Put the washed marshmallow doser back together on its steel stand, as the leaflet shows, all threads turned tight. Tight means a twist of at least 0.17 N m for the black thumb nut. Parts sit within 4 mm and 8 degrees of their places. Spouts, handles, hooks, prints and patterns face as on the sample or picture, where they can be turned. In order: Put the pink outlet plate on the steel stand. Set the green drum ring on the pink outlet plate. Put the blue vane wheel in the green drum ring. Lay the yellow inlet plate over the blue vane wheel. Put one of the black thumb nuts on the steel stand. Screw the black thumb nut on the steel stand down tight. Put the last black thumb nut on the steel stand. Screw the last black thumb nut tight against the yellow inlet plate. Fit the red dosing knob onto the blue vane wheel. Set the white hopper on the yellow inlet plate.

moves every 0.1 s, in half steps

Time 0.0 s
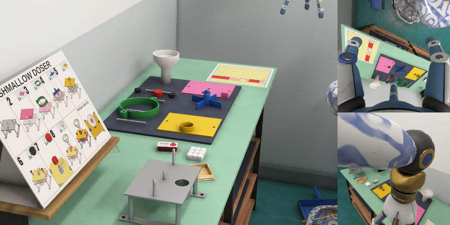C523 R632613774500600500462500407142t500418647i571541647m429541647e698543727

hold
B501502500
B504508501
B508516502
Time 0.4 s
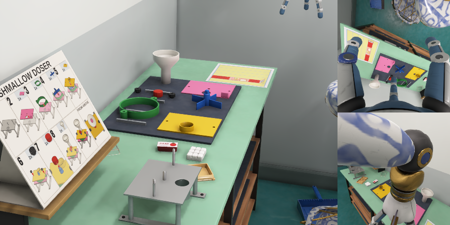C523 R630613773500600500462500407142t500418647i571541647m429541647e697543726

B512524503
B515532503
B518539504
B522545504
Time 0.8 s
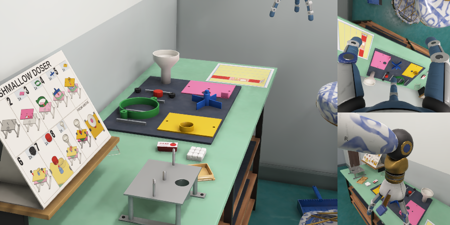C523 R617613760500600500463500407142t500418647i571541647m429541647e686543716

B525550505
B526554506
B527558506
B529561506
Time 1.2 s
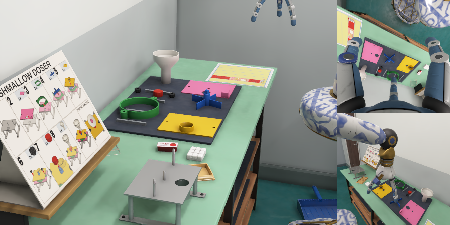C523 R597613741500600500465500406142t500418647i571541647m429541647e667543698

B530562507
B530562507
B530561506
B529560506
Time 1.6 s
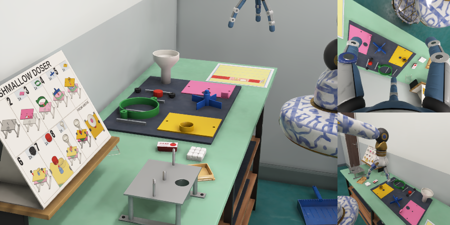C523 R576613721500600500467500406142t500418647i571541647m429541647e645543677

B527557506
B525553505
B523549505
B521543505
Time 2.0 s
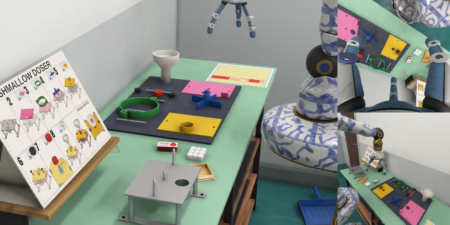C523 R555613699500600500468500405142t500418647i571541647m429541647e626543658

B518536504
B514529503
B511522502
B507514501
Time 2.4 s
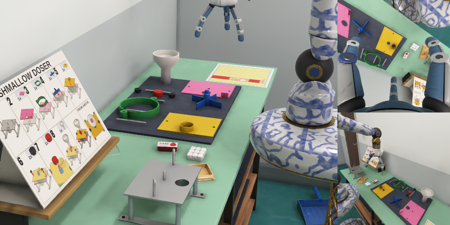C523 R545613689500600500469500405142t500418647i571541647m429541647e616543648

hold
hold
hold
hold
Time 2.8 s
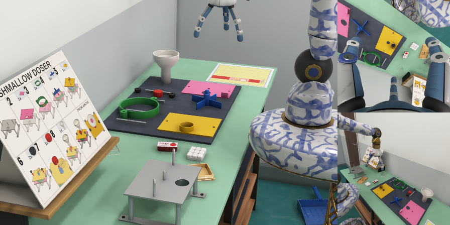C523 R545613689500600500469500405142t500418647i571541647m429541647e615543647

hold
hold
R503490515t500502500i498499500m502499500
R507482533500502500500t500508500i493496500m507496500
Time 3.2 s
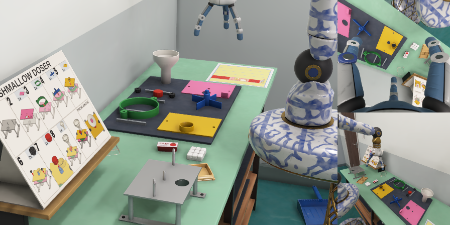C523 R545612691500600500469500405142t500419647i569540647m431540647e614543647

R511492547500504500500t500512500i490494500m510494500
R511510554t500511500i491495500m509495500
R510522556500504500500t500508500i491495500m509495500
R510526556500506500500t500506500i491495500m509495500
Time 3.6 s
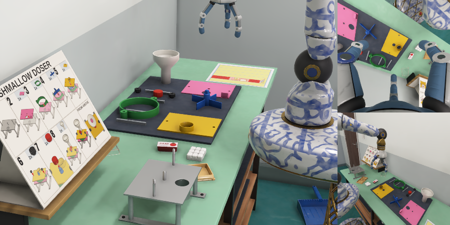C523 R547614703500600499466499406117t500433647i558533647m442533647e609543649

R511528554503506499500t500505500i491495500m509495500
R510530551503506499500t500505500i491495500m509495500
R509532550500508500500t500507500i491495500m509495500
R509532550500510500500t500507500i491494500m509494500
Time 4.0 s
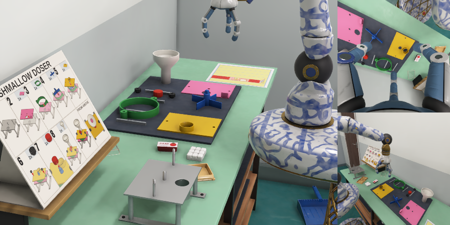C523 R549621715500600499461499408096t500440647i547527647m453527647e602544653

R510534551502510501500t500508500i490494500m510494500
R510536549502510501500t500508500i490494500m510494500
R511536547502512501500t500508500i490494500m510494500
R510536549503514499500t500508500i489494500m511494500
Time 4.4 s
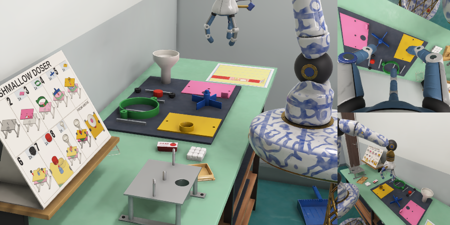C523 R551629725500600500453500412072t500450647i536520647m464520647e595545658

R510536549501514498500t500509500i489494500m511494500
R508536548500514500500t500512499i489494499m511494499
R509538546502514501500t500512499i489494499m511494499
R510538544502514501500t500512500i495497500m505497500
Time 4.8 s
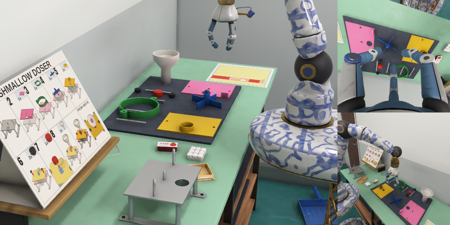C523 R553637735500600499445500416047t500462646i525514647m475514647e587549665

R510540544502514501500t500512500i496498500m504498500
R509540546502512501500t500511500i497498500m503498500
R507540545503512499500t500503499i495497498m505497498
R508542543501512498500t500512495i481489491m519489491
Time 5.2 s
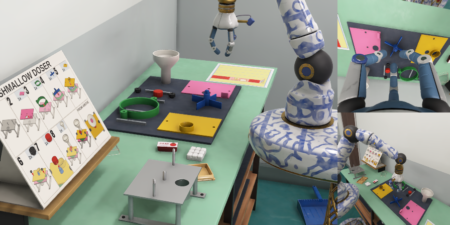C523 R555647746501600500436500423030t500474646i519511646m481511646e581554673

R509544542500510500500t500504500i499500500m501500500
R509544542502510501500t500508498i492496497m508496497
R507544541502510501500t500516493i484491489m516491489
R507546538502508501500t500497501i505503502m495503502
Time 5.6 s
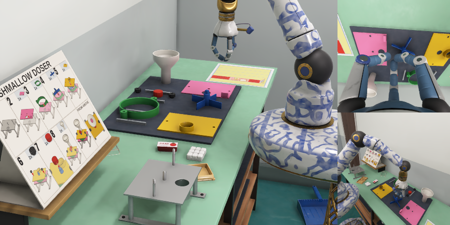C523 R556657755500600499431500428001t500488641i506503640m494503640e576560682

R507548536502506501500t500494503i511506505m489506505
R507550533502506501500t500490506
R505554528i507504503m493504503
R505556523501504498500t500499501e482534529
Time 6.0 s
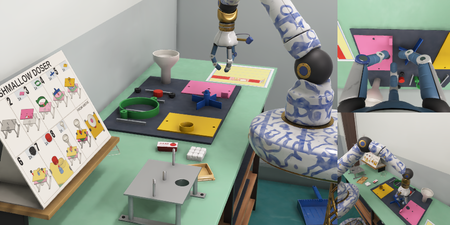C523 R558669762500600500428500431027t500478647i518510646m482510646e574567690

R504556518e482532524
R500554512502502501500e487528523
R502546505502502501500
R502534501
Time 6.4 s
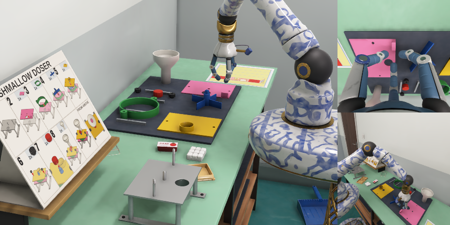C523 R558680764500600500427500432027t500478647i519511646m481511646e570573695

R500516500
hold
hold
R499522497
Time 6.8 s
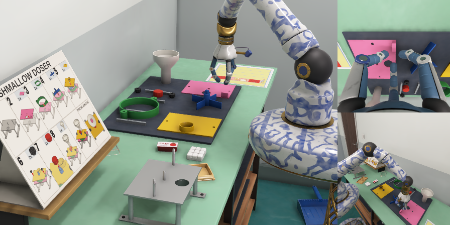C523 R558682764500600500427500432027t500478647i519511646m481511646e570574696

R499546497497500501500
R500556500
R500554500
R500542500
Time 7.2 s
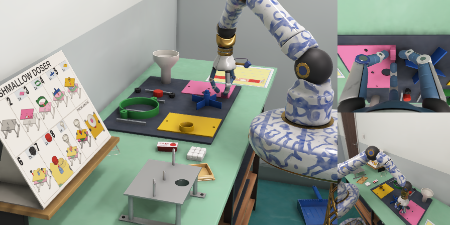C523 R558692764500600499427499432027t500478647i519511646m481511646e569580700

R500528500
R500512500
hold
R500502500
hold
Rt500503500i498499500m502499500
Rt500505500i496498500m504498500
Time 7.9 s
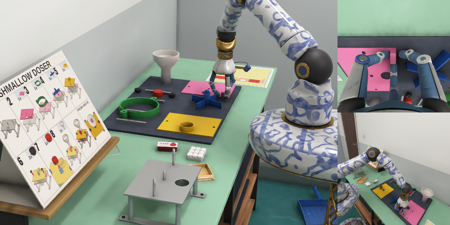C523 R558696764500600499427499432027t500479647i519511646m481511646e569582701

R499502502502502501500
Rt500505500i496498500m504498500
R500502500500498500500t500505500i496498500m504498500
Rt500505500i496498500m504498500
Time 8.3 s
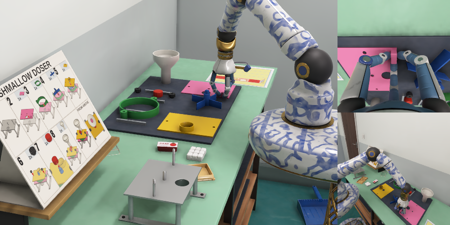C523 R558696764500600500426500433017t500484647i515509646m485509646e569581701

Rt500501500i496497500m504498500
Rt500501499i498499499m501499499
Rt500510495i487492492m512493493
Rt500520489i477486483m522487484
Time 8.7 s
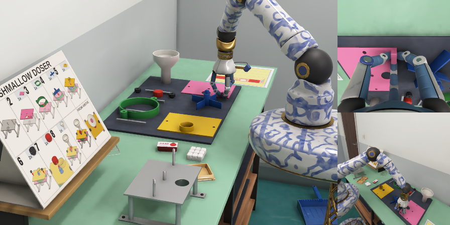C523 R558696764500600500427500432012t500486646i512508646m488507646e569581701

Rt500525484i471482476m529483477
R499490497t500524485i472482477
R500474500t500518490i478485484m521487485
R500460500t500516492i481487487m518489488
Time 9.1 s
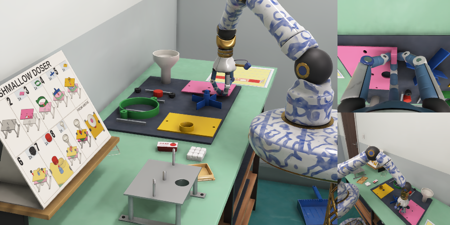C523 R558693764500600500427500432009t500488646i511508645m490506645e569580700

R501450498e503476481
R499438490499498502500t500518490i479486485m520489486e504466472
R495432477499496502500t500521488i477484483m523487483
R489434453500494500500t500523486i475482480m526486480
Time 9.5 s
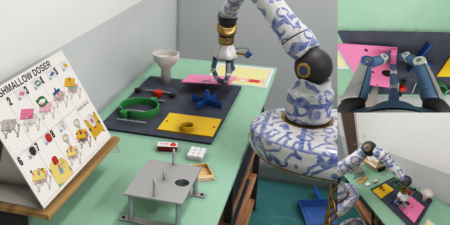C523 R557681761499600499428499431009t500487646i511508645m489506645e570573694

R483438431500492500500t500524485i474481479m527485479
R481446414500488500500
R479456406500486500500
R477464401500484500500
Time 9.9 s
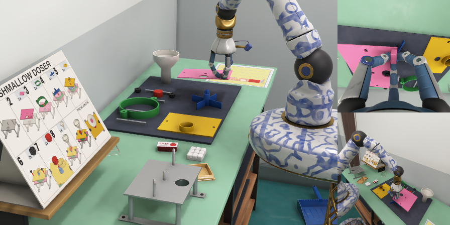C523 R553668741499600500435500424009t500487646i511508645m490506645e574560679

R476468398499482502500
R475472397497478501500
R475476397497476501500
R475478397499472502500
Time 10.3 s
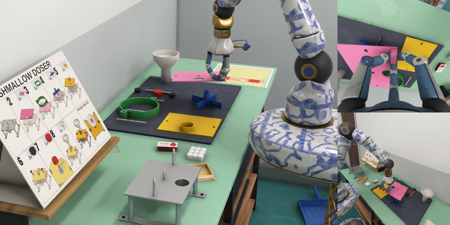C523 R548662719498600500449499414009t500487646i511508645m490506645e582551665

R476478395499468502500
R475480397499464502500
R475482397499462502500i475480479
R476484395498460504500
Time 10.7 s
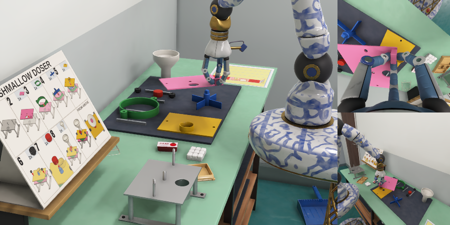C523 R543658696497600499474499404009t500487646i511507645m490506645e592545655

R476484395500458504500
R475484397500458504500
R475486397501458503500
R473488396501458503500
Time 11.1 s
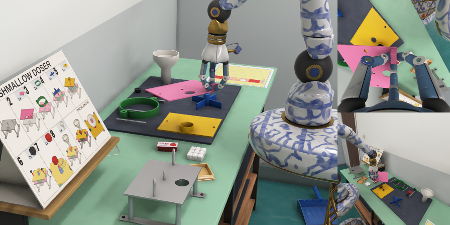C523 R538655673496600499505500400009t500487646i511507645m490506645e601543649

R474488394498458504500
R476488395498460504500
R475488397500462504500
R473490396500464504500
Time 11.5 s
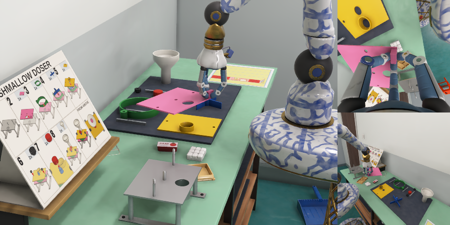C523 R534653653494600499531501405009t500487646i511507645m490506645e604543646

R472490393500466504500
R474492394501470503500t500524484i475479479
R474494394499472502500
R471494395499476502500
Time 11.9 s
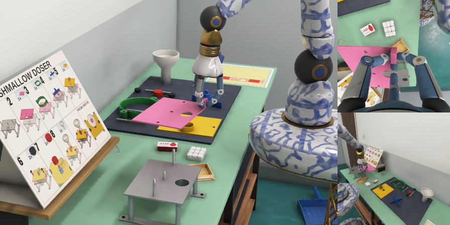C523 R529651630493600498553502415009t500487646i511507645m490506645e601543643

R473496396498480504500
R475498400498484504500
R476498407499488502500
R476500416499490502500e464512471
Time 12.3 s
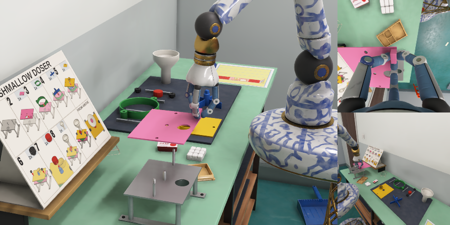C523 R524651606493600498564503423009t500487646i512507645m491506645e592545638

R479504422499492502500m524485480
R483506431499494502500
R485508444499494502500
R488510455
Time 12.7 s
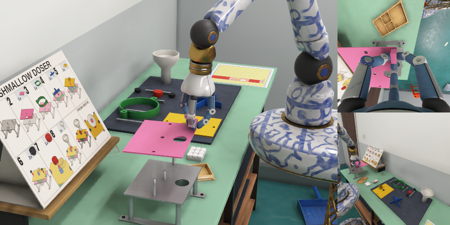C523 R521653591493600498567504426009t500487646i512507645m491506645e585548632

R491512463499498502500
R495516477499498502500
R497518489
hold
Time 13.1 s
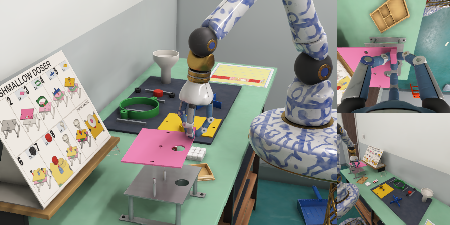C523 R520657587492600498568504427009t500487646i512507645m491506645e581550629

R500502500
hold
hold
R504504489499502502500
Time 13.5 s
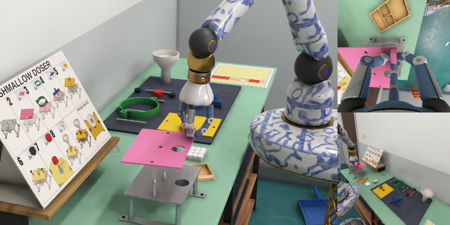C523 R520657587492600498568504427009t500487646i512507645m491506645e581550629

R509508480498504504500
R511510476i475479479m523484481
R510510478499504502500
R509510480499504502500
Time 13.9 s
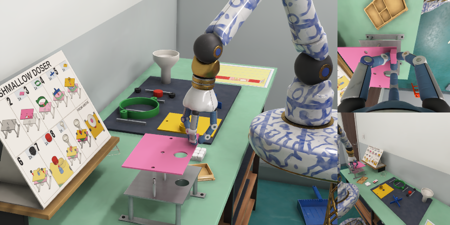C523 R522659582491600497566504425009t500487646i512507645m491506645e580551626

R510508482501504503500
R508506486501504503500
R505504487
R502502492
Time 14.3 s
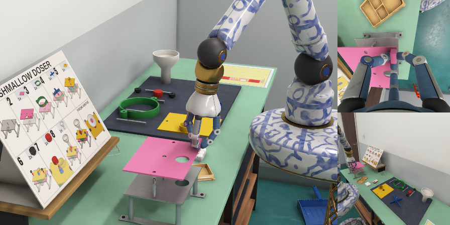C523 R523661579490599498564505423009t500487646i512506645m491506645e580551624

R502502496
hold
R501498498499502502500
R500498500
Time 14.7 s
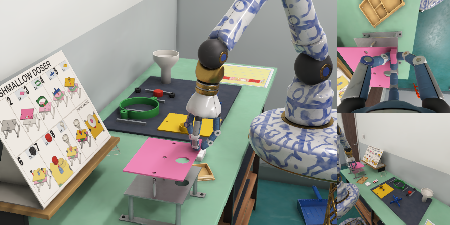C523 R523661578489599498563505423009t500487646i512506645m491506645e580551624

hold
hold
hold
R502504501
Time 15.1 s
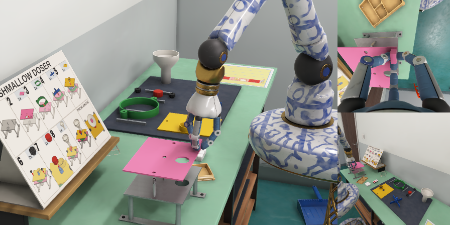C523 R523661578489599498563505423009t500487646i512506645m491506645e580551624

R502510501500498500500t501525484m522485482
R502512501
R500512500
R500510500
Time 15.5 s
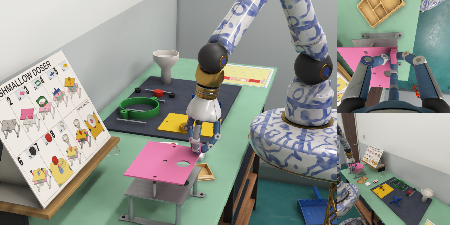C523 R524664578490599498564505423009t500487646i512507645m491506645e579552623

R500510500
R500510500
R500512500
R500512500
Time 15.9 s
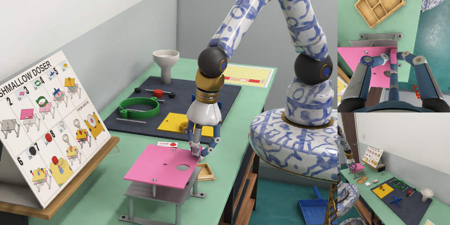C523 R524666578490599498564505423009t500487646i512507645m491506645e578553622

R500510500
hold
hold
hold
R500510500499500497500
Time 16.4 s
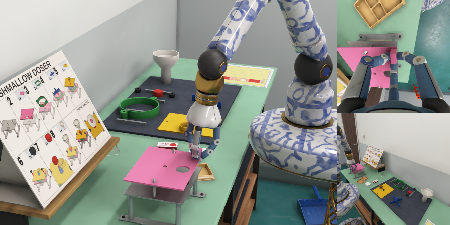C523 R524668578489599498564505423009t500487646i512507645m491506645e577553622

R500522500499500493500
R498526499501500494500
R500524500t501526483m521485484
R500522500t501525483m521485483
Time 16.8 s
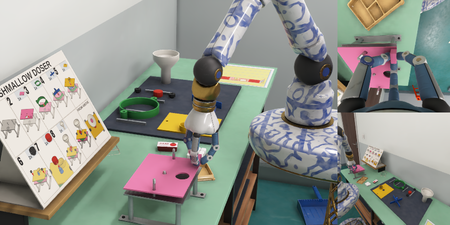C523 R524673578493600499564503423009t500487646i512506645m491506645e573556620

R500522500
R500518500
R502512501
hold
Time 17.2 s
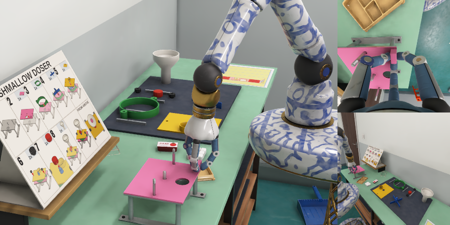C523 R524677578493600499564503423009t500487645i512507645m490506645e571557619

Rt501525484
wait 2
R500502500t501513493i486489491m511492493
Rt500500499i499500500m501500500
Rt500499500i501500500m499500500
Rt500499500i501501500m499501500
Rt500499500i502500500m498501500
R499500502t500498500i502501500m498501500
R500486500t500490500i508504500m490505500
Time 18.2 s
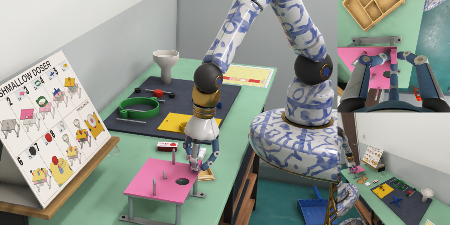C523 R524677578493600499564503423014t500485646i514508646m488507645e571557619

R501466503t500482501i514508500m483509501e520486509
R505448521498508499500t500480500i516509500m482510501e534476521
R505440544498516499500t500482501i517510501m482510501
R502450572498524499500t500483500i516509500m484509500
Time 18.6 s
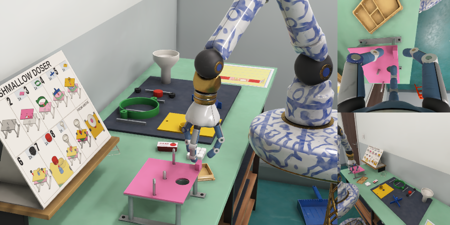C523 R524669581493600498561503421049t500466646i527516646m473516646e578552624

R499466593498530499500t500483500i517510500m484509500
R496480603498538499500t500484500i515509500m485509500
R490488604497546496500i510506500
R487492602497554496500
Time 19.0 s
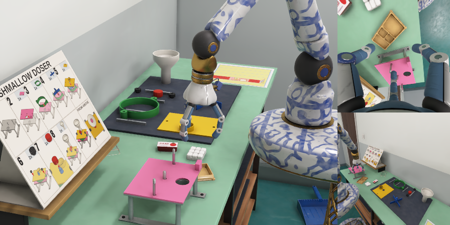C523 R522662604493600498534500406093t500445647i547527647m453527647e584548633

R484496599496560498500
R486498591496564498500
R484500583497566496500
R484502574499566497500
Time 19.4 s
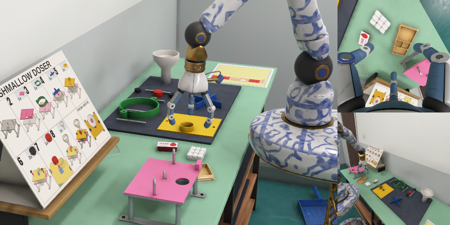C523 R519661622494600497494497400097t500443647i549528647m451528647e585547638

R485502569498566499500
R485502565498566499500
R484502562496566498500
R484504558496566498500
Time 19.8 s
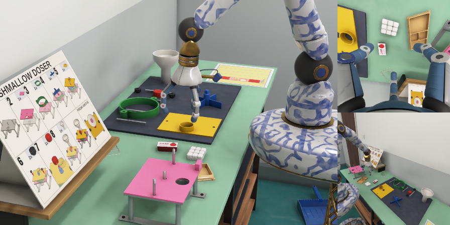C523 R515662639495600498441496420097t500443647i549528647m451528646e582548640

R484504558499564497500
R485504556499564497500
R486504554498566499500e479508497
R484504553498566499500
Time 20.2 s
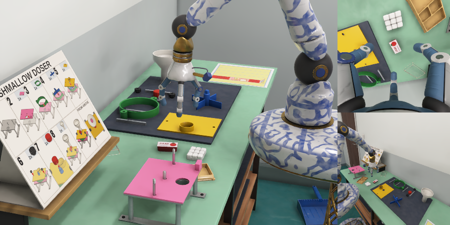C523 R511663651497600498409496458097t500443647i549528647m451528646e577550641

R483504552498566499500
R483504555499566497500
R483504555499564497500
R482506554498566499500
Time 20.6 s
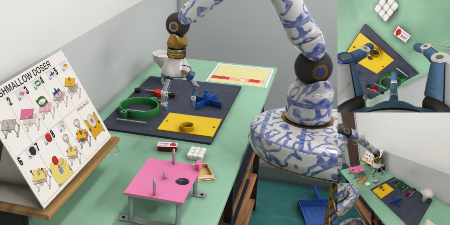C523 R508664661498600499400498501097t500443647i549528647m451528646e571553642

R481506556500566500500
R480506557500566500500
R479506559500566500500
R477506563501564498500
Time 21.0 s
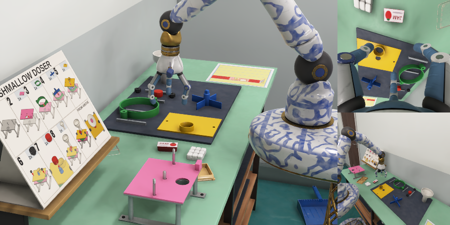C523 R503666676498600499417499555097t500443647i549528647m451528646e564557643

R476506564499564497500
R471510569500566500500
R468512574500566500500e450546516
R464512583500564500500
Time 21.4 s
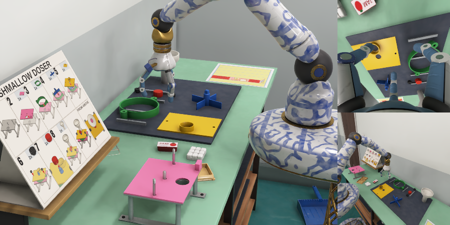C523 R497668691500600499453501589097t500443647i549528647m451528646e553566647

R458514589502562501500
R456518592502556501500
R453520593502548501500
R449522588502538501500
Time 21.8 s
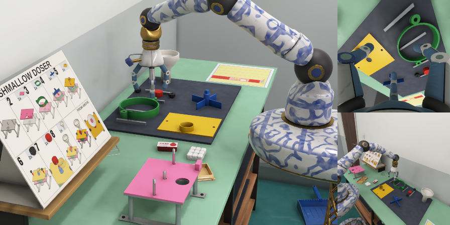C523 R487672710500600499495501600097t500443647i549528647m451528646e542581658

R450526582502528501500
R454530566502522501500
R462534548502516501500
R478534524501508503500
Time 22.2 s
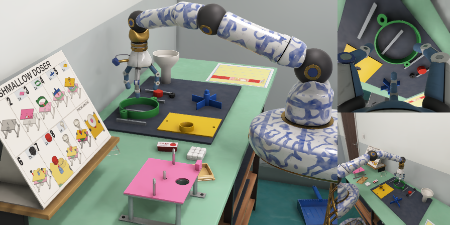C523 R477678725501600499513501599097t500443647i549528647m451528646e537600672

R491530509
R497516501501500503500
R499506502
hold
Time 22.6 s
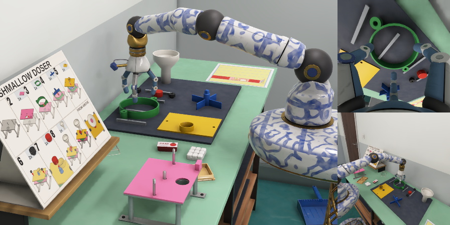C523 R476683726500600499515501599097t500443647i549528647m451528646e536603674

R500498500500500500500
hold
hold
Ri501500500m499500500
Rt500491500i508504500m492504500
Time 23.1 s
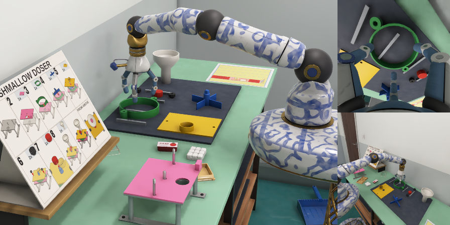C523 R476682726500600499515501599098t500443647i549528647m451528647e536603674

Rt500474497i523513497m477513497
Rt500459488i537522488m463522488
Rt500458481i538522482m462522482
Rt500473484i526515484m474515484
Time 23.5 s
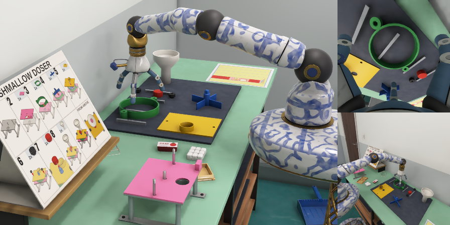C523 R476682726500600499515501599142t500400635i587550635m413551635e536603674

Rt500487490
Rt500492493i505503496
R500500500t500494494
hold
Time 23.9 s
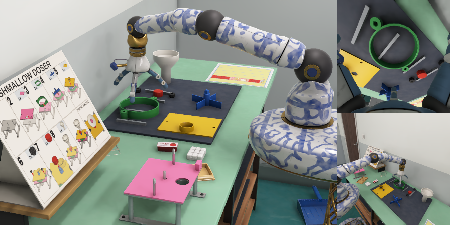C523 R476682726500600499515501599142t500391628i596555629m406554630e536603674

Rm501500500
R504512502t500506505i494496505m505497504
R507532504t500510508i490494507
R507546504t500506505m505497503
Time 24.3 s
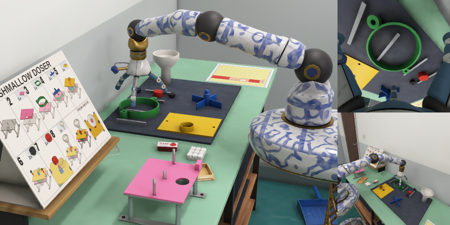C523 R476687726500600499515501599142t500398633i589551634m410552633e536604674

R505552503t500505504i496498502m504497503
R503544499i498499501m504498502
R501532498t500505503i495497503m504498503
R500518500t500511506i485492508m513493508
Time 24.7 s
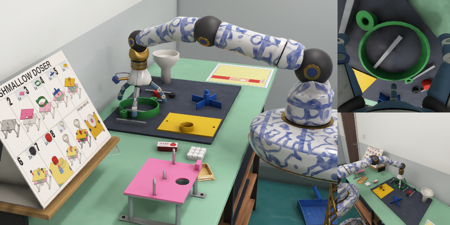C523 R477696726500600499515501599142t500403636i584548636m415549636e535608675

Rt500500501i500500501m500500501
R500500500t500497499i504502498
hold
Rt500501501i501500500m500499500
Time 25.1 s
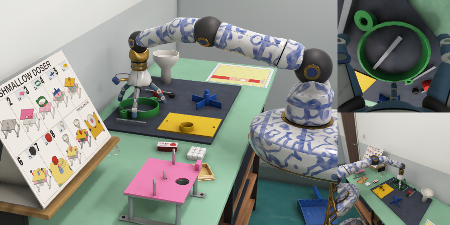C523 R477696726500600499515501599142t500402637i584548637m415549637e535609675

R500500500499502502500t500508505i494497505m508495506
Rt500514509i489494508m513493509
Rt500513508i489494508m512494508
R498498499t500510505i489494506m511494505
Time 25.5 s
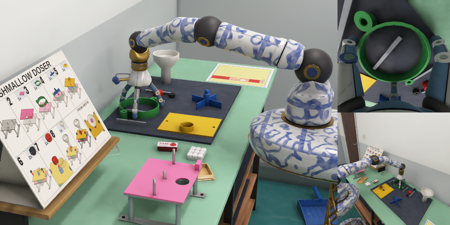C523 R477696726499600499516501599142t500414645i576544643m425543644e535608675

R498498499500498500500t500508502i490494503m511494502
Rt500506501i490494502m506496501
Rt500499499i497498502m506497502
Rt500505502i489494505m515492505
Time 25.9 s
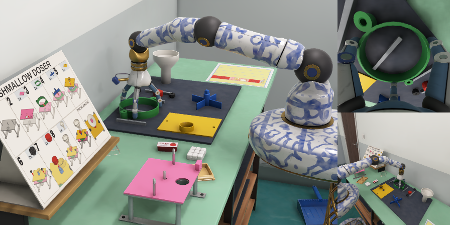C523 R477696726499600499515502599142t500418645i571540645m431540646e535609675

R503488499t500513504i480489507m525486506
R501472498t500516505i476487507m526486506
R504456484m524486505
R507444463i477489506
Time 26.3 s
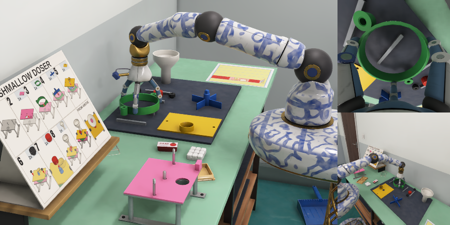C523 R477691725499600499515502599142t500419646i570539647m433539647e536604673

R508440436500498500500e504432436
R511446417
R514456405500496500500
R514462400
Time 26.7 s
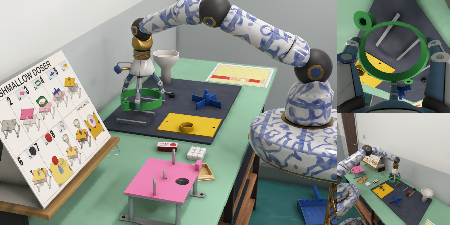C523 R480679705498600499512501599142t500418646i570539647m432538647e538588657

R515466399499496497500
R515468399499494497500t500516504i478488506
R513472398498492499500
R513474398498492499500
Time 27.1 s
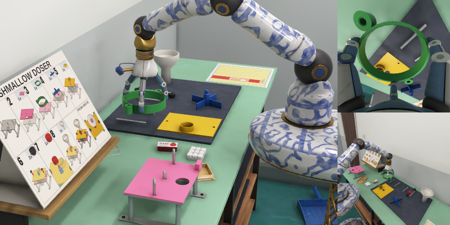C523 R483672683499600499508501600142t500419646i570539647m432539647e544576643

R513474398499492497500e530466437
R514474396499492497500e534470439
R514476396498490499500e537472445
R515478399500490500500e538474452
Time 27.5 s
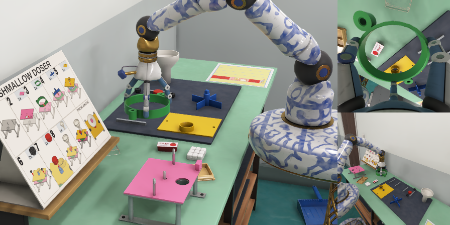C523 R487667661499600499501501600142t500419646i570539647m432539647e552569629

R513478398500490500500e538476457
R513478398498488499500i479487506m523485505e537480459
R513480398498488499500e533482461
R513482398498490499500
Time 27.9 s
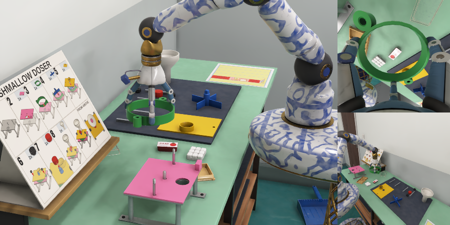C523 R490663638499600499492501600142t500419646i570539647m432538647e561564620

R514482396500490500500
R514482396500490500500
R513482398498490499500
R513484398498492499500
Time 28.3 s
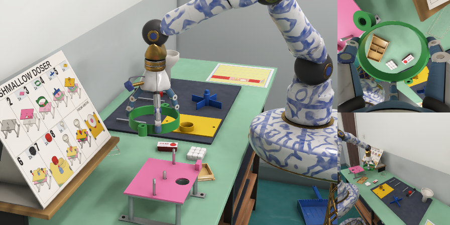C523 R494659615500600499485501599142t500419646i570539647m432538647e568562613

R514486396500492500500
R514486396500494500500
R514488396498494499500
R512490395498494499500i480488506
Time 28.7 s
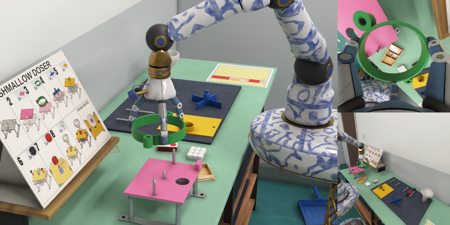C523 R497657592500600499480501598142t500419646i570539647m432538647e572563606

R513494398e512520458
R514498400500498500500
R512502413500498500500
R508508427
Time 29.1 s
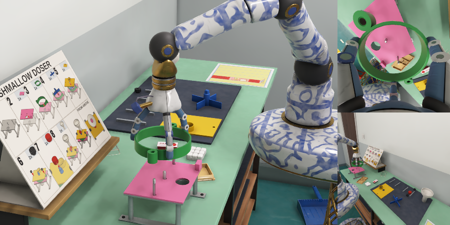C523 R500657574500600500479500598142t500419646i570539647m432538647e574568597

R506514448498498499500
R505520471
R501518489t501517505i481488506m522484505
hold
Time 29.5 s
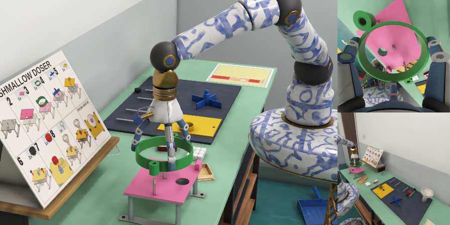C523 R501661566501600499478501598142t500419646i570539647m432538647e573571594

hold
hold
hold
R503504504501500503500
R504510505
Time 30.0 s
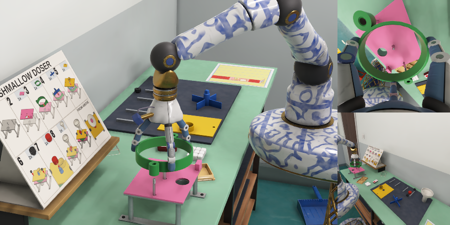C523 R501661567500600500478500598142t500418646i570539647m432538647e574571594

R503512504501500503500
R499512502
R500510500t501518505i482487505
R500510500
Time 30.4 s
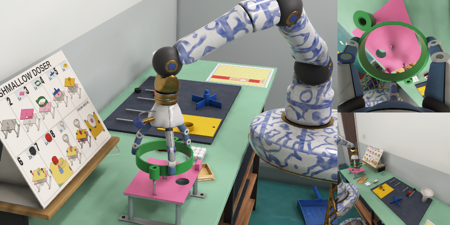C523 R501664567499600500478500598142t500418646i570539647m432538647e574571593

R500510500
R500512500
R500518500
R500522500
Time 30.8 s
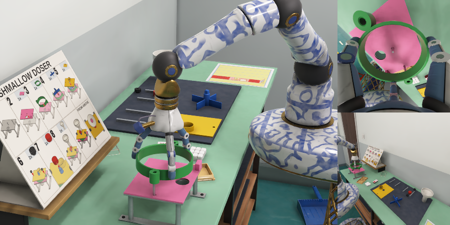C523 R501667567499600500478500598142t500418646i570539647m432538647e573573592

R502524501
R502524501
R500524500
R500524500
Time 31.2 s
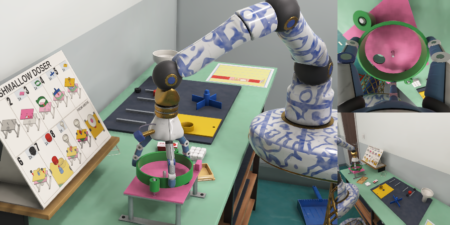C523 R501673567499600500478500598142t500418646i570539647m432538647e572575591

R500518500
R500510500
R502504501t501519505i483488505m521484505
hold
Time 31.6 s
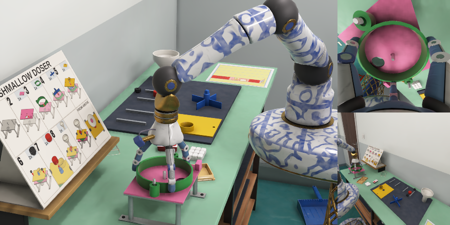C523 R501676567499600500478500598142t500418646i570539647m432538647e571576591

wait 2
R500502500t501509503i492494503m511492503
R500502500500502500500t500499500i500500501m500500501
Ri501500500m499500500
R500500500499498502500t500499500i501500500m499500500
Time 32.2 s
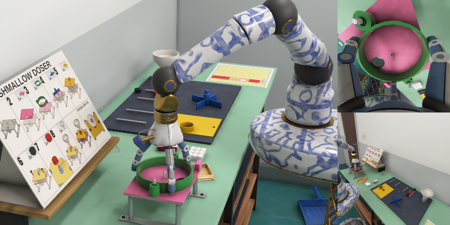C523 R501676567500600500479500598142t500417645i572540646m431539646e571576591

Rt500499500i501500500m499500501
R500498500t500498499i501501499m498501500
R500486500t500494497i505504497m493505497
R500474500t500495497i504504496m493505496
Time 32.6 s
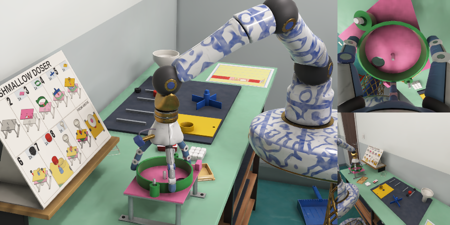C523 R501676567499600499478501598142t500414645i574541645m428540646e571575591

R502466501t500498499i503503498m496504497
R500466500i500501499
R500478500
hold
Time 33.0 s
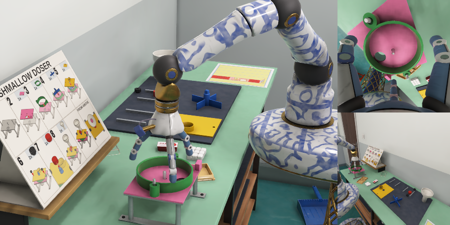C523 R502669567499600499478501598142t500411643i576544643m423544643e573573593

hold
R499500502
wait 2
R508480511t500507504i497498503m506497504
R517460523500498500500t500513504i492496504m510494504
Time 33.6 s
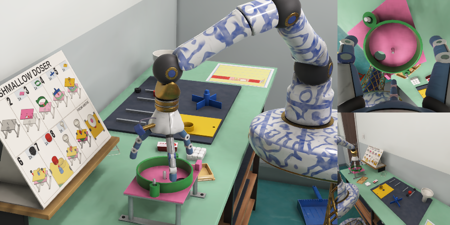C523 R502667568499600499478501598142t500412644i576544643m424544644e574571593

R530458549500496500500t500513503i491495504m511493503e536458527
R540466572501496498500i490494502m510494501
R546474587501494498500t500502500i490494501m510494500
R545480596501492498500i490494500m510494500
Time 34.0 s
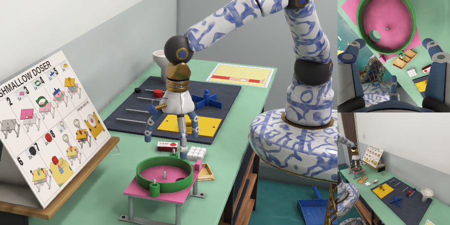C523 R508660579499600499475501597133t500425647i566538647m436537647e581561602

R543488599501490498500t500503500i491495500m510494500
R542492601503488499500t500509500i491495500m510494500
R540496602503488499500t500510500i491495500m510494500
R539498604501486498500t500510500i491495500m510494500
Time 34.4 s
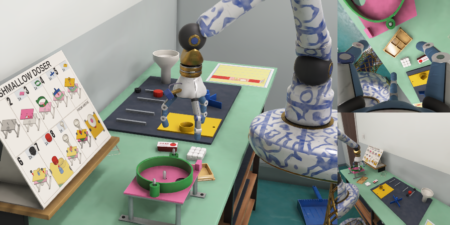C523 R517657601498600499468500595111t500431647i554531647m448530647e588551616

R536500604501482498500t500508500i491495500m510494500
R534500603503480499500t500508500i491495500m510494500
R533502602503480499500t500508500i490494500m510494500
R532504604501478498500t500509500i490494500m511494500
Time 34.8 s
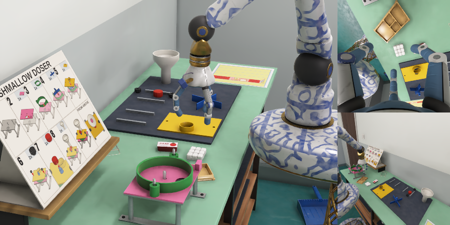C523 R524657624498600499455500589087t500442647i544525647m460523647e592546629

R529504605501476498500t500510500i490494500m511494500
R527504604503476499500t500509500i489494500m511494500
R527506604503474499500t500510500i489494500m505497500
R527506604503474499500t500512499i495497499m504498499
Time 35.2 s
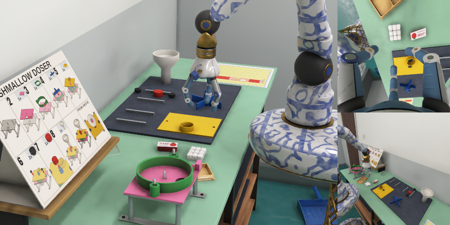C523 R530658647499600499440500580061t500453647i532518647m472516647e595545638

R524506605500474500500t500513499i495497499e489500512
R522508606500474500500t500513500m502499500
R520508605503476499500t500503499i493496498m506496498
R520508605503476499500t500512496i480488492m519489492
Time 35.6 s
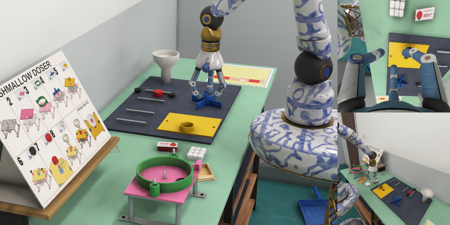C523 R535660670499600498425500566044t500468647i526515646m475515646e591545641

R519510606503478499500t500502500i499500500m501500500
R516510607503480499500t500512497i491495496m510495496
R516510607503482499500t500498502i510506504m490506504
R514512606502482501500
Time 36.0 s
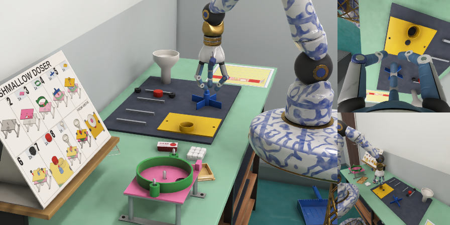C523 R539662693500600499416501554024t500476645i516510643m485509643e580549647

R514512606502484501500
R513512605502488501500
R510514606504490500500
R507516607504490500500e455540560
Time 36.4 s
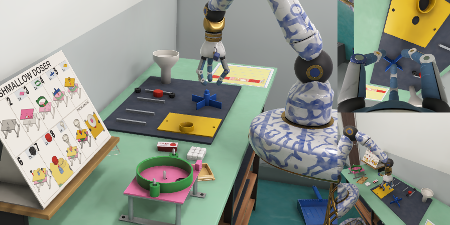C523 R541665716500600498410500544040t500472646i524514646m476514646e570555659

R503518602502492501500
R500520596502494501500
R496524582
R493528562502498501500
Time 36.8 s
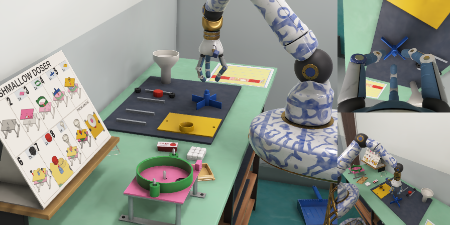C523 R542670740500600499408500539040t500472646i524514646m476514646e562565674

R494530536502498501500
R498528512
R497516501
R498506499
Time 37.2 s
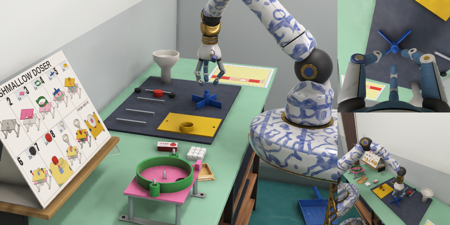C523 R541676745499600499408500538040t500472646i524514646m476514646e560570678

hold
hold
R498520499
R496540498501500498500
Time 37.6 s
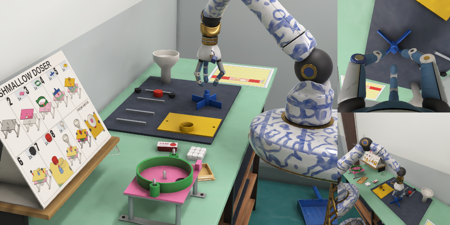C523 R540678745499600499408499538040t500472646i524514646m476514646e559570679

R496550498
R499548497
R500538500
R500526500
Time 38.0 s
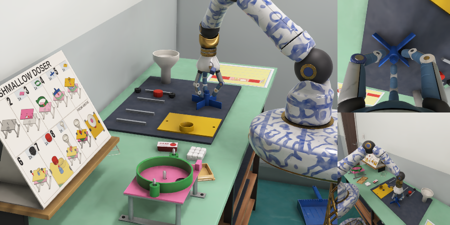C523 R540688744500600499408500539040t500472646i524514646m476514646e557575682

R500512500
hold
hold
hold
Rt500505500i496498500m503498500
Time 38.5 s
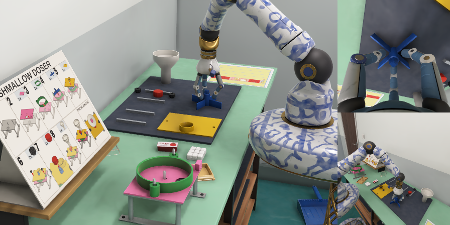C523 R540690744500600500408500539040t500472646i524514646m476514646e556576682

R500500500
Rt500505500i496498500m504498500
R500500500500498500500t500505500i496497500m504498500
Rt500505500i496497500m504498500e494502494
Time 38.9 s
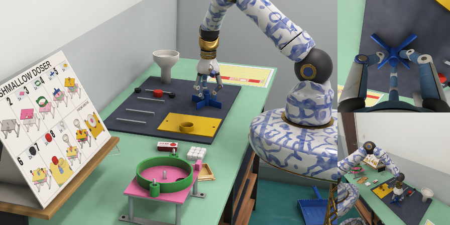C523 R540690744500600500407500538030t500478646i520512646m480512646e556576682

Rt500505500i496497500m504498500
Rt500505500i496498500m504498500
Rt500500501i496498500m504498500
Rt500499500i500500499m504497500
R500496500t500502499i498499499m500499500
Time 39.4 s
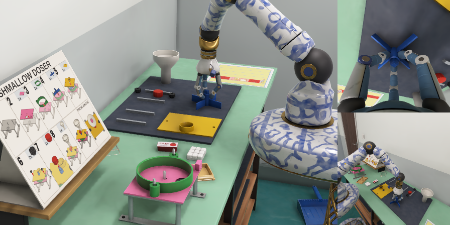C523 R540690744500600500407500538022t500481647i517510647m484510647e556576682

R500484500t500509497i491495496m508495496
R498466495t500514494i484491492m513493492
R495452477m514492492
R489444453500502500500
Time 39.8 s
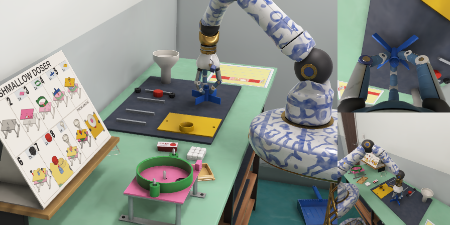C523 R540683742500600500407500538019t500484646i516510646m485509646e557572678

R482448429500504500500
R480456411t500512494i484489491m516492491
R478462403500502500500t500514493i482488489m518491490
R477466401498504499500t500516492i480487488m519490488
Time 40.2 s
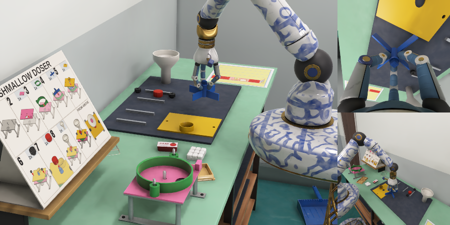C523 R536673724499600501408499540018t500484646i516510646m485509646e562561663

R477470401498506499500e523468430
R476474402498506499500i480488488e525472434
R475474400498506499500m519490489e533474440
R475474400498506499500e537476445
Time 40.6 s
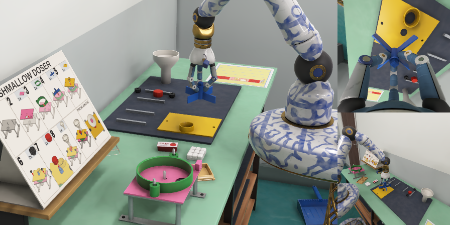C523 R532667705500600501410500543018t500484646i516510646m486509646e569554649

R477476401498508499500e536478451
R477478401498508499500e538482457
R475478400498510499500e537484461
R475478400497510501500t500513493i483489490m516492491e534488466
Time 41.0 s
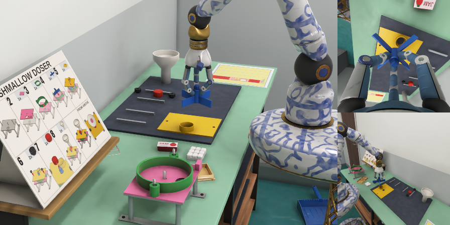C523 R527662683500600501412500548018t500484646i516510646m486509646e578550639

R475480400497510501500t500515493i481488489m518491490
R477482401498510499500t500515492i480488488m519491489
R475480400498512499500t500514493i481489489m517492490
R475482400498512499500t500515492i480488488m519490489
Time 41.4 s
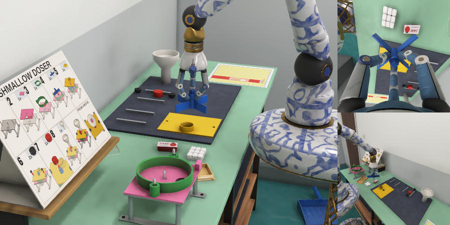C523 R522658661500600501417500555018t500484646i516510646m486509646e584548633

R476482398500512500500
R475482400499510502500
R477484401497510501500t500513493i481489489m517492490
R475486400498510499500t500515492i479488487m519491489e497510460
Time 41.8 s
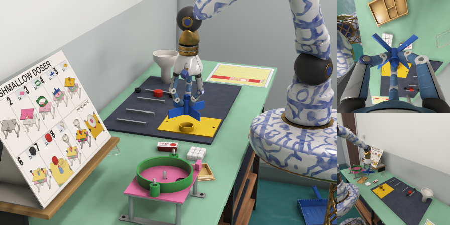C523 R517653636500600500422500563018t500484646i516510646m486509646e586548627

R475486400500510500500e496514454
R476486398499510502500t500513494i482490490m516492491e495514456
R475488400497508501500t500511495i484491491m514493493
R474490399498506499500t500513494i482489490m516492491
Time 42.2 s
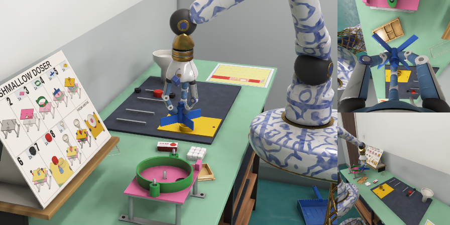C523 R512651613500600501427500568018t500484646i515510646m485509646e585552616

R475492397500506500500t500514493i480488488m519491490
R476494398499506502500t500515493m520491489
R475498400
R475502400497504501500
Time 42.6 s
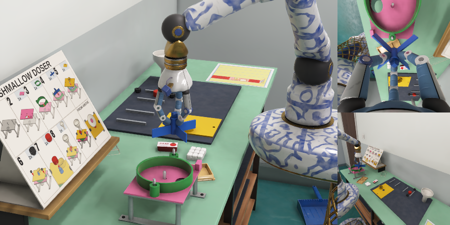C523 R507650590501600501430500571018t500484646i515510646m486509646e581558606

R476510402e479544447
R478516408500502500500
R483526424
R486534447499502502500
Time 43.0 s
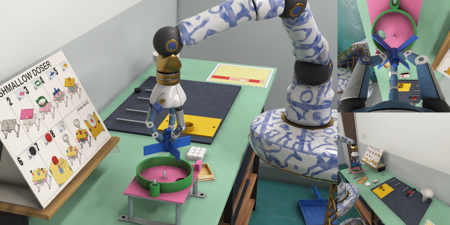C523 R503653570502600501431500572018t500484646i515510646m486509646e576568595

R491534470
R495528488
R499516497t500512494i482490490m517493491
Rt500510495i485491492m514494493
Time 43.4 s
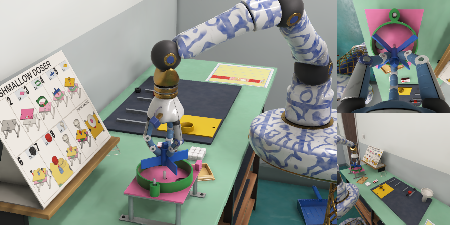C523 R502659566501600501432500573018t500484646i515510646m486509646e575572592

hold
hold
R499504502497496501500
R498510504495494502500
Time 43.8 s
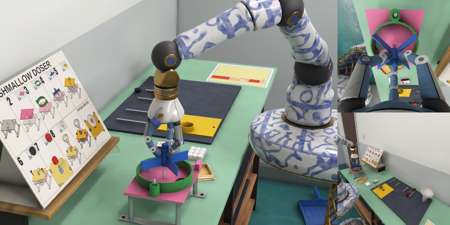C523 R502660566501600500431501572018t500484646i516510646m486509646e575571593

R498512504
R500512500
R503512499
R502510501
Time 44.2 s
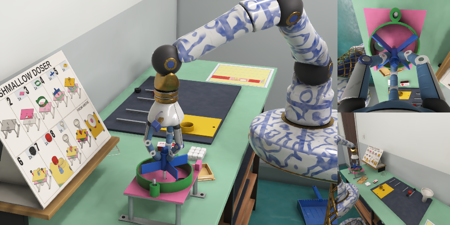C523 R502663566500600498430502571018t500484646i516510646m486509646e574571593

R500510500i484492491
R500512500
R500514500
R500514500
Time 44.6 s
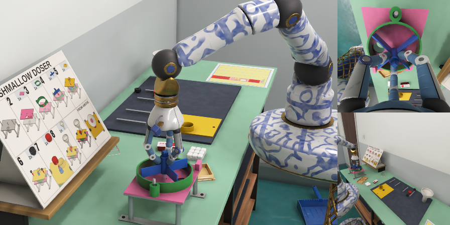C523 R502666566500600498430501571018t500484646i516510646m485509646e574572592

R500518500
R500520500
R500516500
R500510500
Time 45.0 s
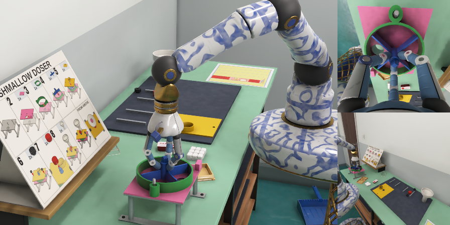C523 R502670566500600498430502571018t500484646i516510646m485509646e573574592

hold
R501502503
hold
R500500500
Rt500508497i487494494m511496495
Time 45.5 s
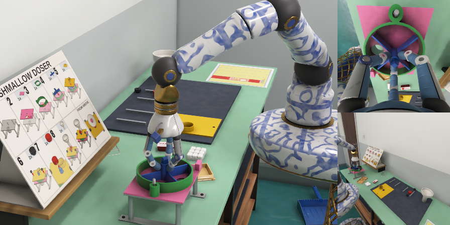C523 R502670566500600498430502571018t500484646i516510646m485509646e573574592

Rt500503499i496498498m504499498
R500500500500502500500t500499500i501500500m499500500
R500500500500500500500t500499500i501500500m499500500
Rt500498500i501501500m499501500
Rt500498500i502501500m498501500
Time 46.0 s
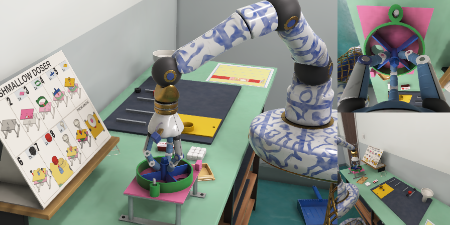C523 R502670566500600498430501571022t500482647i517511647m484510646e573574591

R500498500t500493500i505503500m495503500
R502482501t500488500i510505500m490505500
R502466505t500484500i513507500m486507500
R504454523500498500500t500483500i515508500m485508500
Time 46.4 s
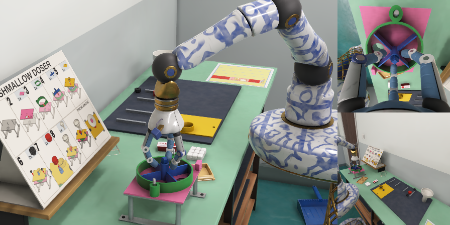C523 R502668567500600498430501571038t500473647i524514647m478514646e573572593

R506450547500496500500i510505500
R513462576500492500500
R519476595500490500500e520456543
R518486604501486498500e517462544
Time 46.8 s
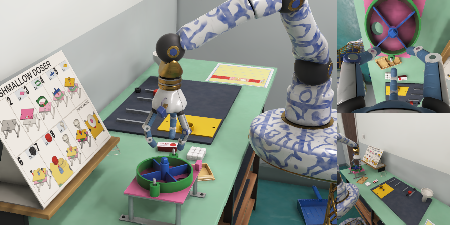C523 R504659582499600498426501567066t500459647i535520647m465520646e577563601

R518492604501482498500
R517496605503478499500
R519498606503476499500
R519500606502472501500
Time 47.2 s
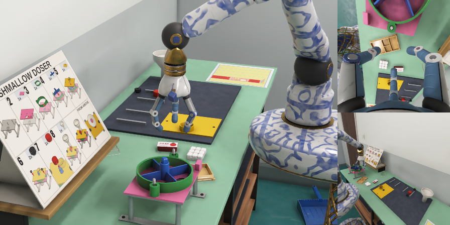C523 R508657605500600498416501554066t500459647i536520647m465521646e580556612

R517502605500466500500
R519504606501464498500
R518504604503462499500
R518506604502460501500e500490537
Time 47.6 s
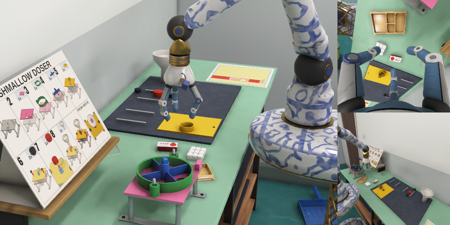C523 R511658628500600498405501530066t500459647i536520647m465521646e580551624

R520508605503460499500
R518512604503462499500
R518512604502466501500
R518514604502470501500
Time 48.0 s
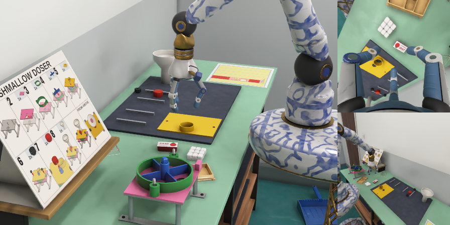C523 R515660651500600498400500502066t500459647i536520647m465521646e579550632

R516518603503472499500
R517526601503476499500
R517532598502482501500
R516540591502486501500
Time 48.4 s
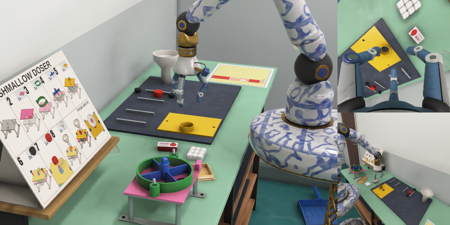C523 R518665671500600499401500486066t500459647i536520647m465521646e573552641

R513548580501488498500
R509554558501492498500
R506554535502494501500e461526517
R503546515
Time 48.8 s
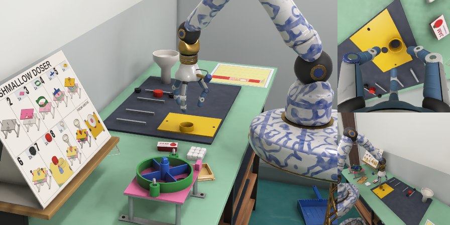C523 R520677687501600499403500477066t500459647i536520647m465521646e563558647

R501534503
R500516500
hold
R500500500
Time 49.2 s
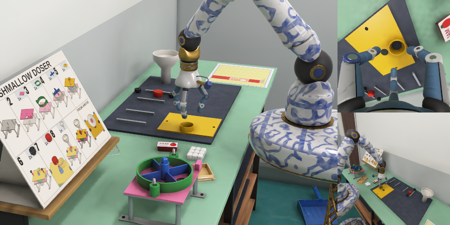C523 R520682687500600499403500477066t500459647i536520647m465521646e561560648

hold
R499502497
R497518489
R495536484
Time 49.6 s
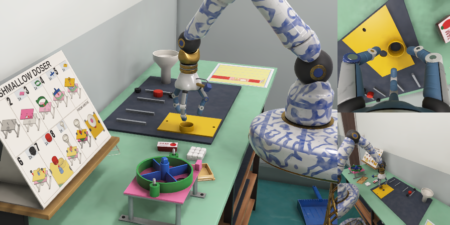C523 R520684686500600499403500477066t500459647i536520647m465521646e560561648

R496546486
R498548492502500501500
R499540497
R500526500
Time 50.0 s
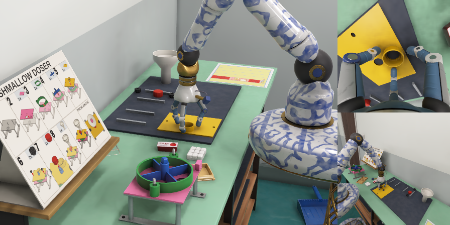C523 R519694684500600500403500477066t500459647i536520647m465521646e554565649

R502512501
hold
R500500500
hold
Rt500503500i497499500m502499500
Rt500509500i493496500m507496500
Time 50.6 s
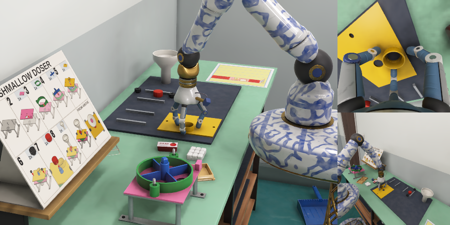C523 R519695684500600500403500477064t500460647i535520647m465520646e553566650

R497498501500502500500t500512500i489494500m510494500
Rt500513500i489494500m510494500
R500500500500498500500t500510500i489494500m510494500
Rt500502499i498498499m501500500
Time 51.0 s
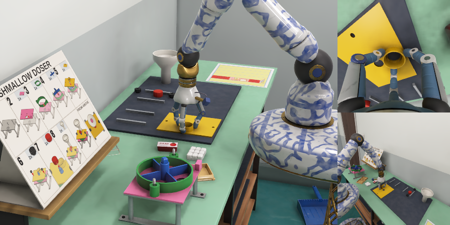C523 R519695684500600500403500477046t500470648i527517648m473516647e553566650

Rt500514494i483488492m516490493
Rt500526487i468480480m531482481
Rt500535481i460475470m540477472
hold
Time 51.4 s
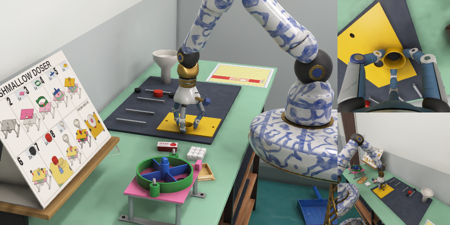C523 R519695684500600500403500477043t500471646i526516647m474515646e553566650

R500496500t500533482
R500482500
R497466496500502500500i461476472m538479474
R487448486500504500500
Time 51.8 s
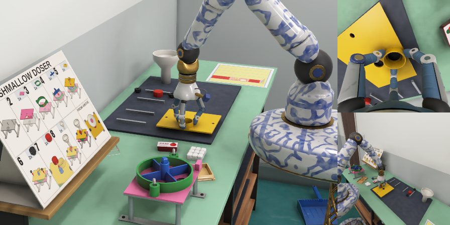C523 R519690684500600500402500478043t500472646i526516647m474515646e555564649

R474438472500508500500
R462438454500514500500
R453442435500518500500e515490444
R451450423501522498500
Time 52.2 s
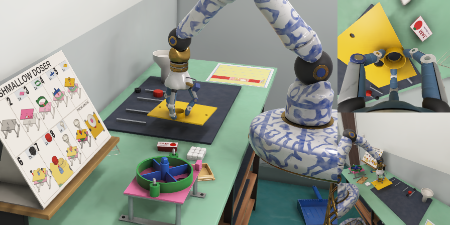C523 R510677672500600500401500489043t500472646i526516647m474515646e561560640

R452456417500526500500
R456460414500532500500
R460462412500540500500
R462466411500546500500
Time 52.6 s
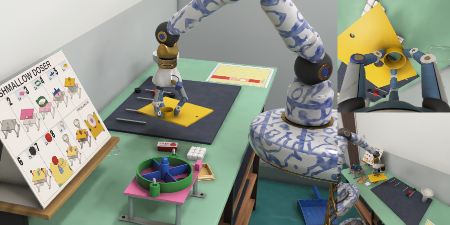C523 R501669653500600500401500516043t500472646i526516647m474515646e563560628

R463468409498552499500
R466468408498556499500e506514444
R468470405500558500500
R472470402500558500500
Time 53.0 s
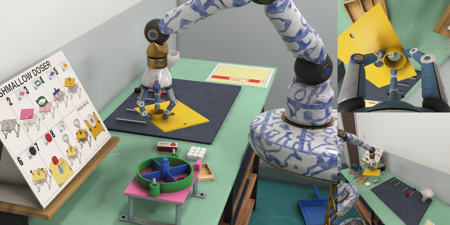C523 R495663634501600500414501550043t500472646i526516647m474515646e565563616

R474472403500558500500t500532483i461475471m539479473
R475474404499556502500
R479476402499554502500
R482478401500548500500e503530449
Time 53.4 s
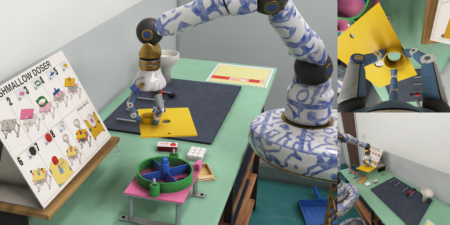C523 R490657613500600500442500581043t500472646i526516647m475515646e567567606

R483480399500542500500
R485482398500536500500
R492484399498528499500
R496490400497522501500
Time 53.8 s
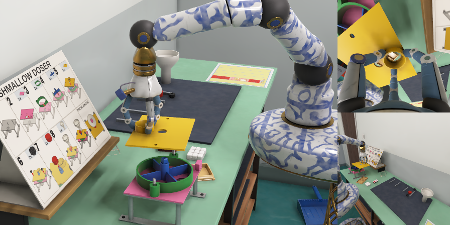C523 R487653588501600500468500595043t500472646i526516647m475515646e567574597

R499496406499518502500
R505502421500512500500
R508510436498508499500
R508518461
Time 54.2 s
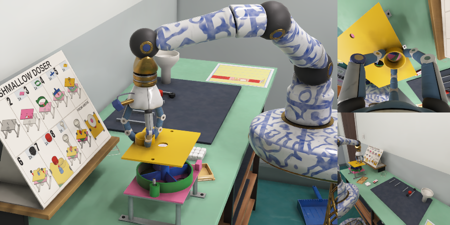C523 R489655571501600500476500597043t500472646i526516647m475515646e567579591

R505522482498502499500
R503514495500502500500
hold
hold
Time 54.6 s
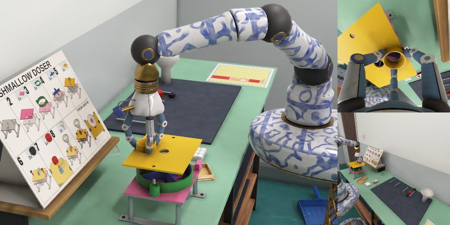C523 R489658570501600500477500597043t500472646i526516647m475515646e567581589

R499498502498500499500
hold
R502500501e503504495
R504514500
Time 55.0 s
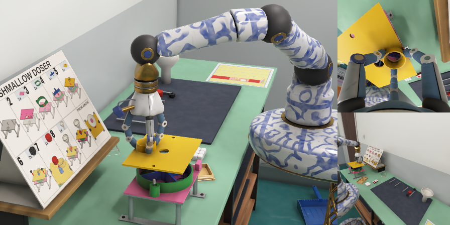C523 R489658570501600499477501597043t500472646i526516647m475515646e567581589

R505530498501500503500
R504528497
R501516498
R500510500
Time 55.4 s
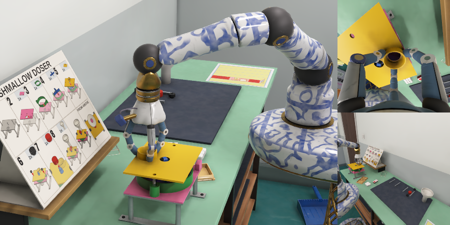C523 R490664570500600500477500597043t500472646i526516647m475515646e568582587

R501510503
R502510501
R500512500
R500514500
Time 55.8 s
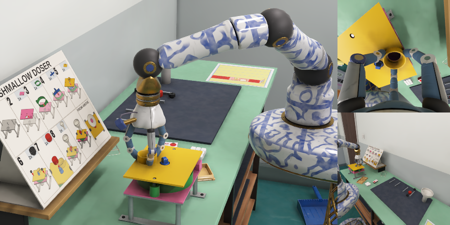C523 R490666570500600500477500597043t500472646i526516647m475515646e568583587

R500516500t500531484m539480473
R500514500
R502510501
R502504501
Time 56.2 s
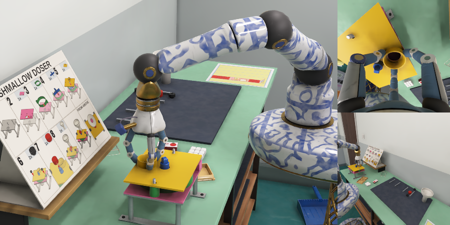C523 R490669570500600500477500597043t500472646i526516647m475516646e567584587

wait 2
R500500500t500517494i477486489m522489490
Rt500501500i499500500m501500500
Rt500499500i501500500m499500500
Rt500499500i501500500m499500500
Rt500498500i501500500m499500500
R500498500t500498500i501501500m498501500
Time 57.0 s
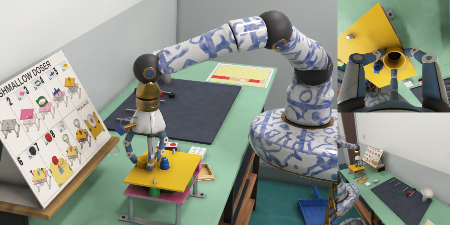C523 R490669570500600500477500597049t500468647i529517647m472517646e567584587

R500490500t500491499i506504499m493504500
R502482501t500492500i506503499m492504500
R502476501m495502500
R499474502i502500500
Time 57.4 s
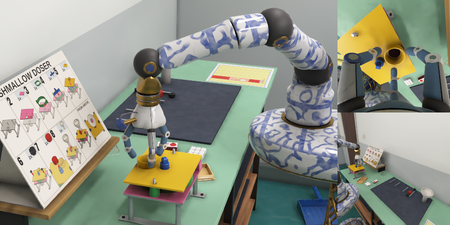C523 R490666570500600500477500597063t500461646i534520646m466520646e568583587

R499482502
hold
hold
hold
R503480511t500506500i495497500m504497500
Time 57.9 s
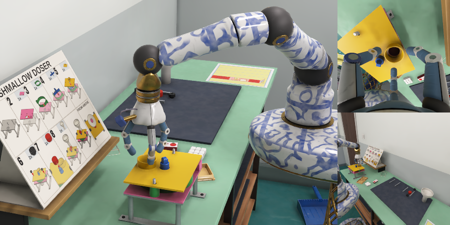C523 R490664570500600500477500597063t500460647i535520646m466520646e568582588

R506462526500498500500t500511500i490495500m509494500
R509458553t500504499i494497499m505497499
R509466578500498500500t500515495i481489493m519489493e516462525
R506478597500496500500t500503500i498499500m502499500
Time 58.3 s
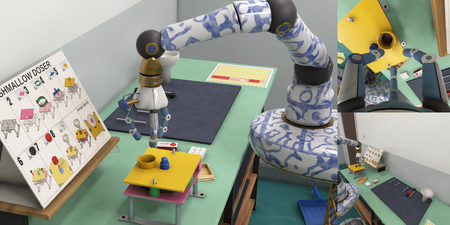C523 R491656581499600500476500597043t500470645i525515645m474515645e571575592

R502488604t500506499i494496499m506497499
R498496606502496501500t500515495i483490492m517490492
R497500605502494501500t500502500i497498500m503498500
R493504604502492501500t500494502i507504503m493504503
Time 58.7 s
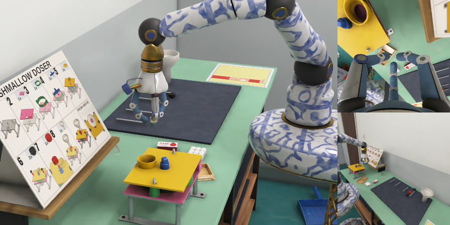C523 R491655604498600500472500596013t500483642i511506641m488507640e570568601

R489508603502490501500t500488504m487508506e478494531
R489510603502490501500t500493502e474498531
R487510602502490501500
R484512603503488504500
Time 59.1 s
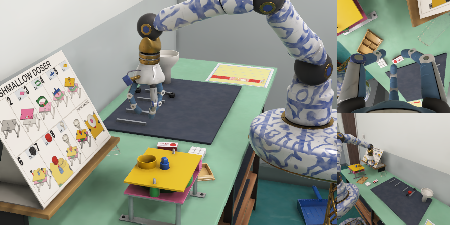C523 R488657626498600500465499594040t500471646i524514646m476514646e564567609

R481514604503488504500
R481516601504488502500
R478516602504488502500
R477518599503488504500e460520544
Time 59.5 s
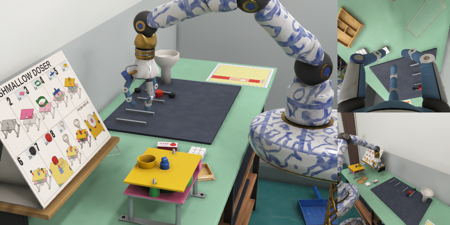C523 R484660646496600501458498591041t500471646i524514646m476514646e556569619

R476520601503488504500e459524546
R473520599503488504500e458528552
R473520599503490504500
R471522598502490501500
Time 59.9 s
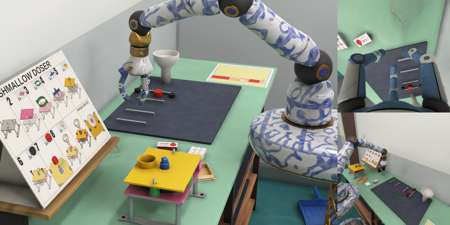C523 R477664668494600501450496586041t500471646i524514646m476514646e547575630

R467522596502492501500
R466526595503494504500
R464528594503494504500
R460530592501494503500
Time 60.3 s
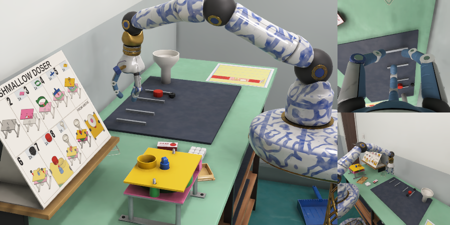C523 R469670692493600502444495583041t500471646i524514646m476514646e538586646

R458532589501494503500
R456534579
R460538565502498501500
R469540544
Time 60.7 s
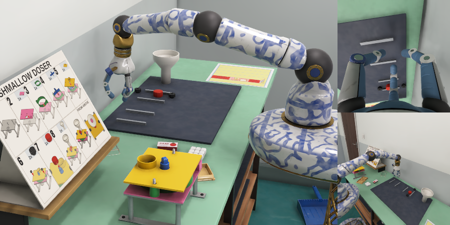C523 R461677707493600502442494581041t500471646i524514646m476514646e533604665

R479538525
R488522509
hold
hold
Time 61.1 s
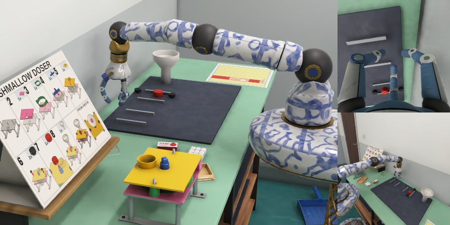C523 R457683712493600502442494581041t500471646i524514646m476514646e533614671

hold
hold
hold
B500494500
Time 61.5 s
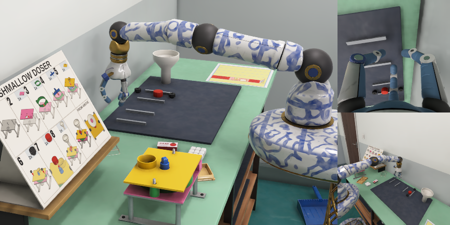C523 R457683712492600502442494581041t500471646i524514646m476514646e533613671

B501485500
B501474501
B502464501
B502456501
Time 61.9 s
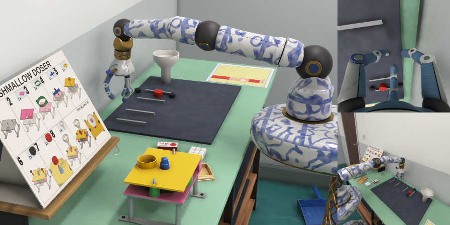C523 R460683722492600502442494581041t500471646i524514646m476514646e535613681

B503450501
B503445502
B503441502
B502440501
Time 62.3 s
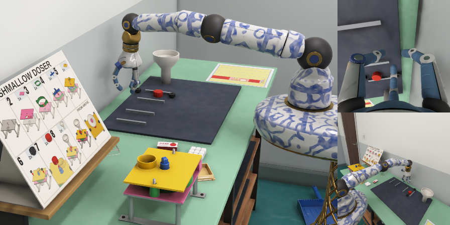C523 R466683747492600502441494581041t500471646i524514646m476514646e541613703

B503441501
B503445501
R500500500500498500500 B503450502
B502457501
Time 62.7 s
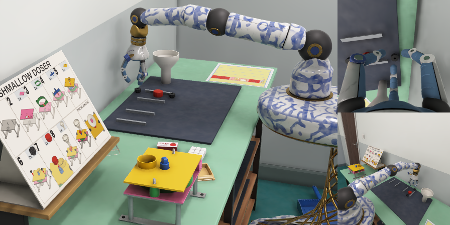C523 R472683769492600502440494580041t500471646i524514646m476514646e548613726

B501465501
R499500497 B501474501
B501484501
hold
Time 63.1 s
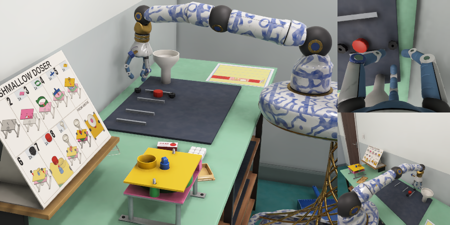C523 R475683778492600502440494580041t500471646i524514646m476514646e551613738

hold
R496518491 B500500500
R493538484
R493548487500498500500
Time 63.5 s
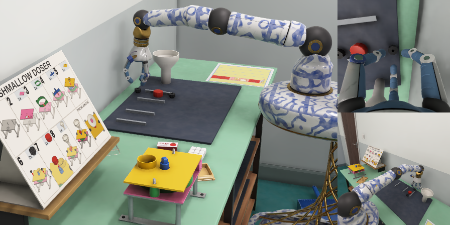C523 R474688777492600502440494580041t500471646i524514646m476514646e550615737

R497548494502498501500
R498538499
R500526500
R500512500
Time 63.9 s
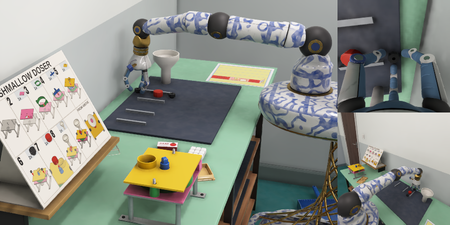C523 R473696776492600502440493579041t500471646i524514646m476514646e550619737

hold
R500500500
hold
Rt500502500i498499500m502499500
R500500500500502500500t500504500i496498500m504498500
hold
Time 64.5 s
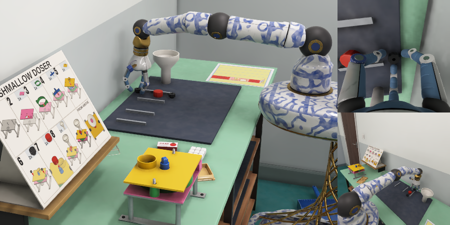C523 R473696776492600502440493580038t500473646i523513646m477514646e549619736

Rt500504500i496498500m504498500
Rt500504500i496498500m504498500
R500500500t500504500i496498500m504498500
Rt500504500i496498500m504498500
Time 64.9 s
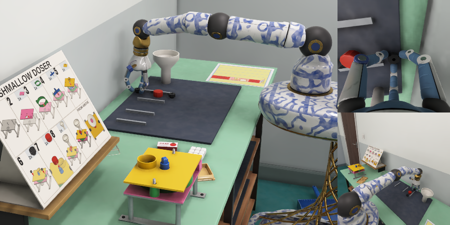C523 R473697776492600502440493580029t500477646i519511646m481512646e549620737

Rt500504500i496498500m504497500
Rt500502500i499499500m504497500
Rt500502499i497497498m503498498
R500498500t500507497i490494495m509495495
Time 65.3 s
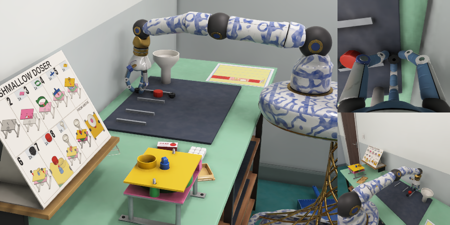C523 R473696776492600502440493580024t500479647i517510647m483510647e549620737

R500482500500498500500t500509496i488493494m511494494
R502462496500494500500m510494495
R510444478500486500500
R521434454501478498500m510495495
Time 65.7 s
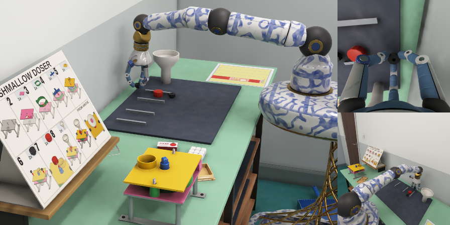C523 R474691775492600502438493578022t500480646i516510646m484509646e550612733

R531436432504468497500m511495495
R536444417504458497500t500510495i487492493m512494493
R539452412503446495500t500511495i486491492m514493493
R539460412504438493500t500512495i485491492e531428432
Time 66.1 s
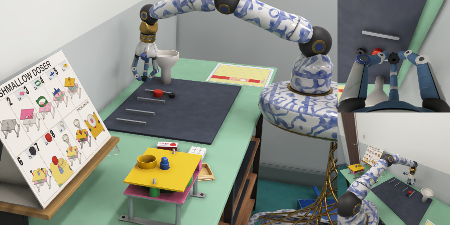C523 R482677757492600502415492553021t500481646i516509646m485509645e554590717

R536468419504434493500m514493493e531442444
R531472428504432493500e531450460
R528476438503430495500e529458473
R525478443503430495500
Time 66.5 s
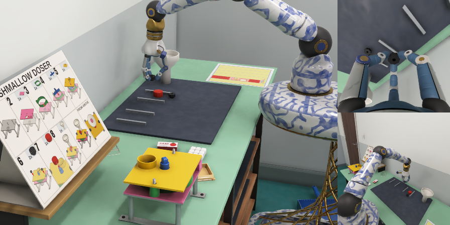C523 R489671741494600502400494504021t500481646i516510646m485509646e561578707

R523482446504432493500
R522484448504432493500
R520484452503432495500
R520484452500432496500
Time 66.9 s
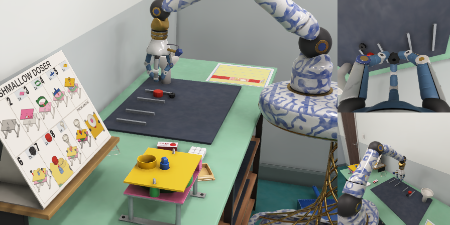C523 R493668731496600502409497459021t500481646i516510646m485509646e567571704

R519486453501432494500
R520488456503432495500
R518488455500432496500
R521486454500432496500
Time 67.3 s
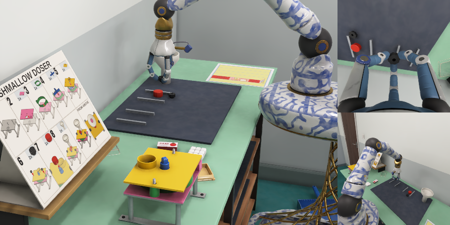C523 R498664720498600502446500416021t500481646i516510646m485509646e572566704

R520486456501432494500e518484492
R519488453501432494500e516486491
R519488453498432495500e516486495
R519488453498432495500
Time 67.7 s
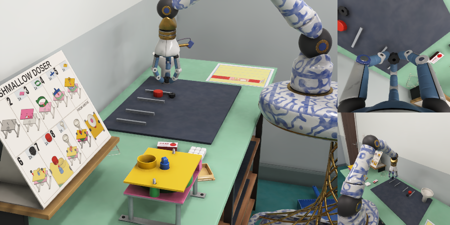C523 R503661710500600502496502400021t500481646i516510646m485509646e576563702

R520488452498432495500
R521488450497432496500
R522488448497434496500
R524488445497432496500
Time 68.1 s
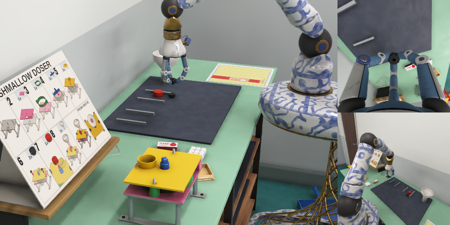C523 R507659700502600501540501408021t500481646i516510646m485509646e580560702

R526488441497432496500
R528486438497432496500
R531486428497432496500
R534486418497434496500
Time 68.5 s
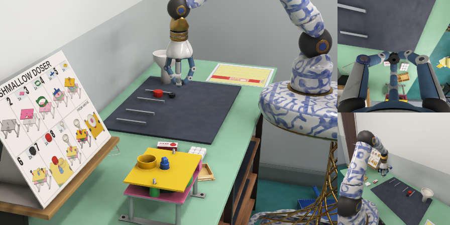C523 R513656687504600501580498441021t500481646i516510646m485509646e584557701

R537486408497440496500
R540490403497446496500e515496472
R540496408497458496500i484491491m514494493
R535502416498468499500
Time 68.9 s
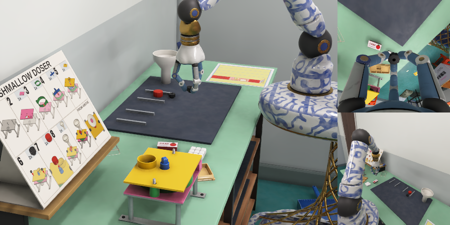C523 R523654665505600502599495484021t500481646i516510646m485509646e587557696

R526512437498478499500
R519520458498486499500
R509516480498492499500
R503506495
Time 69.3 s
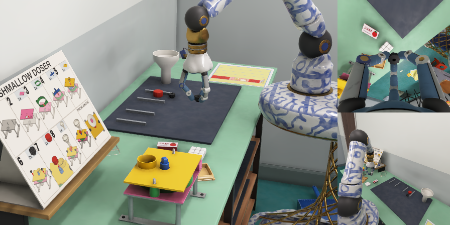C523 R527657655505600502600495496021t500481646i516510646m485509646e586558692

hold
hold
B500501500
B500506500
B500513500
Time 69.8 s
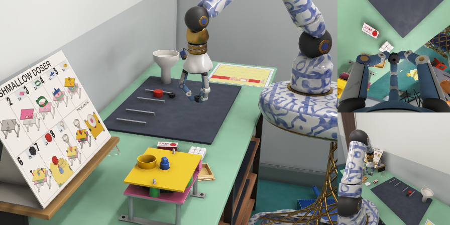C523 R527657654506600501600495497021t500481646i516510646m485509646e586558691

B500520500
B500526500
B500532500
B500537501
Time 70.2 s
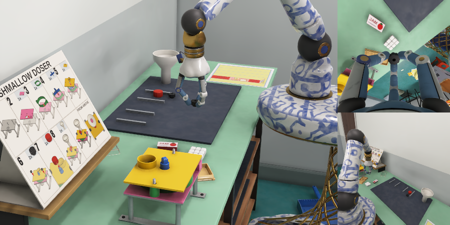C523 R524657643506600501600495496021t500481646i516510646m485509646e583558681

B500541501
B500543500
B500545500
B500547501
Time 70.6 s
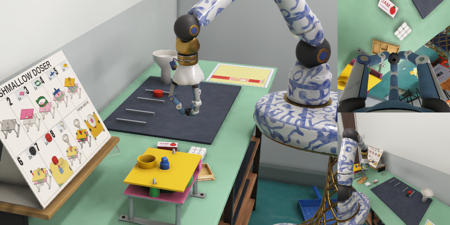C523 R518657625506600501600495497021t500481646i516510646m485509646e577558663

B500548501
B500547500
B500544500
B500541500
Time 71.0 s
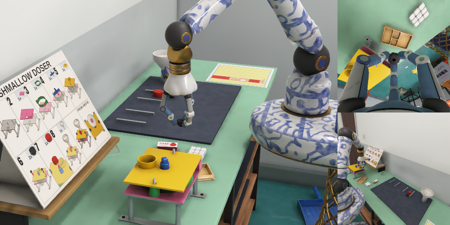C523 R512657605506600502600495497021t500481646i516510646m485509646e571558644

B500538500
Ri485490491m515495493 B500533500
B500527501
B500521501
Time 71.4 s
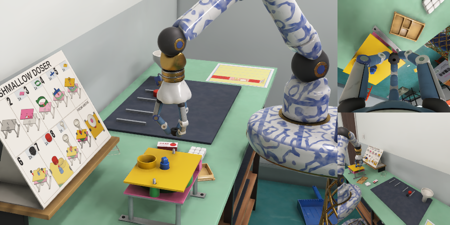C523 R508657591506600502600494497021t500481646i517509646m485510646e567558629

B500516500
B500509500
hold
Ri484491491m513493493
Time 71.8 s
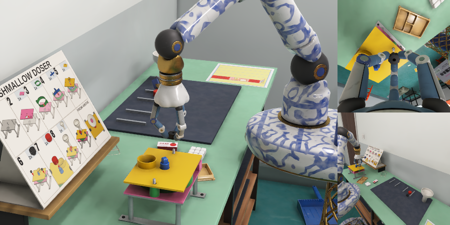C523 R507657587506600502600494497021t500481646i517509646m485510646e565558625

hold
hold
R502516496504500502500
R503530495506500501500
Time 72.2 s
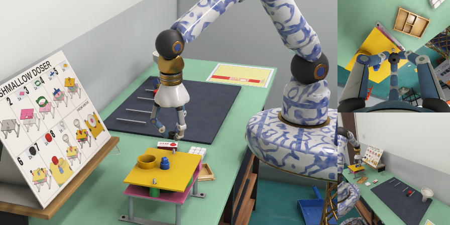C523 R507658587505600502600495497021t500481646i516510646m485510646e565558625

R503528495506500501500
R501520498504500502500
R500514500
R500512500
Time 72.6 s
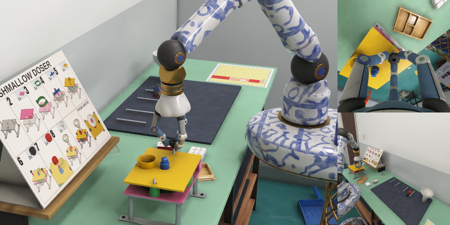C523 R507663586504600505600496497021t500481646i516510646m485510646e563560622

R500510500
R502510501
R502510501
R500510500
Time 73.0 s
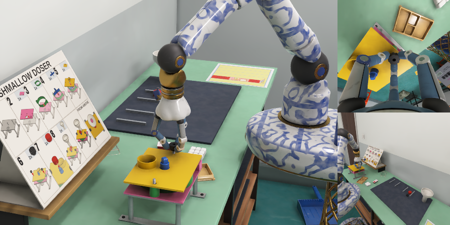C523 R507666586504600505600496497021t500481646i516510646m485510646e563560622

R500512500
R500512500
hold
hold
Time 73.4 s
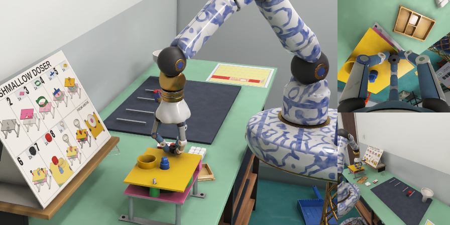C523 R507668586504600505600496497021t500481646i516510646m485510645e562561622

R500504500500502500500t500506497i492495496m507497497
Rt500499500i499500500m501500500
Ri501500500m499500500
R500502500500498500500t500499500i501501500m499501500
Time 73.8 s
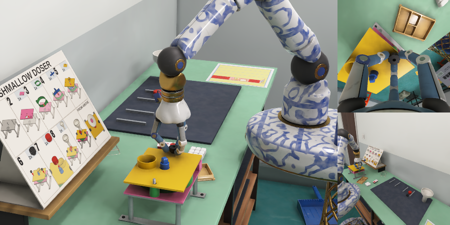C523 R507668586504600505600496496023t500480646i517510646m484510646e562561622

R501500503494500503500t500498500i501501500m498501500
R503498504488502509500t500497500i502501500m498501500
R503498504490500506500t500493500i506503500m493503500
R500498500496494503500
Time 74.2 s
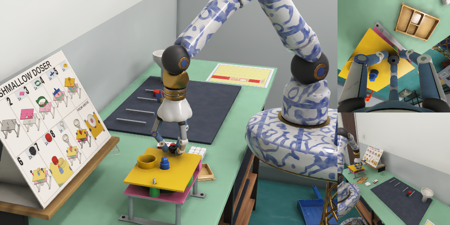C523 R508668587500600499600500496030t500476646i520512646m481511646e564559624

R498500499500472500500m495503501
R500500500500450500500m497502501
R499500502500440500500
R500500500500444500500
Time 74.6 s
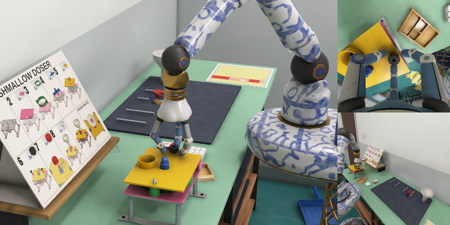C523 R507668586500600499596500527040t500472646i525514646m476514646e563559626

R500500500500464500500
hold
R502498501
hold
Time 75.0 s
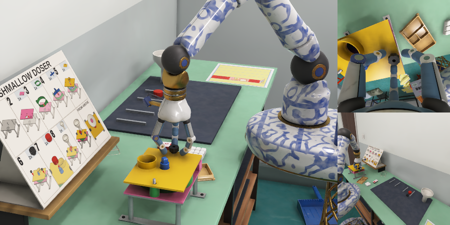C523 R507668586500600499591500542040t500472646i525514646m476514646e562559628

Rt500501500i498499500m502498500
R500500500500502500500t500504500i496498500m504497500
Re494502506
Ri496498500m504498500
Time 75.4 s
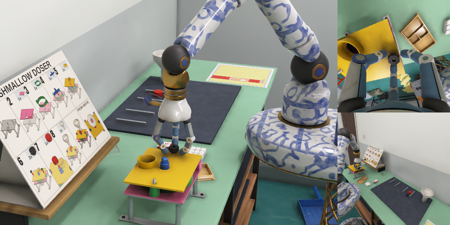C523 R508668586500600499591500542033t500475646i522512646m479512647e562559628

R499500502500500500500t500504500i496498500m504498500e494502511
Ri496498500m504498500
Rt500504500i496498500m504498500
Rt500504501i496498500m504497500
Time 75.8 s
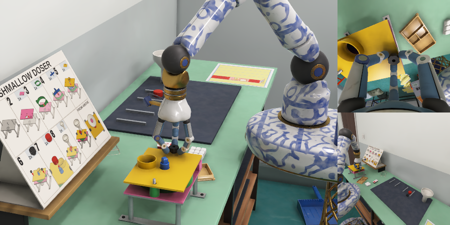C523 R507668586500600499591500542025t500479646i518511647m482510647e561560629

R501500498500506500500i501500500m500500499
R500500500500544500500t500502499i496497498m505497498
R500500500500584500500t500508495i486492493m513492493
R500498500500602500500t500515492i478489488m521487488
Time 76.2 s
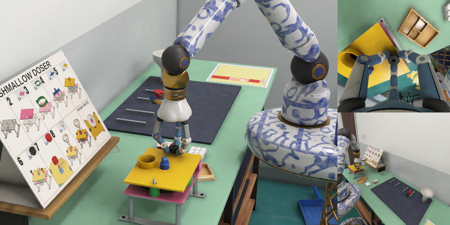C523 R507668586500600499599500511023t500481646i518509646m484510646e562559628

R500498500500606500500t500517491i476488486m522486486
R500498500500608500500
R500496500500608500500e515496476
R500496500499606502500i478489487m520487487
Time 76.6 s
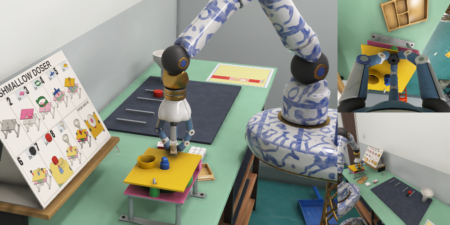C523 R508668586501600499576499435020t500481646i516509646m485509646e565559623

R500496500499606502500
R500496500498606499500
R500496500498606499500
R500496500500606500500e515502474
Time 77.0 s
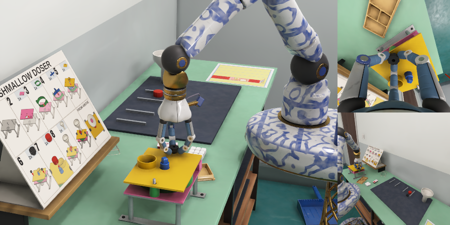C523 R507668586500600499516499401020t500481646i516509646m485509646e567559619

R500496500500606500500
R500496500500606500500
R500496500498606499500
R501494498498606499500
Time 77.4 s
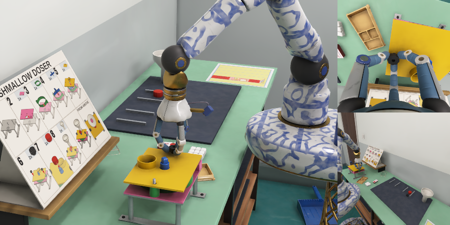C523 R507668586500600499433499426020t500481646i516509646m485509646e570559614

R503494499500606500500e515504472
R503494499500606500500
R501494498500606500500
R501494498498606499500m520486486
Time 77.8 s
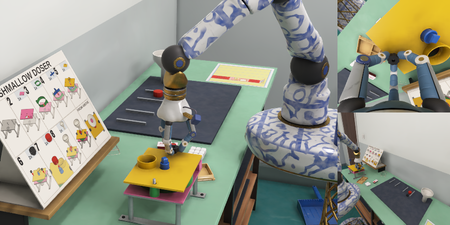C523 R507668587500600499401500487020t500481646i516509646m485509646e573560608

R501494498498606499500
R501494498500608500500e516510470
R502494496500608500500
R502494496498606499500
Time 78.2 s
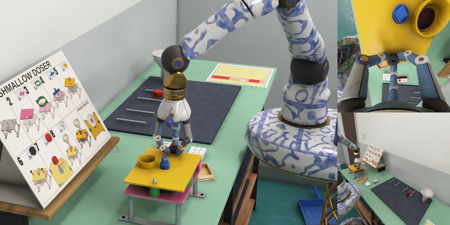C523 R507668587500600499429500571021t500482646i515510646m483509646e575563603

R501494498498606499500
R502494496500606500500e515514469
R502494496500606500500
R502492496498606499500
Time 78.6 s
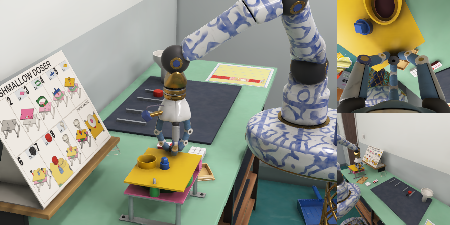C523 R507668587500600499501501600021t500482645i515510646m484509646e578566596

R502494496498606499500
R502494496500606500500e516520468
R502492496500606500500e517526461
R502492496498606499500e516532459
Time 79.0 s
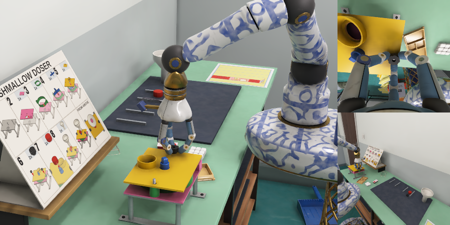C523 R507668587500600500573500568020t500482646i516510646m485510646e581570589

R500492496498600499500i479486486
R500492496500562500500
R500492496500522500500
hold
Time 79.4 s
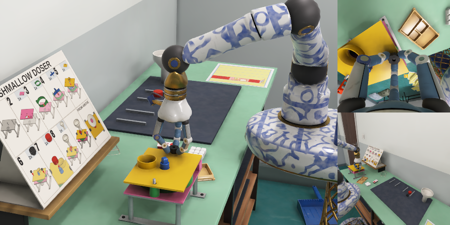C523 R507669587500600500596500526020t500482646i518509647m486510646e583575585

Ri476488486m518484488
Rt500512494i481491490m514488491
R500496500t500504498i493497497m505496497
R500500500500500500500t500499500i501500500m499500500
R500500500t500499500m499501500
R500500500500498500500t500498500i501501500m498501500
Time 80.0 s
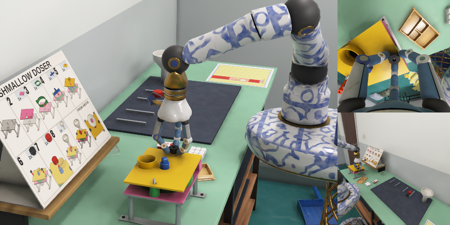C523 R507669587500600500597500526024t500480646i520510647m485512647e583575584

Rt500498500i501501500
R501500503501490498500t500494500i504503499m494503500
R501500503501454498500t500494500i505504499m493502500
R499500502500418500500i503503499m493502500
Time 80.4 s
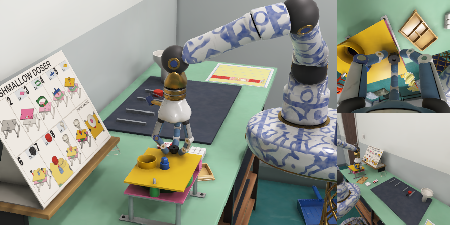C523 R508669587501600500591499540033t500475646i523512646m481514646e582574586

R499500502500400500500i501502500
R502500501500396500500t500499500
R500500500500396500500e493480526
R499500502500398500500
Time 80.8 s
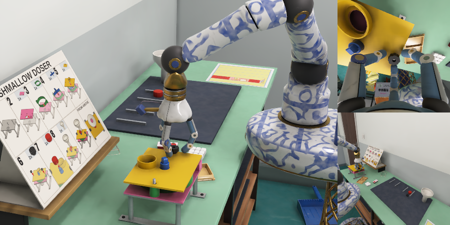C523 R507669587501600500538500593039t500473646i524514646m477514646e580569592

R500500500500396500500
R500498500500396500500t500499501
R502498501500396500500
R499500502500396500500e490486526
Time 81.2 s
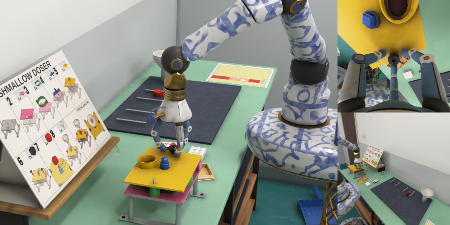C523 R508669587501600501461500592040t500472647i524514646m477514646e577565599

R499500502500398500500
R500500500500398500500
R502500501498396499500
R502500501498396499500
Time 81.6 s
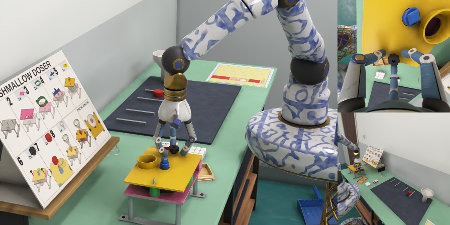C523 R507669587500600500412500547040t500472647i524514646m477515646e574562605

R499498502500396500500e489494519
R499498502500396500500
R500500500501398498500
R500500500501398498500
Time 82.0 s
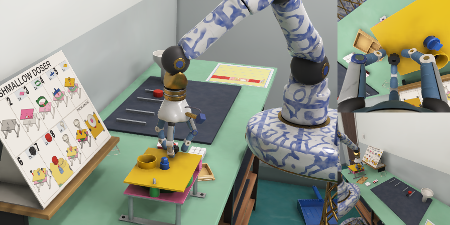C523 R507669587501600500408501461040t500472647i524514646m477515646e572560610

R500500500500396500500
R500500500500396500500
R502500501500396500500
R500500500500396500500
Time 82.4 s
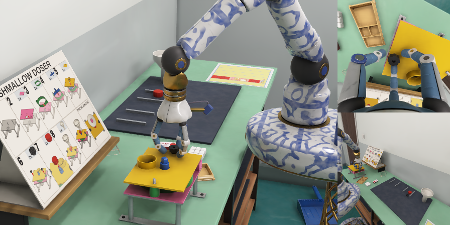C523 R507669587500600500454500411040t500472647i524514646m477515646e569559615

R499500502500398500500e491498516
R499500502501398498500
R500500500501396498500
R500500500500396500500
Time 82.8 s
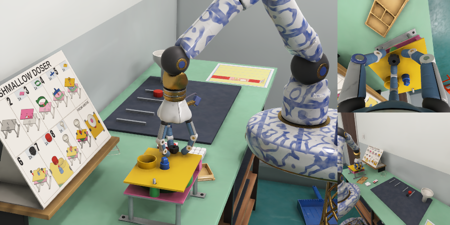C523 R507669587501600500539500408039t500472647i524514646m477514646e566559619

R500500500500396500500m499500500
R502500501500396500500
R500500500500396500500
R500500500501398498500
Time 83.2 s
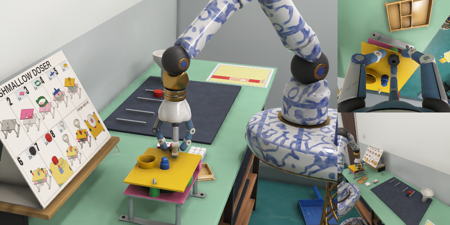C523 R507669587500600500589500454040t500472647i524514646m476514646e563559624

R500500500501398498500e490504515
R500502500500404500500
R502502501500440500500
R502502501501478498500
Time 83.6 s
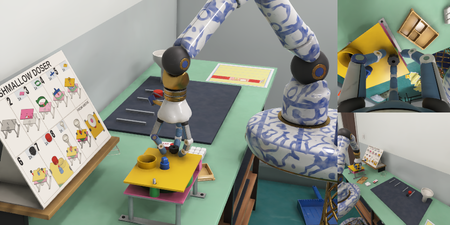C523 R507668587500600500597500526040t500472647i524514646m476514646e562560628

hold
hold
R500498500498504499500t500502499
R498496499497504501500t500505500i496498500m503498500
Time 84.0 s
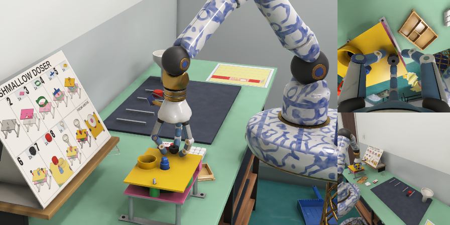C523 R508668587500600500596500527039t500472647i524514646m476514646e561560628

R498496499
R500498500500500500500t500504500i496497500m504498500
Rt500505500i496497500m504498500
Rt500505500i496497500
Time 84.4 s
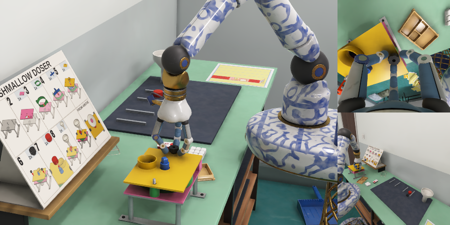C523 R507668586500600499596500527029t500478646i520511646m479512646e562560628

Rt500505500i496498500m504498500
R500498500500506500500t500505500i496498500
R500498500500542500500t500499500i500500499m504498501
R502500501498582499500t500504498i494497497m504497498
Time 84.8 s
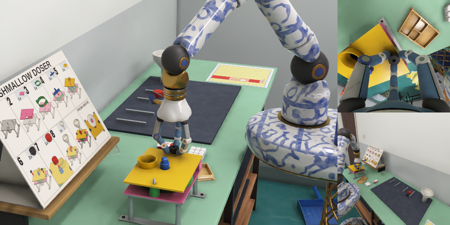C523 R507668586500600499598500521024t500481647i518510647m482511647e562559627

R503500499498600499500t500511494i486492492m513492493
R500500500500604500500t500519491i478488488m519488488
R500498500500604500500t500520490i478487487m520487487e515498472
R500496500500604500500
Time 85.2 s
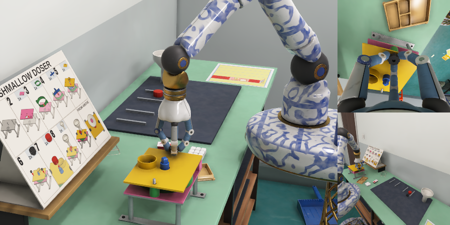C523 R507668587500600499581499441020t500482646i515510646m484510646e565559623

R501496498500604500500
R500496500500604500500i480487488
R500496500500604500500
R501496498500604500500
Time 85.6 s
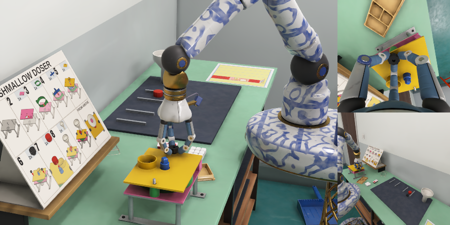C523 R507668587500600499515499401020t500482646i515510646m484510646e567559618

R501496498500604500500
R501496498498602499500e514502475
R500496500498602499500i481486488
R500496500500604500500
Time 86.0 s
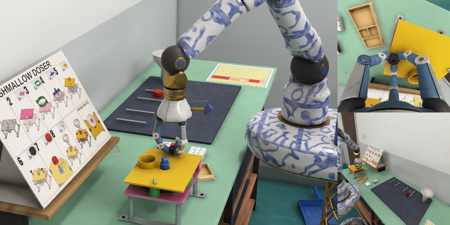C523 R507668587501600499441500419020t500482646i515510646m484510646e570559613

R501496498500604500500
R501496498500604500500
R501496498500604500500m519486487
R501496498500604500500e515506472
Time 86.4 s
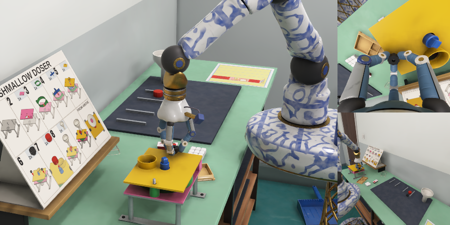C523 R507668587500600499403500476020t500482646i515509646m484510646e572560609

R501494498500604500500
R501494498500602500500
R501494498498602499500i482485488
R501494498498604499500e515510472
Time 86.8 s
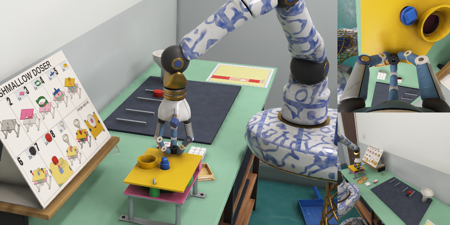C523 R507668587501600499419501559020t500482646i515510646m484510646e575562603

R501494498500604500500
R502494496500604500500
R502494496500604500500
R502494496500604500500
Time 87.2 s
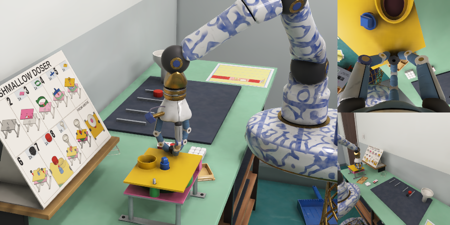C523 R507669587500600499485501599020t500482646i515510646m484510646e578565597

R501494498500604500500
R501494498498604499500i481484487m519484487e513522468
R499494497498604499500
R500494496499604497500
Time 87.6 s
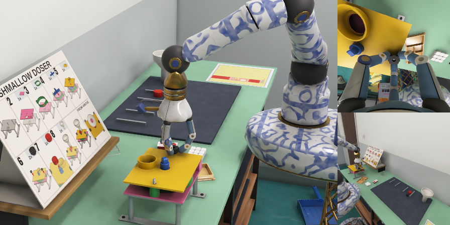C523 R507669587500600499559501580020t500483646i516510646m484510646e581570590

R502494496499604497500
R502492496500596500500
R499492497500560500500m517484487
hold
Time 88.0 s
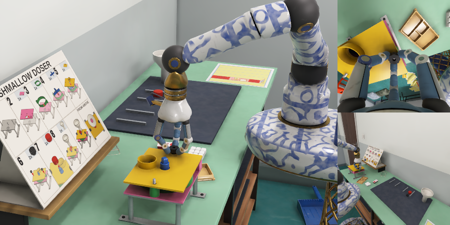C523 R507669586500600499596500528020t500482647i519508647m485507645e583574586

R500494500i477487486m515488489
hold
Rt500514493i482490490m512491493
R500498500500500500500t500505498i494496497m504497498
R499502502502500501500t500499500i501500500m499500500
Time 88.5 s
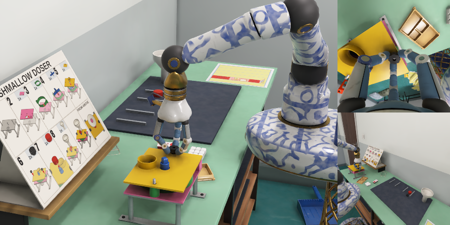C523 R507669586500600499596500526021t500482647i520508647m485508645e582574586

Rt500499500i501500500m499500500
Rt500498500i501501500m499500500
Rt500498500i502501500m498501500
R501500503500492500500t500494500i504503500m495503500
R501500503500456500500t500493499i504504499m492506500e496494507
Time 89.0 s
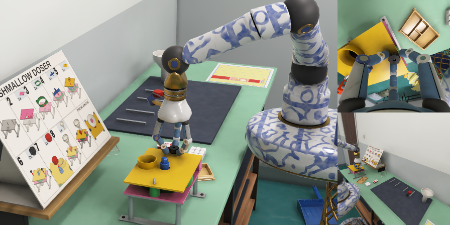C523 R507669587500600500596500527026t500479647i521509647m483509646e583574586

R501500503500416500500m494505501
R502500501500400500500t500497500i501503500m497503501
R500500500500396500500
R500500500500396500500i499501500
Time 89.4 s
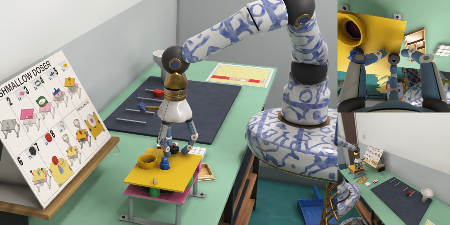C523 R508669587500600500563500577039t500473646i525513647m476514646e580569591

R499500502500396500500
R499498502500396500500
R501498498500396500500e492486523
R497500496500396500500i501494500
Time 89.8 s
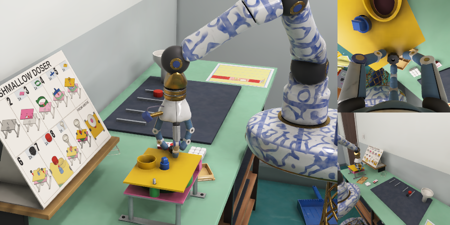C523 R507669587501600500480500598039t500472647i523517647m476514646e578565597

R500500500500396500500i501496500
R499500502500396500500i501498500
R500500500500398500500i501499500
R500500500500398500500
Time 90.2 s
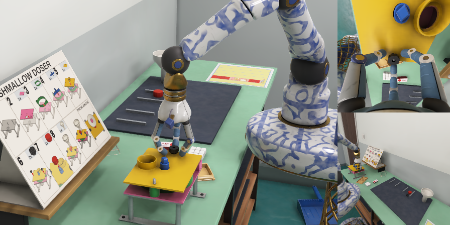C523 R507669587500600500416500555038t500472647i524513647m477514646e575563603

R499500502500396500500
R501500503500396500500e488492521
R500500500500396500500
R500500500501396498500
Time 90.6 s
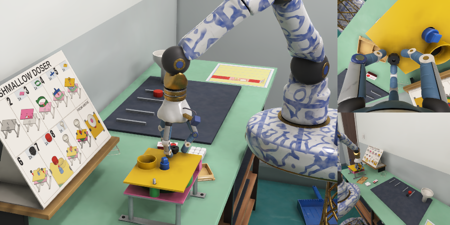C523 R507669587500600500401500489038t500472647i524513647m477514646e572561608

R499500502501398498500
R502500501500398500500
R502500501500396500500
R500500500501396498500e490500518
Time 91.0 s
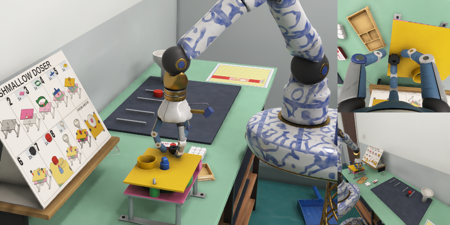C523 R508669587500600500445500416038t500472647i523513646m477514646e569559614

R500500500501396498500
R500502500500396500500i501501500
R499502502500398500500
R500502500501398498500
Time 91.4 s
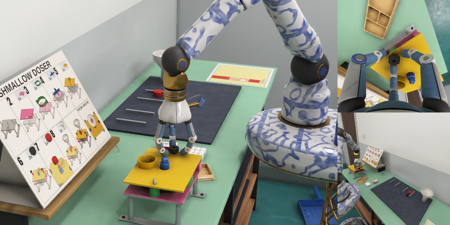C523 R507669587500600500520500402038t500472647i523514646m477513646e567559619

R500502500501396498500i501500501m499501501
R500502500500396500500
R502502501500396500500e491500516
R502502501501396498500i501499501
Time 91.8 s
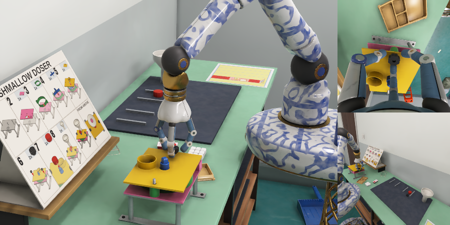C523 R507669587500600500583500445039t500472647i524514647m476513646e564559623

R502502501501396498500i500499500m499502501
R499504502501396498500
R502504501500404500500m499503501
R502504501500440500500
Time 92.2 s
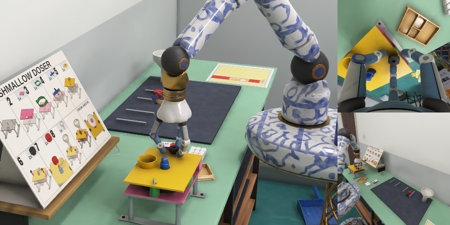C523 R507668587500600500598500518038t500472647i524514647m476512646e561560628

hold
Rm499504501
hold
R502502501t500503500i497498500m502501501
R500500500t500505500i495497500m504499500
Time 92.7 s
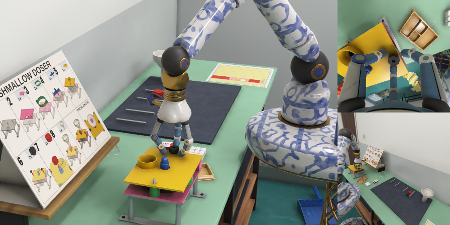C523 R507668587500600500596500527038t500473647i524513647m477513647e561560629

R501498498500502500500t500505500i495497500m504498500
Rt500505500i495497500m505497500
R500498500498500499500t500505500i495497500m504497500
Rt500505500i495497500m504497500
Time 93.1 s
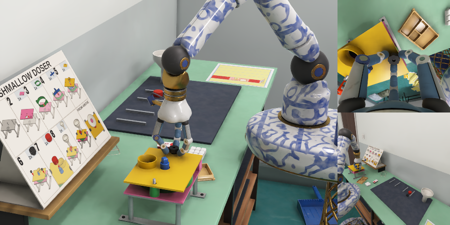C523 R507668586500600499596500527027t500479647i518510647m481511647e561560629

R500500500500500500500t500505500i499500500m505497500
Rt500504498i494497497m505497498
R500500500500508500500t500510495i485492492m513493493
R502500501500544500500t500513493i481489489m517491490
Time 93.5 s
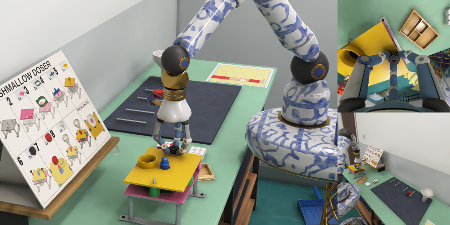C523 R507668586500600499596500526023t500481647i517510647m483510647e561560629

R502500501500584500500m516491491
R500498500500602500500t500513493i481489489m517491490e517496473
R500498500500606500500t500515492i479489488m518490489
R500498500500606500500t500517491i477487486m521489487
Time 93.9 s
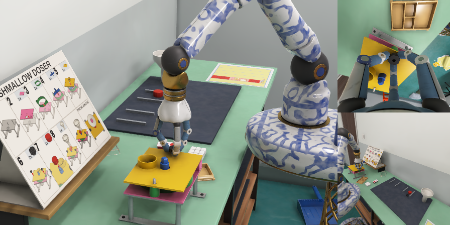C523 R507668586500600499590499456020t500482646i517509647m484509646e564559624

R500496500500606500500t500518491i476487485m521489487
R503496499500604500500
R503496499500604500500
R501496498500606500500
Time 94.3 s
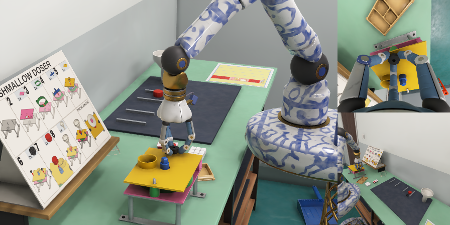C523 R507669587500600499531499405020t500482646i516509647m484508646e566559620

R501496498500606500500e515500474
R501496498500606500500
R501496498500606500500
R501496498497606501500
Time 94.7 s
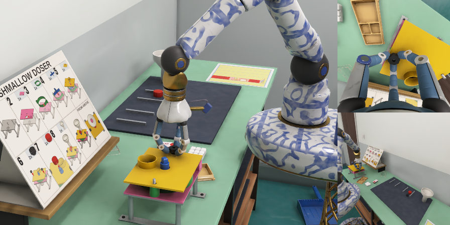C523 R507669587501600500453500412020t500482646i516509647m484508646e569559615

R501496498497606501500
R501494498500606500500e515504472
R502494496501604498500
R502494496500604500500
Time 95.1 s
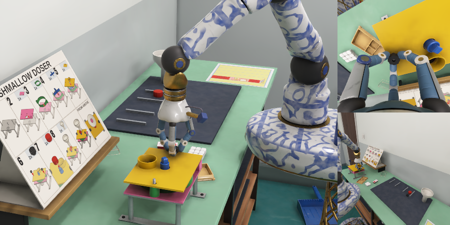C523 R507669587501600500404500472020t500482646i516509646m484508646e572560610

R499494497500606500500i478486485m523490486
R499494497498606499500
R499494497497606501500e515508472
R499494497500606500500
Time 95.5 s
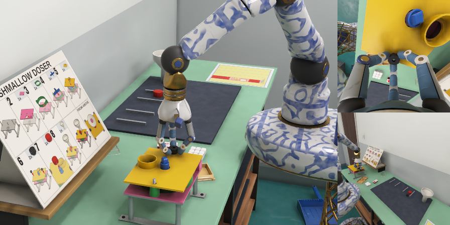C523 R507669587501600499408501540020t500482646i516509646m484508646e574562604

R500494496500606500500
R499494497500604500500
R499494497500604500500
R499494497500606500500
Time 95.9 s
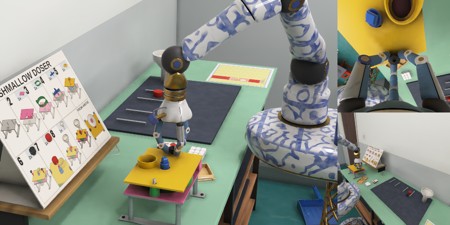C523 R508669587501600499474501597020t500483646i516509647m484509646e577565598

R499492497500606500500e517518468
R499494497498606499500e517520466
R499492497498606499500
R500492500500606500500
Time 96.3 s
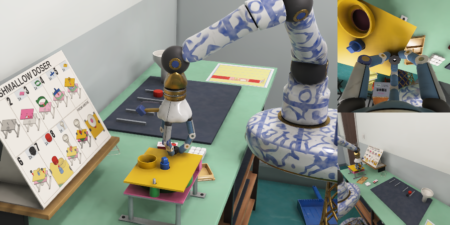C523 R507669586501600499552501586020t500483646i517509647m485511646e580569591

R500492500500598500500
R500492500500560500500
R500492500500522500500
Rt500516492i475487485m520487487
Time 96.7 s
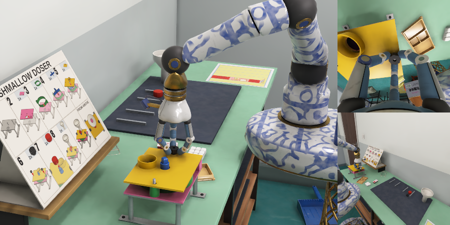C523 R507669586500600499585500552020t500483646i518509647m486511646e582572588

hold
Rt500512494i480490490m515490491
R502496501t500504498i493496497m506497497
R501498503501500498500t500499500i501500500m500501500
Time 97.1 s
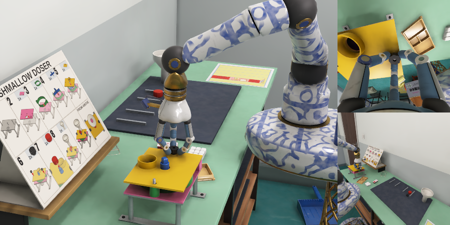C523 R507669586500600499585500552021t500483646i518509647m485510646e582572588

Rt500499500m499501500
R501498503502498501500t500499500i501501500m499501500
Rt500498499i502501499m498501499
R502500501500492500500t500495499i504503499m495503499
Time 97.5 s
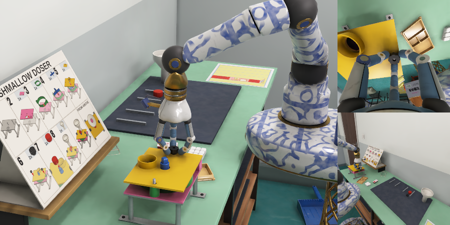C523 R507669587500600500585500553025t500480647i520510647m483512647e582572588

R500500500501458498500t500492500i505504500m493503500
R500500500500420500500i503503500m494502501
R500500500500402500500t500497501e491482525
R501500503500398500500
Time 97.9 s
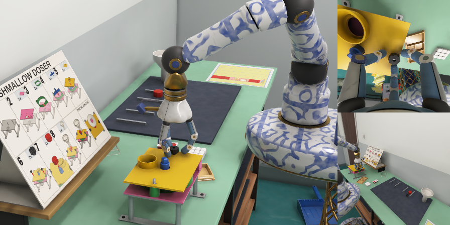C523 R507669587500600500549500587038t500472646i524513647m477514647e580569592

R500500500500398500500
R499498502500400500500
R499500502500400500500
R502500501500400500500e489488524
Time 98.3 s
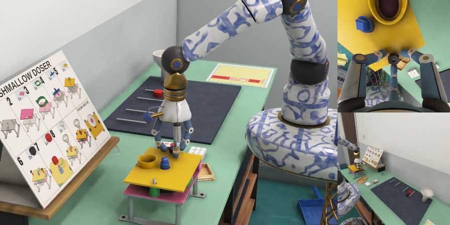C523 R507669587500600500475500597038t500473647i524513647m477514647e577565598

R500500500500400500500
R500500500500400500500
R499500502500400500500
R500500500500398500500t500499500
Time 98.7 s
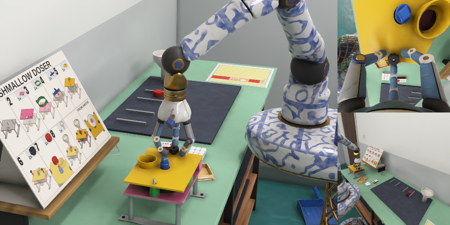C523 R507669587500600500420500561038t500473647i524513647m477514647e574562604

R502500501501398498500
R501500503501400498500e489494519
R500500500500400500500
R500500500500400500500
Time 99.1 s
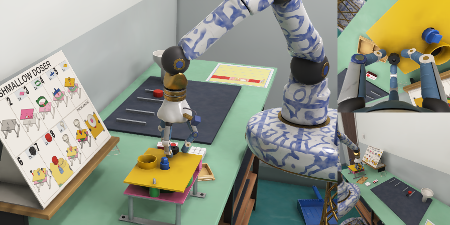C523 R507669587500600500402500479039t500472647i523514647m475513647e572561609

R500500500500398500500m501501500
R499500497500398500500m503503500
R499502497501400498500m503504500
R500500500501400498500
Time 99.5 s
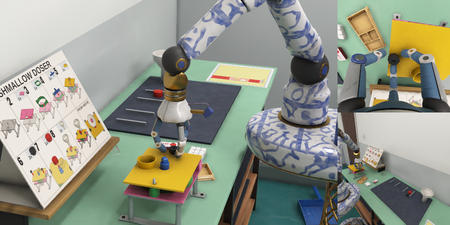C523 R507669587500600500444500417039t500472647i523514646m476513647e569559614

R499500502500398500500e490498518
R500502500500406500500
R500500500500442500500
R500500500500480500500
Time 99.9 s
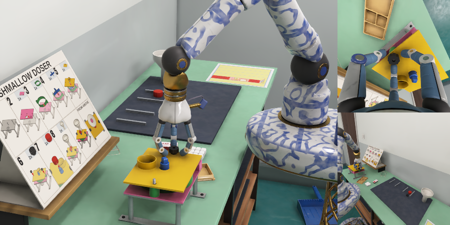C523 R507669587500600500503500400039t500472647i523514646m477514647e567559618

hold
R502500501501500498500m500499500
hold
R500502500500500500500m499499500
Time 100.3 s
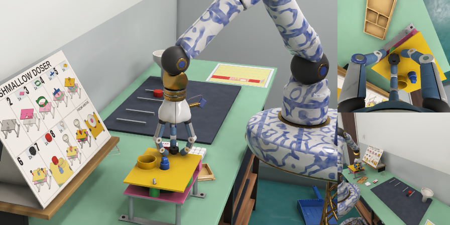C523 R507669587500600500505500400039t500472647i524513646m477514647e567559618

hold
hold
R500498500500502500500t500503500i498499500m502498500
R501498498t500505500i496498500m504497500
R501498498t500505500
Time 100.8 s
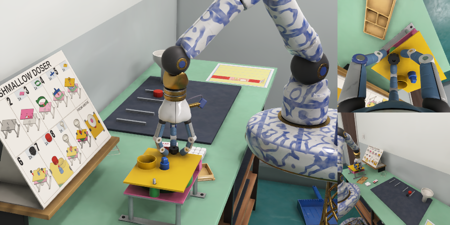C523 R507669587500600500504500400037t500474647i523513646m477513647e567559618

Rt500505500i496498500m504498500
R500498500498498499500t500505500i496498500m504498500
Rt500505500i496498500m504498500
Rt500503500i496498500m504498500
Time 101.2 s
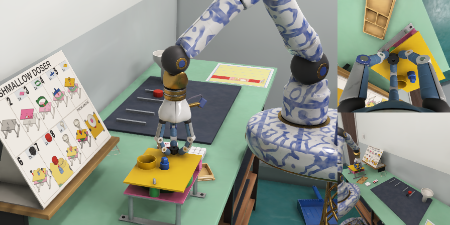C523 R508668586501600499505499400025t500480647i518510647m482510647e567559618

R500500500500506500500t500500499i496498500m501500500
R500500500500538500500t500505498i495497498m506497498
R500500500500570500500t500513495i487493493m514492493
R500500500500584500500t500519491i480489487m521486486
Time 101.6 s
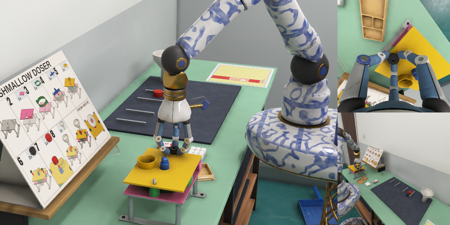C523 R508668586501600499478499402022t500481647i516509647m484511647e568559617

R500500500500588500500t500520490i478488486m522485485
R500498500500588500500t500519490e514504475
R500498500500588500500
R500498500500588500500i480487487
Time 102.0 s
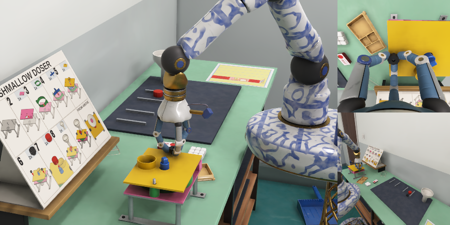C523 R507669586501600499428500430020t500482646i515509646m484510646e570560612

R500498500500582500500
R500498500500550500500
hold
R500498500499502502500
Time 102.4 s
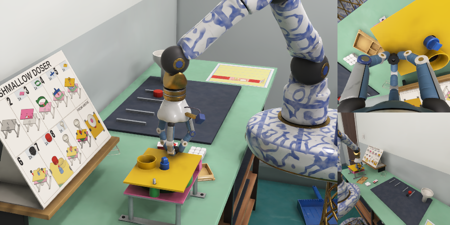C523 R507669587501600500404501471020t500482646i515509646m485510646e571560610

hold
R501498498500500500500t500513494i486491492m514488491
hold
Rt500514493i485490491m515487490
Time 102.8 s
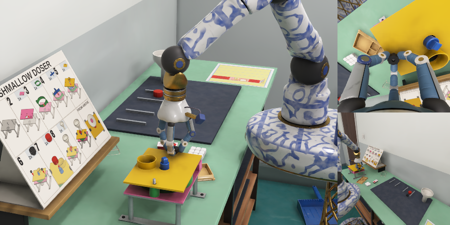C523 R507669586500600499404500471020t500482647i515509646m484510646e571560610

R500498500500506500500t500516492i483489489m518486488
R500498500500542500500t500518491i481488488m520485487
R502498501500582500500t500519490i480487487m521484486
R502496501500598500500
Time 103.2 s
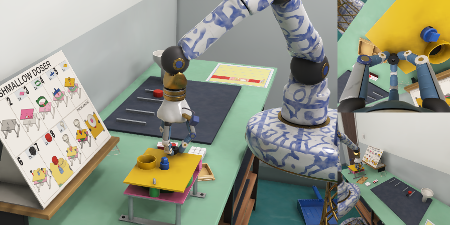C523 R507669586501600500400501502020t500482646i515509646m484510646e572561608

R503496499500600500500t500518491e515508472
R503496499500602500500
R501496498500596500500
R501496498500560500500
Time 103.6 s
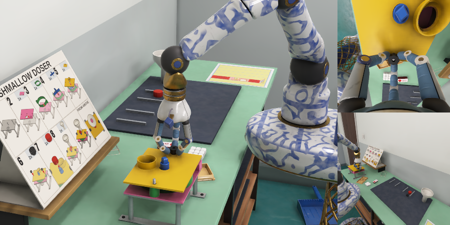C523 R507669587501600500428501570020t500482646i515509646m484510646e575563602

hold
hold
hold
R503496499499542502500
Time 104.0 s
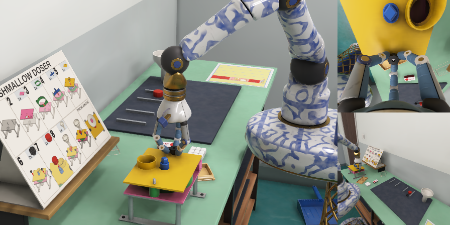C523 R507669587501600500435501576020t500482646i515509646m484510646e575563602

R503496499500584500500
R501496498498600499500m519482486e515514469
R502496496498602499500
R502496496500602500500
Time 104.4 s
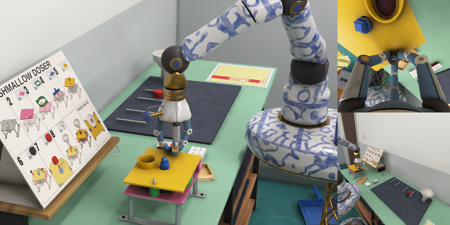C523 R507669587501600499498501600020t500482646i516508646m485512646e578566596

R502496496500594500500
R499496497500560500500i476490486m516479486
hold
Ri473493485m514482488
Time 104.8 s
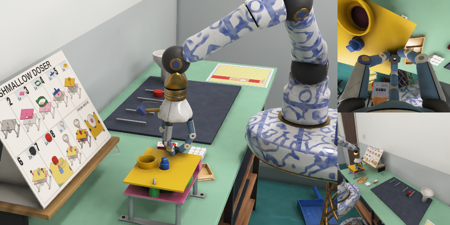C523 R508669586501600499542500591020t500483646i520506646m487509645e580568593

hold
R498496499500504500500i472494485
R497496501500522500500
R497496501500542500500
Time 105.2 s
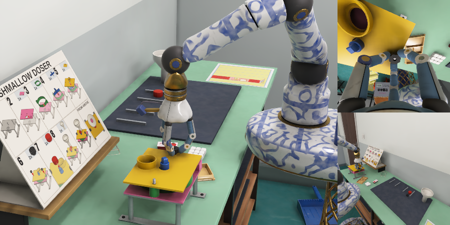C523 R508669586501600500548500588020t500483646i519507646m486508645e580568592

R497496501499550502500
R497496501499548502500
R499496502500530500500i471495485m515484489
R499496502500512500500
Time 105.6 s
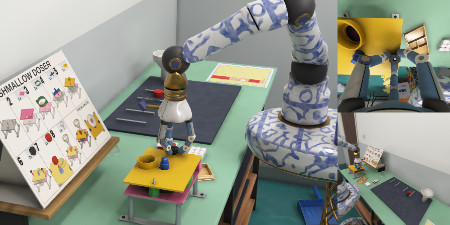C523 R507669586500600499572500569020t500483646i519505646m486510646e581570590

Rt501516492i470497484m515481488
hold
hold
Rt501516492i470498484
R503496499500512500500
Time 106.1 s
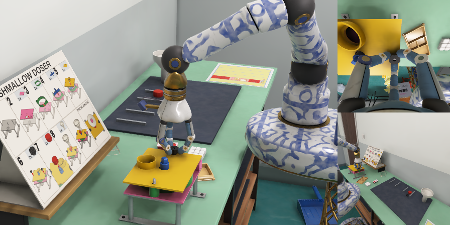C523 R507669586500600499573501568020t500483646i518505646m485510646e581570590

R503496499500534500500t501516492i469499484m516480487e506512485
R503496499500548500500
R503496499500552500500t501516492i469501484m516479487
R503496499501542498500t501516492i468503484m515477487
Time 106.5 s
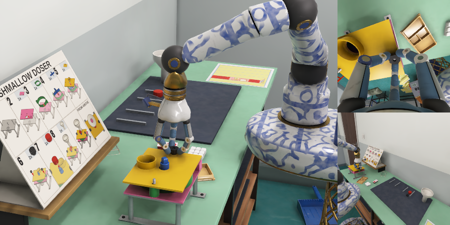C523 R507669587500600499591500541020t500484646i519503646m486512646e582572587

R503496499500522500500t501516492
Rt501515492m514475486
Rt501515492
Rt501515492m513474486
R504498497t501508496i484497493m508487494
R503500499501504498500t500501500i499500500m501500500
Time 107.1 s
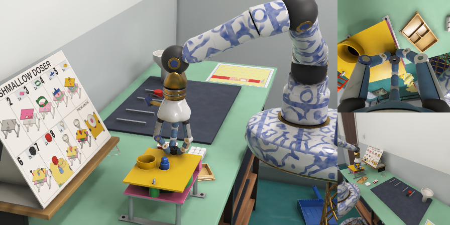C523 R507669587500600499593500537020t500484646i518503646m486512646e582573587

Rt500499500i501501500m499500500
R502500501t500499500m498500500
R504500502502500501500t500498500i500503500m497500500
R502500501t500498500i501503500m497501500
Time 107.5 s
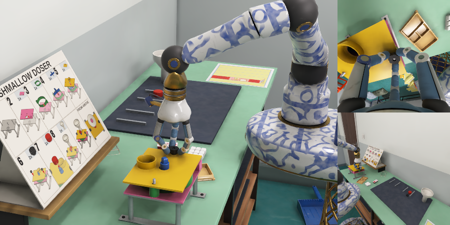C523 R507669587500600500594500535024t500481647i521503646m485514646e582573586

R500500500500480500500t500492499i505508500m492502500
R500500500500442500500t500491499i506509500m493501500
R499500502500416500500t500494500i502509500m494500500
R501500503500408500500i500505500
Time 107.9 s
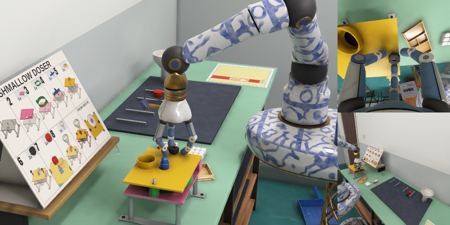C523 R507669587500600500574500567039t500472646i526512646m478515646e581570589

R500500500500408500500i498502500e492484523
R500498500500410500500
R499498502500408500500m500499500
R499500502500408500500
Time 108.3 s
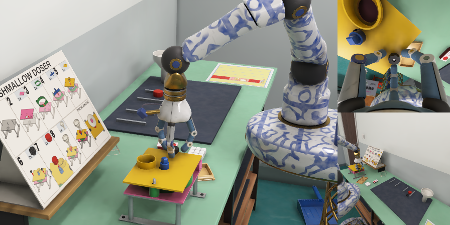C523 R507669587500600500522500597039t500472646i524514646m477514646e579567595

R500500500500408500500
R500498500500408500500
R501500503500408500500e491488520
R502500501500408500500
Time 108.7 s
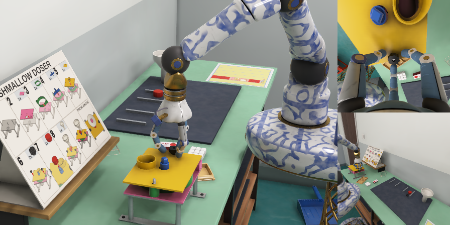C523 R507669587500600500454500589039t500472646i524514646m477514646e576564600

R501500498500430500500
R499498502500468500500
R499500502500492500500
R500500500
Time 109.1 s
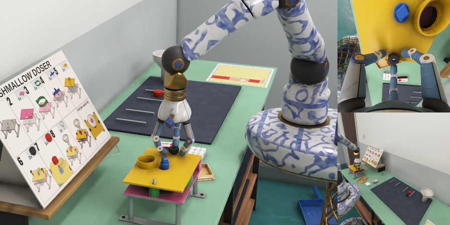C523 R507669587500600500422500563039t500472646i524514646m477514646e575563603

hold
Rt500505500i496498500m504498500
R501498498500502500500
hold
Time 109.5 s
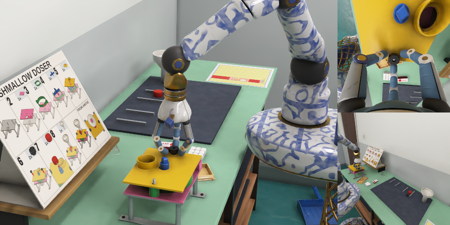C523 R507669587500600500423500564032t500477646i521512646m479512646e575563603

Rt500505500i496498500m504498500
R500500500500498500500i496498500m504498500
Rt500504500m504498500
Rt500505500i496498500m501499500
Rt500499500i496498500m499500500
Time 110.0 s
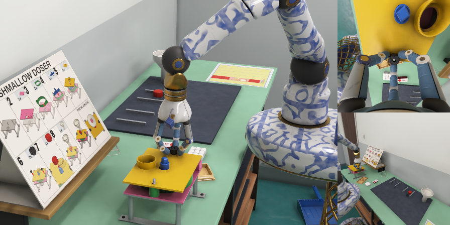C523 R508669586500600500422500563024t500481647i518510647m482511647e575562603

R500498500500518500500t500504498i496497498m505497498
R499500502498546499500t500510495i488493493m514492493
R500500500498566499500t500514494i484492491m518490491
R500498500500574500500m516489491
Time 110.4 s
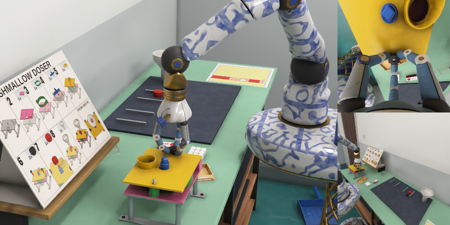C523 R507669587501600499444501583021t500482646i517506646m485512646e576563601

R500498500500558500500t500511495i483496492m514488492
R500498500500528500500t500511494i480498491m513484491
Rt500513493i477499489m513481489
Rt500515493i474499488m515479488
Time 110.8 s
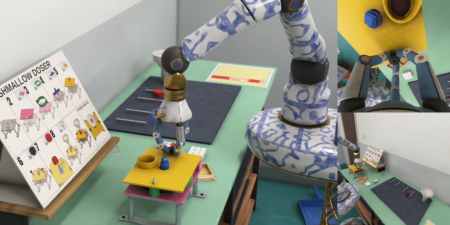C523 R507669586501600500467501595020t500484645i518504645m487514646e577564599

Rt500515492i473499487m515477487
Ri473500487
Rm515476486
R501496503i472501487m514476487
hold
Ri472503487m514475486
hold
Rt501516492i471504487m513474486
R502496501500506500500
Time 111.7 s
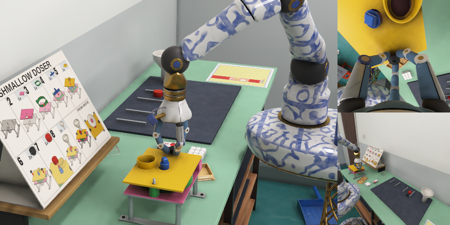C523 R507669587501600500467501594020t500483646i518504645m486513646e577564599

R502496501500524500500e509506489
R502496501500542500500t501515492i471505487m513473486
R502496501500552500500
R502496501500550500500
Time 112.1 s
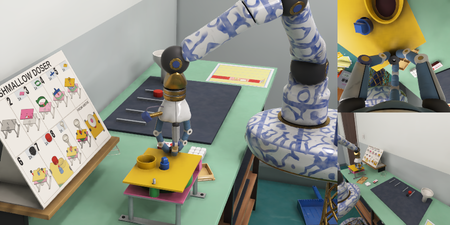C523 R507669587501600499495501600020t500483646i518504645m486513646e578566597

R502496501500534500500t501516492
hold
hold
Rt501512494i478501490m512479489
R502496501500506500500t500504498i493500497m504494497
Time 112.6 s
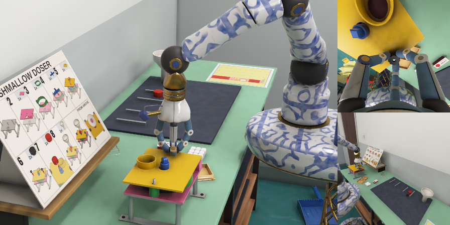C523 R507669587501600499504501600020t500483646i518504645m487514646e578566596

Rt500499500i500501500m499500500
R502496501502502501500t500499500i501502500m498500500
Rt500498500i501503500m497499500
R501494503t500498500i501503500m497500500
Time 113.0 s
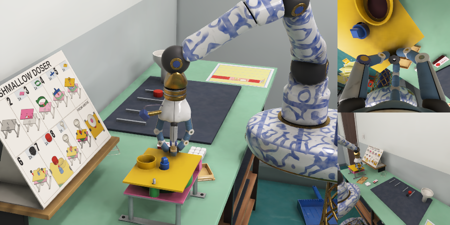C523 R507668587500600500505500600025t500481646i521504646m485516646e579566596

R500482504t500494500i503505500m494501500
R500468512500498500500t500492500i503507500m493500500
R503468540498492499500t500493500i502507501m494499501
R503474573498488499500t500497500
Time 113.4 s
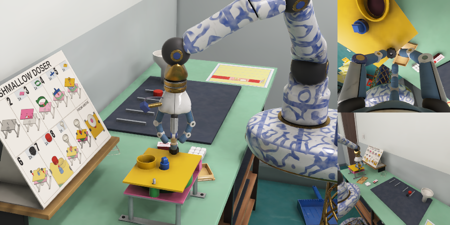C523 R507663591500600500503500600036t500473646i523511646m479515646e580563599

R503484598500484500500m498499500
R502490608502478501500i500501500m499499500
R503494611502472501500i500501500m499499500e491478545
R503498611500468500500
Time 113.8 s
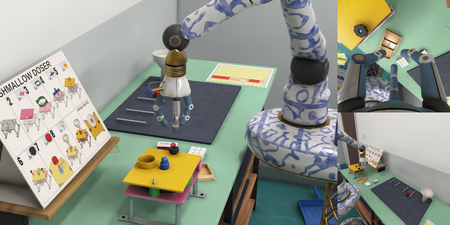C523 R507660613500600499486501599038t500472646i523513647m477514647e579557610

R504502609500462500500
R503502611502456501500
R503502611504448502500
R504502609504440502500
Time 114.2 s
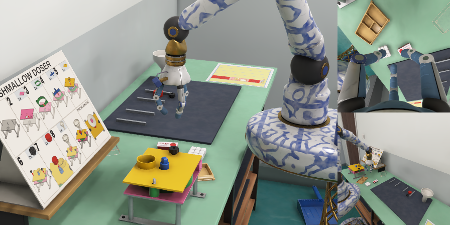C523 R507661635499600499460501592038t500472646i523513647m477514647e575553622

R503504607504436502500
R502504604504432502500
R500504598504432502500
R501504594504432502500
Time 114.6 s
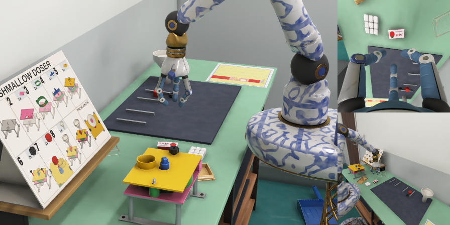C523 R507662658498600500421498562038t500472646i523513647m477514647e571553634

R503506591504430500500e479508539
R504506589504430500500
R502506588504430502500
R503506591504432502500
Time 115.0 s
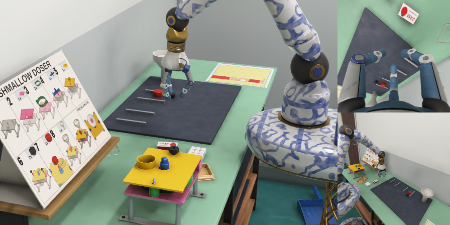C523 R507663678497600500401497514038t500472646i523513647m477514647e567554644

R502506592504432500500
R503508593504430500500
R503510598504430502500
R502510604504432502500
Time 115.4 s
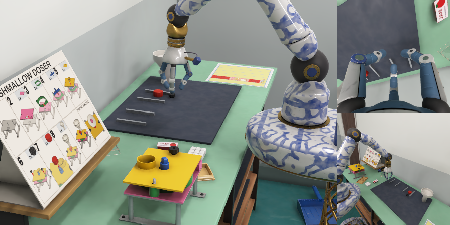C523 R507665701496600500410496457038t500472646i523513647m477514647e563557657

R502510608506436501500
R502512608506442501500
R504514609504448500500e482538566
R504516609504454500500
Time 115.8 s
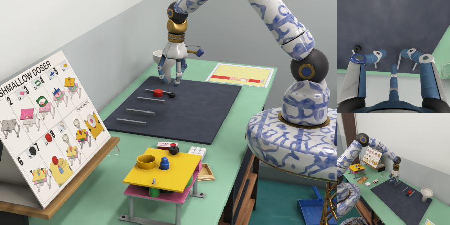C523 R507668725495600500437497422038t500472646i523513647m477514647e559565672

R502518608504462502500
R502518608504470502500
R501522606502474501500
R500526598502478501500
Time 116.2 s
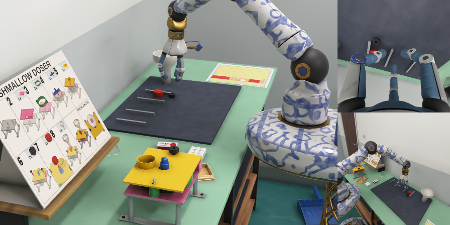C523 R508671746494600500456498410038t500472646i523513647m477514647e556577689

R498532581504484502500
R499536559504490502500
R498536533502494501500
R499532511
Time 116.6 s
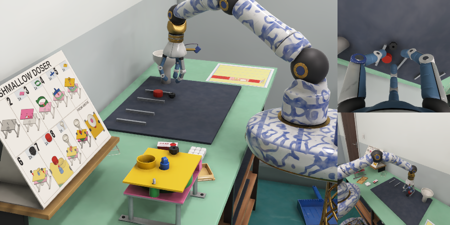C523 R507680762494600500467498406038t500472646i523513647m477514647e556589699

R500520500
R498506499
hold
hold
hold
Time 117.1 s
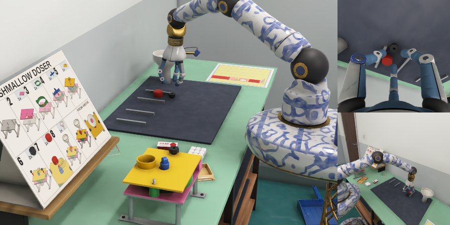C523 R507682762493600500467498406038t500472646i523513647m477514647e555591700

hold
R501500498
R501502498
hold
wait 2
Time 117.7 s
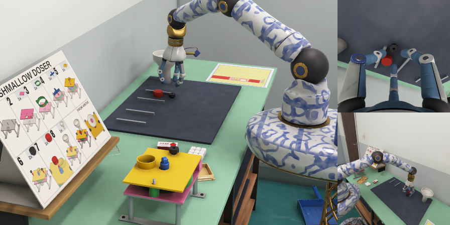C523 R507683762493600500467498406038t500472646i523513647m477514647e555590699

R500520500501500498500
R502542501
R502552501
R502548501502500501500
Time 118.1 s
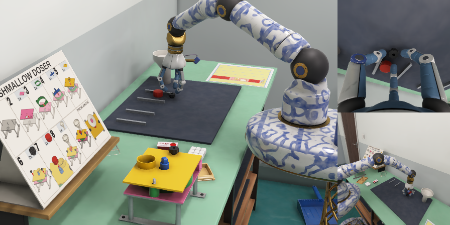C523 R508692762494600501467499406038t500472646i523513647m477514647e554594701

R500538500e488518500
R500526500
hold
R500502500
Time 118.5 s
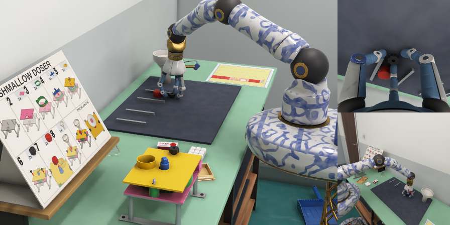C523 R508696762494600501467499406038t500472646i523513647m477514647e553597701

hold
hold
R498500499t500504500i496498500m504497500
R498500499500502500500
R498500499500500500500t500504500i496498500m505497500
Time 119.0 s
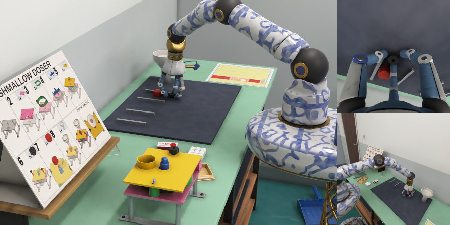C523 R507696762494600501466499406032t500476646i521512647m480512647e553597701

Rt500504500i495497500m505497500
Rt500504500m505497500
Rt500504500i495497500m505497500
Rt500500501i495497500m501500500
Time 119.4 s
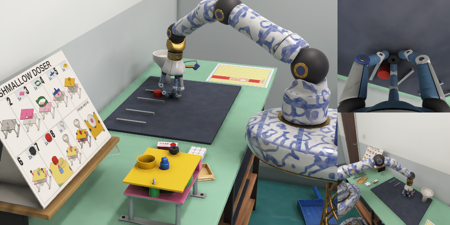C523 R507696762494600501467499406024t500479647i517510647m483510647e553597701

Rt500502499i495498498m505497498
Rt500508496i490494494m511494494
R500498500t500513494i485491491m517490490
R500482500t500509496i489494494m513493493
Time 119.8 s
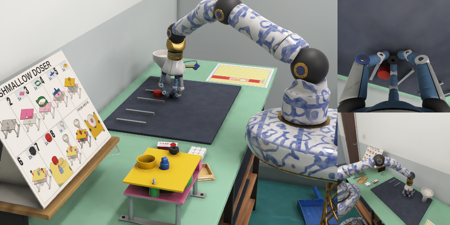C523 R507696762494600501467499406021t500480646i516508646m484509647e553597701

R501464494500498500500m512493494
R499450470500496500500
R497446443500494500500
R496448420500490500500i488495494
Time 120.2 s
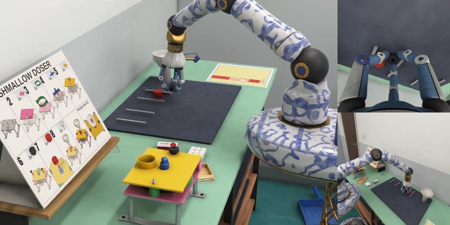C523 R507685754493600502471500404021t500480646i516508646m484509646e554587695

R493456405498488499500t500510495i487494493m514492492
R493464398499488497500t500512495i485493492m516491491
R492468395499486497500m516490491
R491472392498482499500i485493492
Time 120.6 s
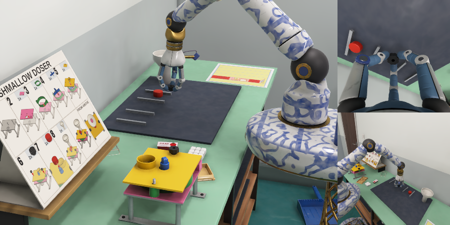C523 R506678734494600502479500402021t500480646i516508646m484509646e556572682

R493474393498480499500e511454438
R493476393499476497500
R491478392499472497500
R490478394499470497500
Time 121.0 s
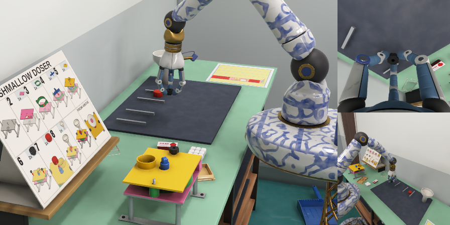C523 R504672708494600501500501400021t500480646i516508646m484509646e560562669

R492478395499468497500
R493480393499464497500
R492480395499462497500
R490480394499458497500
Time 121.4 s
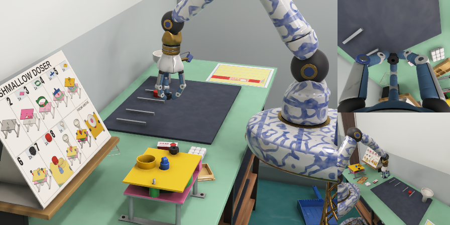C523 R503668687496600500523501403021t500480646i516508646m484509646e565556659

R491482392499456497500
R493482393499454497500
R492482395498454499500e510490465
R490482394498454499500
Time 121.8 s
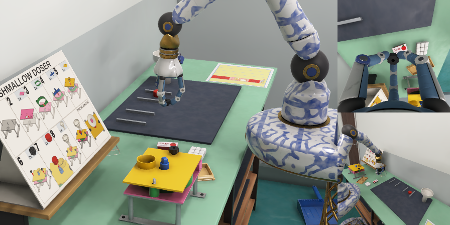C523 R501664661497600499559501419021t500480646i516508646m484509646e569553651

R491484392499452497500
R492486395499452497500
R490484394498454499500
R491484392498456499500
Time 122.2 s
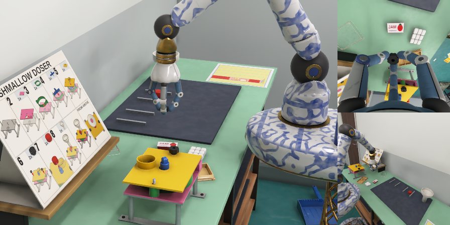C523 R500661640499600498581500441021t500480646i516508646m484509646e569552645

R491486392498456499500
R491486392498458499500
R490486394497460501500
R491488392497464501500
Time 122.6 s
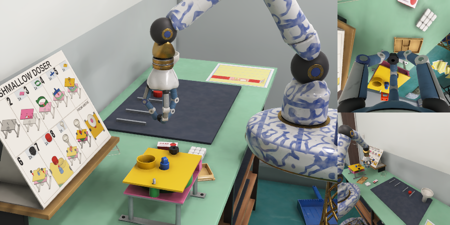C523 R499657616500600498595500470021t500480646i516508646m484509646e567554640

R491490392498468499500
R491488392498470499500e479520459
R491490392497474501500
R491490392497476501500
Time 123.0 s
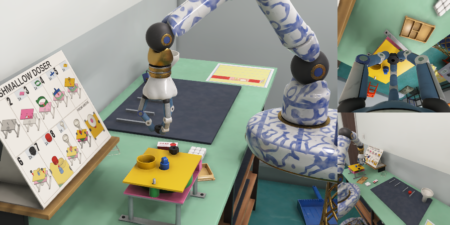C523 R497655589501600497600499495021t500480646i516508646m484509646e562559631

R491492392497480501500
R491494392499482502500
R492496390499484502500
R493498393499488502500
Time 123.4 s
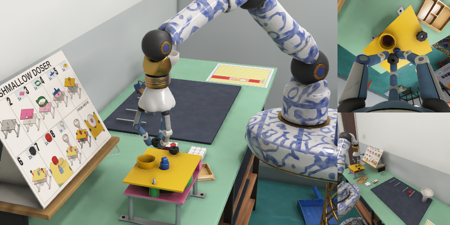C523 R496654565501600496600499508021t500480646i516508646m484509646e556567620

R492500399497490501500
R494506412497492501500
R496512429500494500500
R496518454500496500500
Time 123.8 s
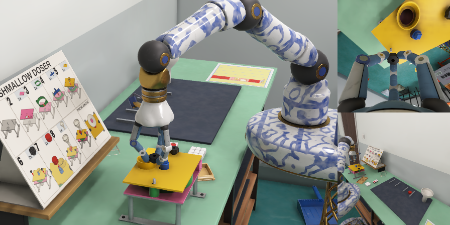C523 R495655549502600496599499513021t500480646i516508646m484509646e551578608

R497522476499496502500
R499514490i485494493m516489491
hold
hold
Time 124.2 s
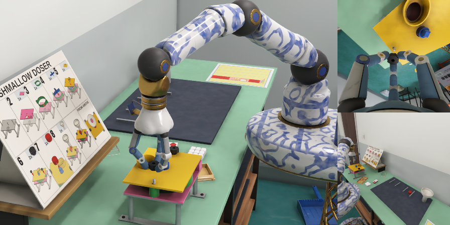C523 R495658545501600496599499515021t500480646i515509646m484508646e550581605

hold
hold
R503512504497500501500
R502526505496500503500
R502524505496500503500
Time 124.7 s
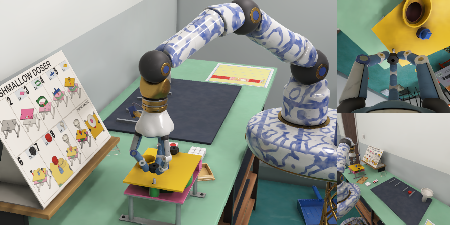C523 R495660546501600495599500515021t500480646i515509646m484508647e550580607

R504516502496500503500
R502510501
R500510500
R500512500
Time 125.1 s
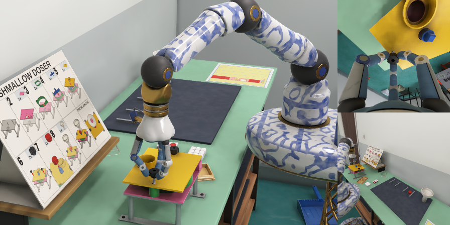C523 R495664546499600493599502515021t500480646i515509646m484508647e550580608

R500512500i486493493m517491491
R499510502
R499508502
R500510500
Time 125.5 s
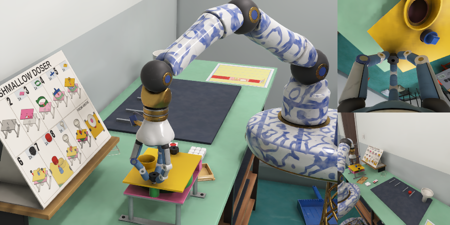C523 R495667546499600493599502515021t500480646i515509646m484509647e550580607

R500510500e504502493
R500506500
hold
hold
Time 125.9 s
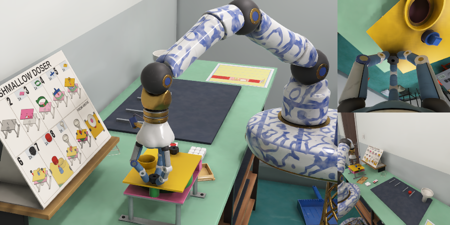C523 R495668546499600493599502515021t500480646i515509646m484509647e550581606

R502504501500502500500t500506498i493497497m509495496
Rt500499500i499500500m501500500
Ri501501500m499500500
R500502500t500499500i501501500m499501500
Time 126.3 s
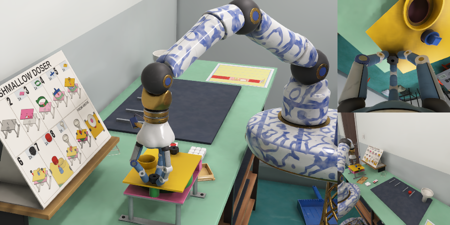C523 R495668546499600493599502514024t500478646i516509646m482509647e550580606

R499500497505500498500t500498500i502501500m499501500
R498496495511500497500t500497500i503501500m498501500
R499498497511500497500t500493500i507504500m493504500
R501498498504494500500t500495500i507504500m494504500
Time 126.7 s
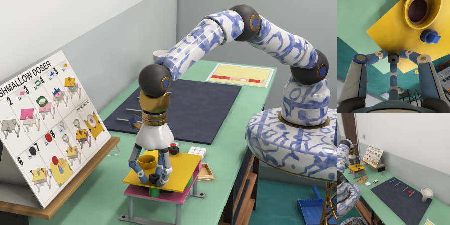C523 R495668546501600499599499515034t500474646i521512646m479512647e550584603

R500498500500474500500t500497500i505503500
R500498500500454500500
R500500500500446500500
R502500501500446500500
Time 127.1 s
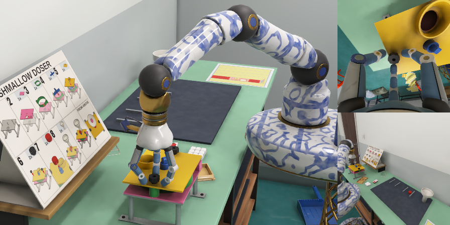C523 R495668546501600499591500542040t500472646i525514646m476514647e549585604

R499500502500466500500
hold
hold
hold
Rt500504500i496498500m505497499
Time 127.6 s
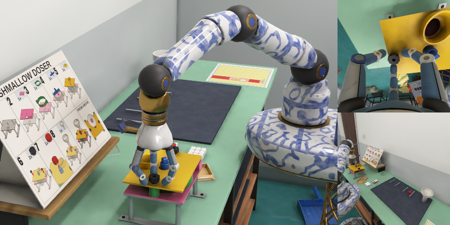C523 R495668546501600499584500555040t500472646i525514646m476514647e548585605

R500498500500502500500
Rt500504500i496498500m505497500
R502500501500498500500t500504500i496498500m504498500
Rt500504500i496498500m504498500
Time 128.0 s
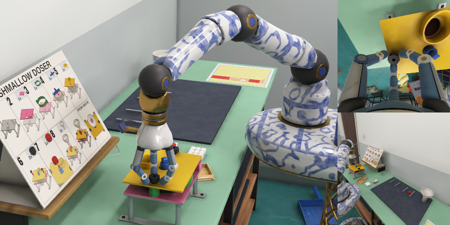C523 R495668546501600499583500555028t500478646i520511647m481511647e548585605

Rt500504500i496498500m505497500
Rt500504500i496498500
R500498500500508500500t500499500i496498500m500500499
R500500500500546500500t500504498i495497497m505497497
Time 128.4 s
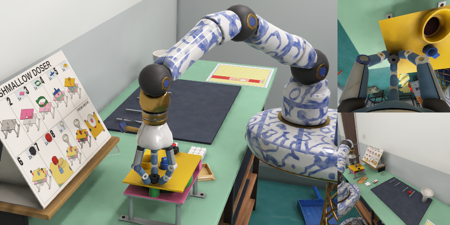C523 R495667546501600499587500549024t500479647i517510647m483510647e548585605

R500500500500584500500t500511495i487493493m514492492
R500498500500602500500t500517492i481490488m521487488
R500498500500606500500t500518491i478489487m523486486
R499496502500606500500m522486486
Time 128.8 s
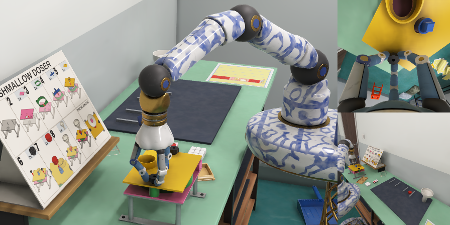C523 R495668546501600499597499476020t500481646i515509646m485510646e551584603

R499496502500606500500m521485486
R500496500500606500500
R500496500500606500500e517496482
R499496502500606500500
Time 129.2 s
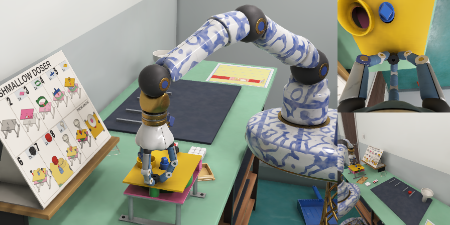C523 R495668546501600499550499414020t500481646i515509646m485510646e553583599

R501496503500606500500
R502494501498606499500
R502494501498606499500i481487488
R502494501500606500500
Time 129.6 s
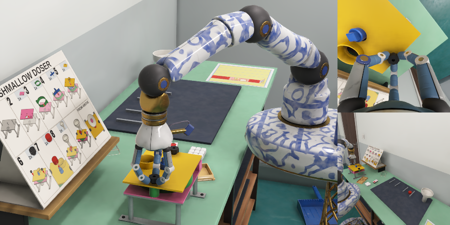C523 R495668546501600498473499404020t500481646i515509646m485510646e556583596

R502494501501606498500
R502494501501606498500
R502494501500606500500e517504482
R502494501500606500500i480488487m520484486
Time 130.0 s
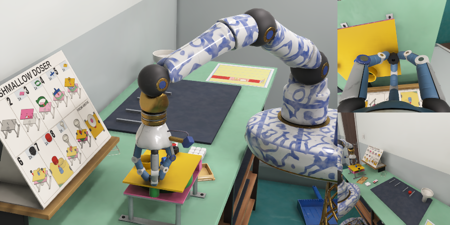C523 R495668546501600499412500453020t500481646i515509646m485510646e559584593

R503494499498606499500
R503494499498604499500
R503492499500604500500
R503492499500606500500
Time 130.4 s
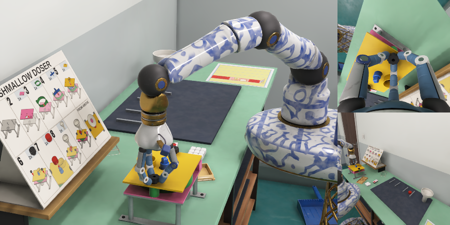C523 R495668546501600499402501520020t500481646i515509646m484509646e561585590

R503492499500606500500
R503492499500606500500
R503492499498606499500e514506483
R504492497498606499500
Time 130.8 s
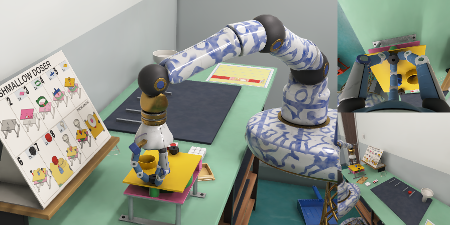C523 R495668546501600499455502589020t500481646i515510646m484509646e563587587

R502492496500606500500
R502492496500606500500i481486488
R502492496500606500500
R502492496500604500500
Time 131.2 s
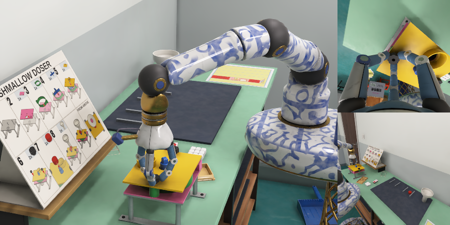C523 R495668546501600499533500594020t500481646i515509646m485509646e565589584

R499492497500604500500
R499492497498598499500
R499492497498592499500e511516483
R499490497500566500500e516522479
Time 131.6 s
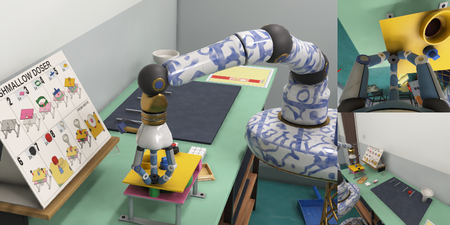C523 R495669546502600499586499550020t500481646i516509646m485509646e567592581

R499490497501528503500
R499492497499506502500i479487486m520484486
hold
Rt500516492i480488487m519485487
R500494500t500508497i490494495m509492495
R500498500500500500500t500499500i500499500m500500501
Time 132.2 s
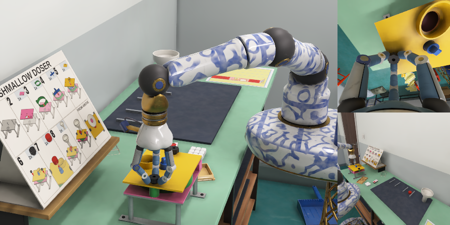C523 R495669546501600499590500544021t500481646i516509646m485509646e569593579

R500500500i501500500m499500500e501510494
R500500500502498501500t500499500i501501500m499501500e503508495
Rt500498500i501501500m498501499
R499500502500498500500t500497499i502501499m497501499
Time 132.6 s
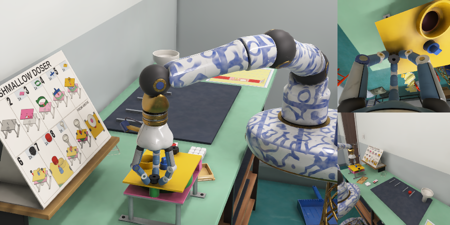C523 R495669546501600500590500544026t500479646i519510647m483511647e569594579

R500500500500472500500t500493500i506504499m494503500
R500502500500430500500t500495500m494503500
R500500500500404500500
R499500502500398500500
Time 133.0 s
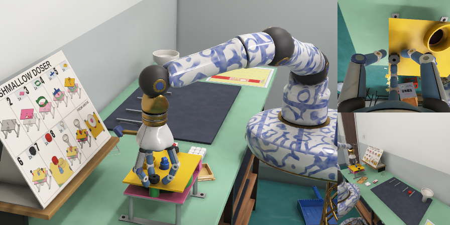C523 R495669546501600499562500578038t500473646i524514646m477514646e568593580

R501500503500396500500e495490509
R502498501500396500500
R500498500500396500500
R500500500500396500500
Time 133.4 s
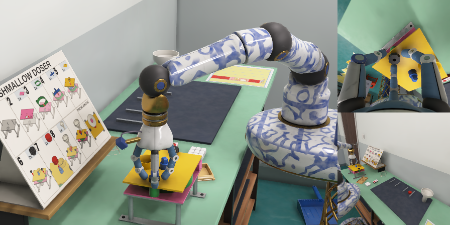C523 R495669546501600500488501599039t500473646i524514646m477514646e566590583

R499500502500396500500
R500500500500396500500e493492508
R500500500500396500500
R502500501500396500500
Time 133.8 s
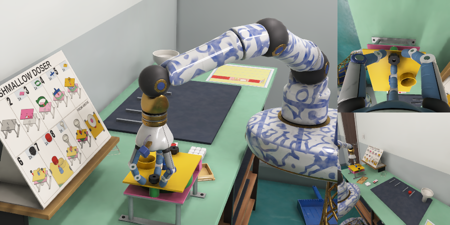C523 R495669546501600500421501562039t500473646i525514646m477514646e565588585

R501498503500398500500
R499498502500398500500
R500500500500396500500
R500500500500396500500e491496511
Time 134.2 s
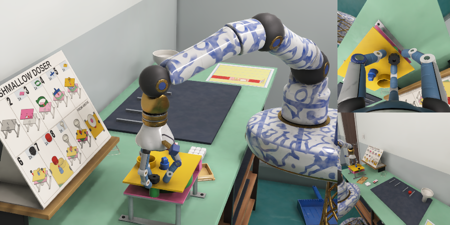C523 R495669546501600500400501498039t500473646i525514646m477514646e562586588

R500500500500396500500
R500500500501396498500
R500500500501396498500
R500500500500396500500
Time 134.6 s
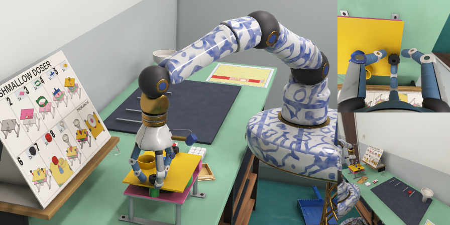C523 R495669546501600500431501428039t500473646i525514646m477514646e560585591

R502500501500398500500
R501498503500398500500e492496510
R499498502500396500500
R500500500500396500500
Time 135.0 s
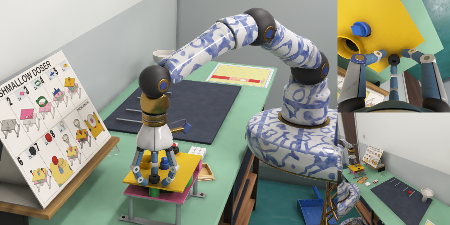C523 R495669546501600500511500401039t500473646i525514646m477514646e558584594

R500500500500396500500
R500500500500396500500
R500500500500396500500
R500500500501396498500
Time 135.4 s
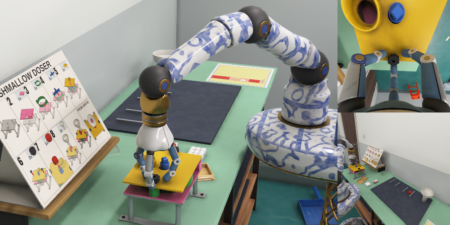C523 R495669546501600499579499438039t500473646i525514646m477514646e555584598

R500500500501396498500e492502510
R500500500500398500500
R502500501500398500500
R501500503500396500500
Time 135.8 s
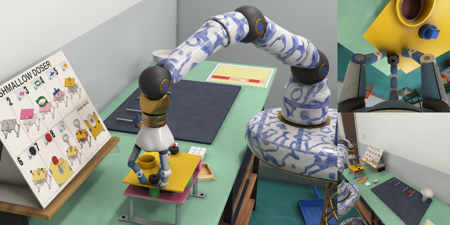C523 R495669546501600500599499511039t500473646i525514646m477514646e552584600

R500500500498422499500
R500500500498466499500
R500500500
hold
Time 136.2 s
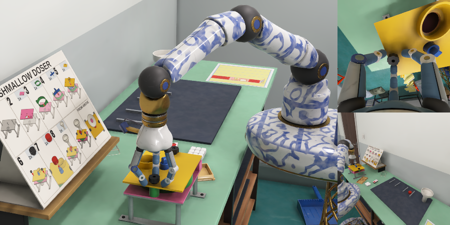C523 R495669546501600499589499545039t500473646i525514646m477514646e551584602

hold
R500496500t500504500i497498500m503498500
R501494498499502502500
Rt500504500i497498500m503498500
R500498500500500500500t500504500i497498500m503498500
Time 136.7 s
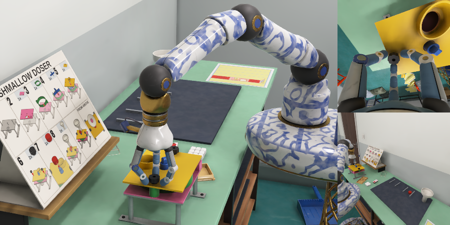C523 R495668546501600499590500544033t500476646i522513646m479512646e551584602

Rt500504500i497498500m503498500
Rt500504500i497498500m503498500
Rt500504500i497498500m503498500
R500498500500506500500t500499500i497498500m504498500
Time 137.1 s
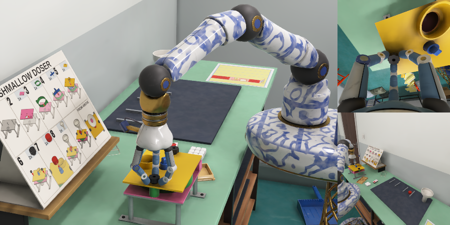C523 R495668546501600499590500544025t500480647i519511646m482510646e551584602

R500498500500542500500i496498500
R500500500500582500500t500501500i499500500m501500500
R500500500500600500500t500509497i492496496m508494496
R500498500500604500500t500517493i484492491m516489490
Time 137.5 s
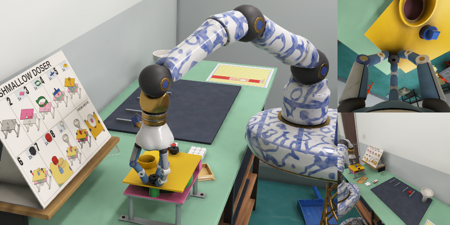C523 R495668546501600499600499505024t500479647i518510647m484510647e553584600

R502498501500604500500t500520490i478488486m521486486e517498482
R502498501498604499500i479489487
R503496499498604499500
R503496499501604498500i480490488
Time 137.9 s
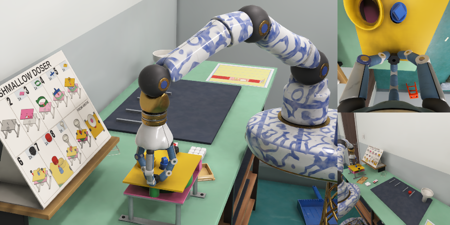C523 R495668546501600498567498426020t500481646i516508645m485509646e556583597

R503496499501604498500
R501496498500604500500
R501496498500604500500e514504483
R501496498498602499500
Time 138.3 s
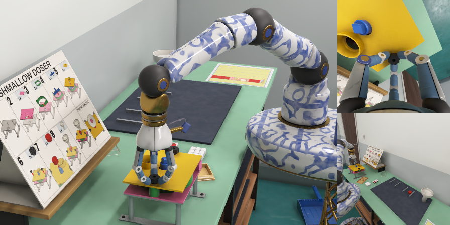C523 R495668546501600499494499400020t500481646i516508645m485510646e558584594

R501494498498602499500
R501494498500604500500m519485487
R501494498500604500500
R501494498500604500500e514506483
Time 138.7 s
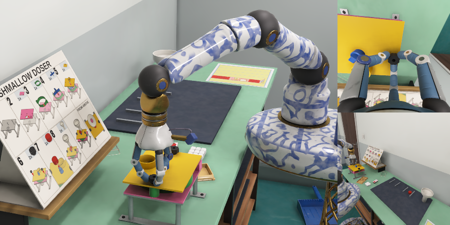C523 R495668546501600499426500433020t500481646i516508645m484509646e560585591

R501494498498604499500
R501494498498604499500
R501494498500604500500
R501494498500604500500
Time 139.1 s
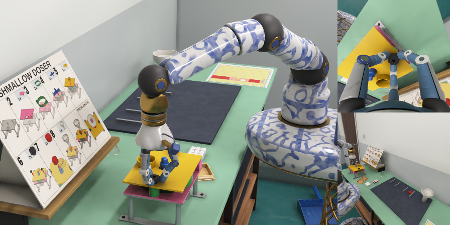C523 R495669546501600499400501506020t500482646i516509645m484509646e563587588

R501494498500604500500
R500494500500604500500e513508484
R500494500500604500500
R501492498500604500500
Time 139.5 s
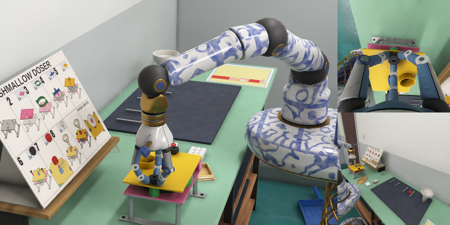C523 R495669546501600499426502568020t500482646i516509645m484509646e565589584

R503492499500602500500
R503492499500604500500
R502492501500604500500
R502492501500604500500e511510488
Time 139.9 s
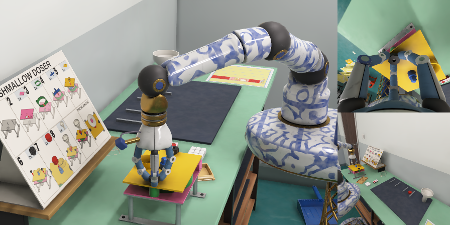C523 R495669546501600499505501600021t500482646i516510646m484509646e566590582

R503492499500604500500e512512486
R503492499500604500500e509510487
R503492499500604500500e508508490
R503492499500596500500e507508492
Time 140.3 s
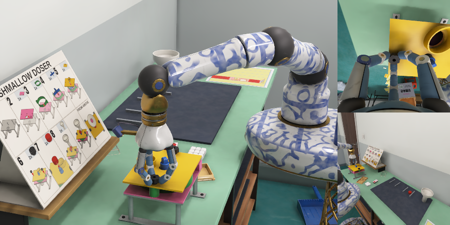C523 R495669546501600499568500574021t500482646i516509646m484509646e568593580

R503492499500560500500e505504496
Re501500498
hold
R503492499500500500500
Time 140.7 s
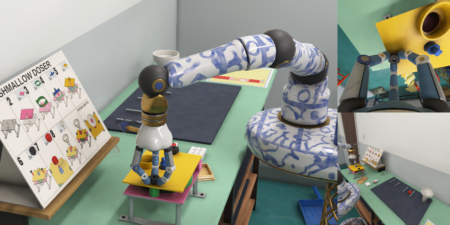C523 R495669546501600499590500544020t500482646i517509646m485509646e569594579

hold
hold
R502496501t500513494i484491492m515489491
R502500501500500500500t500505498i494497497m505496497
Rt500499500i501500500m499500500
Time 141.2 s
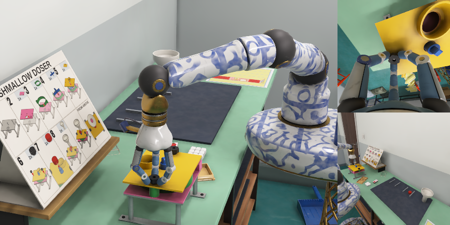C523 R495669546501600499590500544021t500481646i517509646m485509646e569594579

R502500501501498498500t500499500i501501500m499501500
Rt500499500i501501500m498501500
R502500501500490500500t500498500i501501500m498501500
R502500501500456500500t500494500i504503500m494503500
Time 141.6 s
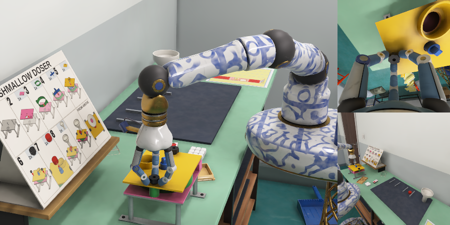C523 R495669546501600499589499546026t500479647i519510646m483510646e569594579

R502500501500418500500t500493499i506504500m494503500
R499500502500400500500t500495500i504503500m495503500
R499500502500396500500e495492509
R499500502499396502500
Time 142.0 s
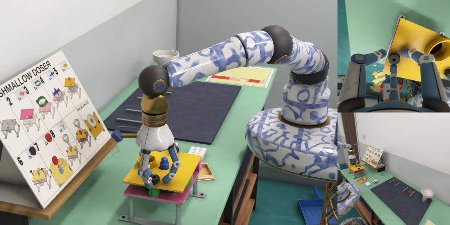C523 R495669546501600499548500588038t500472646i524514646m477513646e567592581

R500500500499396502500
R500498500500396500500m499500500
R499500502500396500500
R499500502500396500500
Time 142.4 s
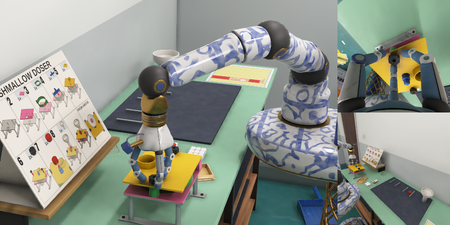C523 R495669546501600499462501592039t500472647i524514646m476514646e565589584

R502498501500396500500e495494509
R500498500500396500500
R500500500500396500500
R499500502500396500500
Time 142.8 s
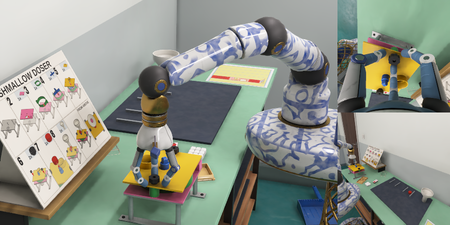C523 R495669546501600499408501538039t500472647i524514646m476514646e564588586

R499500502500398500500
R502500501500398500500
R500498500500396500500
R500500500500396500500e492496510
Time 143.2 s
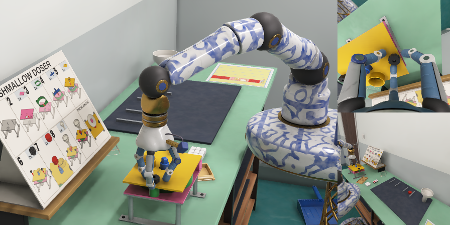C523 R495669546501600500408501462039t500472647i524514646m476514646e561586589

R500500500500396500500
R502500501500396500500
R499500502500396500500
R499500502500396500500
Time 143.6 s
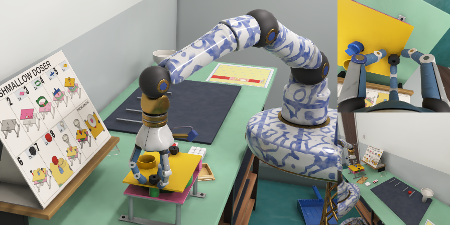C523 R495669546501600499462500408039t500472647i524514646m476514646e559585592

R500500500500396500500
R500500500500398500500e491500509
R500500500500398500500
R502500501500396500500
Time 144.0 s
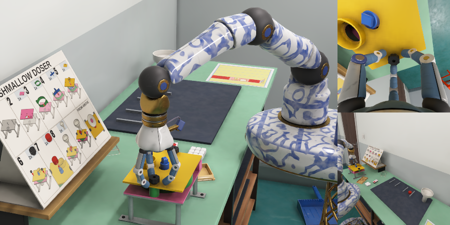C523 R495669546501600499538499407039t500472647i524514646m476514646e557584595

R500500500500396500500
R500502500500396500500
R500502500500396500500
R500502500500396500500
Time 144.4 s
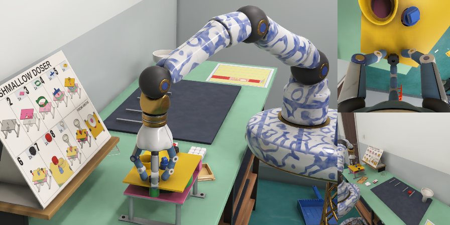C523 R495669546501600499592499462039t500473647i524514646m476514646e554584599

R500502500501396498500
R502502501501396498500e491502509
R500502500500404500500
R501502503500440500500
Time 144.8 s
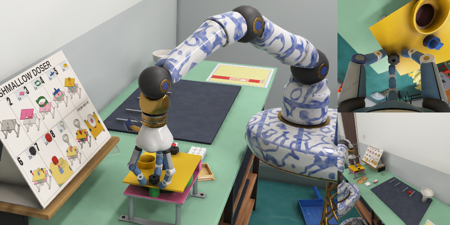C523 R495669546501600500593499536039t500472647i524514646m474511646e551584601

Rm502503501
Rm502503501
hold
Rt500503500i498499501m502501501
R500498500t500505500i496498500m504498500
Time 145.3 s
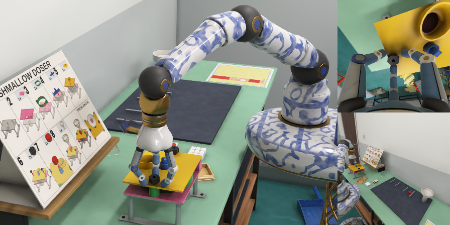C523 R495669546501600499589499545039t500472647i524514646m477513646e551584602

R501496498498502499500t500505500m504498500
Rt500505500i495497500m505497500
R500498500499500502500t500505500i496497500m504497500
Rt500503500i496497500m504497500
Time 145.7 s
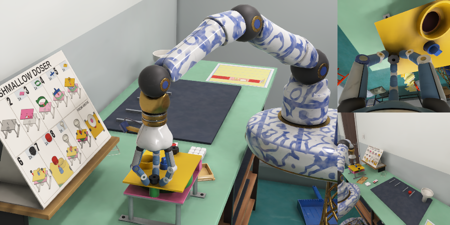C523 R495668546501600498590500545027t500479647i519511647m482511647e551584602

Rt500500499i495497500m505497500
Ri499500500
R500500500500508500500t500505498i495497498m504498498
R500500500500544500500t500513496i487493493m512493493
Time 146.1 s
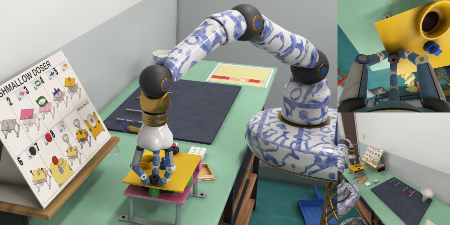C523 R495668546501600498590500544024t500478646i518510647m484509647e551583602

R499500502500582500500t500518492i479488487m519489487
R500498500501600498500t500515494i482490490m517490490
R502498501501604498500t500516493i480489489m518489489
R502498501500604500500t500518492i478488487m520488487
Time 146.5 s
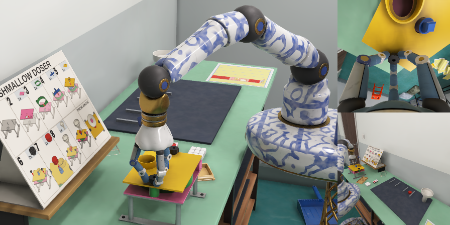C523 R495668546501600499599499485021t500481646i517509646m485509646e553584599

R502496501500604500500t500519491i477487486m521487486e516498484
R502496501500604500500i478487486m522488486
R502496501500604500500t500518491
R502496501498604499500
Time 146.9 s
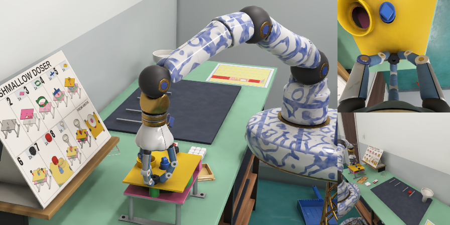C523 R495669546501600499559499419020t500481646i516509646m485508646e556584596

R503496499498604499500
R503496499500602500500
R503496499501602498500e515506481
R503496499498604499500
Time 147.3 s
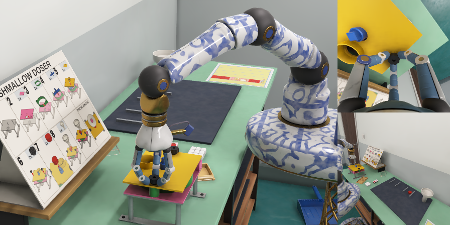C523 R495669546501600499476500403020t500481646i516509646m485509646e559584593

R501494498498604499500
R501494498498604499500
R501494498500604500500
R501494498500604500500
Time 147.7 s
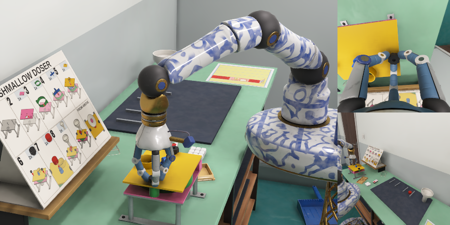C523 R495669546501600499414501449020t500481646i516509646m485509646e561585590

R501494498500604500500
R501494498500604500500e516508484
R501494498499604502500
R501494498499604502500
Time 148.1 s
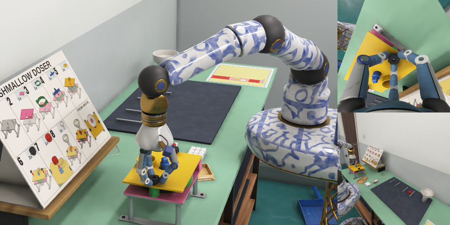C523 R495669546501600499403501525020t500481646i516509646m485509646e563587587

R501494498498604499500
R501492498498604499500
R501492498500604500500i477488486m522486485
R501492498500604500500e513512484
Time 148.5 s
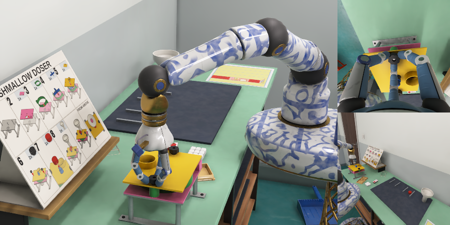C523 R495669546501600499449502586020t500482646i516509646m485509646e565589584

R501492498500604500500
R501492498500602500500
R501492498500602500500
R500492500500604500500
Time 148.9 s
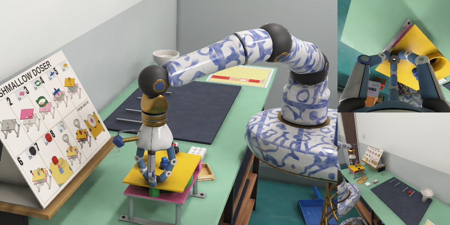C523 R495669546501600499515501599020t500482646i516510647m485509646e567591581

R500492500500604500500
R501492498500604500500
R501492498500596500500e509512489
R503492499500560500500
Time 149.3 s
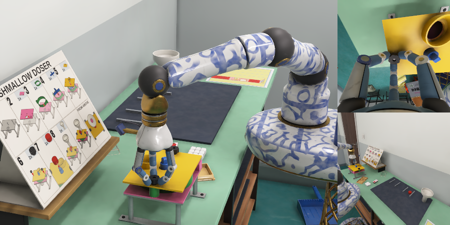C523 R495669546501600499585500553020t500482646i516510647m485509646e569594579

R503492499500522500500
hold
Ri477486485m522488486
Rt500513494i482489489m517491490
R502496501t500504498i494496497m506497497
R502498501500500500500t500499500i500501500m499500500
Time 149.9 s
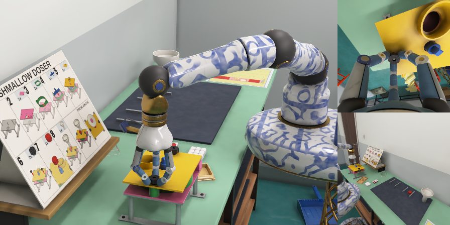C523 R495669546501600499590500544021t500482646i517510647m485508646e569594579

Rt500499500i501501500m499501500
R501500503501498498500t500499500i501501500m498501500
Rt500498500i501501500m498501500
R499500502500492500500t500495500i504502500m495503500
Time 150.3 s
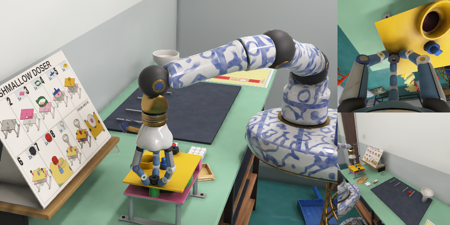C523 R495669546501600499590499545026t500479647i519512647m483509646e569594579

R500500500500456500500t500492499i505503499m494504500
R500500500500416500500t500495499i504502499
R499500502499398502500t500498500
R501498503499396502500m498502500
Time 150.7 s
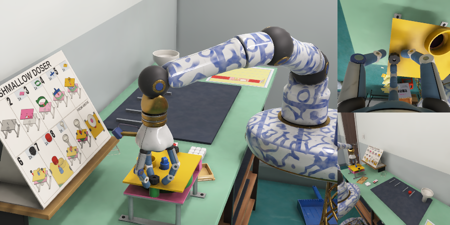C523 R495669546501600499563500577037t500472646i523514646m478512646e568592581

R502498501500396500500m499501500e496492507
R500500500500396500500
R500500500500396500500
R499498502500394500500
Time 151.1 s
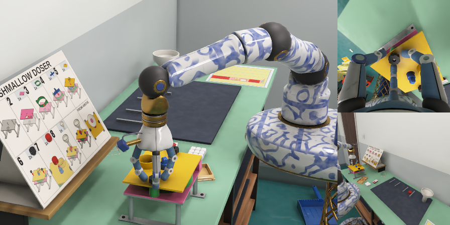C523 R495669546501600499480501598039t500473647i523514646m476514647e566590583

R500500500500394500500
R500500500500396500500
R501500503500396500500e495492509
R500498500500396500500
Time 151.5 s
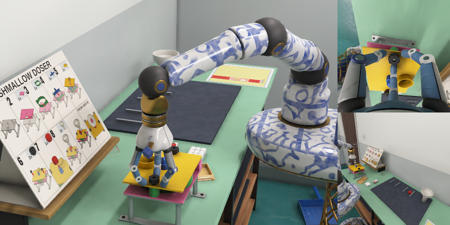C523 R495669546501600500416501554038t500473647i523514646m476513646e564588585

R500498500500396500500
R499500502500394500500
R501500503500396500500
R500500500500396500500
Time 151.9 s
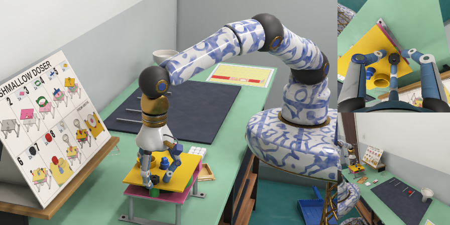C523 R495669546501600500401501488038t500473647i523514646m476513646e562586588

R500500500500396500500
R500500500500396500500e491496511
R500500500500396500500
R500500500501394498500
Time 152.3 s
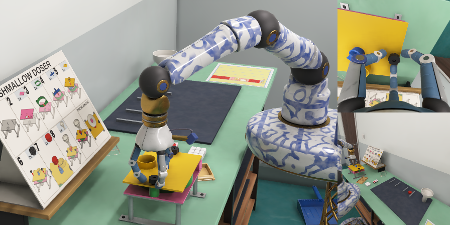C523 R495669546501600500439500421038t500473647i523514646m476513646e560585591

R499500502501394498500
R500500500498396499500
R503500499500396500500e492496510
R500500500500396500500
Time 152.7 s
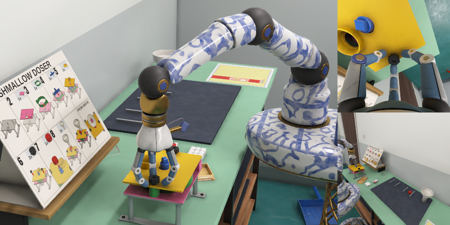C523 R495669546501600500523499403038t500473647i523514646m476513646e557584595

R500502500500396500500
R499502502500394500500
R502502501500394500500
R500502500500402500500
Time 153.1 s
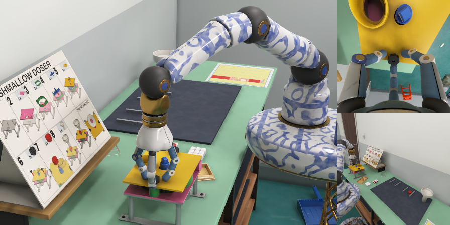C523 R495669546501600500586499448038t500473646i523514646m476513646e554584598

R500502500500440500500i501499501
Rt500499500
R500502500500498500500
hold
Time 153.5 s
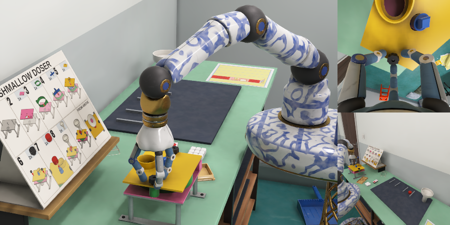C523 R495669546501600500596499473038t500472646i523514646m476513646e553584599

Rt500503500i498498500m502499500
R500500500498502499500t500505500i496497500m504498500
R500496500
Rt500505500i496498500m504498500
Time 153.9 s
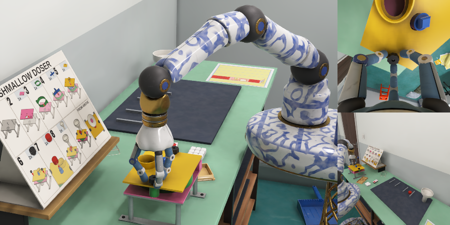C523 R495669546501600499596499473031t500476646i521512647m479512646e553584599

Rt500505500i496498500m504498500
Rt500505500i496498500m504498500
Rt500499500i496498500m504498500
Ri496498500m500499500
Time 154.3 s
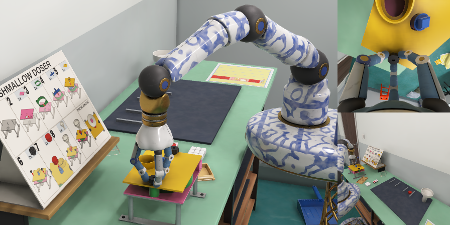C523 R495668546501600499596499473025t500479647i517510647m482510647e553584599

R500500500500506500500t500505498i496498498m504497498
R500500500500540500500t500513495i487493493m513493493e509500489
R500500500500578500500t500516494i484491490m517491491
R501498498500594500500t500515494i483490490m517490490
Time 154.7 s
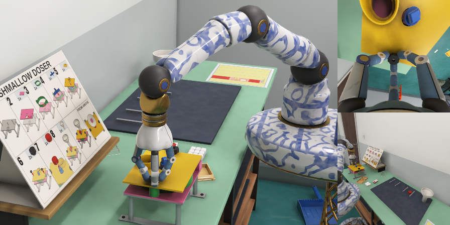C523 R495669546501600499584499446021t500480646i516509646m484510646e555583598

R500498500500598500500t500516492i481489488m519489489
R500498500500598500500t500517492i479488487m520488488
R500496500500598500500t500518491i477488486m521487487
R500496500498596499500
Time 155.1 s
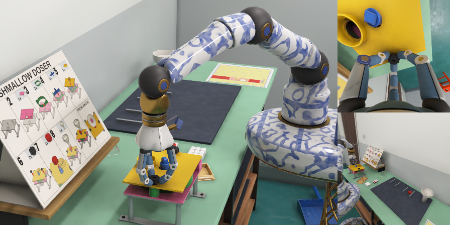C523 R495669546501600499525499403021t500481646i516509646m484509646e557584595

R501496498498596499500e514502483
R503496499500598500500
R501496498500598500500
R500496500500598500500
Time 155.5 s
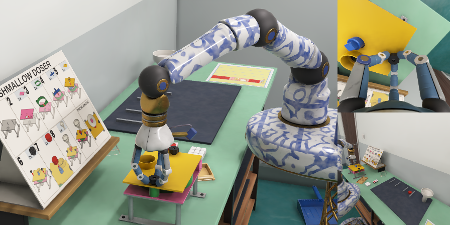C523 R495669546501600499462499407020t500481646i516508646m485510646e560585592

R500496500500598500500t500516493i480493489m517487490
R500496500498598499500t500512495i482497492m513488492
R500496500498590499500m512487492
R500496500500556500500t500512494i481498491m513486491
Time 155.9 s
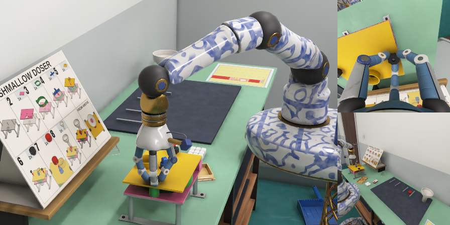C523 R495669546501600499407501463020t500482646i517506646m486512646e561586589

R502496501500520500500t500513494i480498491m513485491
R502496501500504500500t500515493i477497489m515483489
Rt500516492i475497487m517481487
R500496500500508500500t500517491i474496486m518480486
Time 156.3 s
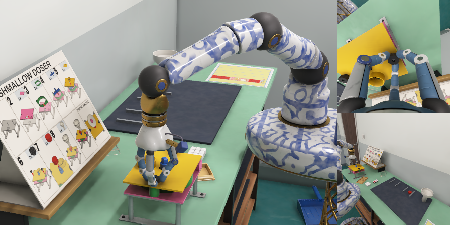C523 R495669546501600499404501471020t500482646i516506646m486512646e562586589

R500496500500546500500i474497486
R500496500500586500500e515508485
R500494500500606500500i473498486m517479487
R502494501500602500500
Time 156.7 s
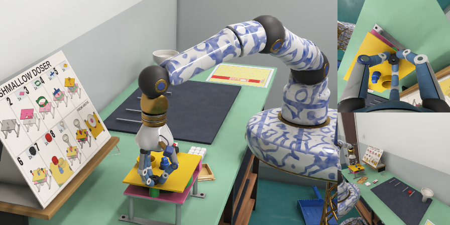C523 R495669546501600499403501524020t500483646i516506646m486513646e563587586

R501494503500564500500t501516492i473499486m516477486
R501494503500524500500t501516492i473501486
Rt501516492i472502486m515474485
hold
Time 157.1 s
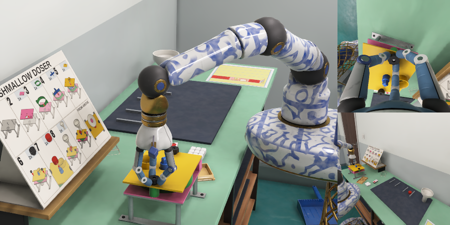C523 R495669546501600499413502550020t500483646i516505646m487514646e564588586

R501496503499506502500t501516492i471503486m514473485
R501494503499524502500
R501494503500542500500
R501494503500550500500t501515492m514472485
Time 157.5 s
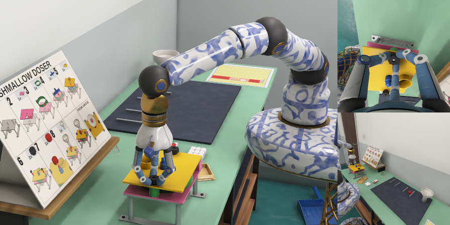C523 R495669546501600499422501563020t500483646i516505646m487514646e565588585

R502494501500550500500
R502494501500532500500
Rt501516492m513471485
hold
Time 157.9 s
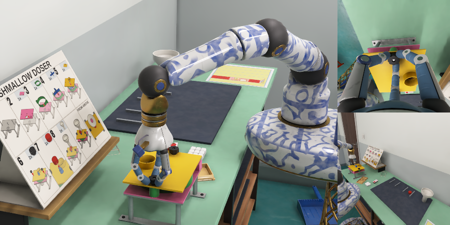C523 R495669546501600499438501578020t500483646i516505646m487514646e565589585

Rt501516492
R504496502500504500500t501512494i478499489m513478488
Rt500504498i493500497m505493497
R504494502500504500500t500499500i500501500m499500500
Rt500499500i500502500m498500500
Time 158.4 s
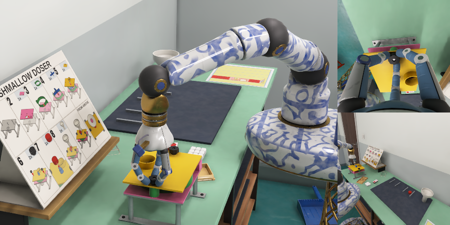C523 R495669546501600499439501579024t500481646i519504646m487516646e565588584

R502496501t500498500i500503500m497500500
R502498501500500500500t500498500i500502500m497500500
R500496500t500494500i504505499m494501500
R499482502t500489500i509510499m489502500
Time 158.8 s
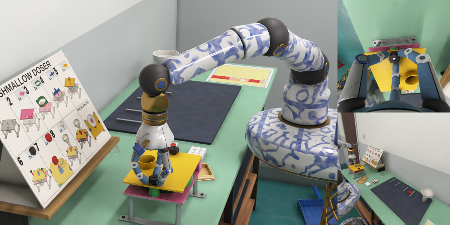C523 R495668546501600499439501579028t500478646i521507647m483516646e565588585

R501464507t500490500i509510499m489501500
R502446522500498500500t500493500i506507500m492500500
R503436540500496500500
R502440567500496500500i500501501e519448527
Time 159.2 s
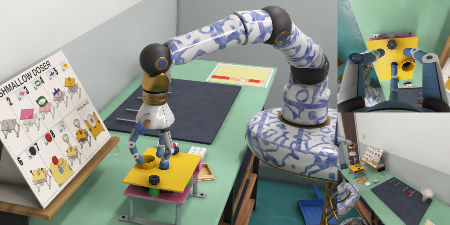C523 R495656552500600499438501578048t500468646i529516646m473517646e567582588

R501454590501494498500e521446532
R503468602501492498500e517446539
R502480608501492498500e515450543
R502488608501492498500m499499500e511458543
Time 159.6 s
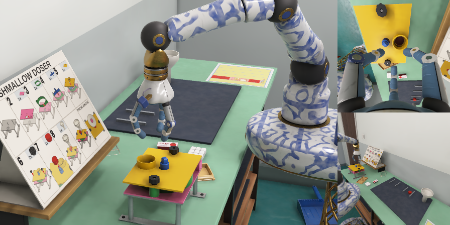C523 R495649574501600498433502575049t500468646i528516647m472517646e571570596

R502492608503490499500e509464542
R502496608503488499500e506468542
R502498608503488499500e503472540
R502500608503486499500e498476540
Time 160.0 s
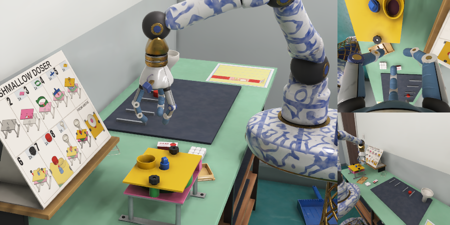C523 R495649598501600499427501568049t500468646i528516647m472516646e572562606

R503504607503484499500e497480539
R502506608503482499500e495484538
R503506607503480499500
R501506606504480500500
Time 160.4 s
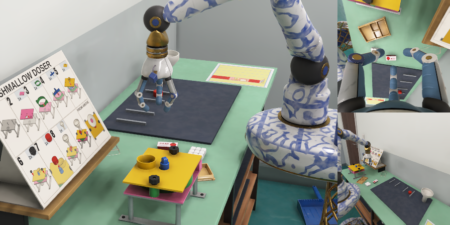C523 R495650619501600501419500559049t500468646i528516647m472516646e571558615

R501508606505478498500
R500510607504476497500
R503512607504476497500
R503512607503476499500
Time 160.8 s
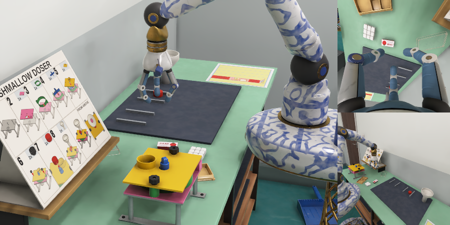C523 R495652645502600503409500541049t500468646i528516647m472516646e567557624

R501512606504476500500
R503512607505476498500e475508532
R502514604504474497500e473512533
R502514604504474497500e472512539
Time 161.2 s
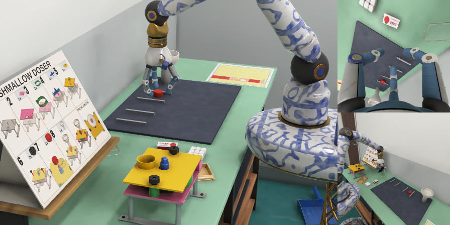C523 R495655665502600505403501526049t500468646i528516647m472516646e562559632

R501514606504476497500e471514544
R503516607504478497500e470516545
R501516606503478499500e471520548
R502518604503480499500
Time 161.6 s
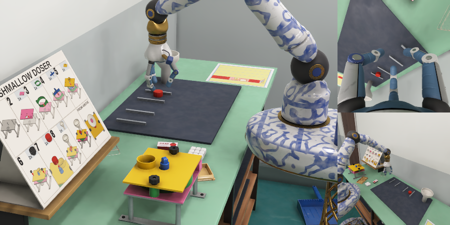C523 R495659692502600507400502506049t500468646i528516647m472516646e555562642

R503518607504482497500
R501516606504482497500
R502518604503484499500
R502520604502486501500
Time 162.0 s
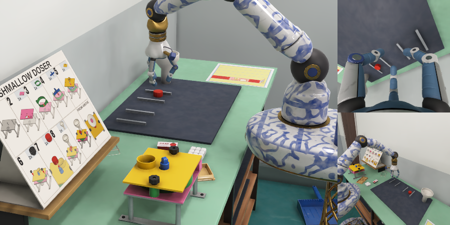C523 R495663715503600509400504494049t500468646i528516647m472516646e549569656

R501520606503486499500
R501522606503488499500
R502522604502490501500
R502522604502492501500
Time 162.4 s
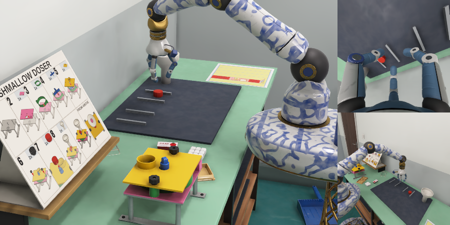C523 R495668738503600509401504485049t500468646i528516647m472516646e545579672

R502524604503492499500e490566572
R499528600502494501500e494576572
R499532593502494501500
R500534578
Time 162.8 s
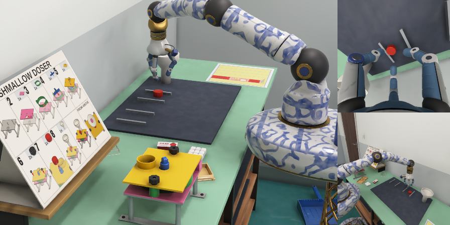C523 R495675760503599510402505480049t500468646i528516647m472516646e544596689

R498536558502498501500
R496536532502498501500
R498532512
R499518502
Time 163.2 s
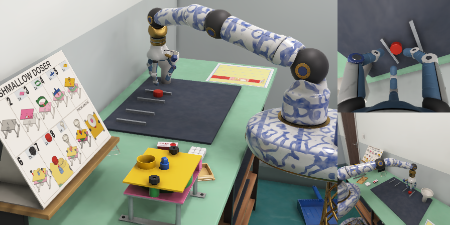C523 R495682766503599510402505479049t500468646i528516647m472516646e545608697

hold
hold
R494518499
R490540501
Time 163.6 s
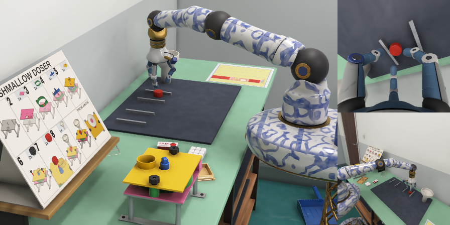C523 R494685765502599511402505480049t500468646i528516647m472516646e545609697

R492550502502498501500
R496548500
R498538499
R500526500
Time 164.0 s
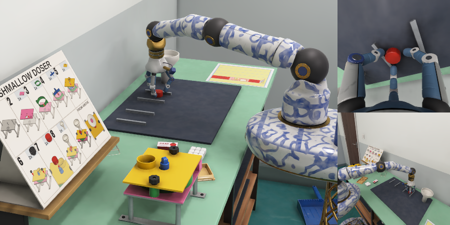C523 R493695766502599511402504479049t500468646i528516647m472516646e544615698

R500512500
hold
hold
R502500501500502500500t500502500i497498500m502499500
R503500499498504499500t500507500i493496500m507496500
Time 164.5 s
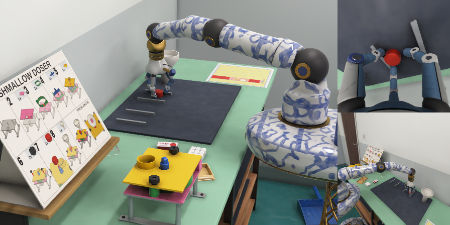C523 R493696766502599511402504479048t500468646i528516647m472516646e544616698

R503500499498502499500t500511500i489494500m510495500
R502498501500498500500t500511500i489494500m510495500
Rt500498500i489494500m500501500
Rt500505497i491495495m509494495
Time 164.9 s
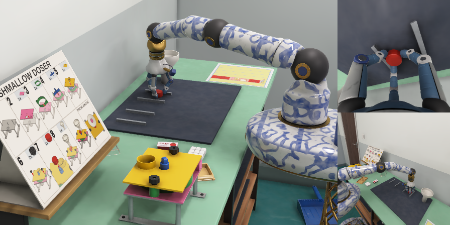C523 R493695766502599511402504479034t500475647i521512648m477513648e544616698

Rt500519490i476486484m525485484
Rt500530484i468482474m537479474
R500500500i468483476
R500498500i469483478
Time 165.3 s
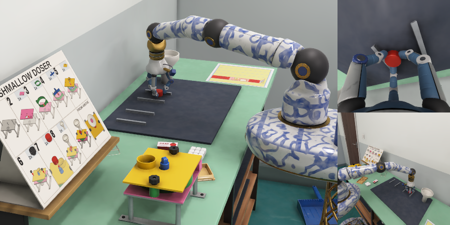C523 R493696766502599511402504479031t500476645i518510646m477512646e544616698

R500482500t500527486
R500464496
R501450473
R501444448
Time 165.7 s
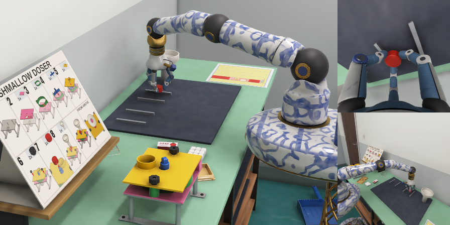C523 R493691765502599511402504479031t500477645i518511646m477512646e543609696

R501446423t500528485i468482476m537479474
R503454408t500529484i466481474m538478472
R503460399t500531482i465480471m540477469e495416415
R504466397498498499500e501428416
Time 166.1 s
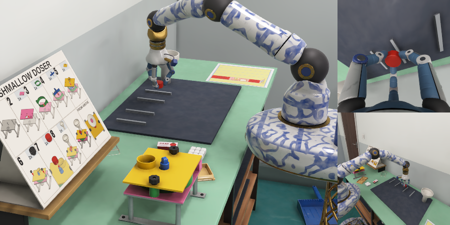C523 R494679745502599511402504479030t500477645i518511646m477512646e542588679

R502470396
R502472396
R502474394498498499500
R502476394
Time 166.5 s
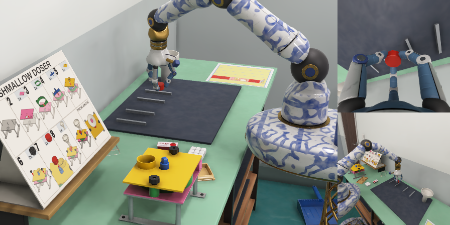C523 R495673725502599511403504478030t500477645i518510646m477512646e545574662

R501476395496498498500
R501476395496496498500
R501478395
R501480395498496499500e526472441
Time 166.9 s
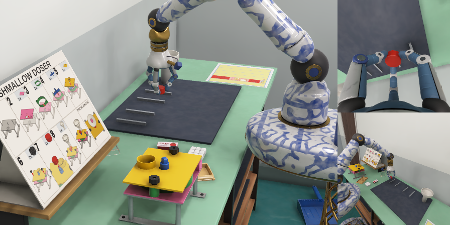C523 R496668702501599510403504475030t500477645i518510646m477512646e552565649

R502480394
R502480394498496499500
R502482396496496498500
R502482396496496498500
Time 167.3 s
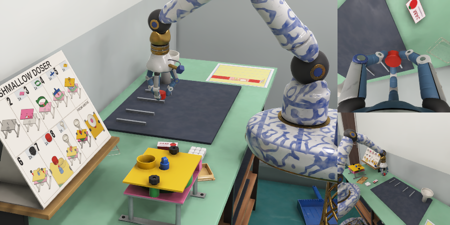C523 R496663676501600510404504472030t500477645i518511646m477512646e559560638

R501482395498496499500t499530482i465481472
R501482395498496499500
R501484395498496499500e526490462
R501484395497496501500e523492462
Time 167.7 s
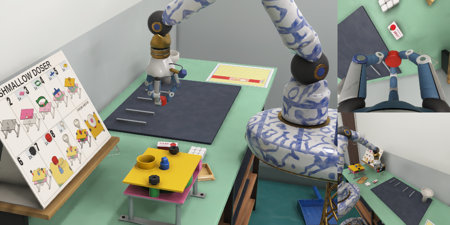C523 R497659653502600509405504469030t500477645i518511646m477512646e566556630

R502484394497496501500e521496466
R502486394498496499500
R502486394498496499500
R501486395
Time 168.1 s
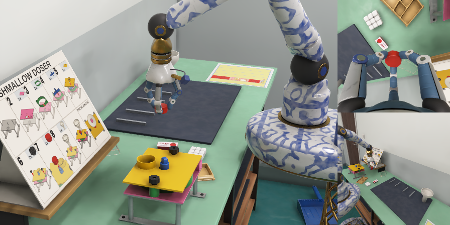C523 R498656629501600508406504466030t500477645i518511646m477512646e570556622

R501486395497498501500
R501488395497496501500
R501490395
R502490394498498499500e501518457
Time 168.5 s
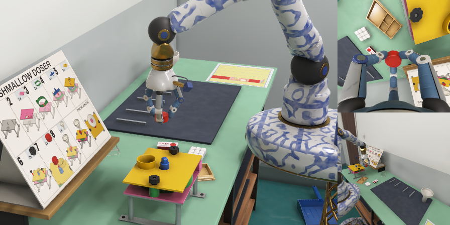C523 R499654606501600508407503465030t500477645i518511646m477512646e572558615

R502492394
R502494394
R501498398500498500500t499530483i466481473m539477470
R501500402
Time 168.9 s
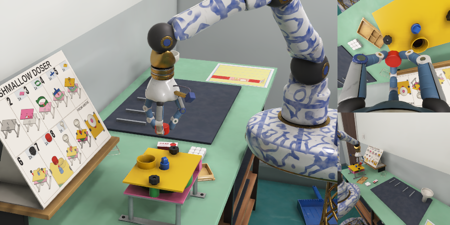C523 R500652583502600508407504464030t500477645i518511646m477512646e571563606

R502506414
R501512432
R499518456
R499520477497498501500
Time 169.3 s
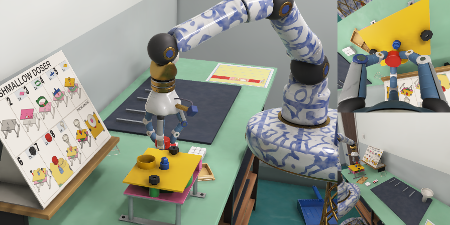C523 R500654568502600508407504463030t500477645i518511646m477512646e569569599

R500514491
Rt499530483m540477469
Rt499530483
Rt499530483i466481474
Rt499530483
Rt499530483
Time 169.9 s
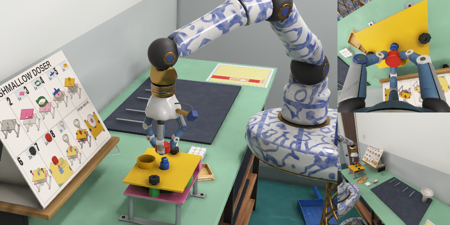C523 R500657566501600507407504463030t500477645i518511646m477512646e569570598

R500502500502504501500t499530483
R504508497503512499500t499530483
R506512497504514497500t499530483i467481474
R505510498503512499500t499530483
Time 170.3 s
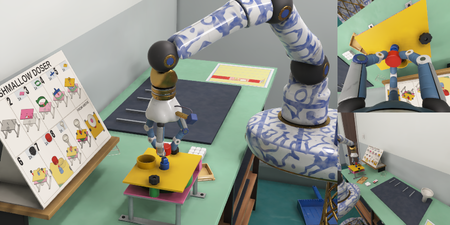C523 R501658566503600509405505469030t500477645i518511646m477512646e569571597

R503506499502508501500t499530483
R501508498t499530483
R500510500t498530483
R500510500t498530483
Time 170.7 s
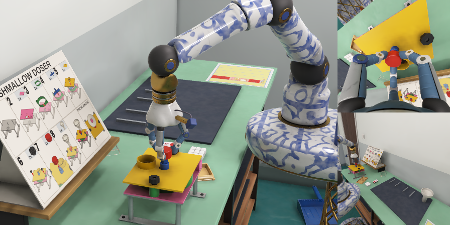C523 R501661566503600509404505472030t500477645i518511646m477512646e568572596

R500510500t498529483
R500510500t498529484i467481475
R502510501t498530483m540477468e502506492
R502514501t498529483
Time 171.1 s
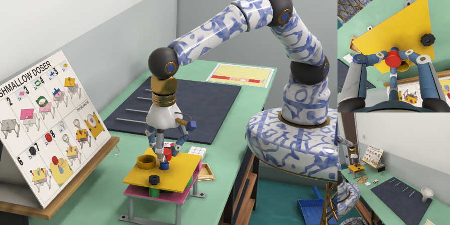C523 R501662566502600509404505472030t500477645i518511646m478512646e569572595

R502516501t498529483i467482475m540477469
Rt498529484m539477470
Rt498529484i467482476
Rt500530483i465479471m539478471
hold
R502508501502502501500
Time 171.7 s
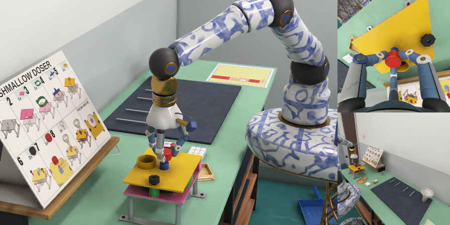C523 R501662566502600509404504472030t500478645i518510645m478513645e569573595

R502498501504504505500
R502492501504504505500
R502490501503502504500
R502492501502486501500
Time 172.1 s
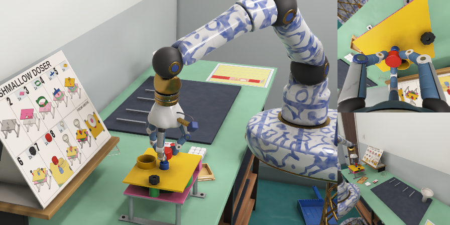C523 R502661566499599511403502475030t500477645i518510645m478513646e571572595

R502496501500458500500
R501498503498438499500
R503500504500432500500
R502502501502446501500
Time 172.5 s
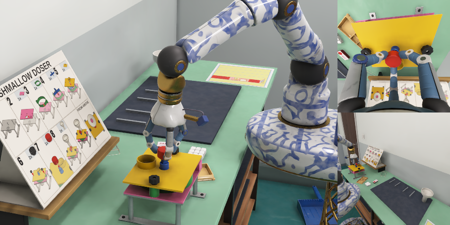C523 R502661566494599510424502435030t500477645i518510645m478513646e571568598

R502508501500474500500
R502510501
R500512500
R500512500
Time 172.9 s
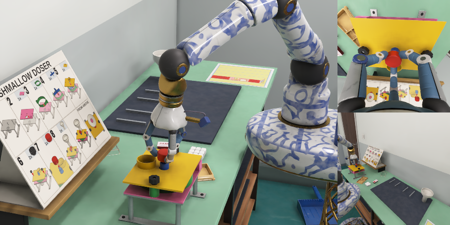C523 R502663566493599509429502430030t500477645i518510645m478513646e571568599

R500512500
R499512502i464481472m539477471
R499510502
hold
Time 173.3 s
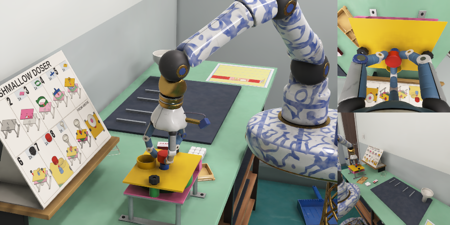C523 R502663566493599509429501430030t500478645i518510645m478513646e571568598

hold
R500514500
R500520500
R499522502
R501520503
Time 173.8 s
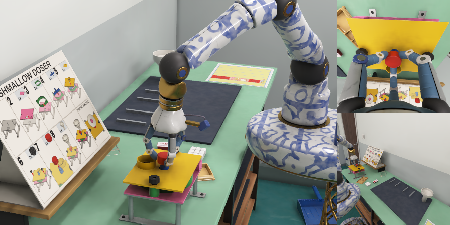C523 R502665566493599509429501430030t500478645i518510645m478513646e571569598

Ri465480472
hold
R499510502
R499502502
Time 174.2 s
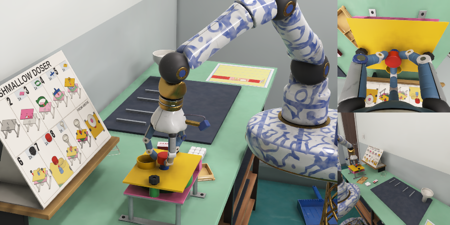C523 R502665566493599509429501430030t500478645i518510645m477513646e570569598

R499498502
R501496503
hold
R500496500
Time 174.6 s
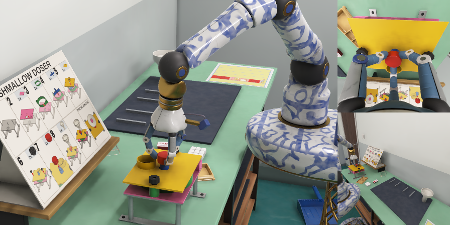C523 R502664566494599509429502430030t500478645i518510645m478513646e571569598

hold
hold
R502502501t500523488i471484480m532482480
R502504501t500508497i489494495m512493495
R500504500t500499500i500500501m500500501
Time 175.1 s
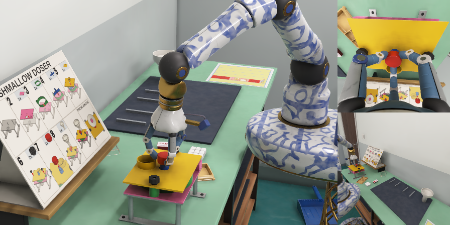C523 R502665566493599509429502430031t500477645i518511645m477513646e571569598

Rt500499500i501500500m499500500
Rt500499500i501500500m499500500
R499500502t500498499i501501499m499501499
R501480503t500494500i506504500m496502500
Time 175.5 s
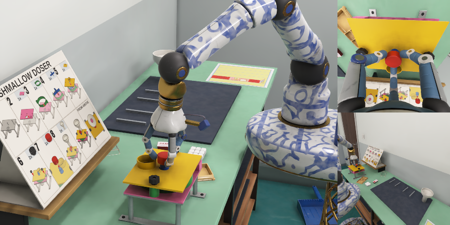C523 R502664566494599509429502430037t500474645i521512646m475514646e571569598

R501460507t500486501i514508500m490506500e513486505
R496446528t500482502i520512500m486508500
R493442553t500481501i518511500m484509500
R490450581t500481500i516510500m484509500
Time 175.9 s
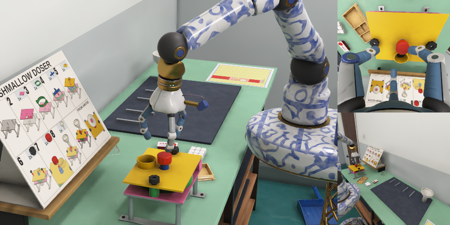C523 R501654572493599509429501430071t500456647i538522646m463521647e573564603

R490462597500502500500t500482500i515508500m484509500
R488474605t500482500i516509500m484510500
R486482609501502498500t500481500i516509500m484510500
R486486609499502497500t500488500
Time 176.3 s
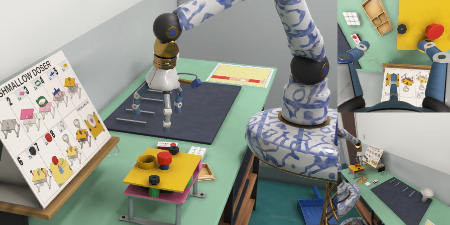C523 R498648594493599508428501431115t500434647i556533647m443533647e574557614

R486488609498502499500
R486492609498502499500
R487494610499504497500e493492533
R486496609499504497500e491496529
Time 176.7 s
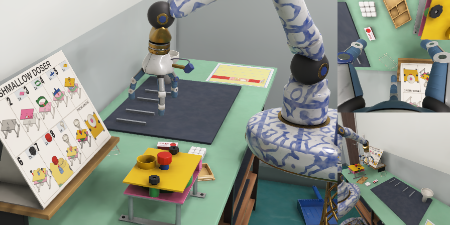C523 R494646618495600507427501432128t500428647i562536646m438536647e573554623

R487496607498502499500e485500531
R486498609496502498500
R487498610496504498500
R486500609498504499500
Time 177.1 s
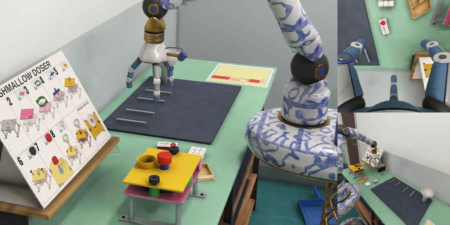C523 R490645645497600504425500434128t500427647i562536646m438536647e569554631

R486500609499504497500
R486502609499504497500
R486504609498504499500
R486502609498502499500
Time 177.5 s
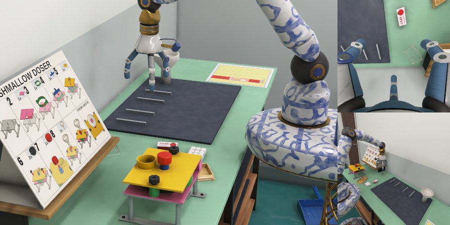C523 R486646669498600502423500436128t500427647i562536646m437537647e562557639

R486502609498502499500
R486506609498504499500e459532546
R486508609e458536548
R486508609500502500500
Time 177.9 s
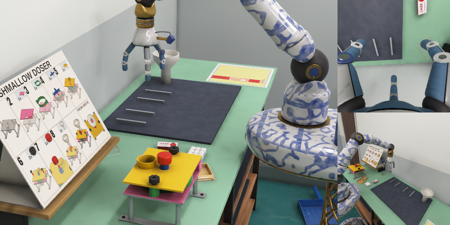C523 R483647693500600500422500437128t500427647i562536646m437537647e553564650

R486508609
R487510607500502500500
R487512607
R487516598
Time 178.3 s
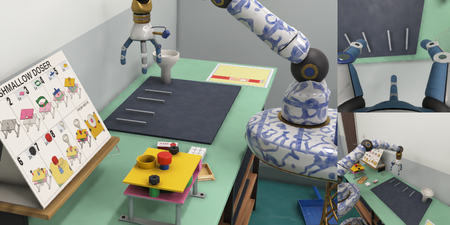C523 R480650716500600499422500438128t500427647i562536646m437537647e545576665

R488520587
R491524566
R494526545
R496516523
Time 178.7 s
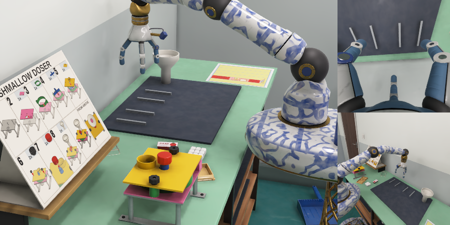C523 R478655729500600499421499438128t500427647i562536646m437537647e542588678

hold
hold
hold
hold
hold
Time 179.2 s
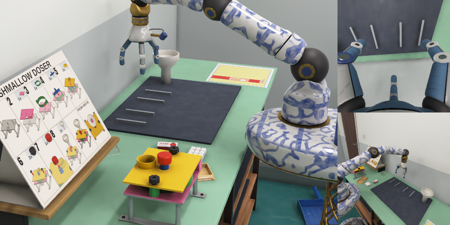C523 R478655729500600499421499438128t500427647i562536646m437537647e541589678

B500495500
B500487500
R501500503 B500479500
B500471500
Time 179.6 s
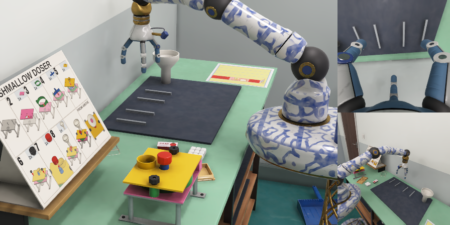C523 R479655734499600500421499438128t500427647i562536646m437537647e543588683

B500463500
B500456500
B500450500
B500447500
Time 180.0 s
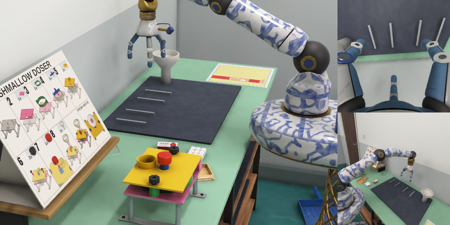C523 R484655749499600500421499438128t500427647i562536646m437537647e548589701

B500444500
B500443500
R500500500 B500443500
B500444500
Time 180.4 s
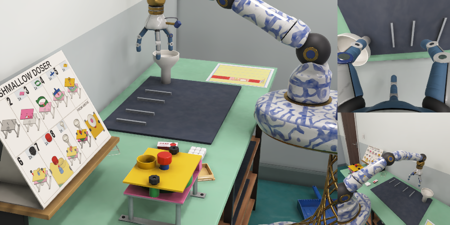C523 R492655776499600500421499438128t500427647i562536646m437537647e556589725

B500447500
B500452500
B500457500
B500463500
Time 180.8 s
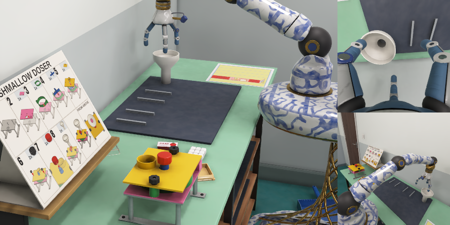C523 R498655796499600499421499438128t500427647i562536646m437537647e562589745

B500471500
B500480500
B500489500
hold
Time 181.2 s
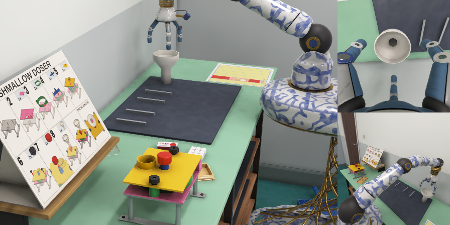C523 R501655805499600499421499438128t500427647i562536646m437537647e565589754

hold
R499522502
R499544506
R500554504
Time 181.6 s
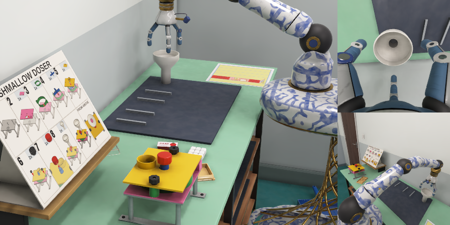C523 R501658805499600500421499438128t500427647i562536646m437537647e564590755

R502554501
R500542500500498500500
R499528502
R500514500
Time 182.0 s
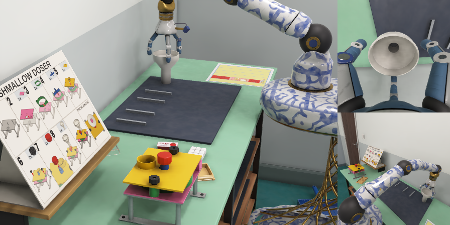C523 R501669806500600499422499438128t500427647i562536646m437537647e563593755

hold
hold
hold
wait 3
R501500503
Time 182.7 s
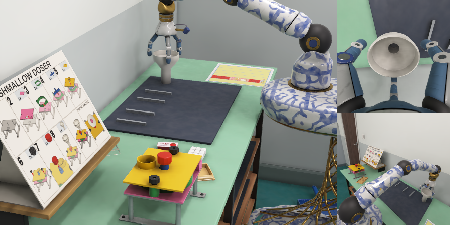C523 R501670806500600499422499438128t500427647i562536646m437537647e563593755

hold
hold
hold
R500498500500502500500t500507500i495497500m504497500
Rt500513500i490494500m509495500
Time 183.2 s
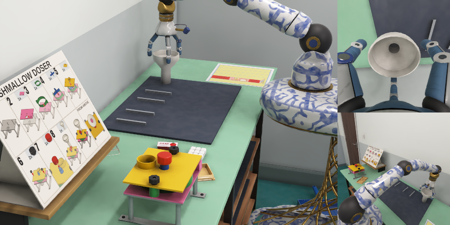C523 R501670806500600499421499438126t500429647i561535646m438536647e563593755

Rt500512500i489494500m509494500
Rt500508500i489494500m509494500
Rt500502500i499500500m509494500
Rt500494500i497498501m501499500
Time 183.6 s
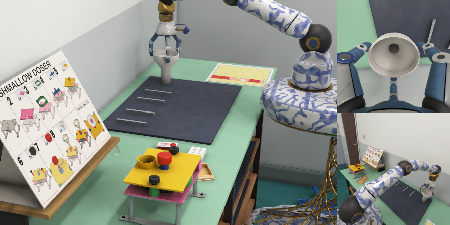C523 R501670806500600499421499438107t500439647i553531646m447530647e563593755

Rt500499501i491494501m507497501
R501496498t500506501i484491500m511495500
R501482498t500509501i483491500m515492500
R501466498
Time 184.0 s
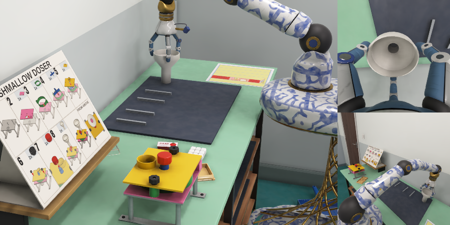C523 R501668806500600499421499438105t500436647i551529647m448529647e563592755

R501444498
R502426492
R504426463m515494500
R504434431
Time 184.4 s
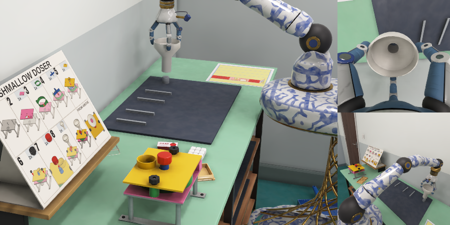C523 R501656805500600500421499438105t500436647i551528647m447528647e566586752

R505446412
R506458407e518442430
R505466404e519450433
R504470402498500499500e523456437
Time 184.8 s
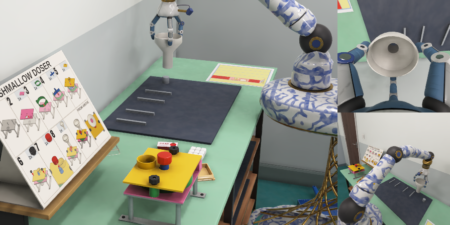C523 R502646785499600500421499438105t500436647i551528647m448528647e570572737

R505472400
R506474398
R505476400
R503478399
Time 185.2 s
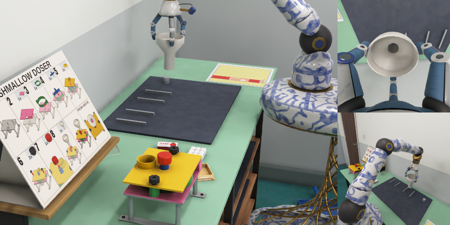C523 R504639760500600500421500438105t500436647i551528647m448529647e577564725

R503480399
R505480400498498499500
R505480400
R503482399
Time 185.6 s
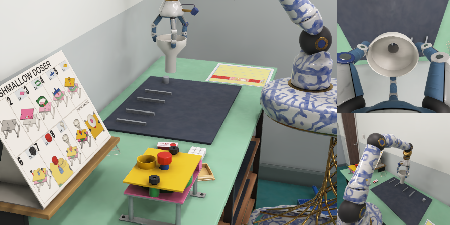C523 R505635738500600500422500437105t500436647i551528647m448528647e583559716

R504484397e519490458
R504484397
R504484397
R503486399
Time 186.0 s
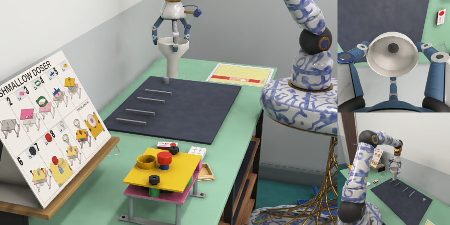C523 R507631715500600500422500437105t500436647i551528647m448528647e587557708

R503488399
R504490397
R504494397
R505496400
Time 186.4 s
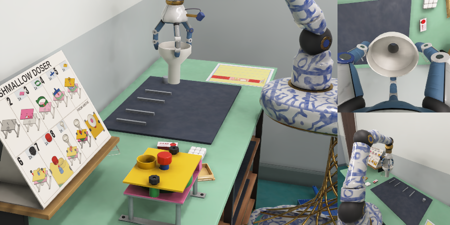C523 R508629693500600500422500437105t500436647i551528647m448529647e589558701

R504502406
R503508420
R502516439500498500500
R502522460
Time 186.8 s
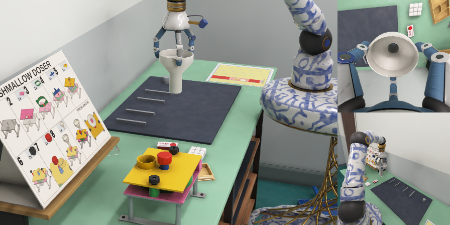C523 R509631675501600500422500437105t500436647i551528647m448529647e588560695

R500514479
R501504494
hold
hold
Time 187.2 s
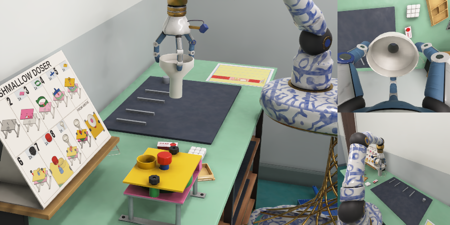C523 R509633672500600500422500437105t500436647i551528647m448529647e588561694

hold
B500502500
B499506500
B499511500
B499516500
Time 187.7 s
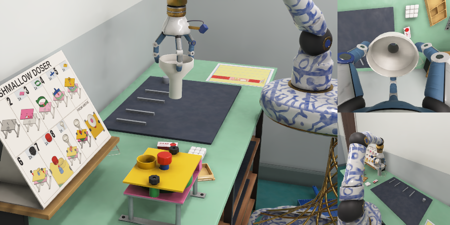C523 R509633670500600500422500437105t500436647i551528647m448529647e587561691

B498520500
B497524500
B497528500
B497532500
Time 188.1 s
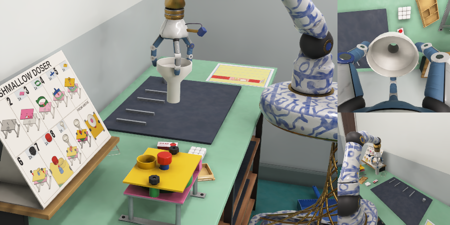C523 R507633660500600500422500437105t500436647i551528647m448529647e585561681

B497535500
B496538501
B496541501
B496543500
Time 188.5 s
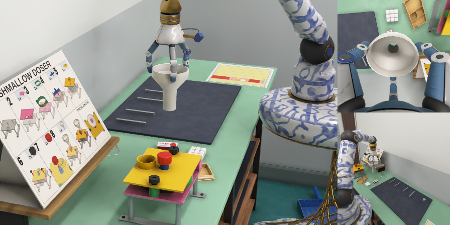C523 R504633644500600500423500437105t500436647i551528647m448529647e582561665

B495545500
B495546500
B495547500
B496547500
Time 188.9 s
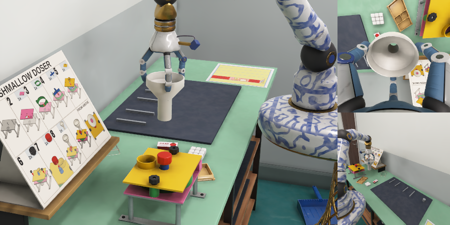C523 R500633626500600500423500437105t500436647i551528647m448529647e578561645

B496547500
B495546501
B495545501
B496544500
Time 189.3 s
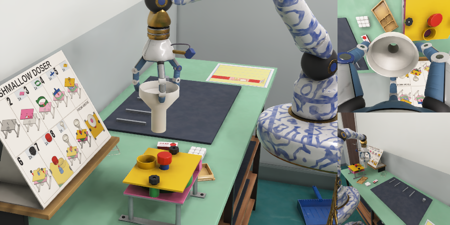C523 R496633603500600500423500437105t500436647i551528647m448529647e574561625

B496543500
B496540500
Ri486492499 B496537500
B497534500
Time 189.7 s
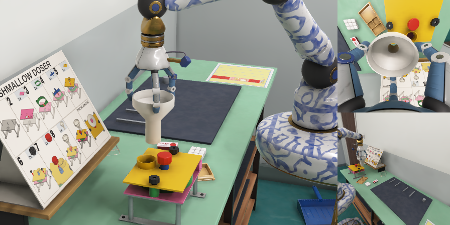C523 R492633588500600500423500437105t500436647i551528647m448529647e570561607

B497530500
B497526500
B497523500
B498519501
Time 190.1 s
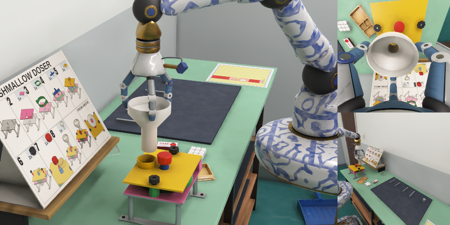C523 R490633576500600500423500437105t500436647i551528647m448529647e568561596

B499514501
B500509500
B500504499
hold
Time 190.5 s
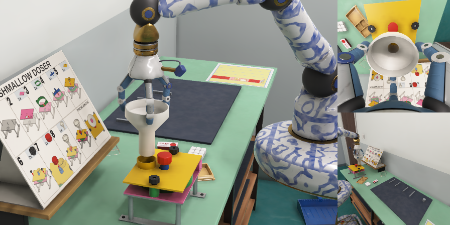C523 R489633570500600500423500437105t500436647i551528647m448529647e567561591

hold
hold
hold
R497504496501500498500
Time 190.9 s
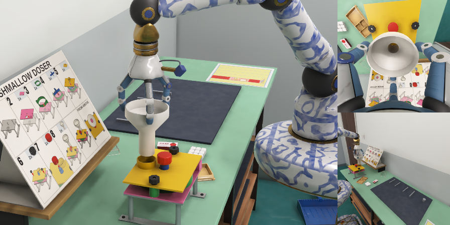C523 R489633570500600500423500437105t500436647i551528647m448529647e567561591

R497510494504500497500
R497514494
R499512497
R500510500
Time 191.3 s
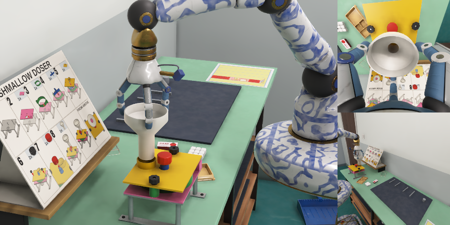C523 R488636569502600502423502437105t500436647i551528647m448529647e566563590

R499510502
R500512500
R502512501
R500512500
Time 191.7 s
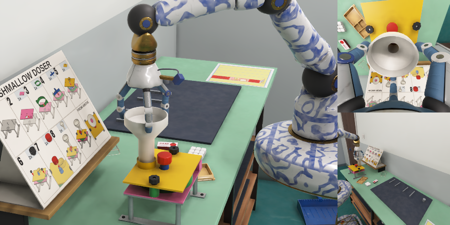C523 R488639569502600501423502437105t500436647i551528647m448529647e565563590

R500514500
R500514500
R500510500
hold
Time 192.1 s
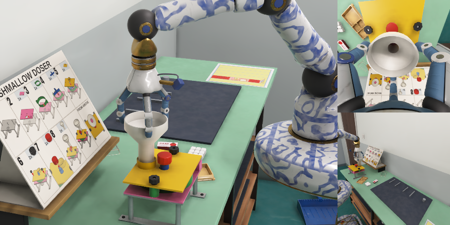C523 R488642569502600501423502437105t500436647i551528647m448529647e565563589

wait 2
Rt500504500i492496500m507497500
R502500501500502500500t500501500i500500501m500500501
Rt500499500i501500500m499501500
R500500500500498500500t500498500i501501500m499501500
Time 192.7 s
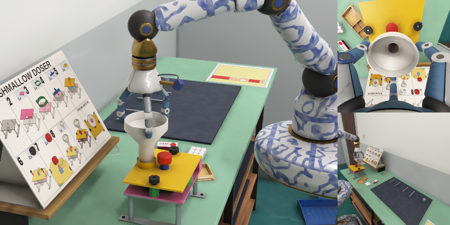C523 R488642569501600501422502437108t500435647i553529647m446529647e565563590

Rt500497500i501501500m499501500
R500498500t500497500i502501500m498501500
R500484500t500493500i508505500m493505500
R502468501t500490500i512508500m489507500
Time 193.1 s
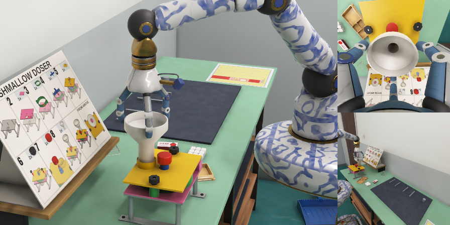C523 R488641569502600501423502436115t500431647i555531647m444531647e565563590

R505448503t500493500
R515434506
R535432515499500502500m498502499
R555442521497500501500
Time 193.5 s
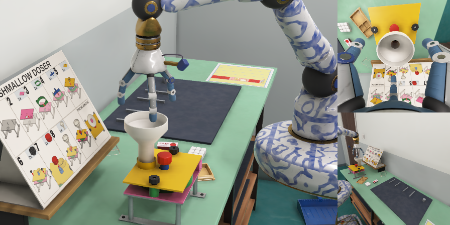C523 R490630570501600501423502436135t500424647i565537647m435537647e570558593

R557454520
R549466518500500500500
R538478514
R528486511
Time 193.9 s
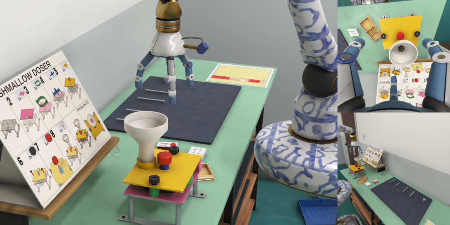C523 R503620575500600500423500436135t500424647i565537647m434538646e581551599

R513494505
hold
hold
hold
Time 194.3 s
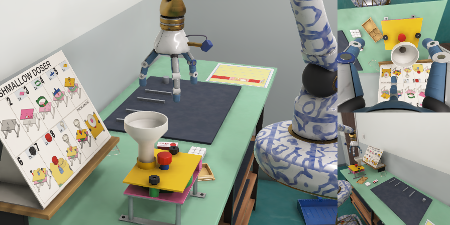C523 R504619575500600500423500436135t500424647i565537647m434538646e582550600

hold
hold
hold
hold
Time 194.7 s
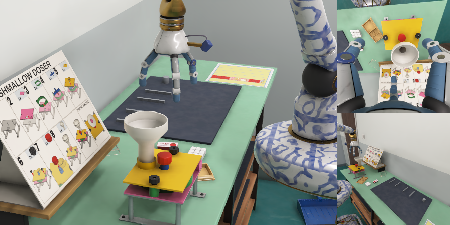C523 R504619575500600500423500436135t500424647i565537647m434538646e582550600

R502500501
hold
hold
hold
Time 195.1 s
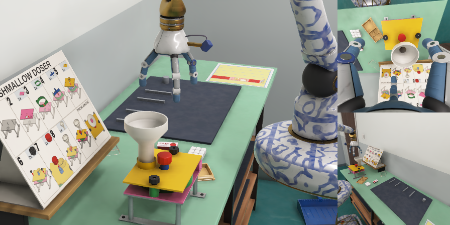C523 R504619575500600500423500436135t500424647i565537647m434538646e582550600

done
